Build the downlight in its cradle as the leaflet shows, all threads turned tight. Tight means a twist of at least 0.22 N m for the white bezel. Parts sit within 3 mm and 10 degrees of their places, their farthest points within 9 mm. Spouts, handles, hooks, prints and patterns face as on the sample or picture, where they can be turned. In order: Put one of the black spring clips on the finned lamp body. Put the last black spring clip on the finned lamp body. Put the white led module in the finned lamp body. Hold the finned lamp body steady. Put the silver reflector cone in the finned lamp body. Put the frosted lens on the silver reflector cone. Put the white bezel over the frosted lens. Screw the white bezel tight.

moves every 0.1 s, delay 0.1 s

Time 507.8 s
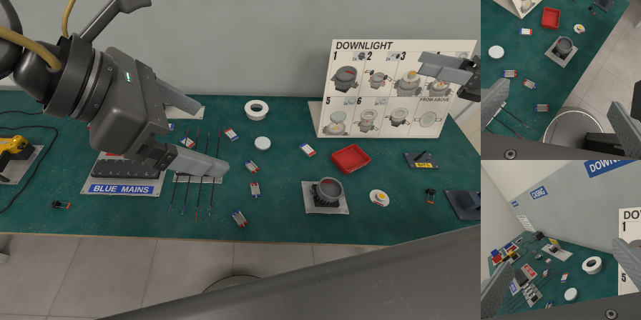C554 R592564358417507555554527580110e644595269 L490556300564573522538495408110e385515296

hold
R500498500 L500498500
R500492500e500492500 L500492500e500492500
R500484500e500484500 L500484500e500484500
R500476499e500477500 L500476499e500477499
R499473499e501476501 L499473499e500475499
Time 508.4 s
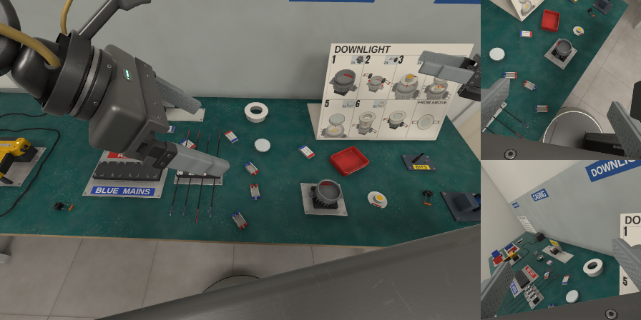C555 R593563358417507555554527580110e644595269 L490555300564573522538495408110e385514296

R499473500e501475501 L499474500e500475499
R500476500e500477500 L500477500e500477500
R500477500e500477500 L500477500e500477500
R500478500e500478500 L500477500e500477500
R500478500e500478500 L500477500e500478500
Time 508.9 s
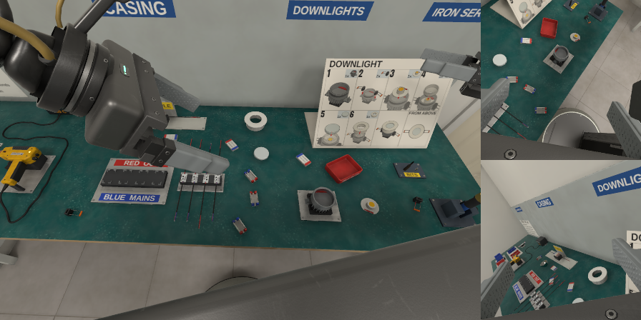C555 R592562358417507555554527580110e645595269 L490554300564573522538495408110e385515295

R500479500e500479500 L500479500e500479500
R500481500e500480499 L500482500e500481501
R500486500e498483498 L500486500e500483502
Re498491498
hold
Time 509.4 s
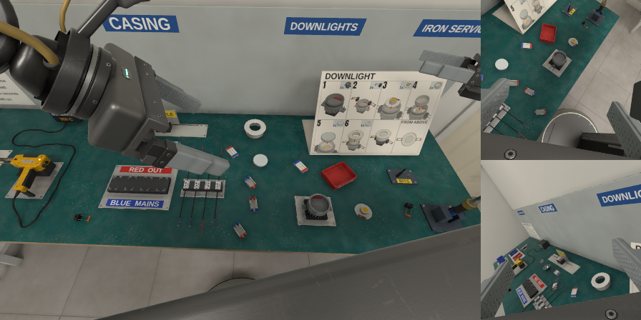C554 R593563358417507555554527580110e645596269 L490556300564573522538495408110e385515296

R500500500
hold
hold
hold
B500500496
B500500485
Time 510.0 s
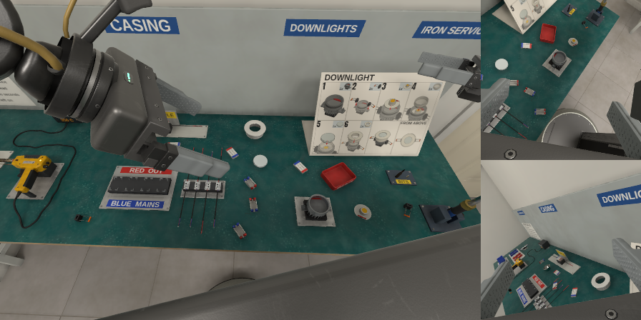C554 R593564358417507555554527580110e644595269 L490556300564573522538495408110e385514296

B500500470
R502500499 B500500455
B500500443
B500500434
R501500499 B500500431
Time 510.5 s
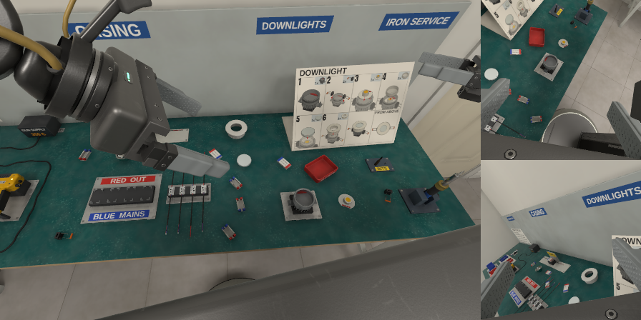C555 R593564358417507555554527580110e645595269 L490556300565573522538495408110e385514296

R500499499 B500500431
B500500435
B500500442
B500500454
B500500468
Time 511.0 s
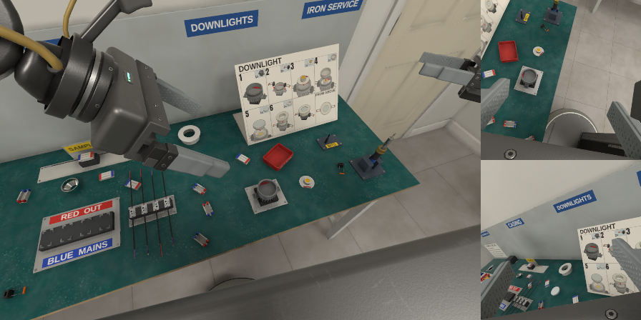C554 R593564358417507555554527580110e644595269 L490556300564573522538495408110e385514296

B500500483
R496499501
hold
hold
hold
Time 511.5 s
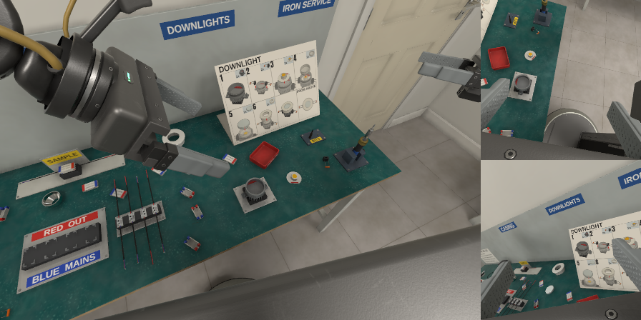C554 R592564358417507555554527580110e644595269 L490556300564573522538495408110e385514296

hold
R497512502499503497460 L493502512500495501460
R492526505497506494460 L485505525499490502460
R488542507495509491460 L476514536498485503460
R487550508493511488460 L470523541498482503460
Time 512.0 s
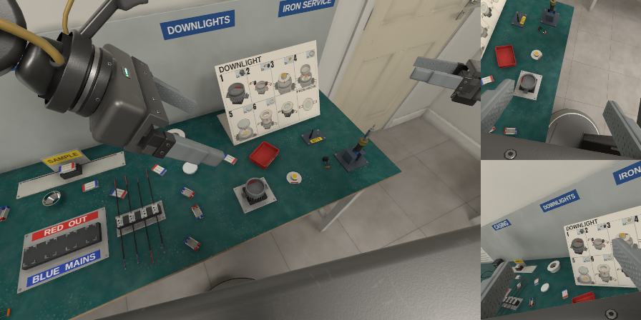C554 R591567359418510557557526578110e643597268 L488556303563574525542495409100e384515296

R488555509492512487460 L467529541498480504461e490512498
R489553508492513488464 L467530538497480504500e491505495
R490553507491513488500 L466531535496479504500e492503495
R491552507491513488500 L466531532496479504500e493502496
R492551508490513488500 L465532530495480504500e495501496
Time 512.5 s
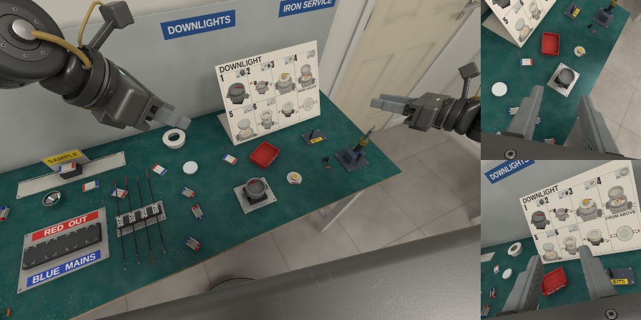C554 R585595363437535570578521559040e641603264 L471571324546579540571494430040e379520294

R492550508490513489500 L464532527495480504500e495506499
R493550507490513489500 L464532524494480503500e496505499
R493551507489513490500 L464532520494481503500e496503498
R494552507488513490500 L463532517494481502500e496506498
R495551507488513491500 L462532514494481502500
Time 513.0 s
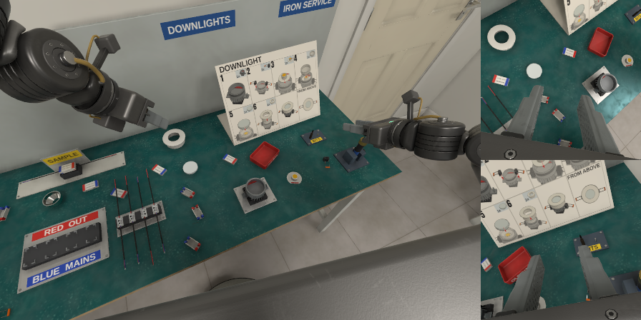C554 R581621367463557573592513537040e636607269 L453587338526586544591493459040e377522293

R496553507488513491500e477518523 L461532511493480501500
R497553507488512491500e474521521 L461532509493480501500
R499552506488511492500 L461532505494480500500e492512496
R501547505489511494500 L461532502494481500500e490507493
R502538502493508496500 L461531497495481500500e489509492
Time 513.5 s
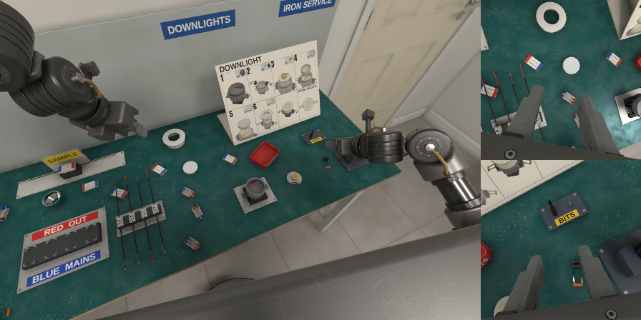C555 R579648371488576564599504514040e625616280 L433604343510591540599492494040e372530291

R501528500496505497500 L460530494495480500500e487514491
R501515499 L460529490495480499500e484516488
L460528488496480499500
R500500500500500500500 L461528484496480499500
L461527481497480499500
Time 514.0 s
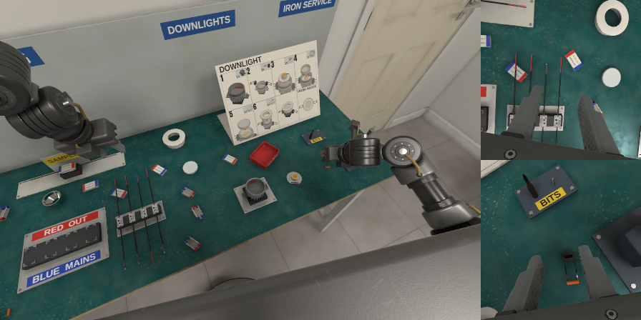C555 R580661372496581559600500506040e620620281 L413619340499594533595491529040e365536286

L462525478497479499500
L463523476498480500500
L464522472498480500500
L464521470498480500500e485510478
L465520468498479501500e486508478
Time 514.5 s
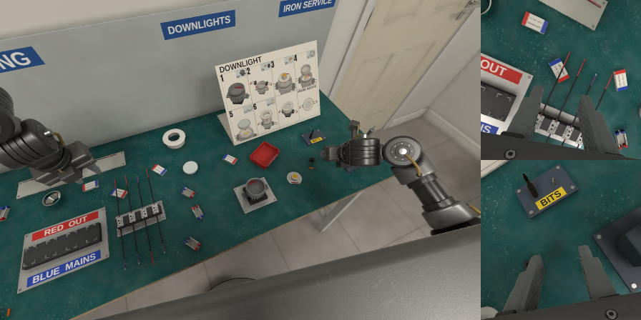C555 R580661372496581559600500506040e620620281 L394632328489596526579492561040e356545276

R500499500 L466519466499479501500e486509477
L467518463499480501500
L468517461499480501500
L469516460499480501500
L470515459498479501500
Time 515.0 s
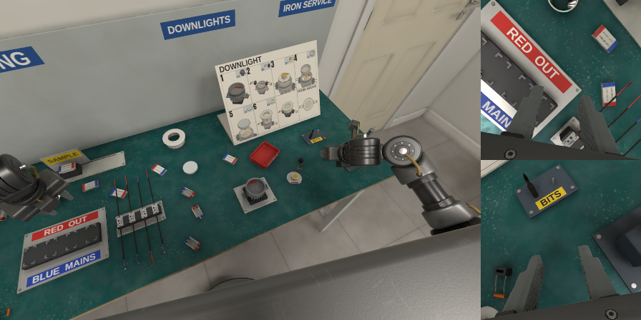C555 R580661372496581559600500506040e620620281 L378641312481596519555494583040e349549262

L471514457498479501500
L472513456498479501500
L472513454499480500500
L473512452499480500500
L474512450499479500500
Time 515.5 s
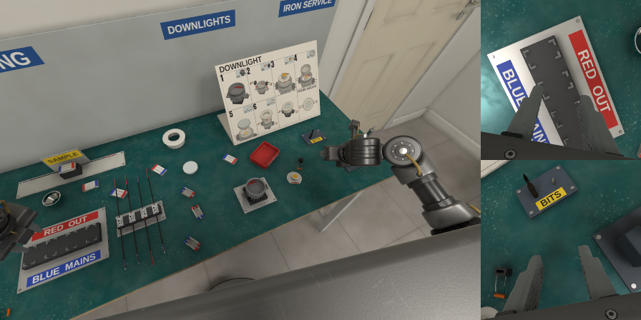C555 R580660372496581559600500506040e620620281 L362649289474596507518497598040e343553245

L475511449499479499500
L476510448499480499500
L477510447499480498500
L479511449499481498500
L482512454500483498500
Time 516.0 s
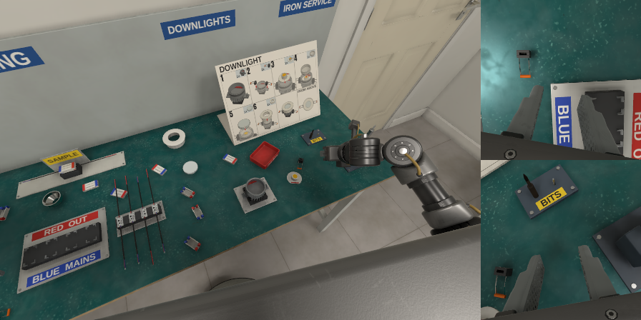C555 R580660372496581559600500506040e620620281 L350654265475597498485499599040e341555220

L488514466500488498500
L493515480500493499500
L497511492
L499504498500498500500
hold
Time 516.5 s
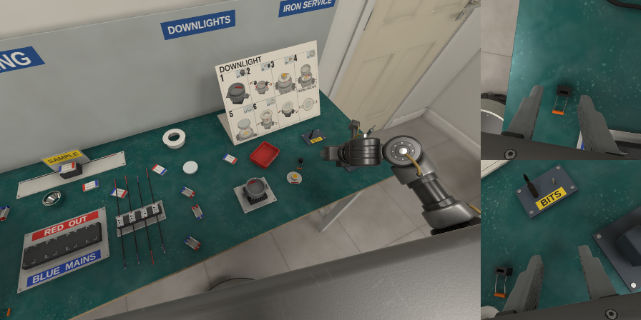C554 R580660372496581559600500506040e620620281 L344661247479597492464500593040e342555208

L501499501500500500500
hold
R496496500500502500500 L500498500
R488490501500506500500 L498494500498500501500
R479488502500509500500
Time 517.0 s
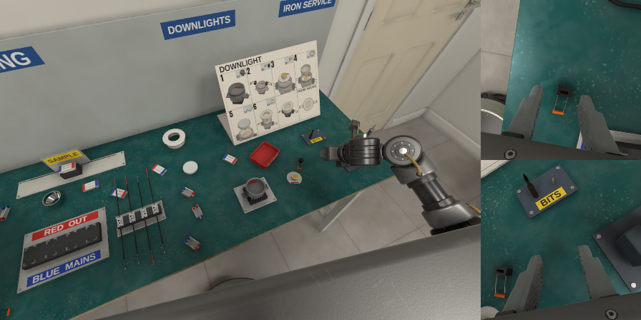C554 R579660372497581559600500505040e619620281 L344661248479597492463500593040e342555208

R474492502500510500500e479502529 L499501501500500500500
R470496502500510500500e480496534 L500507500501500499500
R470496501501510501500e490479545 L500508500501500499500
R473497501500507501500e502461553
R484501499499506500500e510448553
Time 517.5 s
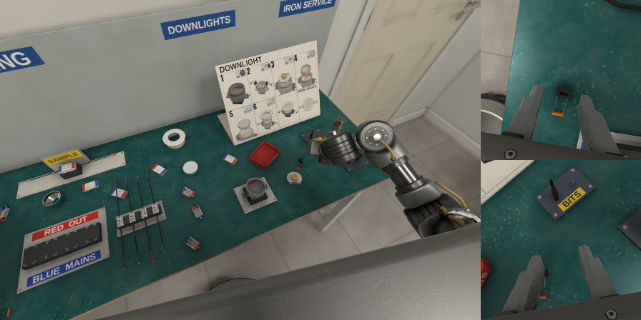C554 R566656372506580559599501489040e610619297 L343662248479597491463500593040e342555209

R488503497499506500500e505446550
R491504496498506500500e496449547
R489503496498505500500e487453544
R492506497498505500500e484461535
R496512498499505500500e486477521
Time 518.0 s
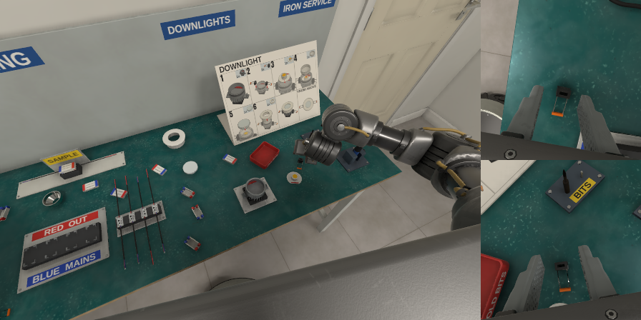C554 R558657372512580558598501479040e610594322 L343662248479597491463500593040e342555209

R499515498499504500500e491491510
R500511498
hold
R500500499500500500500
hold
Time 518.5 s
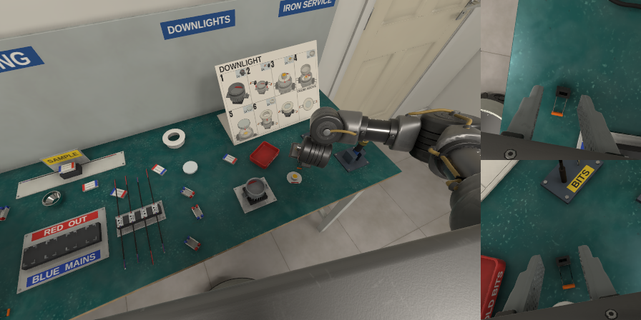C555 R557661371515581557597500474040e606588327 L343662248479597491463500593040e342555209

hold
R499509500
R499517500
R500521500
R500519500
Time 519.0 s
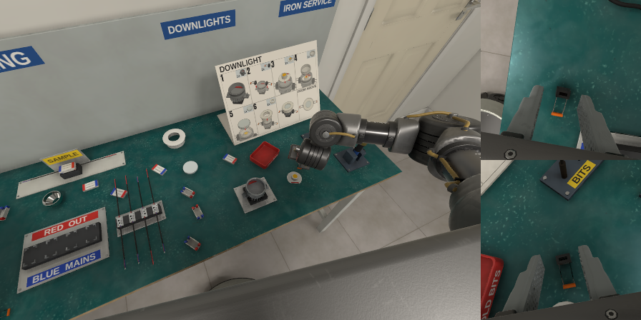C554 R557663371515581557597500474040e606589326 L343662248479597492463500593040e342555209

R500515500
R500510499500500500500
R500505500
hold
hold
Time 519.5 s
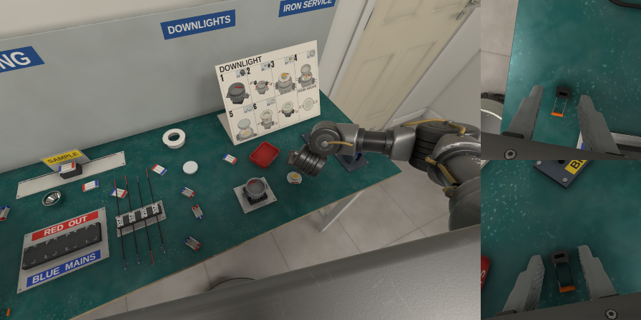C554 R557671371516581557596500474040e607592325 L343662248479597492463500593040e342555209

R500500500500500500467
hold
hold
hold
hold
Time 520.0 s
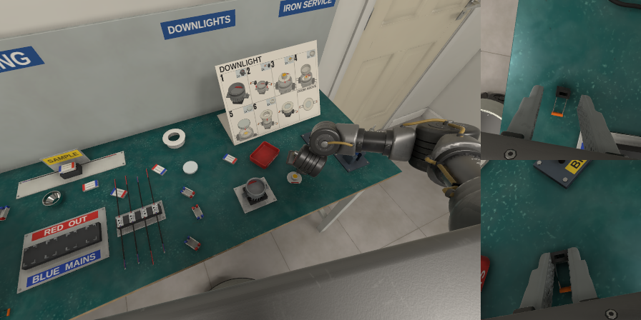C554 R557671371516581557596500474018e607592325 L343662248479597491463500593040e342555209

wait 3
R500491500500497500500
R499483499500493500500
R497479499500487500500
R495481498500483500500
R493483497500480500500
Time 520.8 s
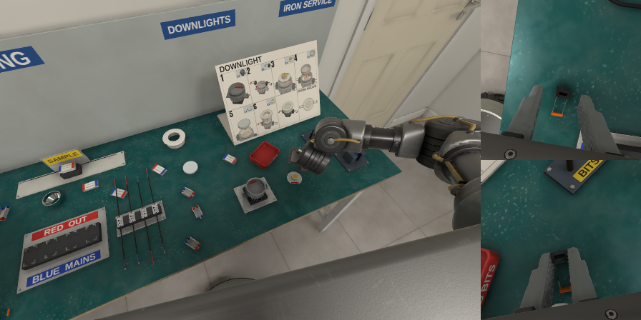C555 R556666371510581558599500483017e611588324 L343662248479597491463500593040e342555209

R491484495500479500500
R489485494500480501500
R488487493500480501500
R488489492500479500500
R488489491500479500500
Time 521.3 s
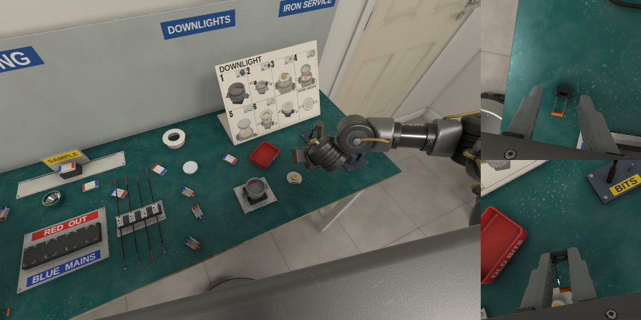C554 R552659369492581558599500514017e621581320 L343662248479597491463500593040e342555209

R488490491500479500500e512489493
R487491491500480501500e510489495
R487491490500479501500e508491495
R487492490500479500500
R487492490500480500500
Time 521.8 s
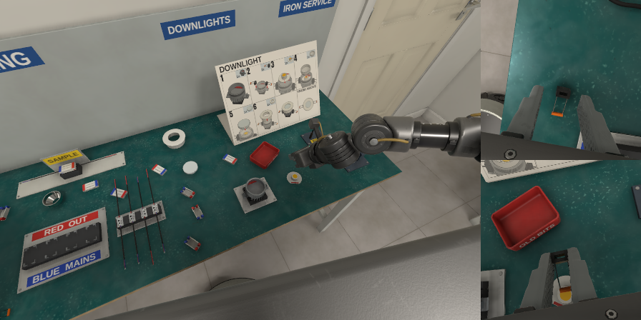C554 R545653364469581550585500552017e627576317 L343662248479597491463500593040e342555209

R487493489500480500500
R487494489500480500500
R487494489500480500500
R487494489499479500500
R487494488499479500500
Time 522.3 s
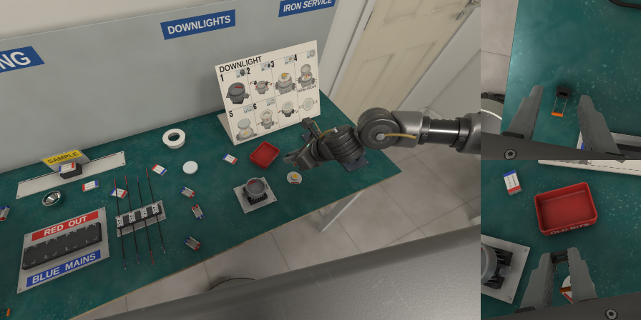C554 R538650358454581537561499579017e628574316 L343662248479597492463500593040e342555209

R487495488500480500500
R487495487500480500500
R487496487500479500500
R487496488500479500500
R488497487500479500500
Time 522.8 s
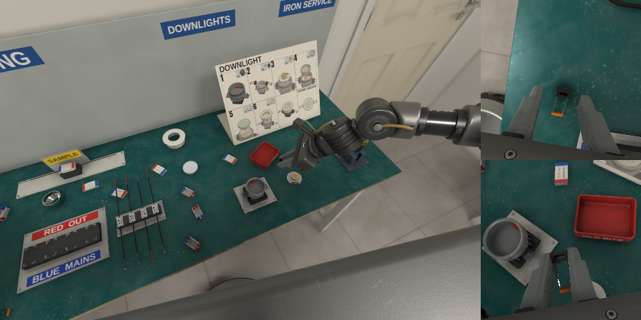C554 R532647352444581517529500596017e626572319 L343662248479597492463500593040e342555209

R488497487499480500500
R487498487499480500500
R487499486500480500500e485494514
R487502486500479500500e484495514
R489505487500480500500
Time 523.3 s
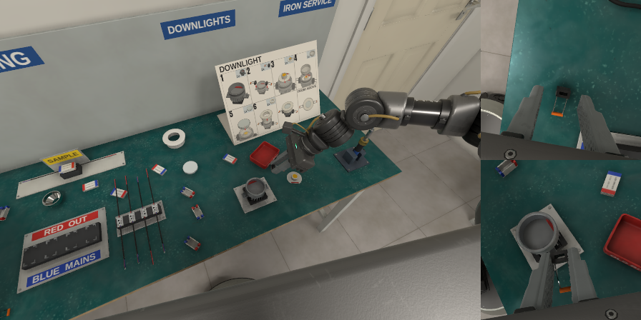C554 R525646345441581496493500600017e620571324 L343662248479597492463500593040e342555209

R491509489500481500500
R494512492500483500500
R497514495500487500500
R500514497500492500500
R500509499
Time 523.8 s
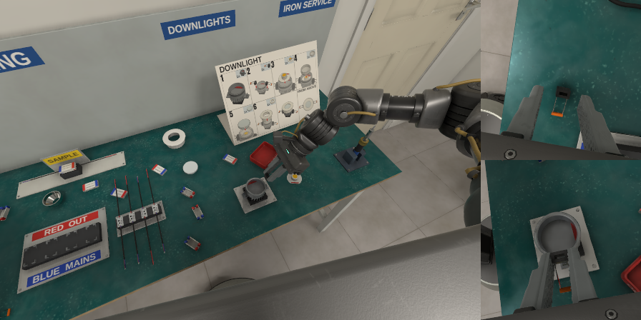C555 R521651340445581478463500593017e612572330 L343662248479597491463500593040e342555209

R500503500500499500500
hold
hold
R501501500
R503503501
R503504501
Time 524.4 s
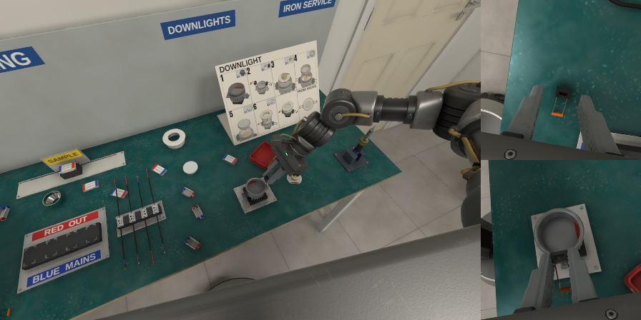C554 R521653340446581477460500592017e610573331 L343662248479597492463500593040e342555209

R502505501
R500506500
R500506500
R500506500
R500506500
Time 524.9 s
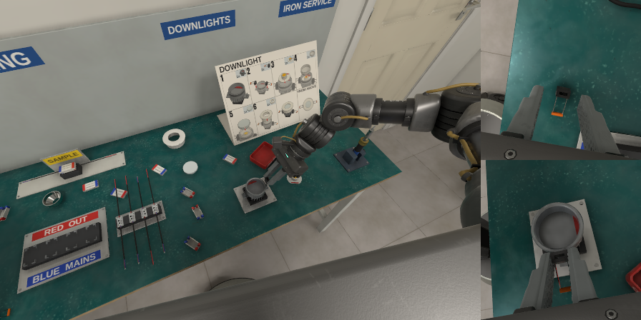C554 R522656340446581476460500592017e610574330 L343662248479597491463500593040e342555209

R500506500
R500506500
R500506500
R500506500
R501506500
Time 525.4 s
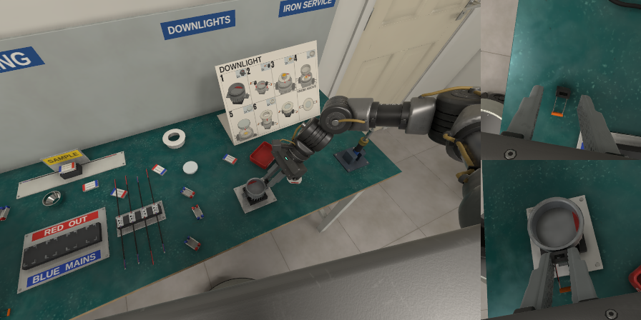C554 R522659340446581476460500592017e609576330 L343662248479597491463500593040e342555209

R501506500
R500506500
R500505500499500502500
R501505500499500503500
R502506501499501503500
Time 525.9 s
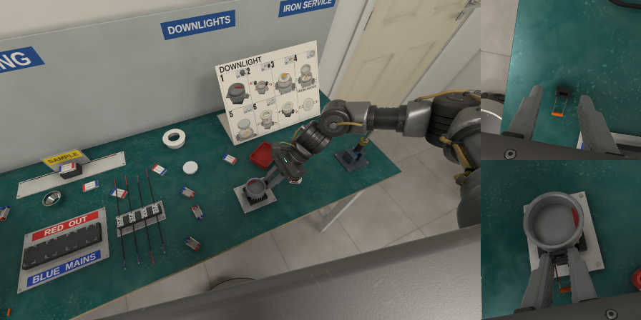C554 R522662340445580476460500592017e609578330 L343662248479597492463500593040e342555209

R501507500499500502500 L500500500
R501507500499500502500
R500509500499500501500
R500510499
R500509499
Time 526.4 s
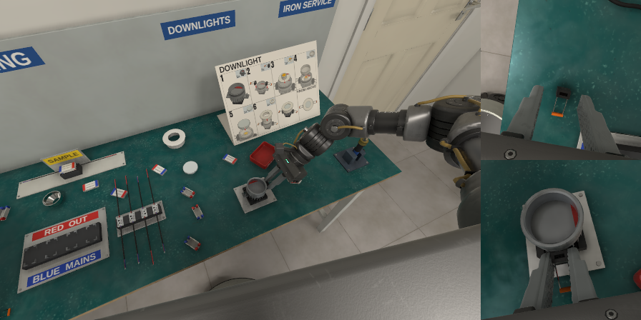C554 R522664341441577475460500592017e610580329 L343662248479597492463500593040e342555210

R500509499
hold
hold
hold
hold
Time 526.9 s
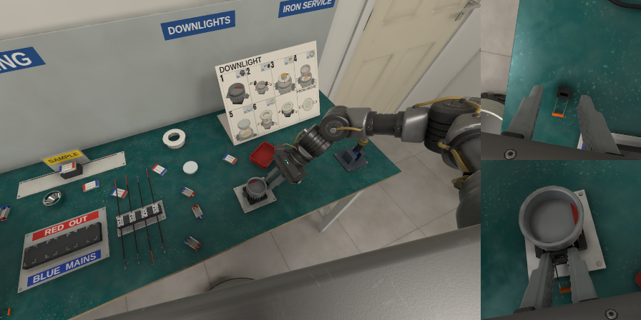C554 R522665341441576475460500592017e609580329 L343662248479597492463500593040e342555210

R499504499501500495500
R499500499503500493500
R499499499503500494500
R499499499501500498513
hold
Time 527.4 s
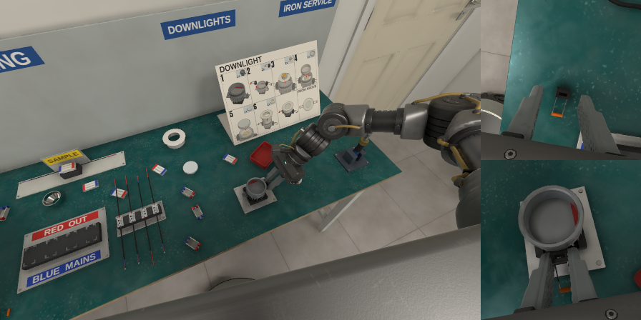C555 R522664340446581477460500592017e609579330 L343662248479597491463500593040e342555209

R500500500500500500500
R500500500
R500498500 L500501501
R500488500500501499500 L501505503
R502479501501503499500 L502510505
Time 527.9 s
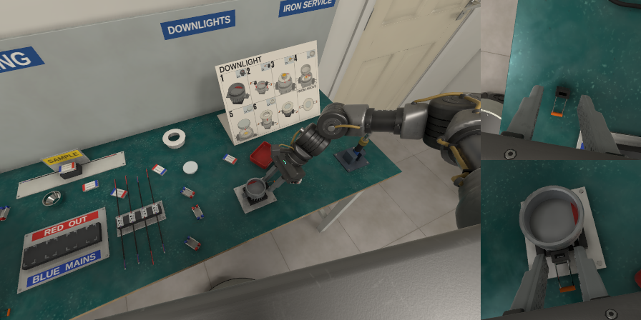C555 R522664340446581477460500592030e608579330 L343662248479597492463500593040e342555209

R507479503502508496500 L502514504
R513488503502514494500 L501516502
R516494504502518492500 L501515500
R518498504502518492500 L500513500
R519499504501518491500 L500510500
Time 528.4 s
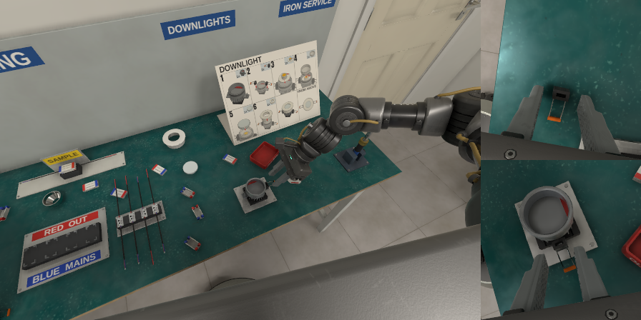C554 R526657342450586488477500597030e614574328 L344669249479597491463500593040e341557215

R519500504501518491500 L500507500501500500467
R518500505500518492500 L500504500
R518501504500518492516 L500502500500501500500
R518501504499518491500
R517501504498518491500
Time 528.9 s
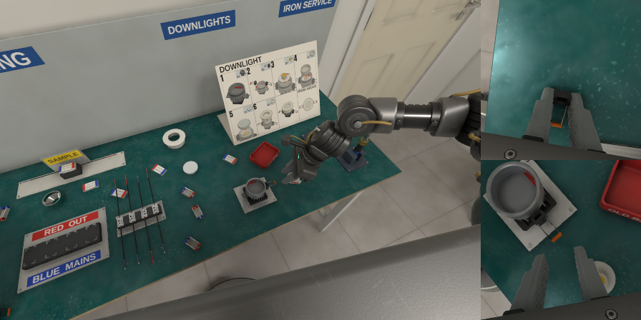C554 R537657344463593505512500599030e618572326 L344672249479597492464500593018e341558217

R517501505498518491500e495493506
R517501505498517491500e494492507
R517500505497517492500
R518500506496518492500
R517500507496518492500
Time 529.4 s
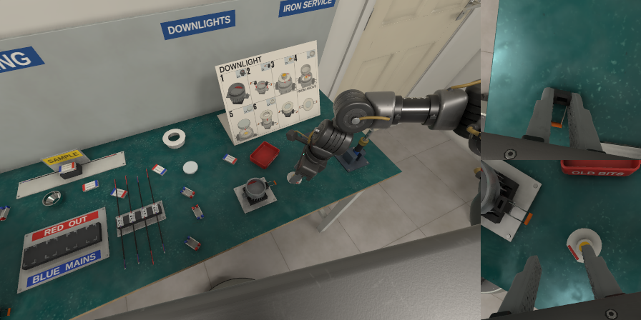C554 R546657347480597509542500591046e616569328 L344672249479597492464500593017e341558217

R515499509495518492500
R508499512495518493500
R502501513494518493500
R496506510494517493500e474496516
R494509506495515494500e472494516
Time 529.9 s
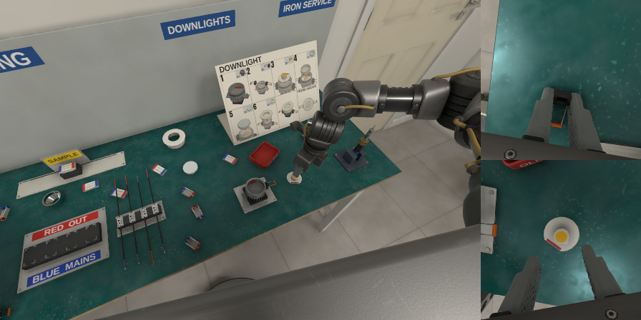C554 R550657352495600504569501572046e609567333 L344672249479597492464500593017e341558217

R496512503497510496500e481498510
R499513501498506498500
R501509499499503499500
hold
hold
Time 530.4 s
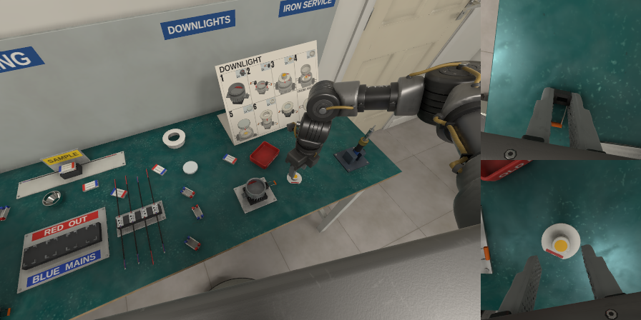C554 R549662353500600500578500562046e601567337 L344672249479597492464500593017e341558217

hold
R500498500500503500500 L501487501500502500500
R500496500500507500500 L502474505500506500500
R500493500500511500500 L507468517500512500500
R501492500500513500500 L512470529500518500500
R501496502500513500500 L517477539500520500500
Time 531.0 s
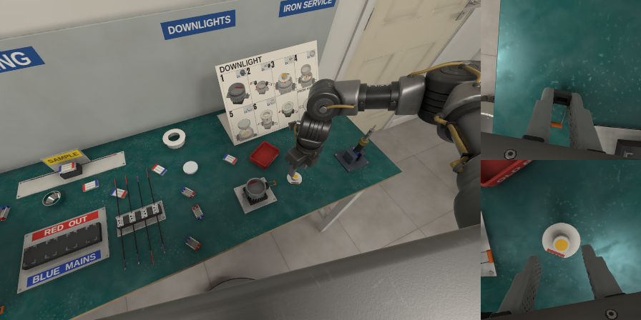C554 R549661353500600500582500557046e601567337 L345666251479598493469500595017e342556213

R500501502500511500500 L520484542500520500500
R500506501500508500500 L523490542500520500500
R500509500500505500500 L524493540500520500500
L526495538500521500500
R500503499 L527496538500521500500e504499541
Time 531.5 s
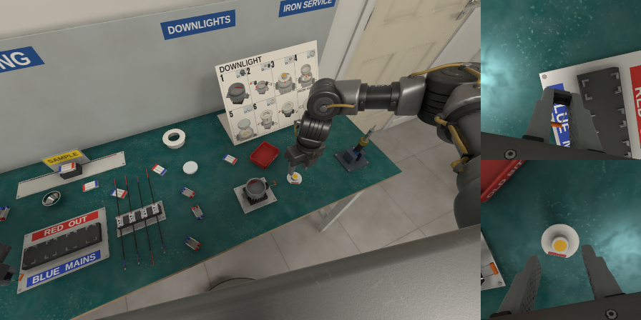C555 R549661353500600500592500540046e601568337 L355656272478598502507500600017e341557228

L528497537500520500500e506500541
L529497536500520500500e508501540
L530498533500520500500
L530498532501520500500
L532498530501520500500
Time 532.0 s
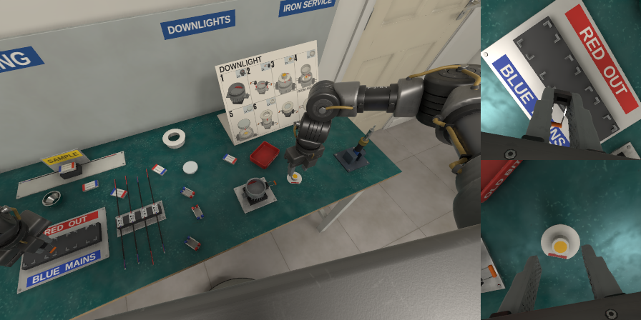C555 R549662353500600500592500540046e601569337 L370655291480597509542500591017e344557248

L533498530500521500500
L533498529500521500500
L534498527500520499500
L535498525500520499500e517500531
L535498524500520500500e518499532
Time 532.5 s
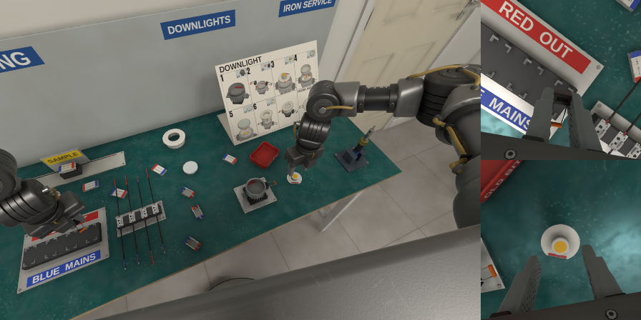C555 R549662353500600500592500540046e601569337 L384654305484597516569500572017e351559265

L536498523501520500500e519500530
L537498522500520500500
L538498521500521500500
L538497520500520500500
L540497518500520499500
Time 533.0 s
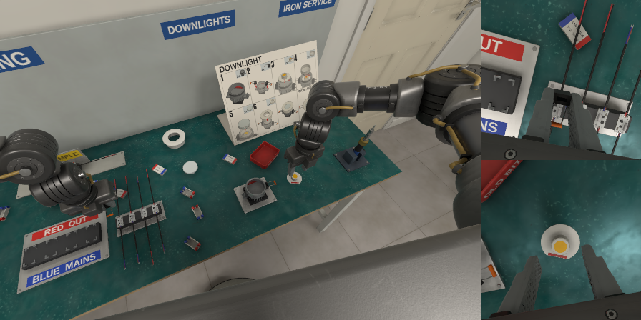C555 R549662353500600500592500540046e601569337 L405653318491597520592500540017e361559281

L540497517500520499500
L540498515500520500500
L541497514501521500500e525498524
L541497513501521500500
L541497512500520500500
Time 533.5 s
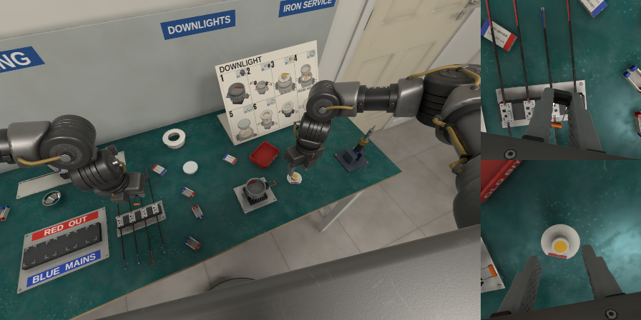C554 R549662353500600500592500540046e601569337 L423652326498598522600500509017e373560294

L543497511500520500500
L543496510500520500500
L544496508500520500500
L544497508500520500500
L545497506500521499500e532497517
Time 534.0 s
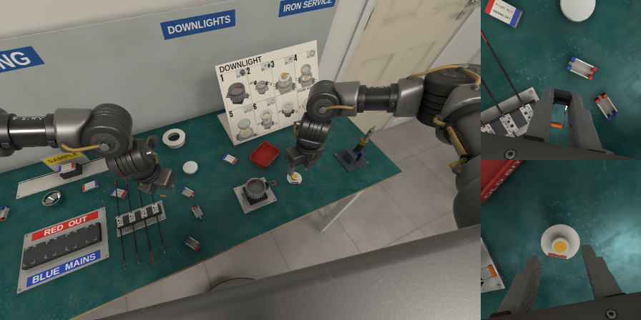C555 R549662353500600500592500540046e601569337 L447650332507598521595500470017e387559305

L546497505500521499500
L546496504500520500500
L547497503501520500500
L547497501501520500500
L548498500500520500500
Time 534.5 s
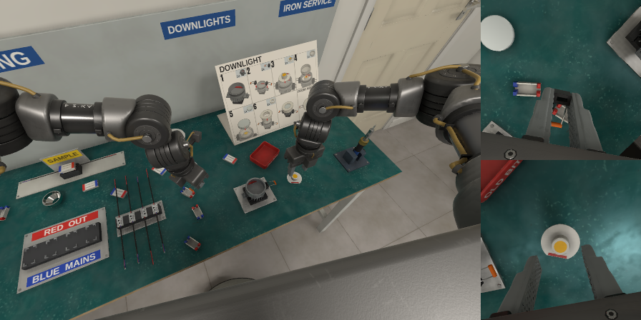C555 R549662353500600500592500540046e601568337 L470648334514597517578500437017e405559313

L549499498500520500500
L549501497500520500500
L547504496500519500500
L542508495500517499500
L528514496500513499500
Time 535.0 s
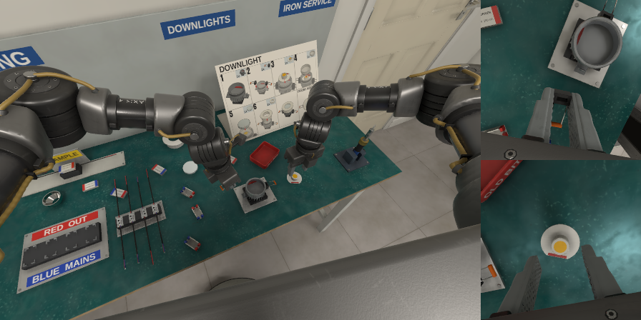C555 R549662353500600500592500540046e601568337 L495649334519598511551500414017e425559318

L514517497500508500500
L505512499
hold
hold
hold
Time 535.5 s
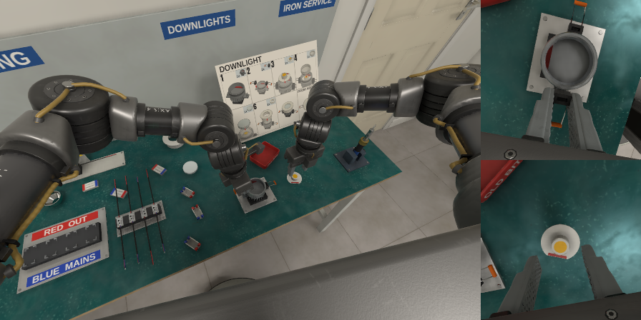C555 R549662353500600500592500540046e601568337 L503654332520598509540500408017e433563318

L499501499
L498503498
L498504498
L499505499
L500505499
L500505500
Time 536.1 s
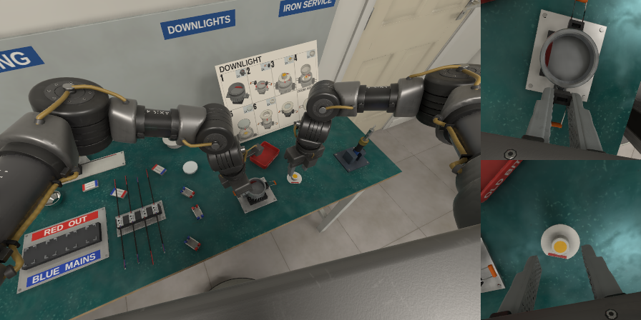C555 R549662353500600500592500540046e601569337 L502656332520598509540500408017e433564318

L500505500
L500506500
L500506500
L499505500
L499505500
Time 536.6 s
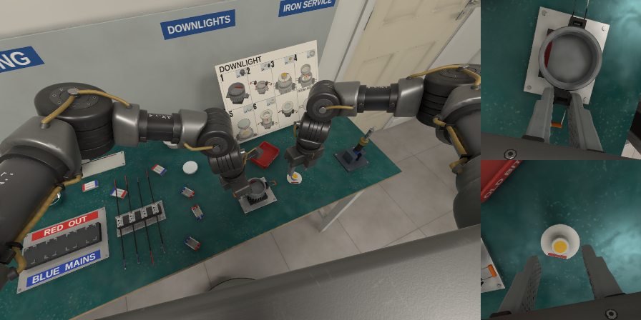C555 R549662353500600500592500540046e601569337 L502658332520598509540500408017e433566317

L500505500
L500506500
L500506500
L500505500501501499500
L500505499501501498500
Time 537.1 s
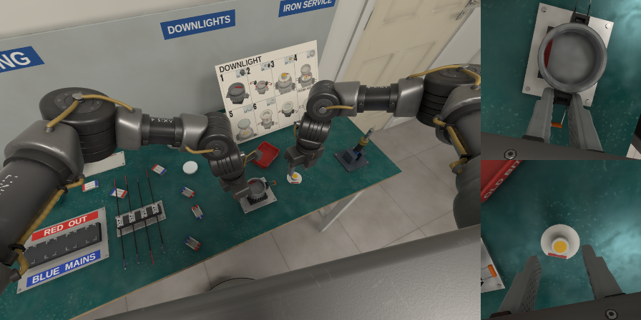C555 R549662353500600500592500540046e601569337 L502661332520598509540500408017e433568317

L498505499501500497500
L498506499501500496500
L499507499501500496500
L499508500501500498500
L500509500
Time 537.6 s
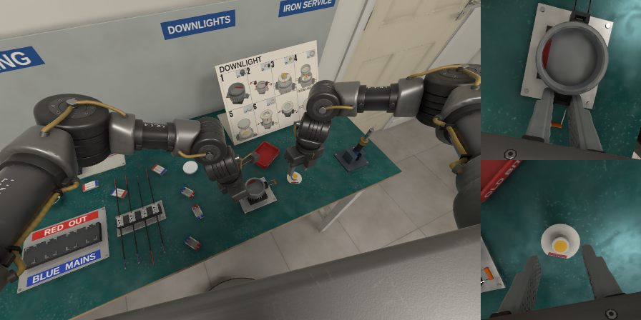C554 R549662353500600500592500540046e601569337 L502664332526596511539500408017e429571316

L500510500
L500510500
L500508500
R500500501
hold
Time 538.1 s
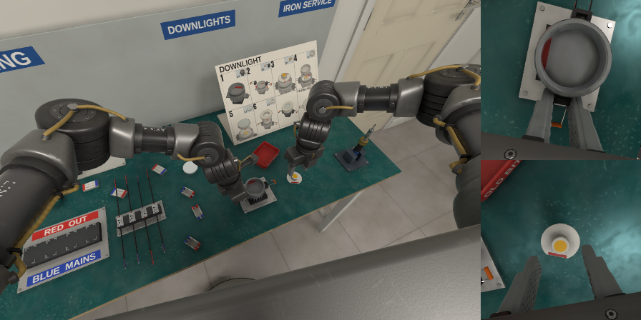C554 R549662353500600500592500540046e601569337 L502665332527596511539500408017e428573316

hold
L500502500498500504504
L500499500497500507500
L501498500
L500498500499500502513
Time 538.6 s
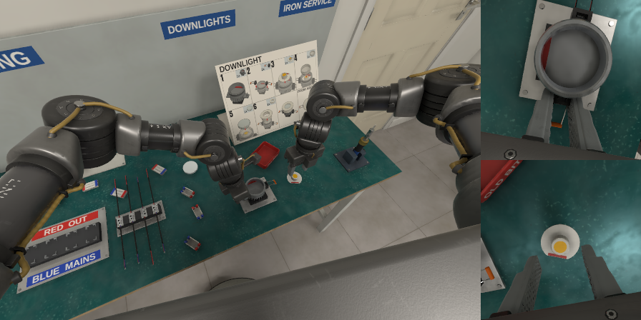C555 R549662353500600500592500540046e601568337 L502665332521597509539500408017e432572316

hold
hold
L500500500
R500502500 L500498500
R500509500 L499486500500499500500
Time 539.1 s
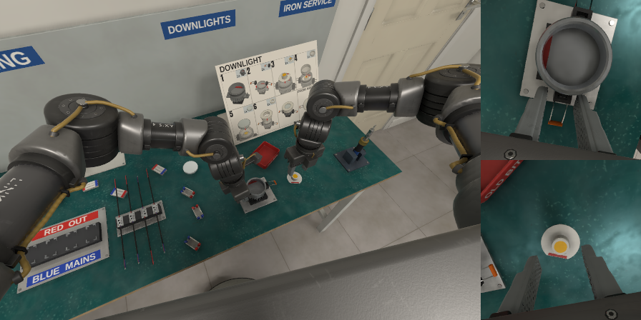C554 R549662353500600500592500540046e601568337 L502665332521597509539500408030e433571316

R500517499 L494474499501496500500
R500520499 L476473497501491498500e470482501
R500519499 L457481495502486497500e451486497
R499514500 L443490495502482496500
R498510500500500501494 L440497495502481495540
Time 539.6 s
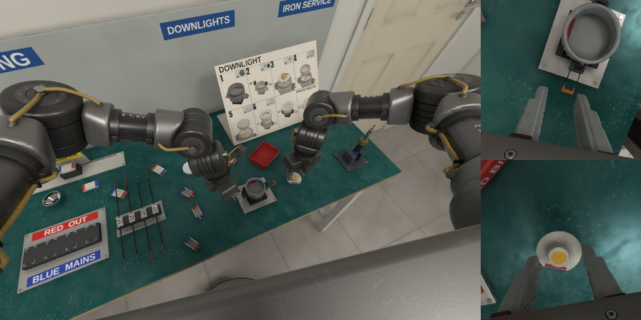C555 R549671353500600500592500540046e599573336 L490655331522597514552501415030e421565317

R499505500 L441500495503481496540
R501502500500500500500 L442502496503480496540
R501500500500500500494 L442502497504480497535
L441502498504480497500
R499500500500500500494 L443502498504480497500
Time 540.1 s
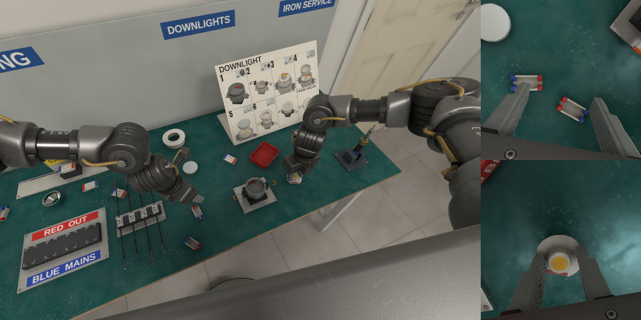C555 R549672353500600500592500540034e599575336 L460655329521594528579500438073e390566306

L442502499504480497500e453501464
R500500499500500500494 L443501500505480498500e458499464
L444500500505480498500
R501500500500500500494 L444500500505480498500
L443500501505480499500
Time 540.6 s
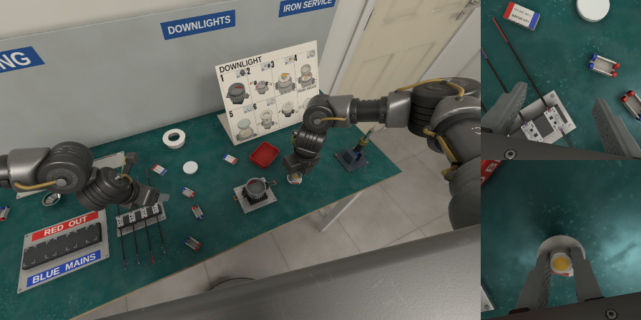C555 R549673353500600500592500540023e600575336 L431655328513590541595500470074e367567287

R500500500500500500494 L442500501505480500500
L442500501505480500500e475497463
L441498502505480500500e477496463
L441497502505481500500e481495465
L440497502505480500500e483495467
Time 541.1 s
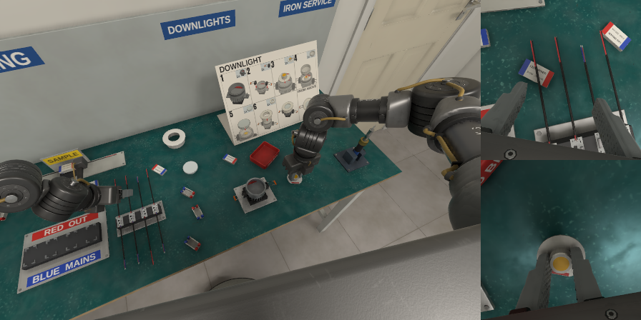C554 R549673353500600500592500540023e600575336 L401655329498586551600500505074e353567267

L439497503506480501500e487495471
L439497503505480502500
L439497503505481502500
L437497503505481502500
L438497503505481502500
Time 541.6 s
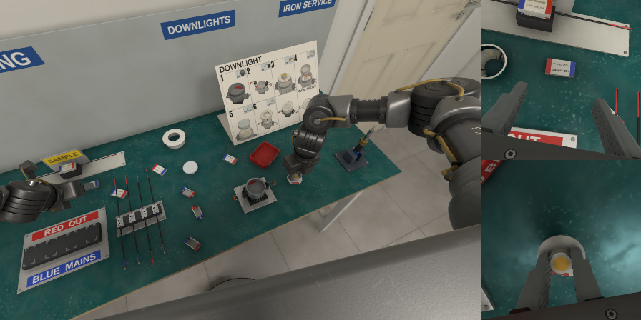C554 R549673353500600500592500540023e600575336 L370654330478581554592500538074e346565253

L441499504504482502500
L449503504503485502500e499499498
L463509503502489502500
L480514502501493502500
L493511501
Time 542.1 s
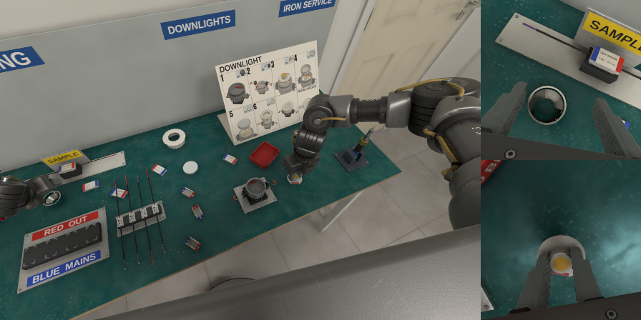C554 R549672353500600500592500540023e600575336 L345656332462577551580500561074e345565249

hold
hold
hold
hold
R500491500500503500500 L500500500
R499484500500506500500
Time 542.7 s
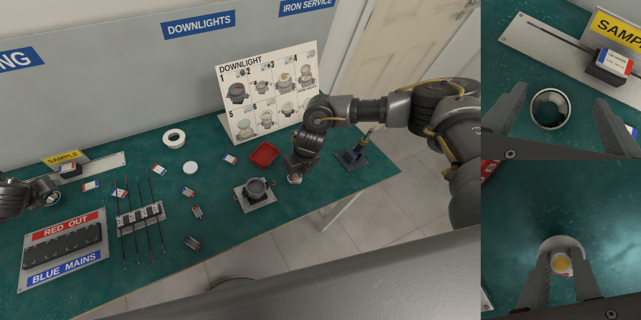C554 R549672353500600500592500539023e600575336 L344658332460577550579500562074e346566250

R499481500500512500500
R498483498500518500500
R497484498500520500500
R495486498500520500500e497488504
R493487497500521500500e495484506
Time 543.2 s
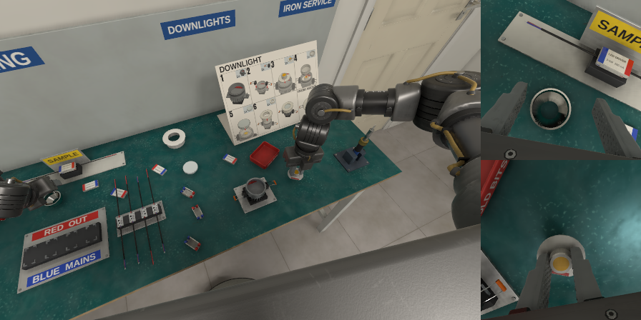C554 R548664353500600500599500514023e601571336 L344658332460577550579500562074e346566250

R492488496499521500500e493487506
R492489496499520500500e492487506
R491489496499520500500e491487506
R491491496500521500500
R491492495500521500500e493492504
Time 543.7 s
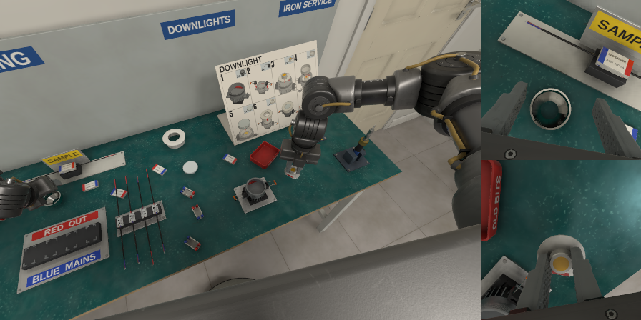C554 R544658351500600500597500478023e598564339 L344658332460577550579500562074e346566250

R490492495500520500500e491489505
R489492495500520500500e490491505
R489493495500521500500
R489493495500521500500e490494504
R490494495500520500500e488489505
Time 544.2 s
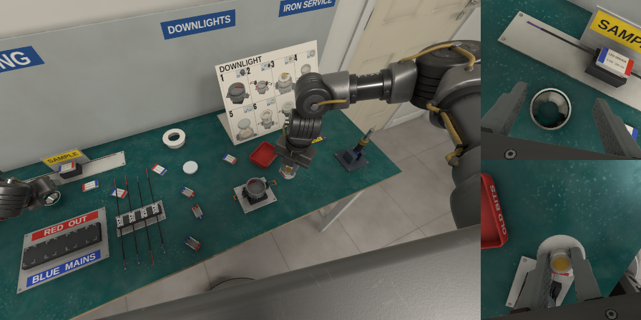C554 R539654349499600500585500447023e594560341 L344658332460577550579500562074e346566250

R490494495500520500500
R490494495499521500500
R489494495499521500500
R489496495500520500500e490498503
R489496494500520500500e488491504
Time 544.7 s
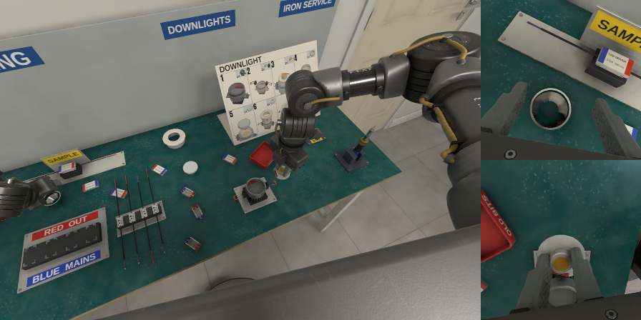C555 R533651346500600500557500418023e589558343 L344658332460577550579500562074e346566250

R489495494500521500500e487490504
R489495494500521500500e489495503
R488496495500520500500e488498503
R488497495500520500500e487499503
R489496495500521500500e487494503
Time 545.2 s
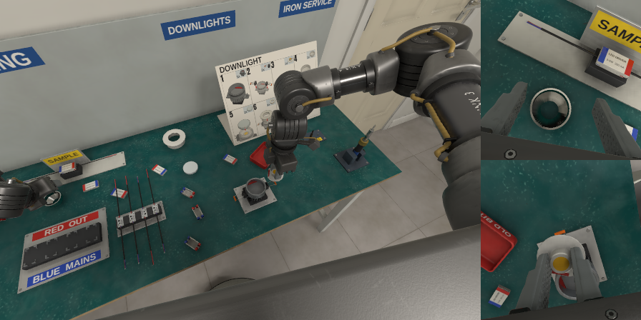C554 R527649343500600500525500403023e583555345 L344658332460577550579500562074e346566250

R488496494500521500500e486491503
R488497494500520500500e485493503
R488497494500520500500e488499502
R488498494499521500500e488502502
R488499494500521500500
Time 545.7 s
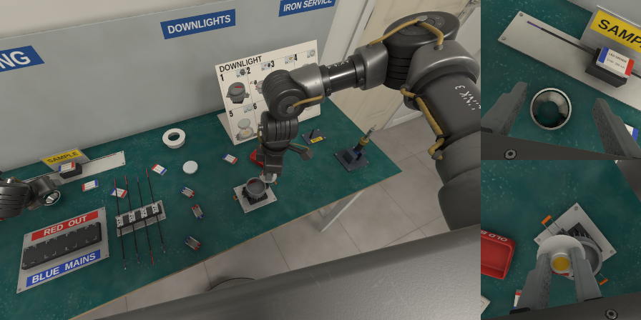C554 R521647340500600500488500401023e576552346 L344657332460577550579500562074e346566250

R488500494500520500500
R487500494500520500500e485498501
R487504494500520500500e483495502
R488507494500521500500e485499501
R492510495500519500500
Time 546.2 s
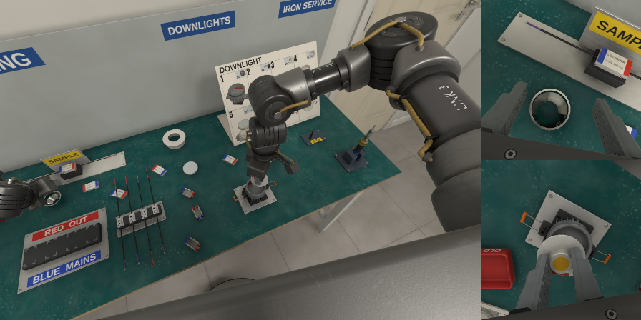C554 R515648337500600500454500411023e569552347 L344657332460577550579500562074e346565250

R494509498500517500500 L500498501501500500500
R498514499500513500500
R500513500500508501500
R500508499
R500503500500501500500
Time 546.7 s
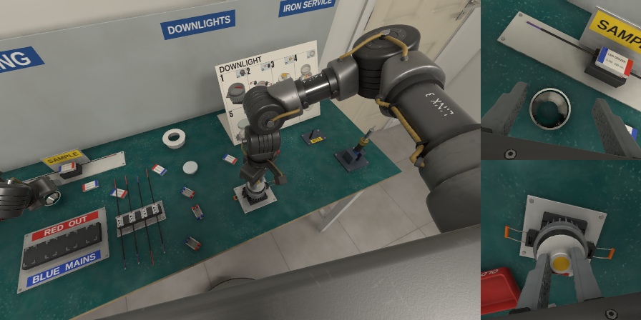C554 R513654336500600500435500424023e566558347 L344658332460576551579500562074e346566250

hold
hold
hold
hold
R501502500
R500504500
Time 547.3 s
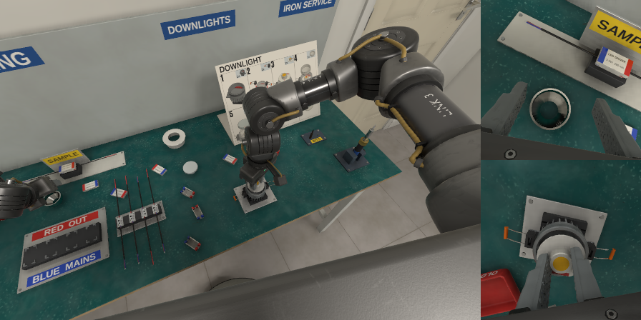C555 R513655336500600500434500425023e566558346 L344658332460577551579500562074e346566250

R500505500
R500505500
R500505500501501500500
R500505500
R500505500500500500500
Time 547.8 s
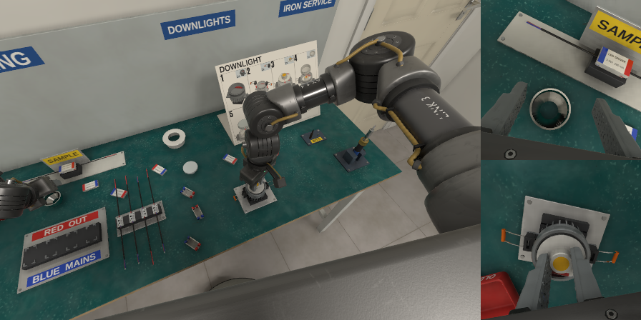C555 R513657336500600501434500425023e565560346 L344658332460577551579500562074e346566250

R501505500
R501506499
R500506499
R500505500
R500504500
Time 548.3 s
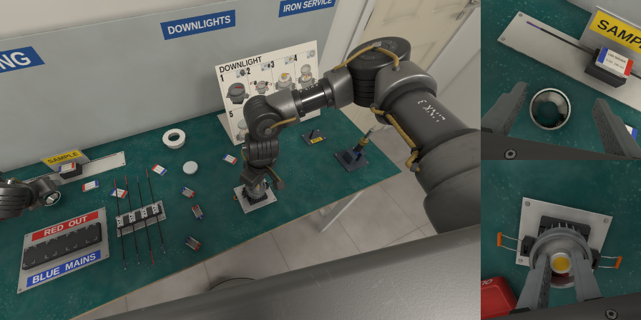C555 R513660336500600500434500425023e565562346 L344658332460577551579500562074e346566250

R500505500
R500504500
R500503500
L500500500
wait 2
R500501500500500500505
R500500501500500500510
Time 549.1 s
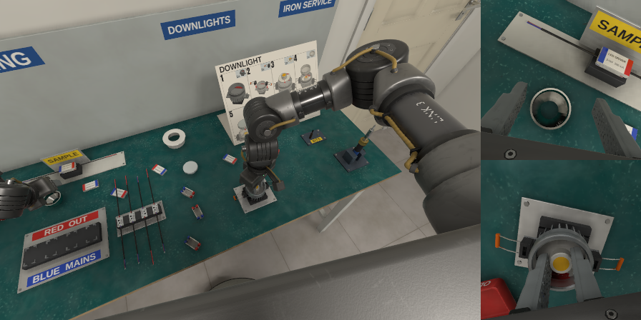C554 R513661336500600500434500425023e565564346 L344658332460576551579500562074e346566250

R500500501500500500505
R500498500 L500500500
R501488500500498500500 L498504498
R501478501500495499500 L496510496
R504476505499490498500e500477502 L496515496500499500500
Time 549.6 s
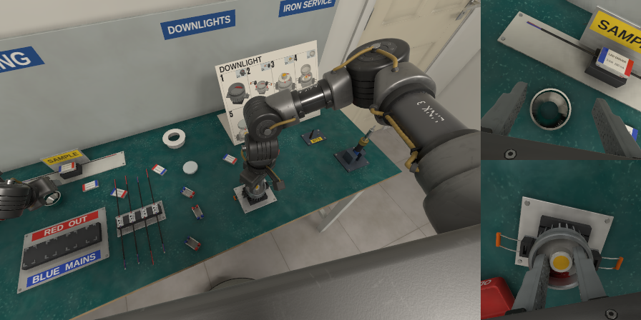C555 R513660336500600500435500424028e565562346 L344658332460577551579500562074e346566250

R508480509498484497500e500476502 L498517498
R512486515499481497500e504482501 L500515500500500500500
R514491518500480497540e506488500 L501513500
R515494519500480497540e505489500 L501508501
R516498518500479497540 L501507500500500500496
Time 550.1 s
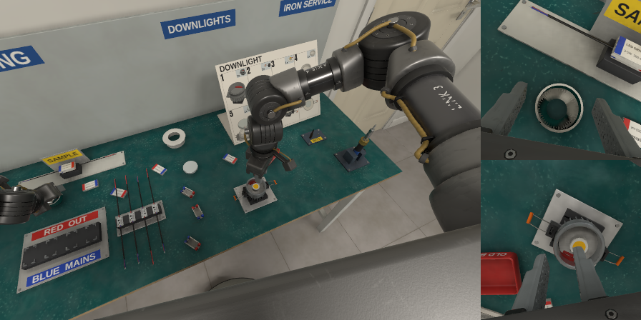C555 R517651342504600500457502410031e567553347 L343666331460577550578500562074e347570251

R514499518501480498529
R513499518502480499500 L500501500500500500496
R514500518502480499500 L500500500500500500496
R515501518502480498500
R515501517502480498500 L501499500500500500496
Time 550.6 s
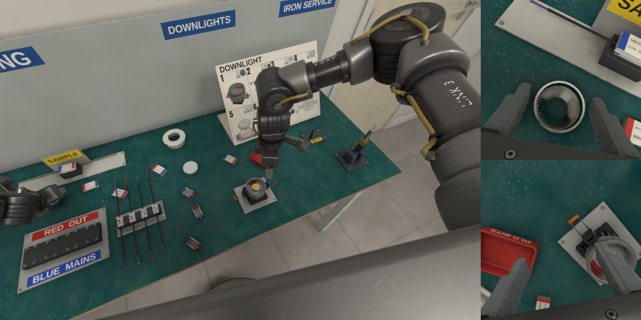C554 R524650351507600503492504400074e571549347 L343668331460577550578500562066e348571252

R514501517502480498500
R514501517502480497500 L500500500500500500496
R514500516502479497500e504491499
R514500515502480496500e504491499 L500500500500500500496
R514500516502480496500e504495499 Le500499500
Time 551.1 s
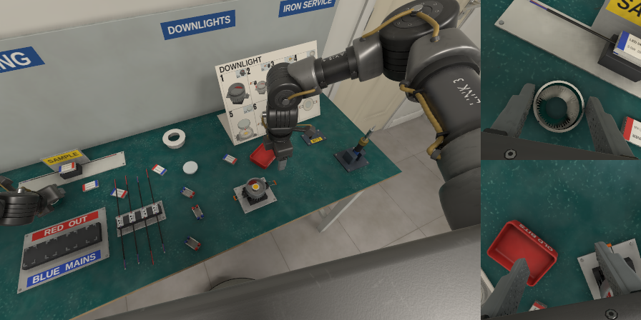C554 R531650360509599510528507404074e574547346 L343668331460577550578500562058e347571252

R514500516502480495500e509502499 L500499499500500500496
R515500516502481495500e510505499
R516500514503481494500
R515498515504481494500 L500499501500500500496
R515498514504481494500 L500501500500500500496
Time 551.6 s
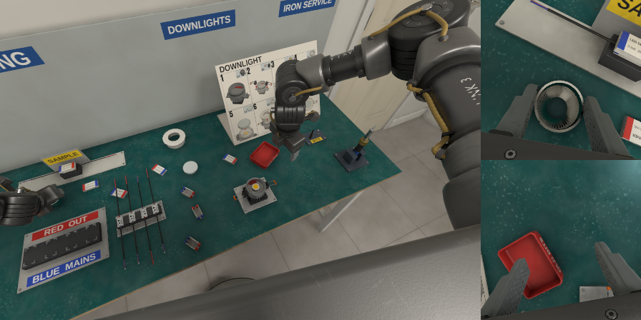C555 R538650367513598516556506418074e578547346 L343667331460577550578500562052e347571252

R516496514504481493500e511502498 L499500500500500500505
R516495513505482493500e514502497
R517495513505481494500
R517493512506481495500
R517492510506481495500e524501494
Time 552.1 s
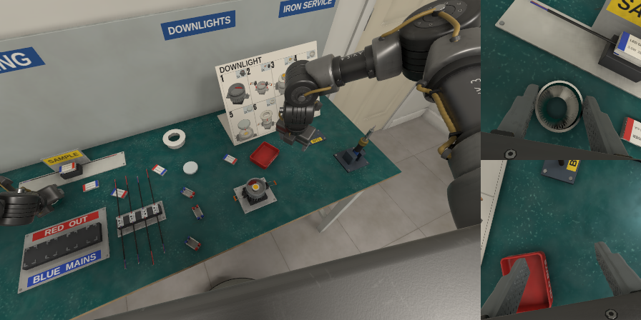C555 R547649375516594530583503445074e583547345 L343668331460577550578500562050e348571252

R516488507506482495500e527500492
R515486505506482496500
R514484503506481497500
R512484500506482498500
R509485497505485499500e532499486
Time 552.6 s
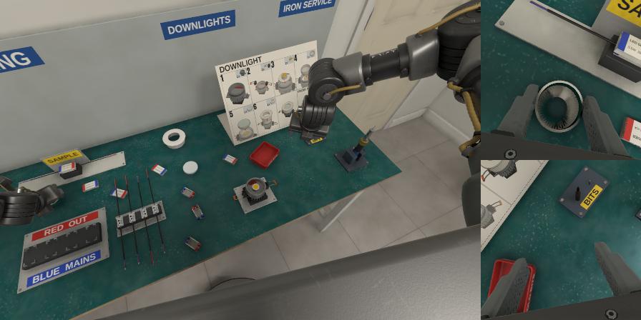C555 R554643378512590543596501472074e596544340 L343668331460577550578500562050e348571252

R506488496503488500500e530505486
R504493497502493500500
R501497500501497500500
L500500500
R499500500
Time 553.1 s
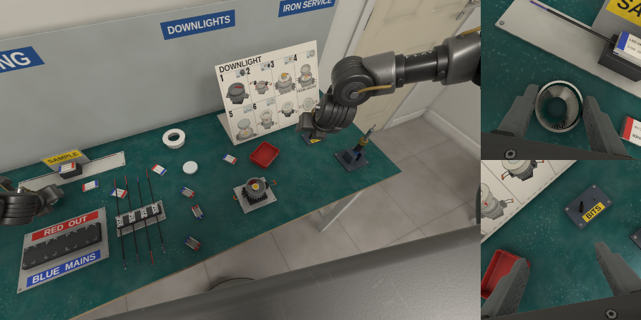C554 R558637378503586550600500493074e607544335 L343667331460577550578500562050e347571252

hold
L502492500500501500500
L505480500500502500500
L516470501500505500500
R500500500 L533468503500508500500
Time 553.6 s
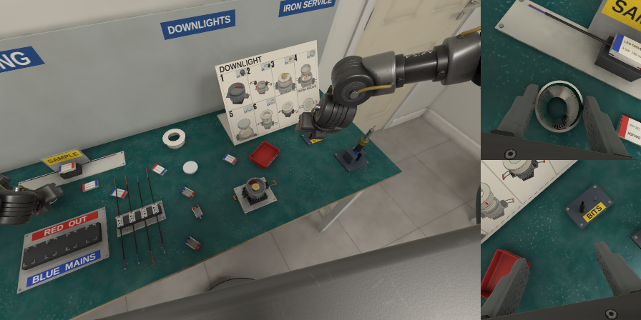C555 R558637377503587550600500493074e608544335 L344664331461577551579500561050e347569250

L547472504500511500500
L555478505500512500500e502493510
L558483505500512500500e504494517
L559487505500512500500
L558489505500513500500
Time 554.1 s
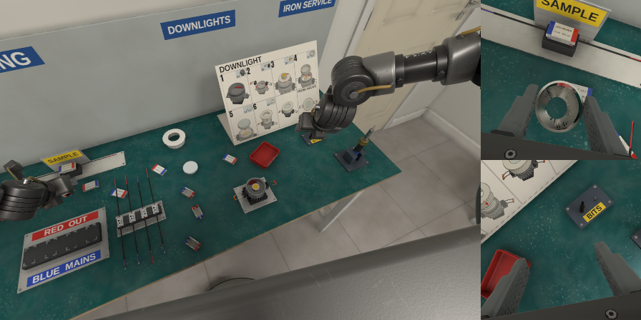C554 R558637378503587550600500493074e608544335 L366651333470577557589500546050e346565253

L559491504500513500500
L559492504500513500500
L561493504500513499500e517502534
L561493504500513499500e520501537
L560494503500513500500e522501539
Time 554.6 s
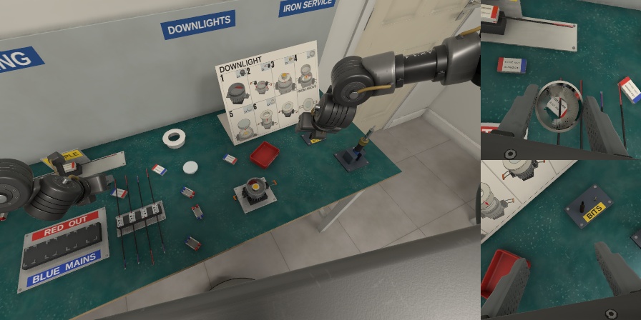C554 R558637378503586550600500493074e608544336 L397646335484576562597500525050e352566266

L560495503500514500500
L561495503500514500500
L560496503499514500500
L561496502499514500500e537500540
L560496502500514500500e539498537
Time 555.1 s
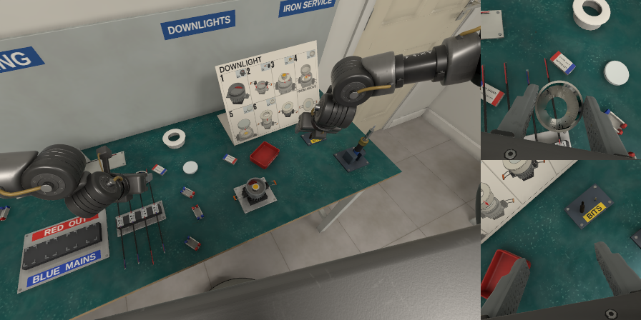C554 R558637378503587550600500493074e608544335 L428644337500577564600500501050e366567286

L561497502500513500500
L561497501500513500500
L561497501500513500500
L561498501500514500500
L560498501500514500500
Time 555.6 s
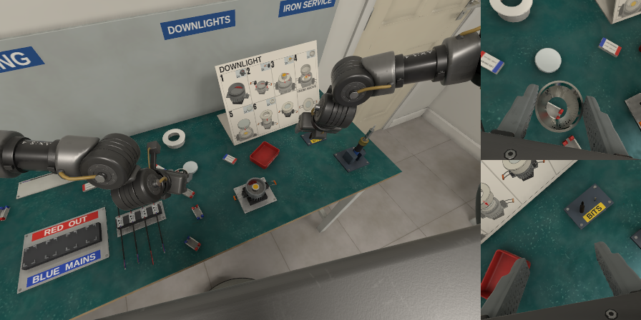C555 R558637378503587550600500493074e607544335 L458642338514577563597500477050e388568304

L561498501500513499500e541503518
L561499500500513499500e543502515
L560500500500513500500
L559502500500512500500
L557504499500511500500
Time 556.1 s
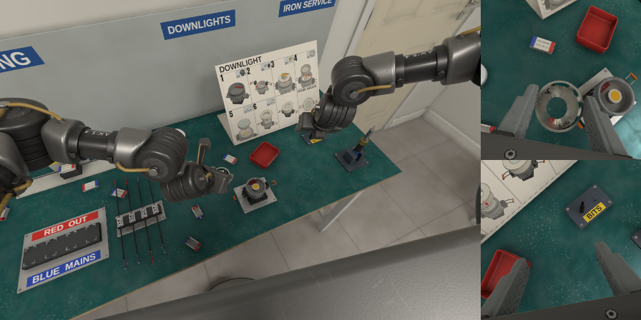C555 R558637378503587550600500493074e607544335 L489642338528577557589500455050e409570313

L553507499500511499500
L541512499500509499500
L523517500500506499500
L510515499
L502508500
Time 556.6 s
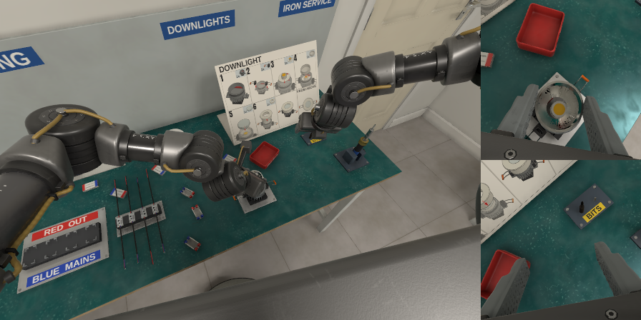C555 R557637378503587550600500493074e607544335 L512647338538577552581500441050e424576315

hold
hold
hold
L500501499500500501500
L500503498
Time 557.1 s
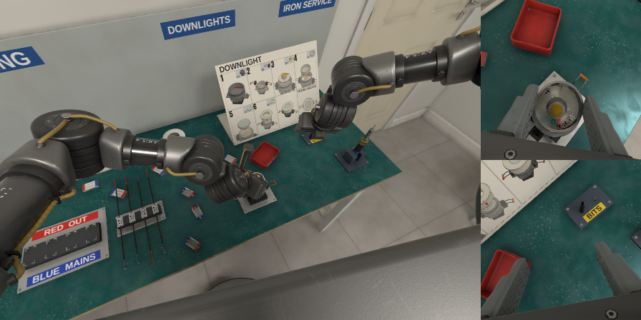C554 R558637378503587550600500493074e607544335 L513649338538577551581499441050e425577314

L501504498
L501505499
L500505499
L500505499
L499505500
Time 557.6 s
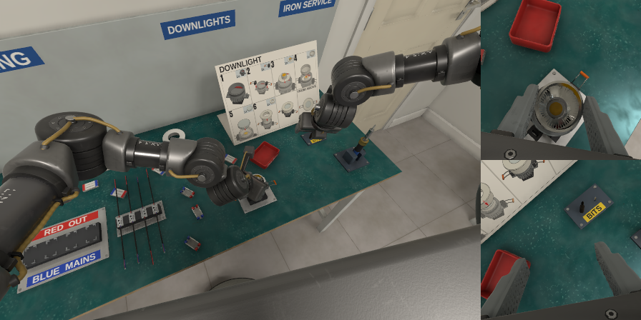C555 R558637378503587550600500493074e607544335 L514651338538577551580500441050e426578314

L500505500
L500506500
L500506500
L500505500
L499505500
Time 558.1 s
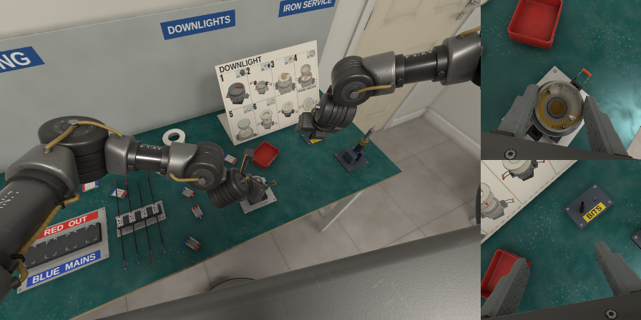C555 R558637378503587550600500493074e607544335 L514654338538577551581500441050e426580313

L499505500
L500505500
L500504500
hold
hold
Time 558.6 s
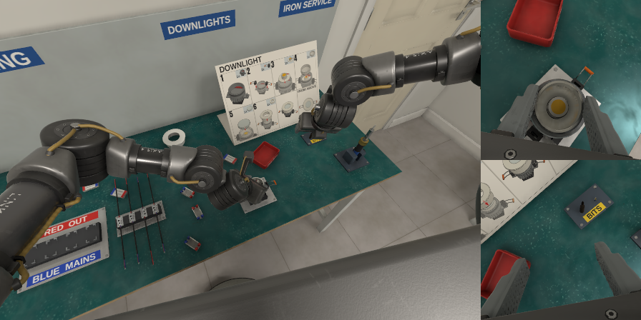C554 R558637378503587550600500493074e608544335 L514656338538577552581500441050e425582313

hold
L500502499
L500501499500500501514
hold
hold
hold
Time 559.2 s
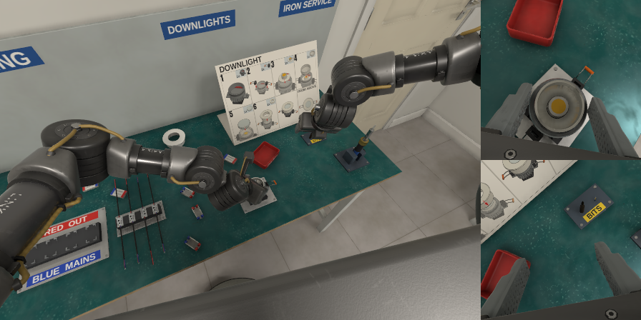C555 R558637378503587550600500493074e608544335 L514656338538577552581500441064e426582313

L499497500
L498486501500499500500e500489504
L494474503500497500500e499482506
L481468509500494500500e490478505
L466471515500491500510e478478503
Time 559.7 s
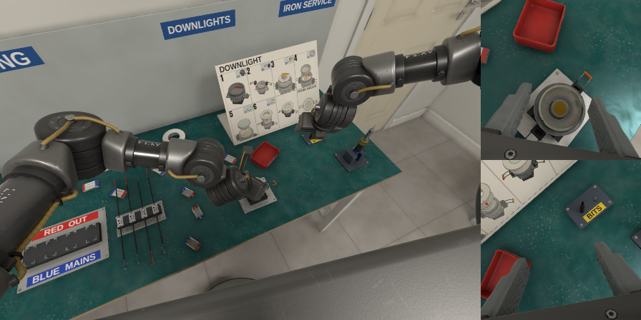C555 R558637378503587550600500493074e608544335 L513651338537577552582500442064e426578314

L453480521500489500500
L448491523500488500500
L445499524500488500500
L446504524500488500500
L447507524500488500500
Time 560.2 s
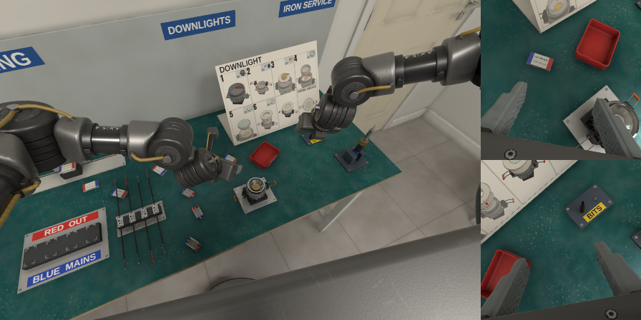C555 R558638378503587550600500493074e608544335 L490643348527577558591500458074e410571313

L448510523500487500500
L447513522501487500500e470502487
L448517522501488500500
L456522519500490500500
L464527515500491500500
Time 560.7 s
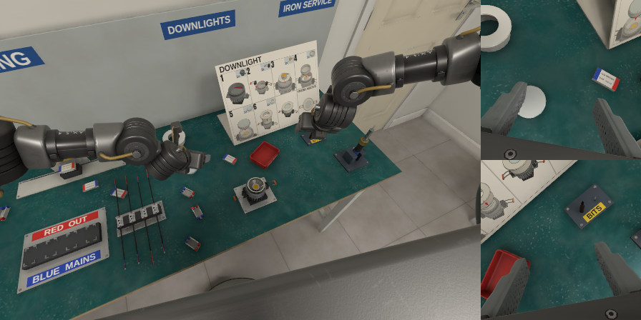C555 R558637378503587550600500493074e608544335 L461650361512577563598500481074e394572306

L478526509500494500500
L490523504500496500500
L498514501
hold
hold
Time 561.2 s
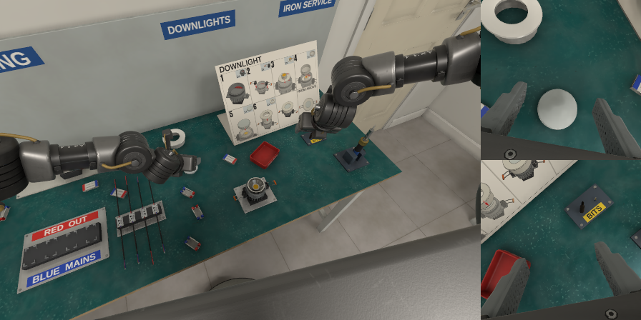C555 R558637378503587550600500493074e608544335 L453660364507577564599500489074e391579302

hold
L501508500
L502516501
L502520500
L501518500501500500500
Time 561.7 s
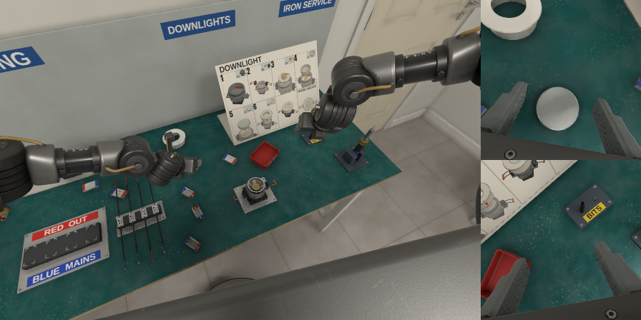C554 R558637378503587550600500493074e608544335 L453663365507577564599500489074e392581302

L500515500
L500511499
hold
hold
L501500500
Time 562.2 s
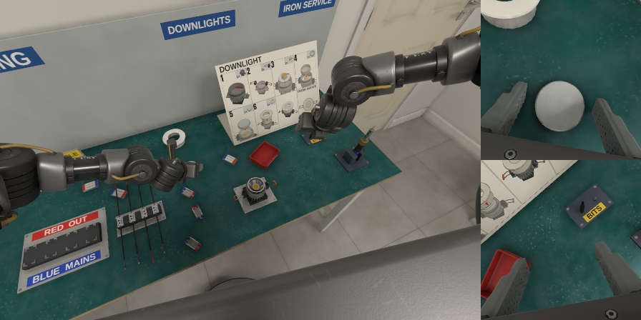C554 R558637378503587550600500493074e608544335 L454670365507576564599500489074e393585301

L500500500500500500495
hold
hold
L500500500500500500495
hold
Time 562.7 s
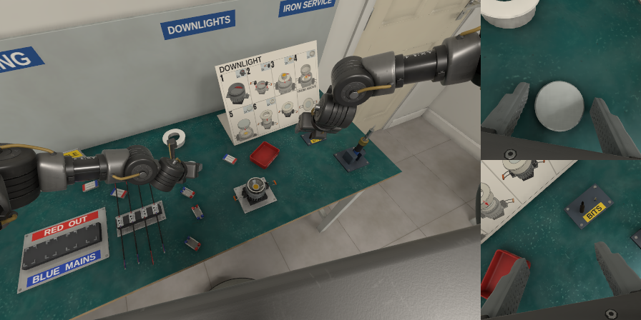C555 R558637378503587550600500493074e608544335 L454670365507576564599500489069e393585301

L500500500500500500495
hold
L500500500500500500495
hold
L500500500500500500495
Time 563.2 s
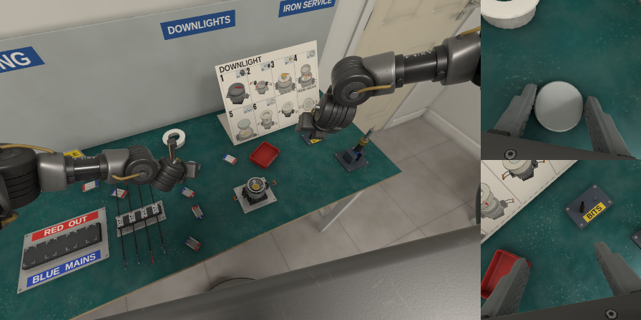C555 R558637378503587550600500493074e608544335 L454670365507576564599500489054e393585301

hold
hold
hold
L500500499500500500495
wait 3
L502486499500501500500
L505472498500503500500
L516460494500507500500e497475508
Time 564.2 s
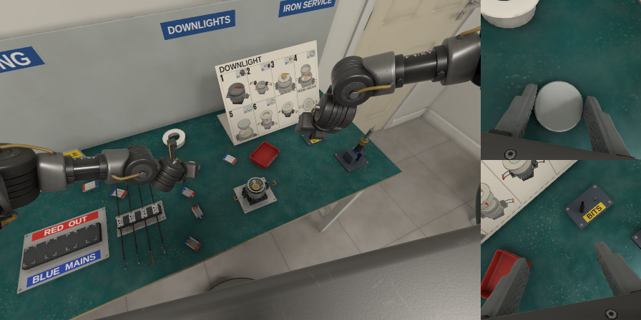C555 R558637378503587550600500493074e608544335 L454670364507576564599500489053e393584301

L529460487500510500500
L541464482500511500500
L547470479500511501500
L550476478500512501500
L552481477500512500500
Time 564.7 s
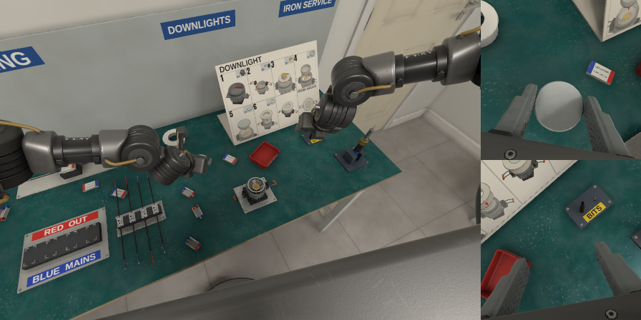C554 R558637378503587550600500493074e608544335 L469650358517576563596500473053e396574307

L553483477500512500500
L553485476500512500500e537493514
L553489475500512500500e539495512
L554494475499512500500e540498510
L549502478500511500500e537504506
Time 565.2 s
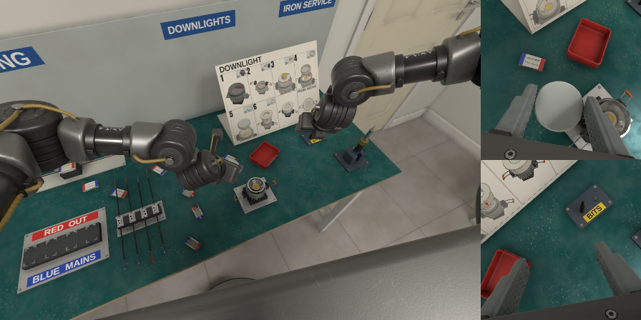C554 R558637378503587550600500493074e608544335 L496642346530576558588501453053e413571314

L542510481500509500500
L527518487500507499500
L512520494
L502514499
L499506499500501500500
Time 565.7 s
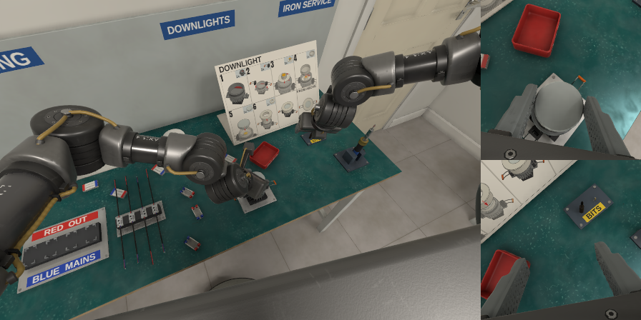C555 R557638378503587550600500493074e607544335 L513648338538576553581501441053e425576315

L499500500
hold
hold
L500501500
L500502500
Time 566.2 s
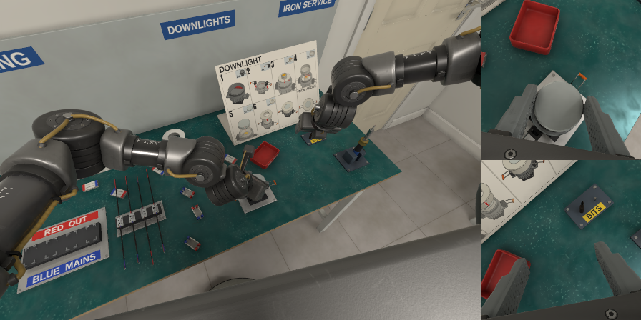C554 R558637378503587550600500493074e607544335 L514649338538576552580501440053e425577314

L500504500
L500505500
L500505499
L500505499
L499505500
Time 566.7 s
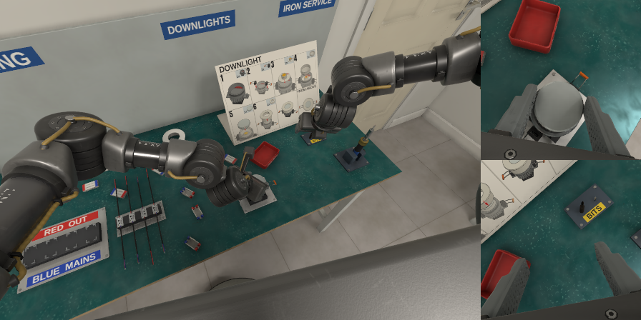C555 R558637378503587550600500493074e607544335 L514651338538576552580501440053e425578314

L499505500
L500505500
L500505500
L500504500
hold
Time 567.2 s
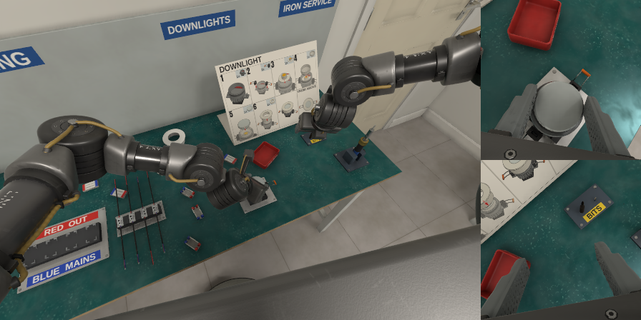C554 R558637378503587550600500493074e608544335 L514653338538576552580500440053e425580313

hold
hold
L499501500
L499500500500500500513
hold
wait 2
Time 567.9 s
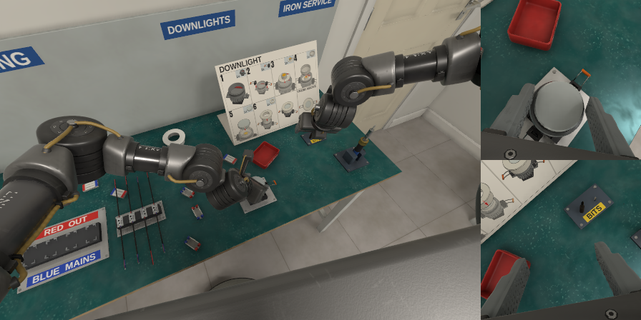C555 R558637378503587550600500493074e607544335 L514653338539576553580500440065e425580313

R502498501 L500497500
R509492507501501500500 L500487500500499500500
R519484514501503500500 L498475501500497500500
R532477521502505500500 L492463503500496500500
R542474525504507499500 L486456506501494499540
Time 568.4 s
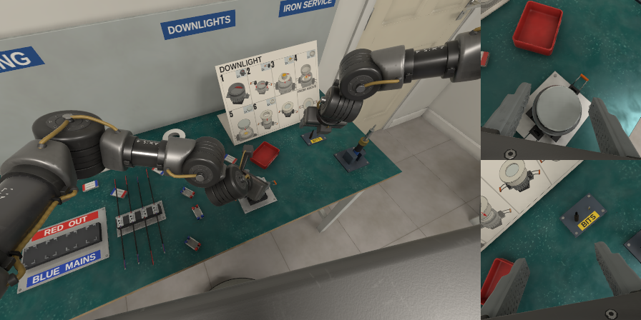C555 R561634380504586551600500491074e611543334 L513649338538576553581500442066e425578314

R548474524505508499500 L480455509501493499540
R550475522505508499500e527490478 L476458511501493500540
R553477519505508499500 L476465511501494500500
R554478517505508499500 L481473509501495500500
R555480513504508499500 L489485505
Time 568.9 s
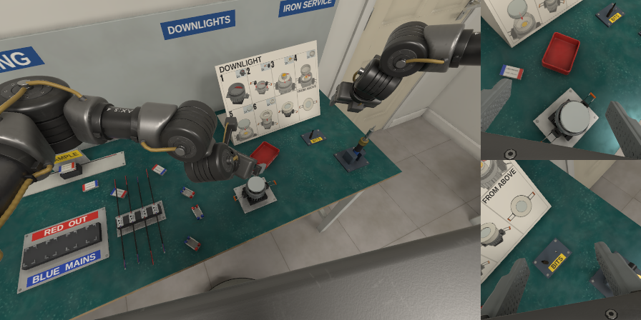C555 R588621393513582556597500477074e624538323 L502626343533574558587500451106e421562317

R557481512504509499500
R558483509503509499500
R557484507503509498500e517499480
R558485504503509498500e517499478
R559486502503508498500e516501480
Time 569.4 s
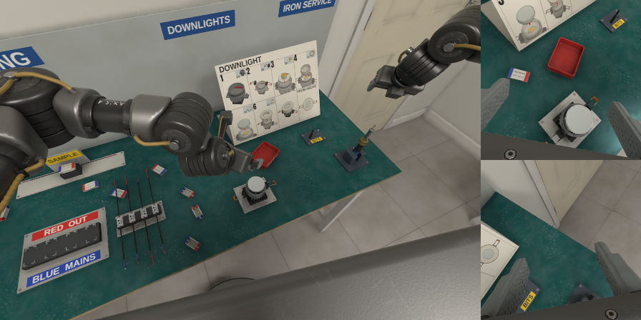C555 R614613398522578558593501464074e635539312 L501624344531574559588500453110e419559317

R558488500503508498500
R556490499503508498500
R548493498502507499500
R538496498502505499500
R521498498
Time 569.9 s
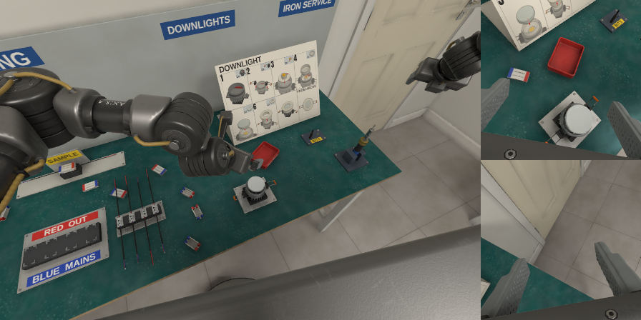C554 R644607398532575558587500451074e642541302 L501624344531574559588500453110e419559317

hold
R500499500
hold
hold
B501500496
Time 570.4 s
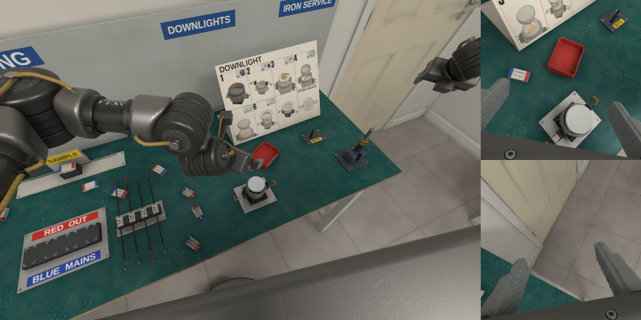C555 R648607398533574558586500450074e644542300 L501624344531574559588500453110e420559317

B502500485
B504500470
R502501498 L502500500 B506500455
R503501498 B508500443
R503501499 B509499436
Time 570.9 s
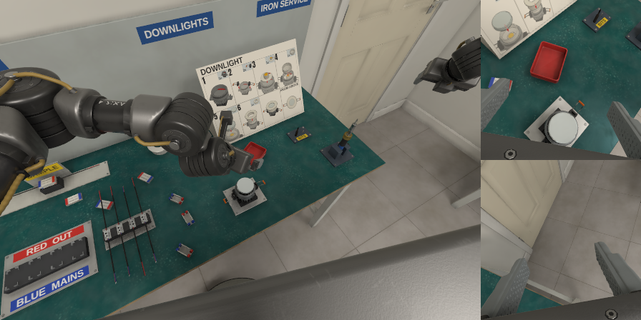C554 R648606397534574558586500450074e645542300 L501624344532574559588500453110e420559317

R502500499 L501500499 B510499430
R500499499500501500500 B510499431
B510499433
B509500440
B508500448
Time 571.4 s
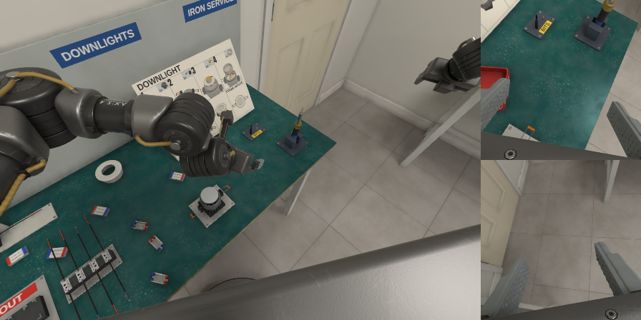C555 R648607397534574558586500449074e644542300 L501624343531574559588500453110e420559317

B506500461
R498499500 B503500476
L498499500
R496498501500499500500 L496499499
hold
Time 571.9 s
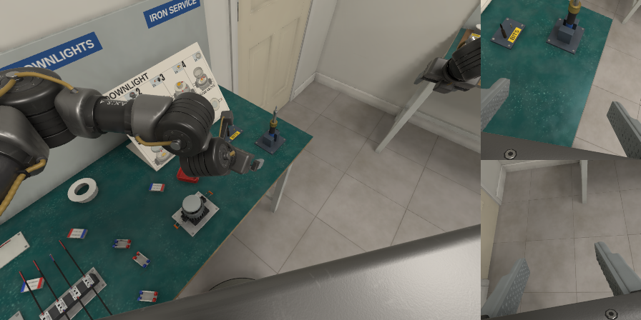C555 R648607397534574558586500449074e643542300 L501624343531574559588501453110e420559317

L499500500
R501501500
hold
hold
hold
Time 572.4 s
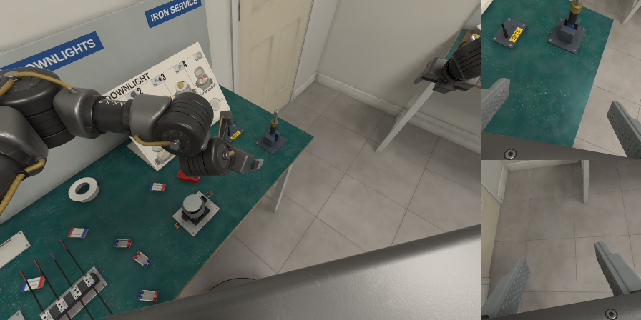C555 R648607398533575558586500450074e644542300 L501624343531574559588501453110e419559317

L497501500500499500500
L489506502499495501500
L479513504497491501500
L468520504495486502500e496493501
L460523504494483502500e496490500
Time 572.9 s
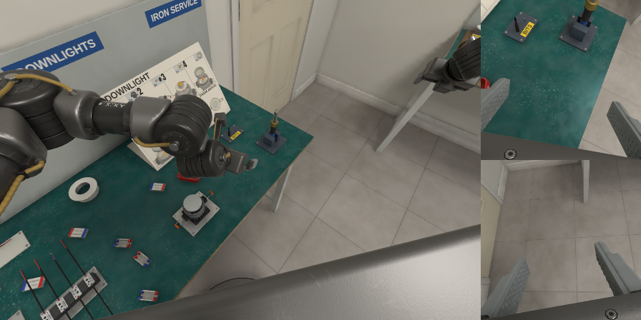C555 R648607398533575558586500450074e644542300 L495628344526576560592500460110e419560317

L455523504494481502500e496484501
L455521503493480501500e494486500
L456518501493480501500e496486499
L457517500493481501500e493490499
L457515500493481501500e488497498
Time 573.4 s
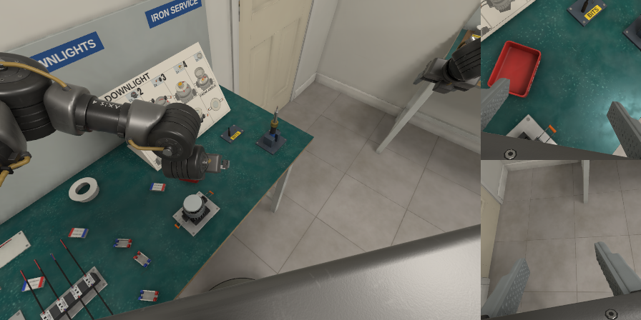C554 R648607398533575558586500450074e644541300 L473639346504583555600500493110e416553317

L457513499493481500500e486495497
L457512498493481499500e485491496
L457511498493481499500e483493495
L458509498494481499500e480499494
L458510497494481498500e476503492
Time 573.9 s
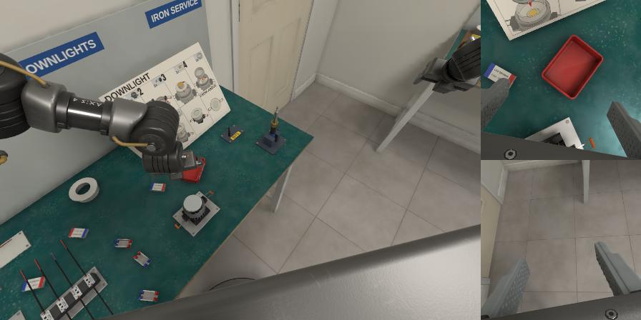C554 R648607398533574558586500450074e644542300 L454645345490589545597499523110e409551315

Re500500500 L459508497494481497500
L459508497494481497500
L459506497494481497500
L460507496494481497500
L460505497494481496500
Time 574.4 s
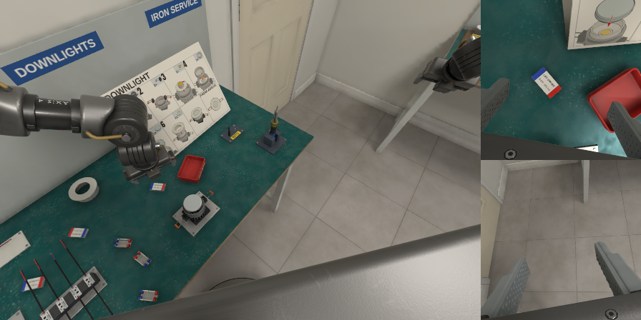C554 R648606398533575558586500450074e644541300 L430649344481594528582499557110e396551310

L460505496495481496500
L460504496496481495500
L460504496496481495500
L460504496496480495500
L460503496496481495500
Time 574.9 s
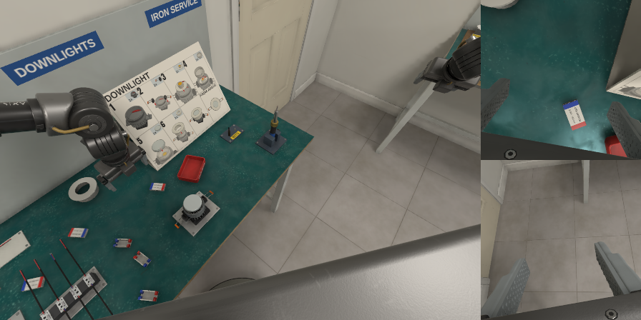C554 R648606398533574558586500450074e644541300 L410651342482597514558499582110e382553302

L460503496497481495500
L459502496497481494500
L458502496498481494500e479500481
L457503496498481494500e482501483
L457503497499481494500e483503483
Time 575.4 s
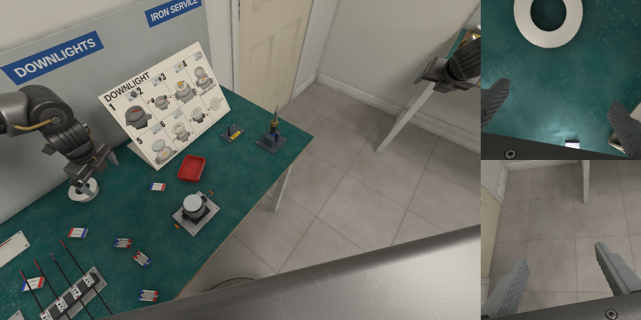C554 R648606398533575558586500450074e644541300 L389652340489599503527500596110e371554293

L457503497499481494500e485504484
L458506496499482494500e488506487
L462508497500484495500
L474512498501488496500
L486516499500493498500
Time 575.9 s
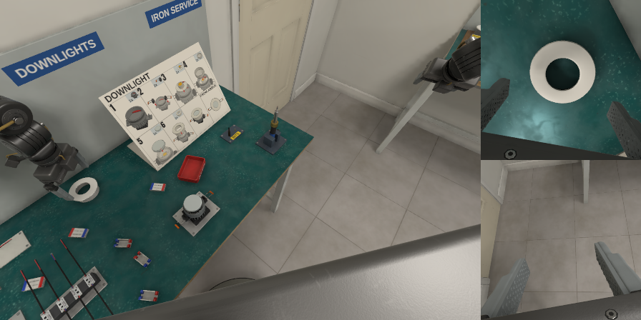C554 R648607398533574558586500450074e644542300 L370656338498600500498500600110e364557285

L495511500500497499500
hold
hold
L501500500
hold
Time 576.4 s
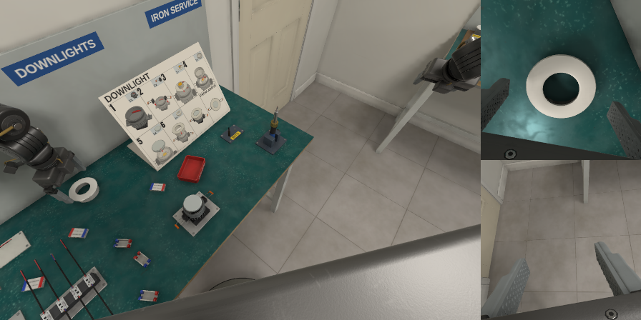C555 R648607398533575558586500450074e644542300 L366660338500600500492500600110e363561284

L501505500
L502512501
L502518501
L501520501
L500517500
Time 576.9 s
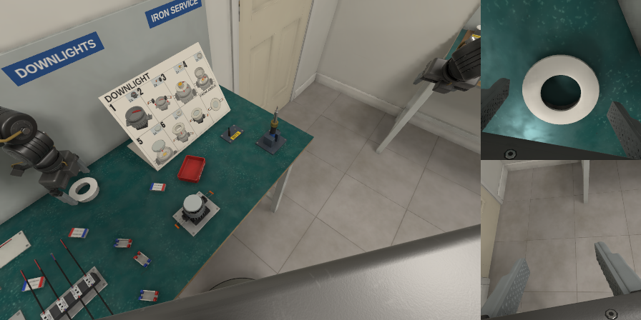C555 R648607398533575558586500450074e644542300 L367665338500600500492500600110e365563286

L500513500
L500507500
L500503499
hold
hold
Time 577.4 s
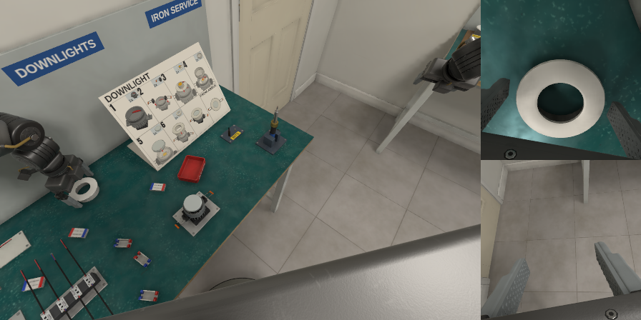C555 R648607398533575558586500450074e644542300 L367670338500600500492500600110e367567287

L499500500500500500468
hold
hold
hold
hold
hold
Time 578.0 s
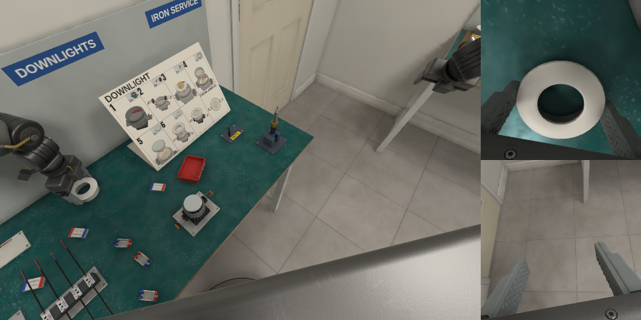C555 R648607398533575558586500450074e644542300 L367670338500600500492500600087e367567287

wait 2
L502487499500498500500
L506473499500496500500
L519464497500493500500
L534464493500491500500
L546468491500490500500e496482499
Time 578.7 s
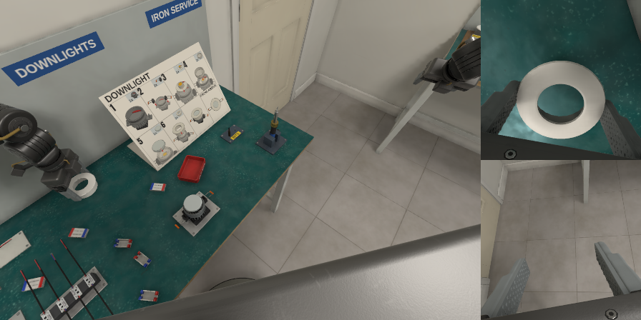C554 R648607398533574558586500450074e644542300 L372660337500600500485500599087e364562285

L551474490500489500500
L553480490499488500500
L554483490499488499500e510489512
L555486489499488499500e515488518
L555487489500488499500e518484521
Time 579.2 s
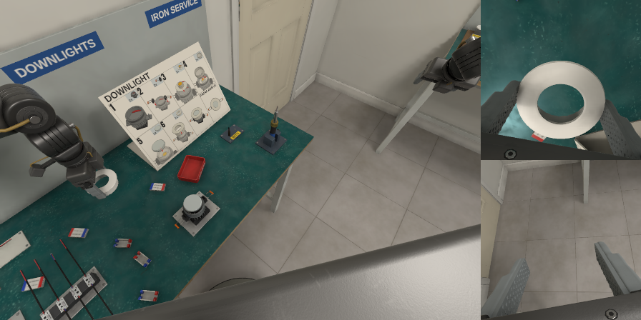C555 R648607398533574558586500450074e644541300 L395648333500600500467499594087e365555286

L556488489500487500500e523485524
L556488490500487500500e527485525
Re500501499 L556490489499487499500e531486526
L556491489499488499500e535489526
Re500500500 L556492489499488499500e536494525
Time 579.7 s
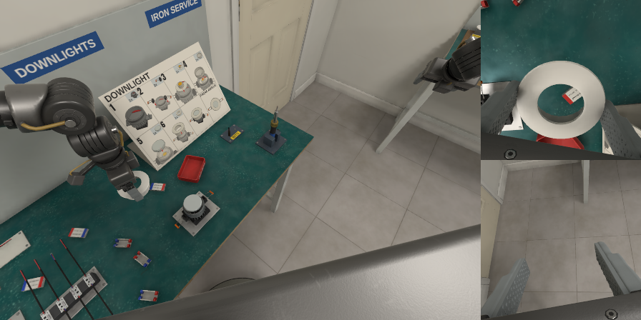C555 R648607398533574558586500450074e644542300 L426642327500600500445500584087e377548298

L556494489500488500500e540492525
L556496489500488500500e544494524
L555498490500488500500e545498522
L551505490500489499500e543507518
Re500497500 L543512491500491499500e539511514
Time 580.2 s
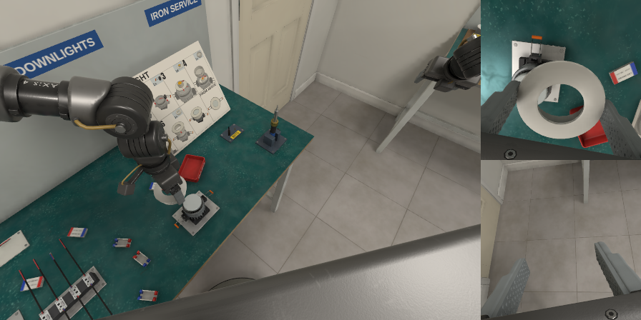C555 R648606398533575558586500450074e644541300 L454639322500600500429500570087e398544311

L528517495500494499500e526516509
L512518498500496500500
L503514499
hold
hold
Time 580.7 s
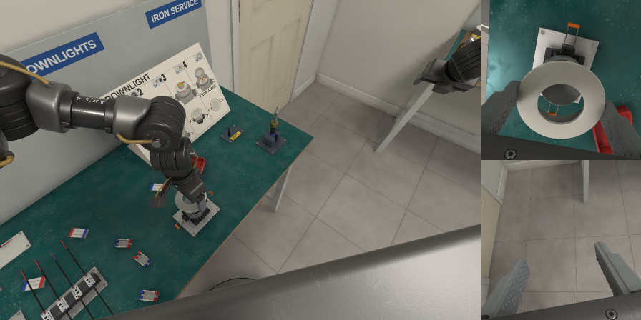C555 R648607398533575558586500450074e644542300 L464648320500600500423500564087e410552315

hold
L499506499
L498512499
L498516499
L498515500
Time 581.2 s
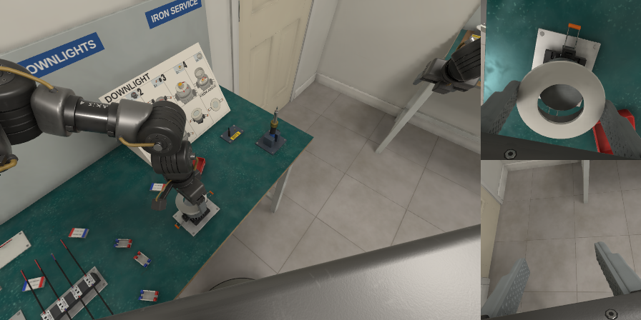C554 R648607398533575558586500450074e644542300 L464651320500600500423500564087e410554315

L500513500
L500509500500500499500
L500505499
hold
hold
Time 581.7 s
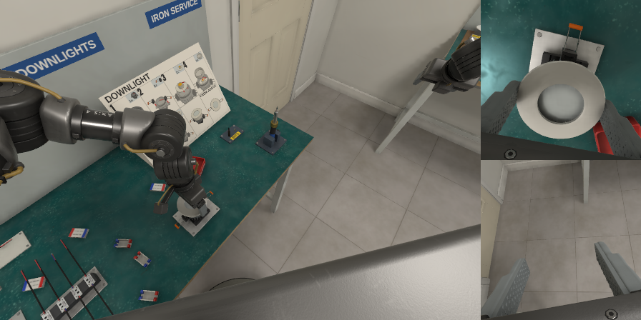C554 R648607398533575558586500450074e644542300 L464656320501600500423500564087e410559315

L500501500500516500500
L500501500500532500500
L500501500500545500500e504491502
L500501500500552500500
L500501500500555500500
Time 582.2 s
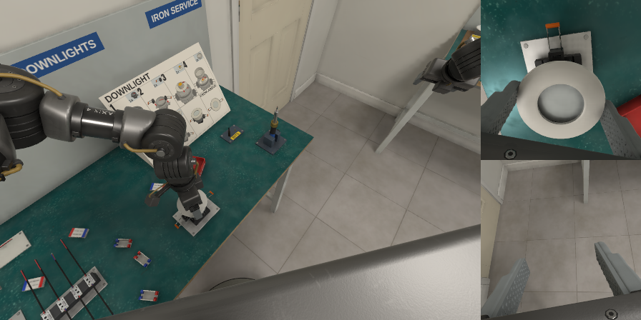C554 R648607398533574558586500450074e644541300 L464655320501600500460500592087e411557315

Re500500499 L500501500500556500500e507488502
L500501500500557500500
L500501500500557500500
L500501500500556500500
L500501500500556500500e510488502
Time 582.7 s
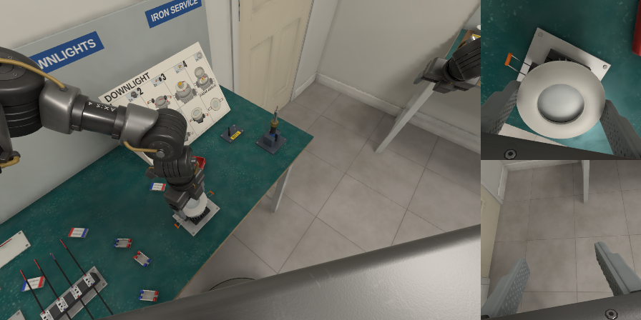C554 R648607398533574558586500450074e644542300 L464655320500600499554500584087e414551316

L500501500501556500500
L500501500501556500500
L500501500500556500500e501500500
Re500500500 L500501500500556500500
L500501500500556500500e500500500
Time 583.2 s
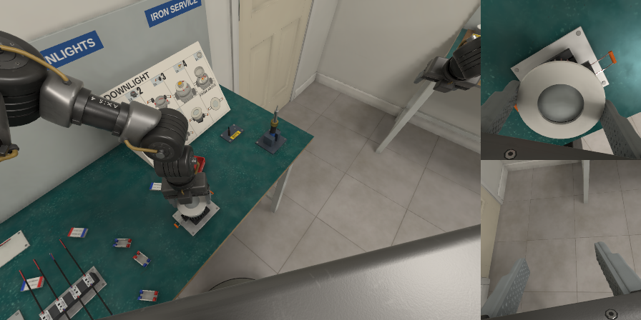C554 R648606398533575558586500450074e644541300 L464654320500600499600500502087e417545317

Re500497500 L500501500500556500500e499503500
L500501500500556500500
L500501500500556500500e498501500
L500501500500556500500
L500501500500556500500
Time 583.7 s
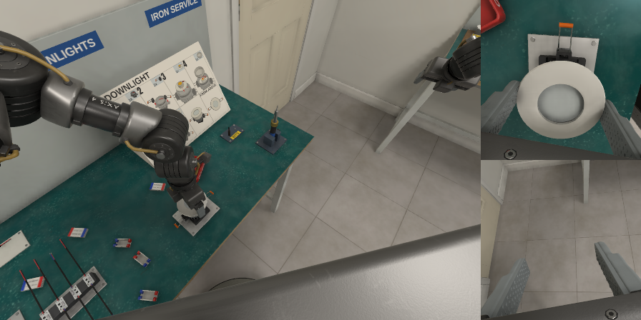C554 R648606398533574558586500450074e644541300 L464655320500600500565500424087e417546317

L500501500500556500500e498501500
L500501500500555500500
L499501500500556500500
L499501500500556500500e498502500
L500500500500556500500
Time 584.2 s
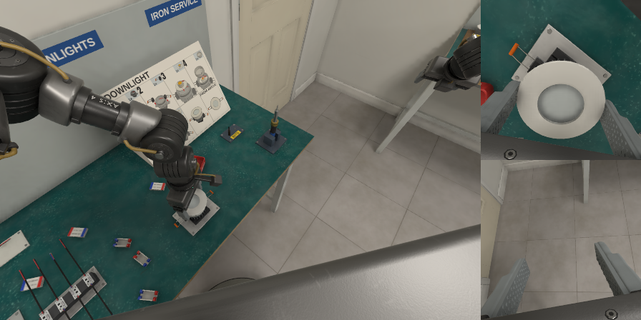C554 R648606398533574558586500450074e644541300 L464654320500600500473500404087e418545317

L499500500500554500500
L499500500500547500500
L500500500500537500500
L500500500500522500500
hold
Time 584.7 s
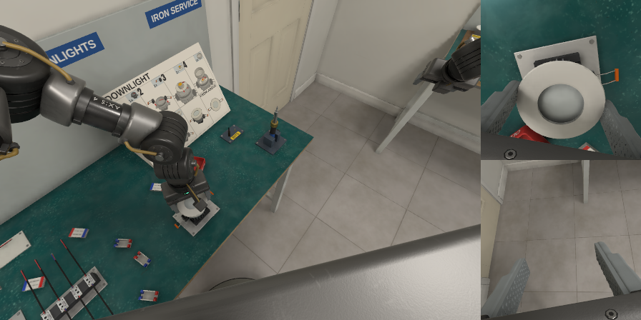C554 R648607398533575558586500450074e644542300 L464656320500600500409500458087e418544317

hold
hold
L500500500500500500517
hold
hold
hold
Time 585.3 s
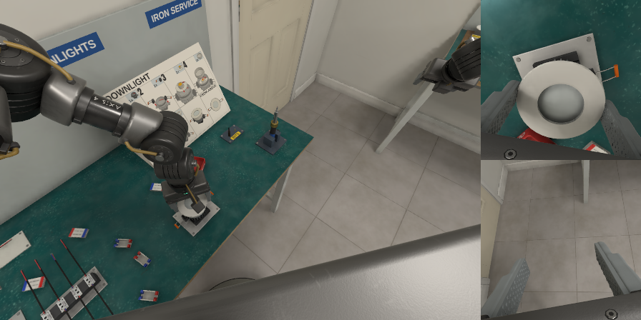C554 R648607398533575558586500450074e644542300 L464656320500600500406500465096e419544317

L499500500500496500500
L499500500500478500500
L500500500500458500500
L500500500500447500500
L500500500500444500500
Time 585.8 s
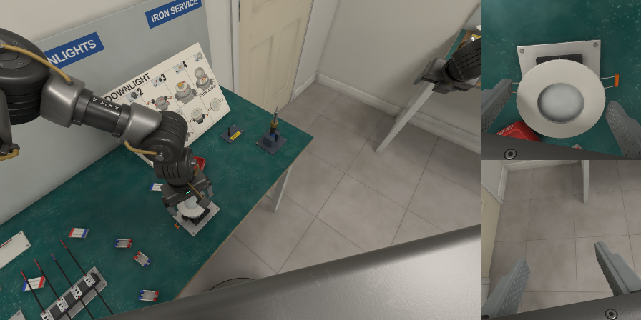C554 R648607398533575558586500450074e644542300 L464656320500600500420500439104e417546317

L499500500500443500500
L500500500500444500500
L500500500500444500500
L500500499500444500500
L499500500500444500500e497509499
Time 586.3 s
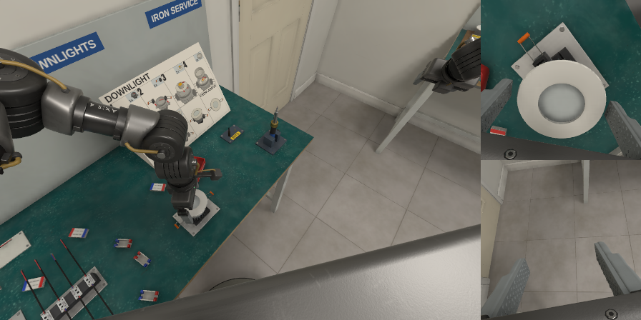C555 R648607398533575558586500450074e644542300 L464656320500600500497500400104e414552316

L500500500500443500500
L500499500500443500500
L500499499500444500500
L500500499500444500500
L500501500500444500500e499508499
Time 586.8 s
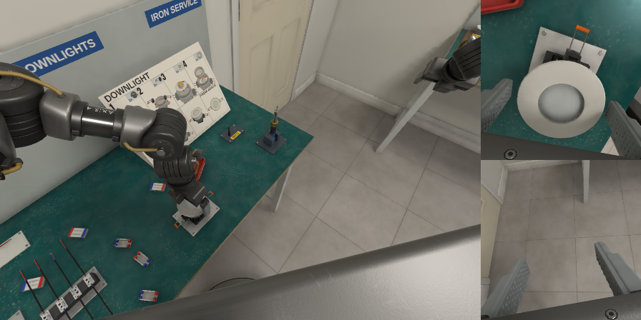C555 R648607398533574558586500450074e644541300 L464655320500600500588500452104e411557315

L500500500500443500500
L500500500500444500500
L500500500500444500500e500500500
L500500500500444500500
L500500500500445500500e501501500
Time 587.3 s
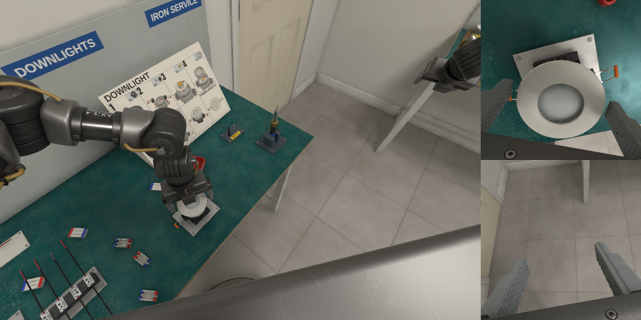C555 R648606398533575558586500450074e644541300 L464655320500600500588500547104e409560314

L500500499500444500500e500500500
L500500500500443500500e502496501
L500500500499444500500
L499500500499445500500e498504499
L499500500500447500500e499498500
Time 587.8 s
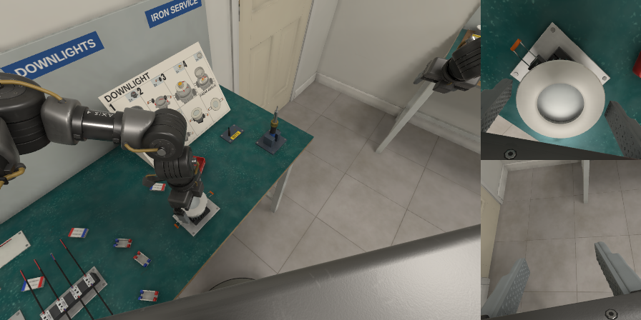C554 R648607398533575558586500450074e644541300 L464655320500600500510500599104e409560315

L500500500500465500500
hold
hold
L499500500500500500474
hold
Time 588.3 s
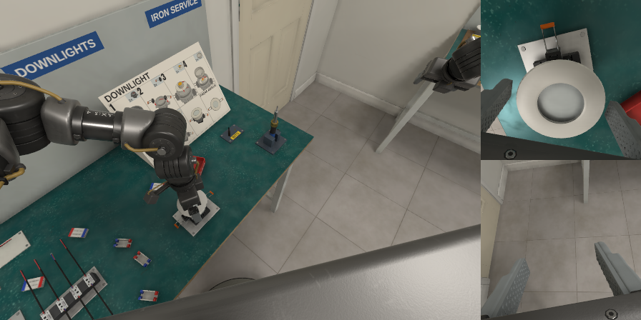C554 R648607398533575558586500450074e644541300 L464655320500600500460501592104e409560315

hold
hold
hold
hold
L500500500500515500500
L500500500500531500500e504491502
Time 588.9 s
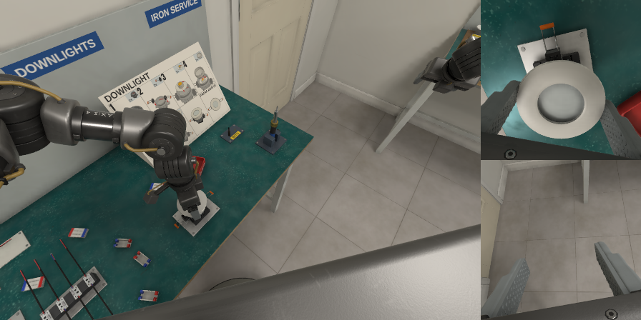C555 R648607398533575558586500450074e644542300 L464655320500600500460501592088e409560314

L500500500500544500500
L500500500500551500500
L500500499501554500500
L500500500500555500500e505488502
L500500500500555500500
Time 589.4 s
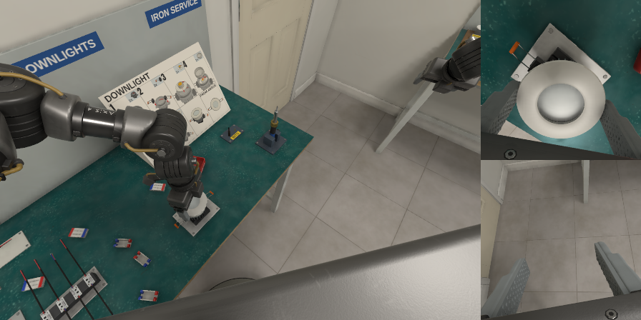C554 R648607398533575558586500450074e644542300 L464656320500600500533500594088e411556315

L499500500500554500500
L499500500500554500500
Re500500500 L500500500500554500500e508488502
L500500500501555500500
L500500500501555500500
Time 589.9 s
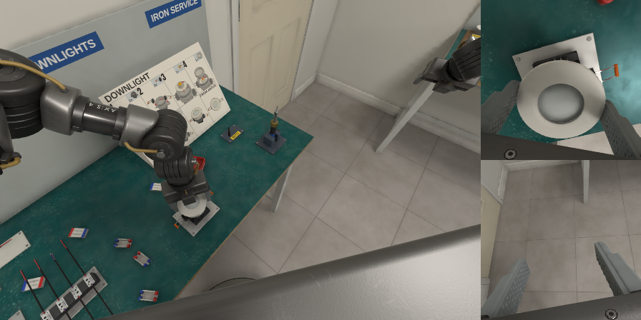C554 R648607398533575558586500450074e644541300 L464656320500600499596500526088e414551316

L500500500500554500500
L500500500500554500500
L499500500500555500500e500499500
L500500500500555500500
L500500500500555500500e498501500
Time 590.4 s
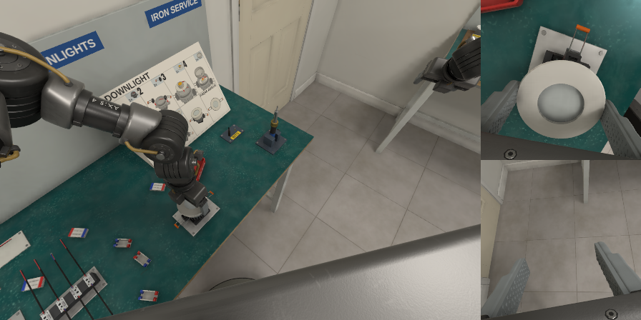C554 R648607398533575558586500450074e644541300 L464655320500600500583500444088e417547317

L500500500500555500500
L500500500500554500500
L500500500500555500500e499500500
L500500500500555500500e496503500
Re500500500 L500500500500555500500
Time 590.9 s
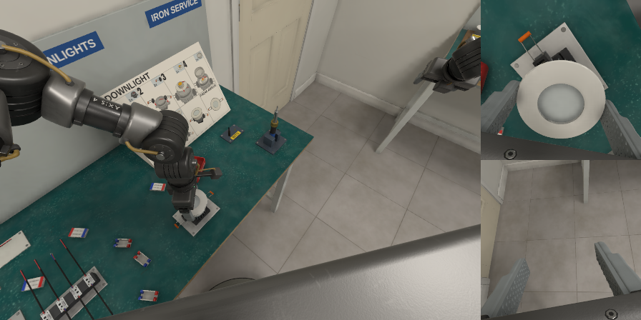C554 R648607398533575558586500450074e644541300 L464656320500600500491500400088e417546317

L499500500500555499500e498503499
L500500500500553500500
L500500500500546500500
L500500500500537500500
L500500500501521500500
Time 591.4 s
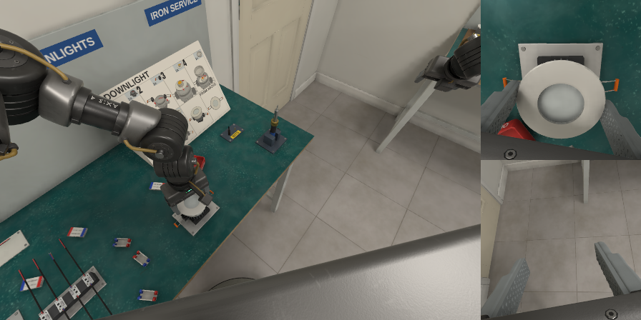C555 R648605398533574558586500450074e644541300 L464654320500600500419500441088e417545317

L500500500500508500500
hold
hold
L500500500500500500516
hold
hold
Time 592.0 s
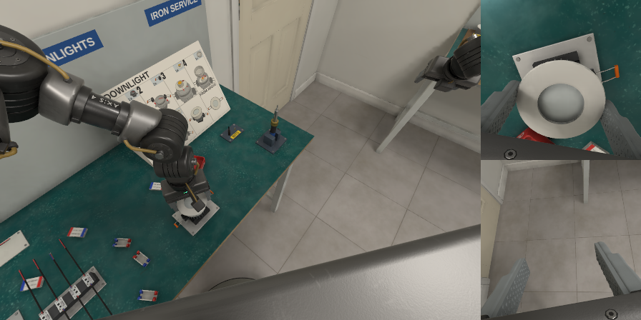C554 R648606398533575558586500450074e644541300 L464655320500600500407500464088e418544317

hold
hold
hold
L499500500500496499500
L499500500500478500500
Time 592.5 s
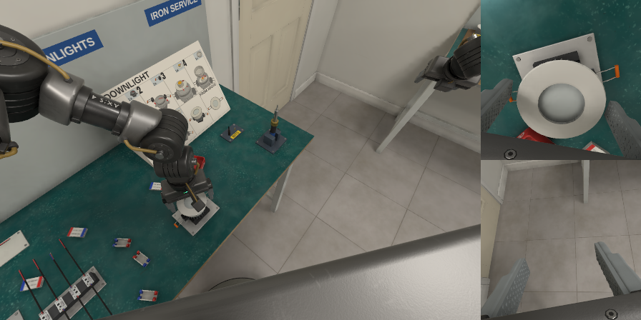C555 R648606398533575558586500450074e644541300 L464655320500600500407500463104e418544317

L500500500500458500500
L500500499500446500500
L499500499500443500500
L500499500500443500500
L500500500500444500500e496508500
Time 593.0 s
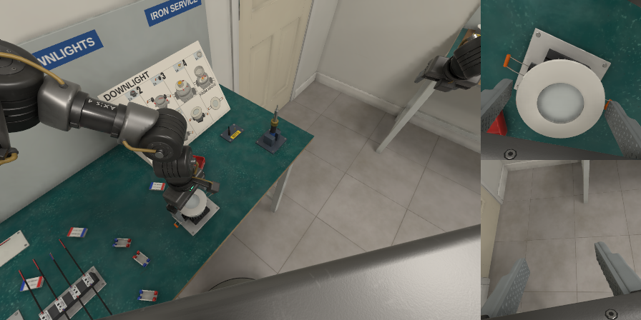C555 R648606398533575558586500450074e644541300 L464654320500600500460500408104e415548316

L500500500500444500500
L500500500500444500500
L500500500500444500500
L499500500500444500500
L500500500500444500500
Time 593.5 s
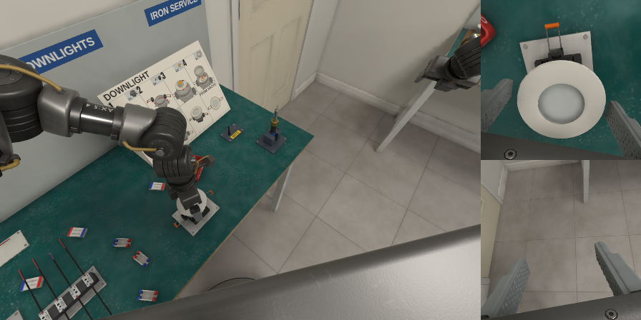C555 R648605398533575558586500450074e644541300 L464654320500600500555500416104e412553316

L500500500500443500500
L500500499500444501500e498507499
L500500499500444501500
L500500500500444500500
L500500500500444500500e497503499
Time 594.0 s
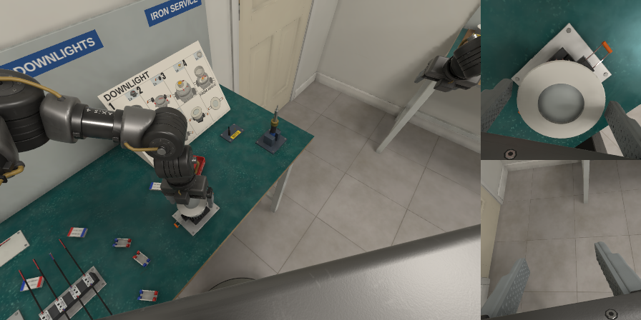C554 R648606398533575558586500450074e644541300 L464654320500600500600500500104e410559315

L500500500500444500500e502496501
L500500500500444500500
L500500500500443500500e497503499
L500500500500444500500e499498500
L499499500500443500500
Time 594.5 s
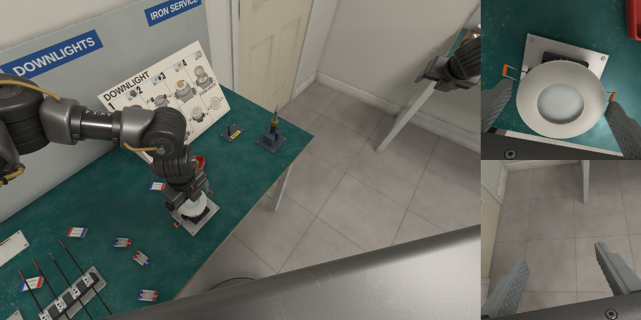C555 R648606398533575558586500450074e644541300 L464654320500600500554500584104e409560314

L500499499500444500500e498504499
L500500499500443500500e502496501
L500500500500447500500
L500500500500466500500
hold
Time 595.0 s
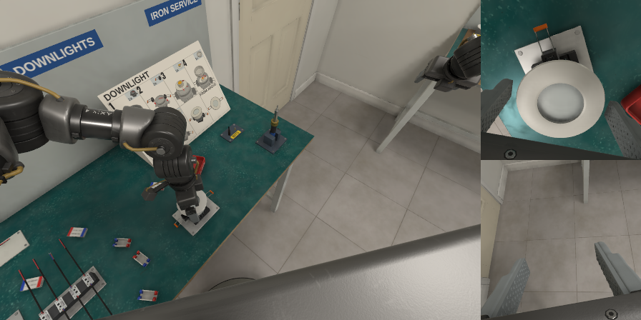C554 R648606398533575558586500450074e644541300 L464654320500600500464500593104e409559315

L499500500500498500500
L499500500500500500474
hold
hold
hold
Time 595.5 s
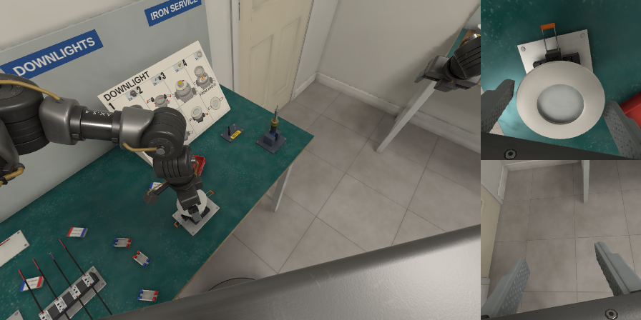C555 R648605398533575558586500450074e644541300 L464654320500600500459500591093e409560314

hold
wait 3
L500500500500515500500e501494501
L500500500500531500500
L500500500500544500500
L500500500500551500500
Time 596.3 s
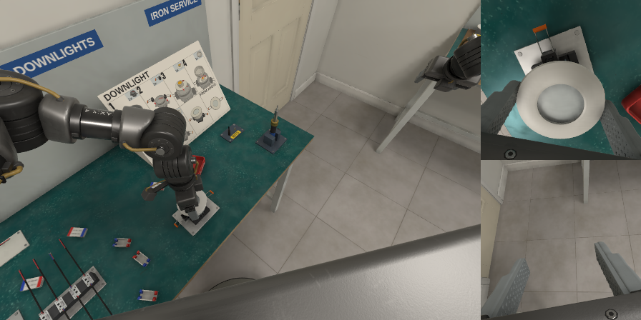C554 R648605398533574558586500450074e644541300 L464654320500600500478500598088e410558315

L500500500500554500500e505489502
L500500500500555500500
L500500500500555500500
L500500500500555500500e507489502
L500500500500555501500
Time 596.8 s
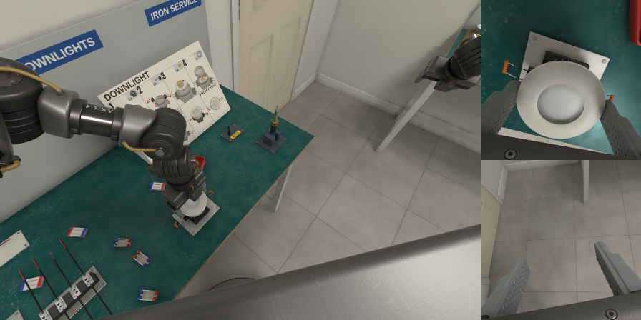C554 R648606398533574558586500450074e644541300 L464655320501600500565500576088e412554316

L500500500500555501500
L500500499500554500500
L499500500500555500500e505489501
Re500501500 L499500500500555500500
L499500500500555500500
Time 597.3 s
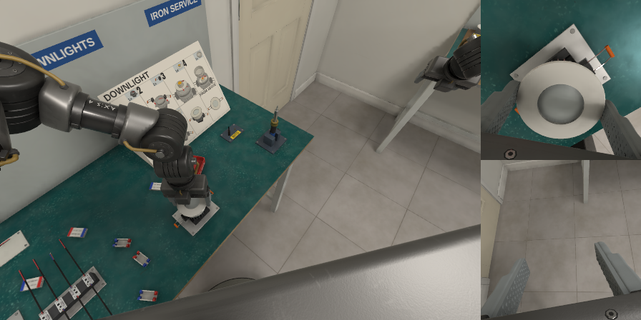C554 R648605398533575558586500450074e644541300 L464654320500600500599500489088e415548316

L500500500501556500500e505494501
L499500500501555500500e501500500
L499500500500555500500
L499500500500555500500e500499500
L499500500501555500500e501501500
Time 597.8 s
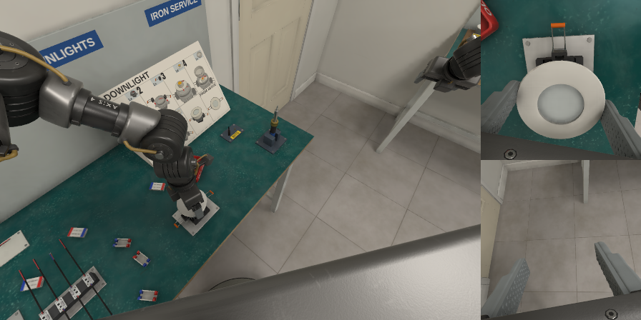C554 R648606398533575558586500450074e644541300 L464655320500600500547500412088e417545317

L499500500501555500500
L499500500500555500500e499503499
Re500503501 L499500500500555501500
L500500500500555501500e502498501
Re500497500 L500500500501553500500
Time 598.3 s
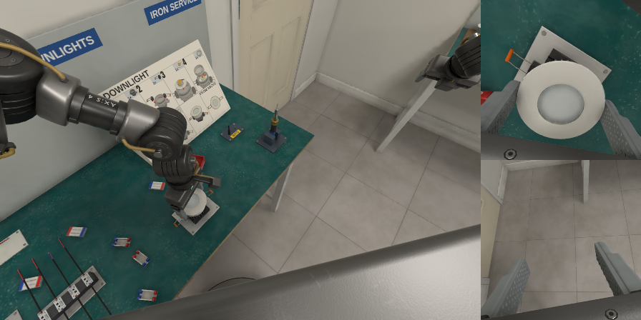C555 R648605397533575558586500450074e644541300 L464654320500600500454500411088e417544317

L500501500500547500500
L500500500500537500500
L500500500500521500500
L500500500500508499500
hold
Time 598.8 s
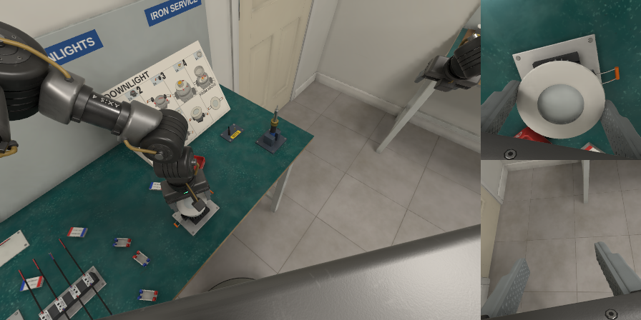C554 R648605398533575558586500450074e644541300 L464655320500600500407500463088e419543317

hold
hold
L500500500500500500516
hold
hold
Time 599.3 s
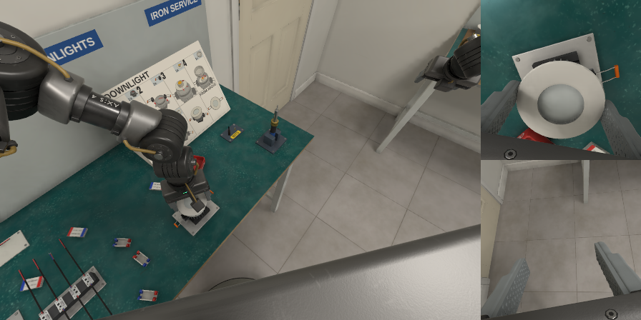C554 R648605398533575558586500450074e644541300 L464655320500600500407500464088e419543317

hold
hold
hold
L500500500500488500500
L500500500500467500500e497503500
L500500500500450500500
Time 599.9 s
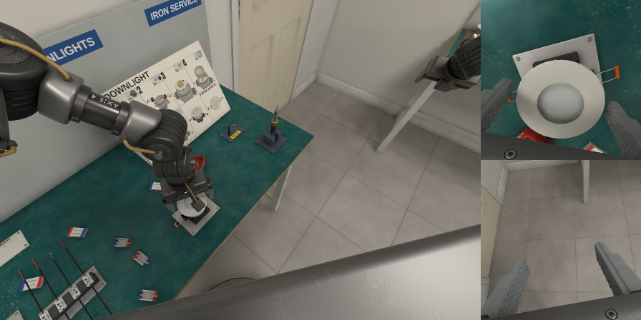C554 R648605398533575558586500450074e644541300 L464655320500600500409500459104e418543317

L500500500500444500500
L499501499500443500500
L499499500500443500500
L500499500500444500500
L500500500500443500500e496508500
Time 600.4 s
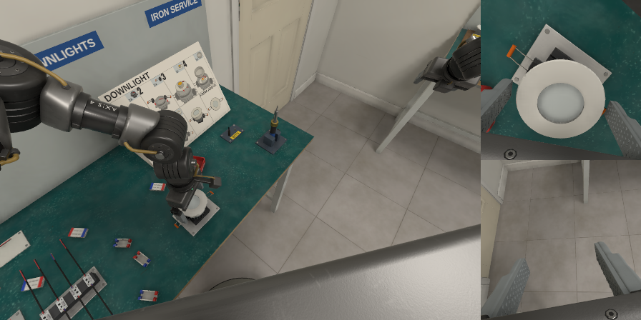C555 R648606398533575558586500450074e644541300 L464656320500600500479500402104e415549316

L500500500500443500500
L500500500500443500500
L500500500500444500500
L499500500500443500500
L500500500500443500500
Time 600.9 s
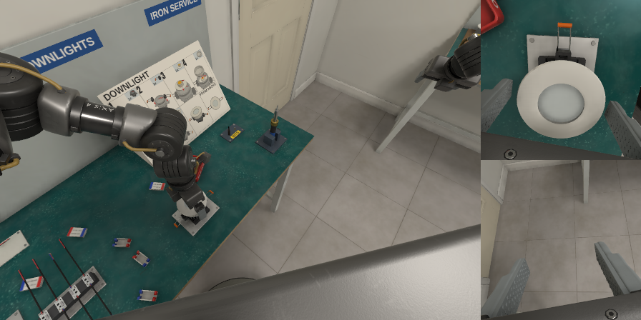C555 R648605398533575558586500450074e644541300 L464654320500600500571500429104e412553316

L500500500500442500500
L500500499500443500500e499507499
L500500499500444500500
L500500499500444500500
L500500500499443500500e500501500
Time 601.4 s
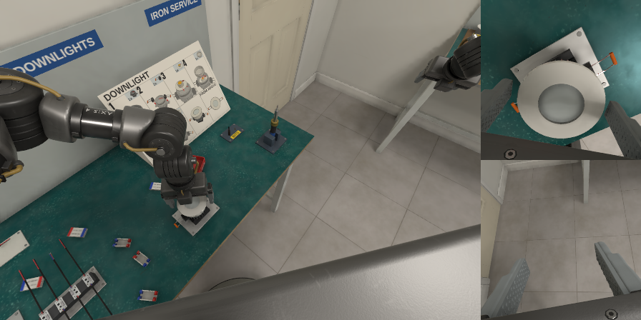C555 R648606398533574558586500450074e644541300 L464655320500600500598500522104e410558315

L499500500500443500500
L500500500500443500500e500500500
L500500499500443500500e501502500
L500499500500443500500e502496501
L500500500500443500500
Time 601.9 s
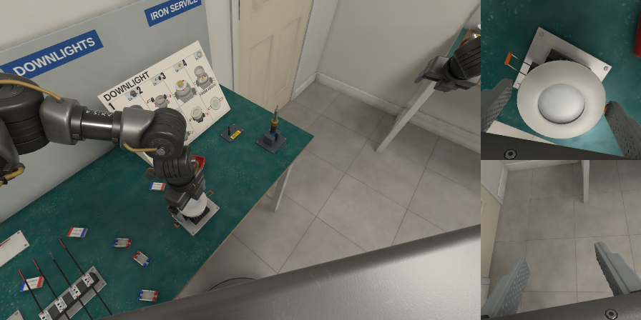C555 R648606398533575558586500450074e644541300 L464655320500600500534500594104e409560314

L500500500500444500500e498504499
L500500500500455500500e500500500
L500500500500476500500
L500500500
hold
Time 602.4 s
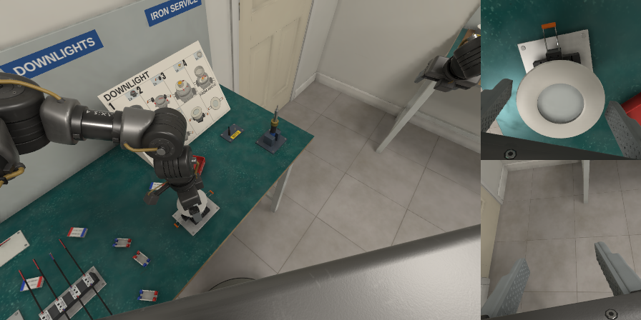C555 R648606398533574558586500450074e644541300 L464655320500600500456500590104e410560315

L500500500500500500474
hold
hold
hold
hold
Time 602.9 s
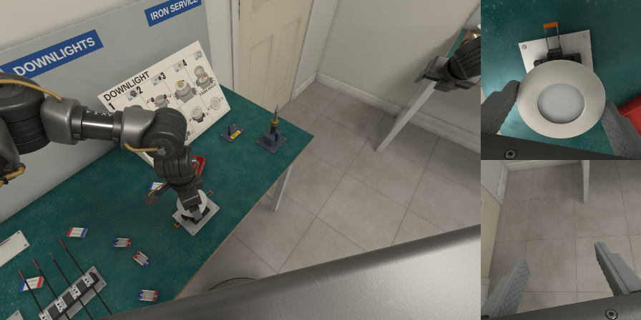C555 R648606398533575558586500450074e644541300 L464655320500600500455500589089e410560315

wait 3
L499500500500515500500
L499500500500531500500
L499500500500543500500
L499500500500549500500e505491502
L500500500500553500500
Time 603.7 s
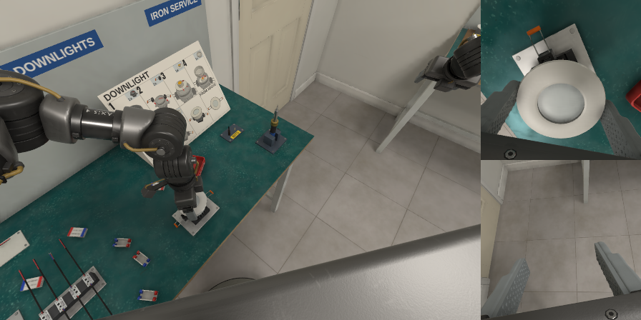C554 R648606398533574558586500450074e644541300 L464655320500600500490500599088e410558315

L500500500500554500500
L500500500500554500500e506489502
L499500500500553500500
L499500500501553500500
L499500500501553500500
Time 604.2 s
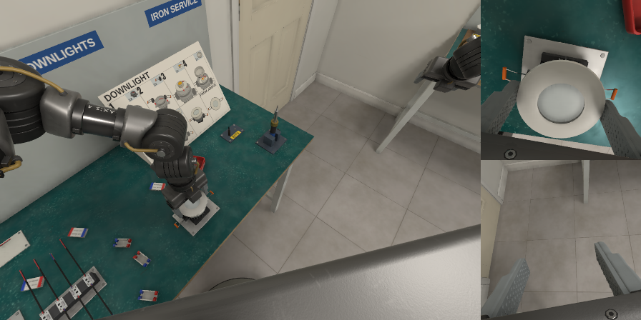C554 R648606398533574558586500450074e644541300 L464655320500600499574500567088e412554316

L499500500500554501500e508488503
L500500500500554501500
L500500500500554500500
L499500500500553500500e508489501
Re500500500 L500500500500553500500
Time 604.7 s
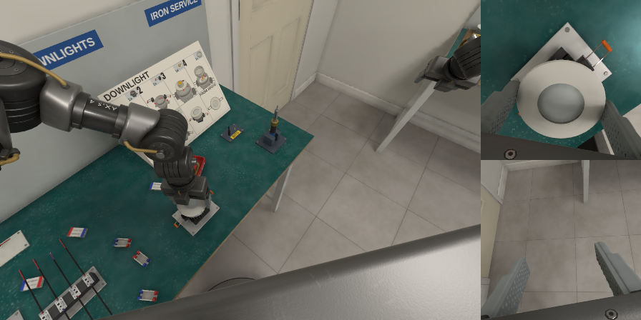C555 R648606398533575558586500450074e644541300 L464655320500600500599500488088e415548317

L500500500501554500500e501498500
Re500497499 L500500500500554500500
L499500500500554500500
L500500500500553500500e498502500
L500499500501553500500
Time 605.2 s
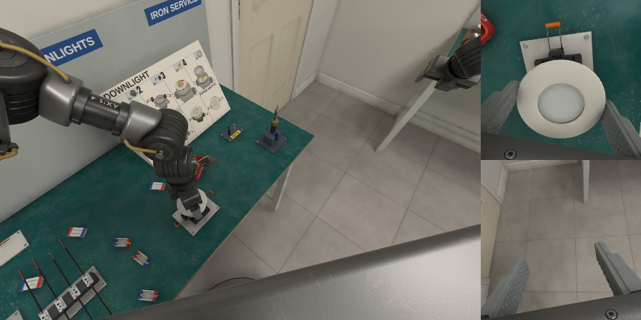C555 R648605398533574558586500450074e644541300 L464655320500600500539500408088e418545317

L500499500500554500500e500500500
L500500500500553500500e498501500
L500500500500544500500
L500499500500534500500
L500499500500524500500
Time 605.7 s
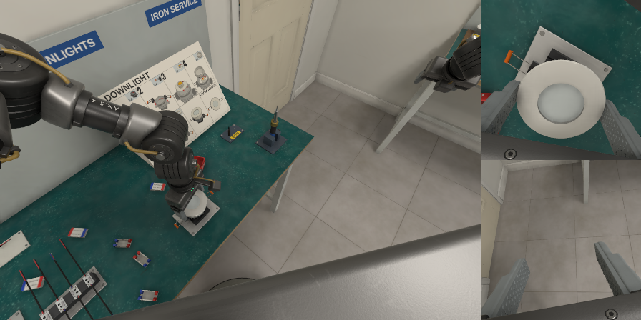C554 R648606398533574558586500450074e644541300 L464656320500600500454500411088e417547317

L500499500500518500500
L500499500500512500500
L500499500500509500500
L500499500500508500500
L500499500500507500500
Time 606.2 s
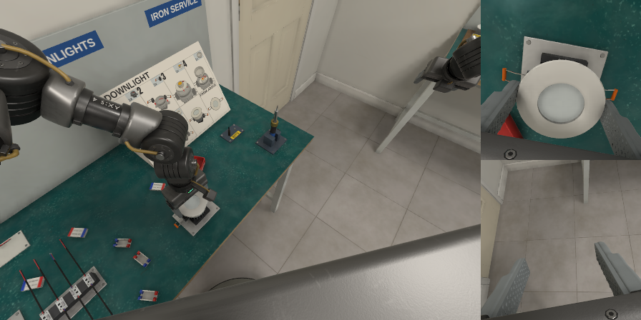C555 R648606398533575558586500450074e644541300 L464656320500600500431500428088e418545317

L500499500501506500500
L500499500501505500500
hold
L500499500500504499500
hold
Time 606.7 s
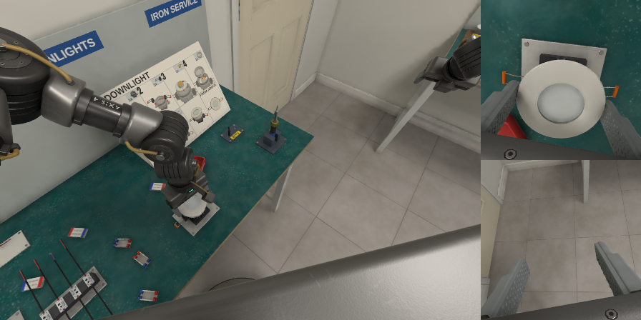C555 R648606398533575558586500450074e644541300 L464656320500600500427500431088e418545317

hold
L500499500501503500516
hold
hold
hold
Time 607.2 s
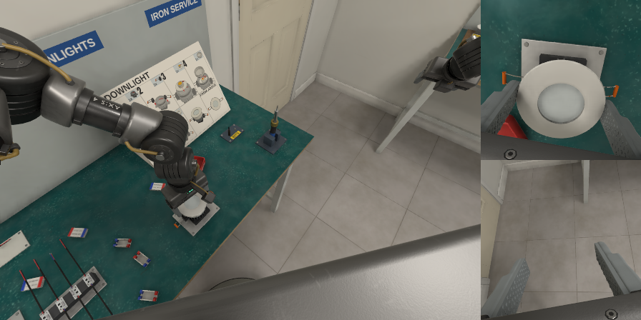C555 R648606398533575558586500450074e644541300 L464656320500600500426500432094e418545317

L499498499
L499487500501500499500
L497474499504500499500
L485465496510500497500
L472463491515500495500
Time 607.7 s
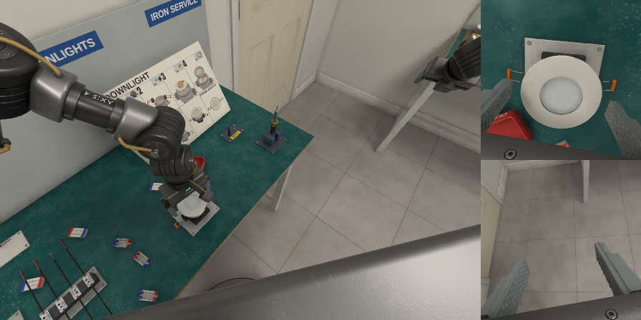C555 R648606398533575558586500450074e644541300 L464650320501600503425503434104e416540316

L464465487518500494500
L465469484518500495500
L471473484515500496500
L479477487511500497500
L489486493506500498500
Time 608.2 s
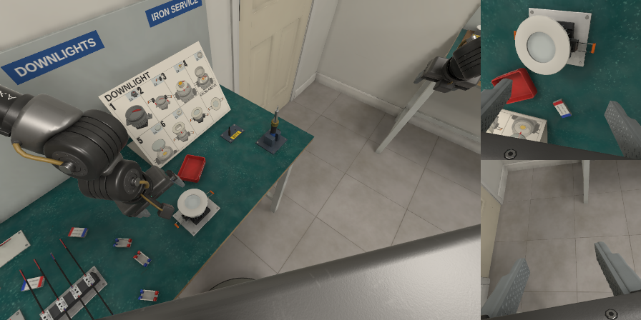C554 R648606398533574558586500450074e644541300 L450635314509595529426526437104e396529307

hold
hold
hold
hold
hold
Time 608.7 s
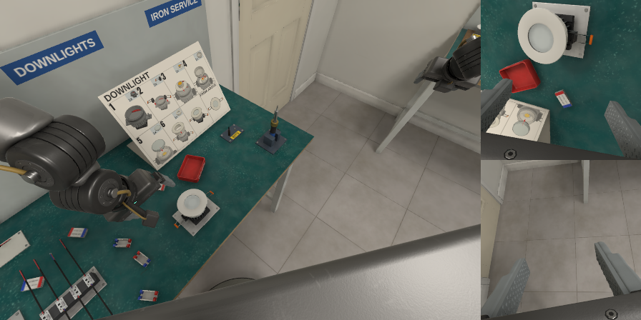C555 R648606398533575558586500450074e644541300 L446630312511593536427532440104e391527304

hold
hold
hold
hold
hold
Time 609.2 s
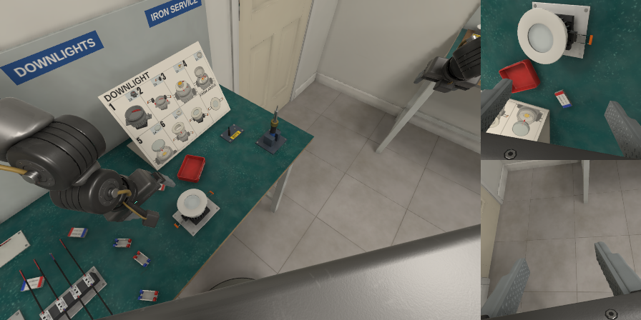C555 R648606398533575558586500450074e644541300 L446630312511593536427532440104e391527305

hold
hold
hold
hold
hold
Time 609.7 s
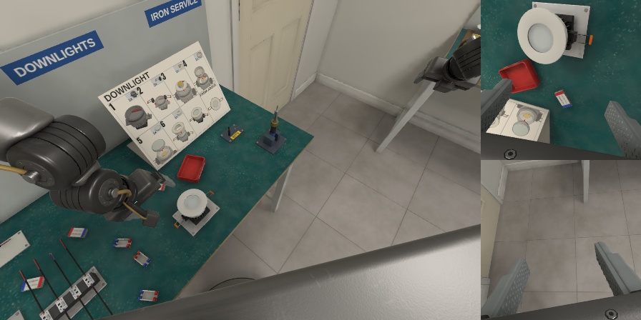C555 R648606398533575558586500450074e644541300 L446630312511593536427532440104e391527305

done
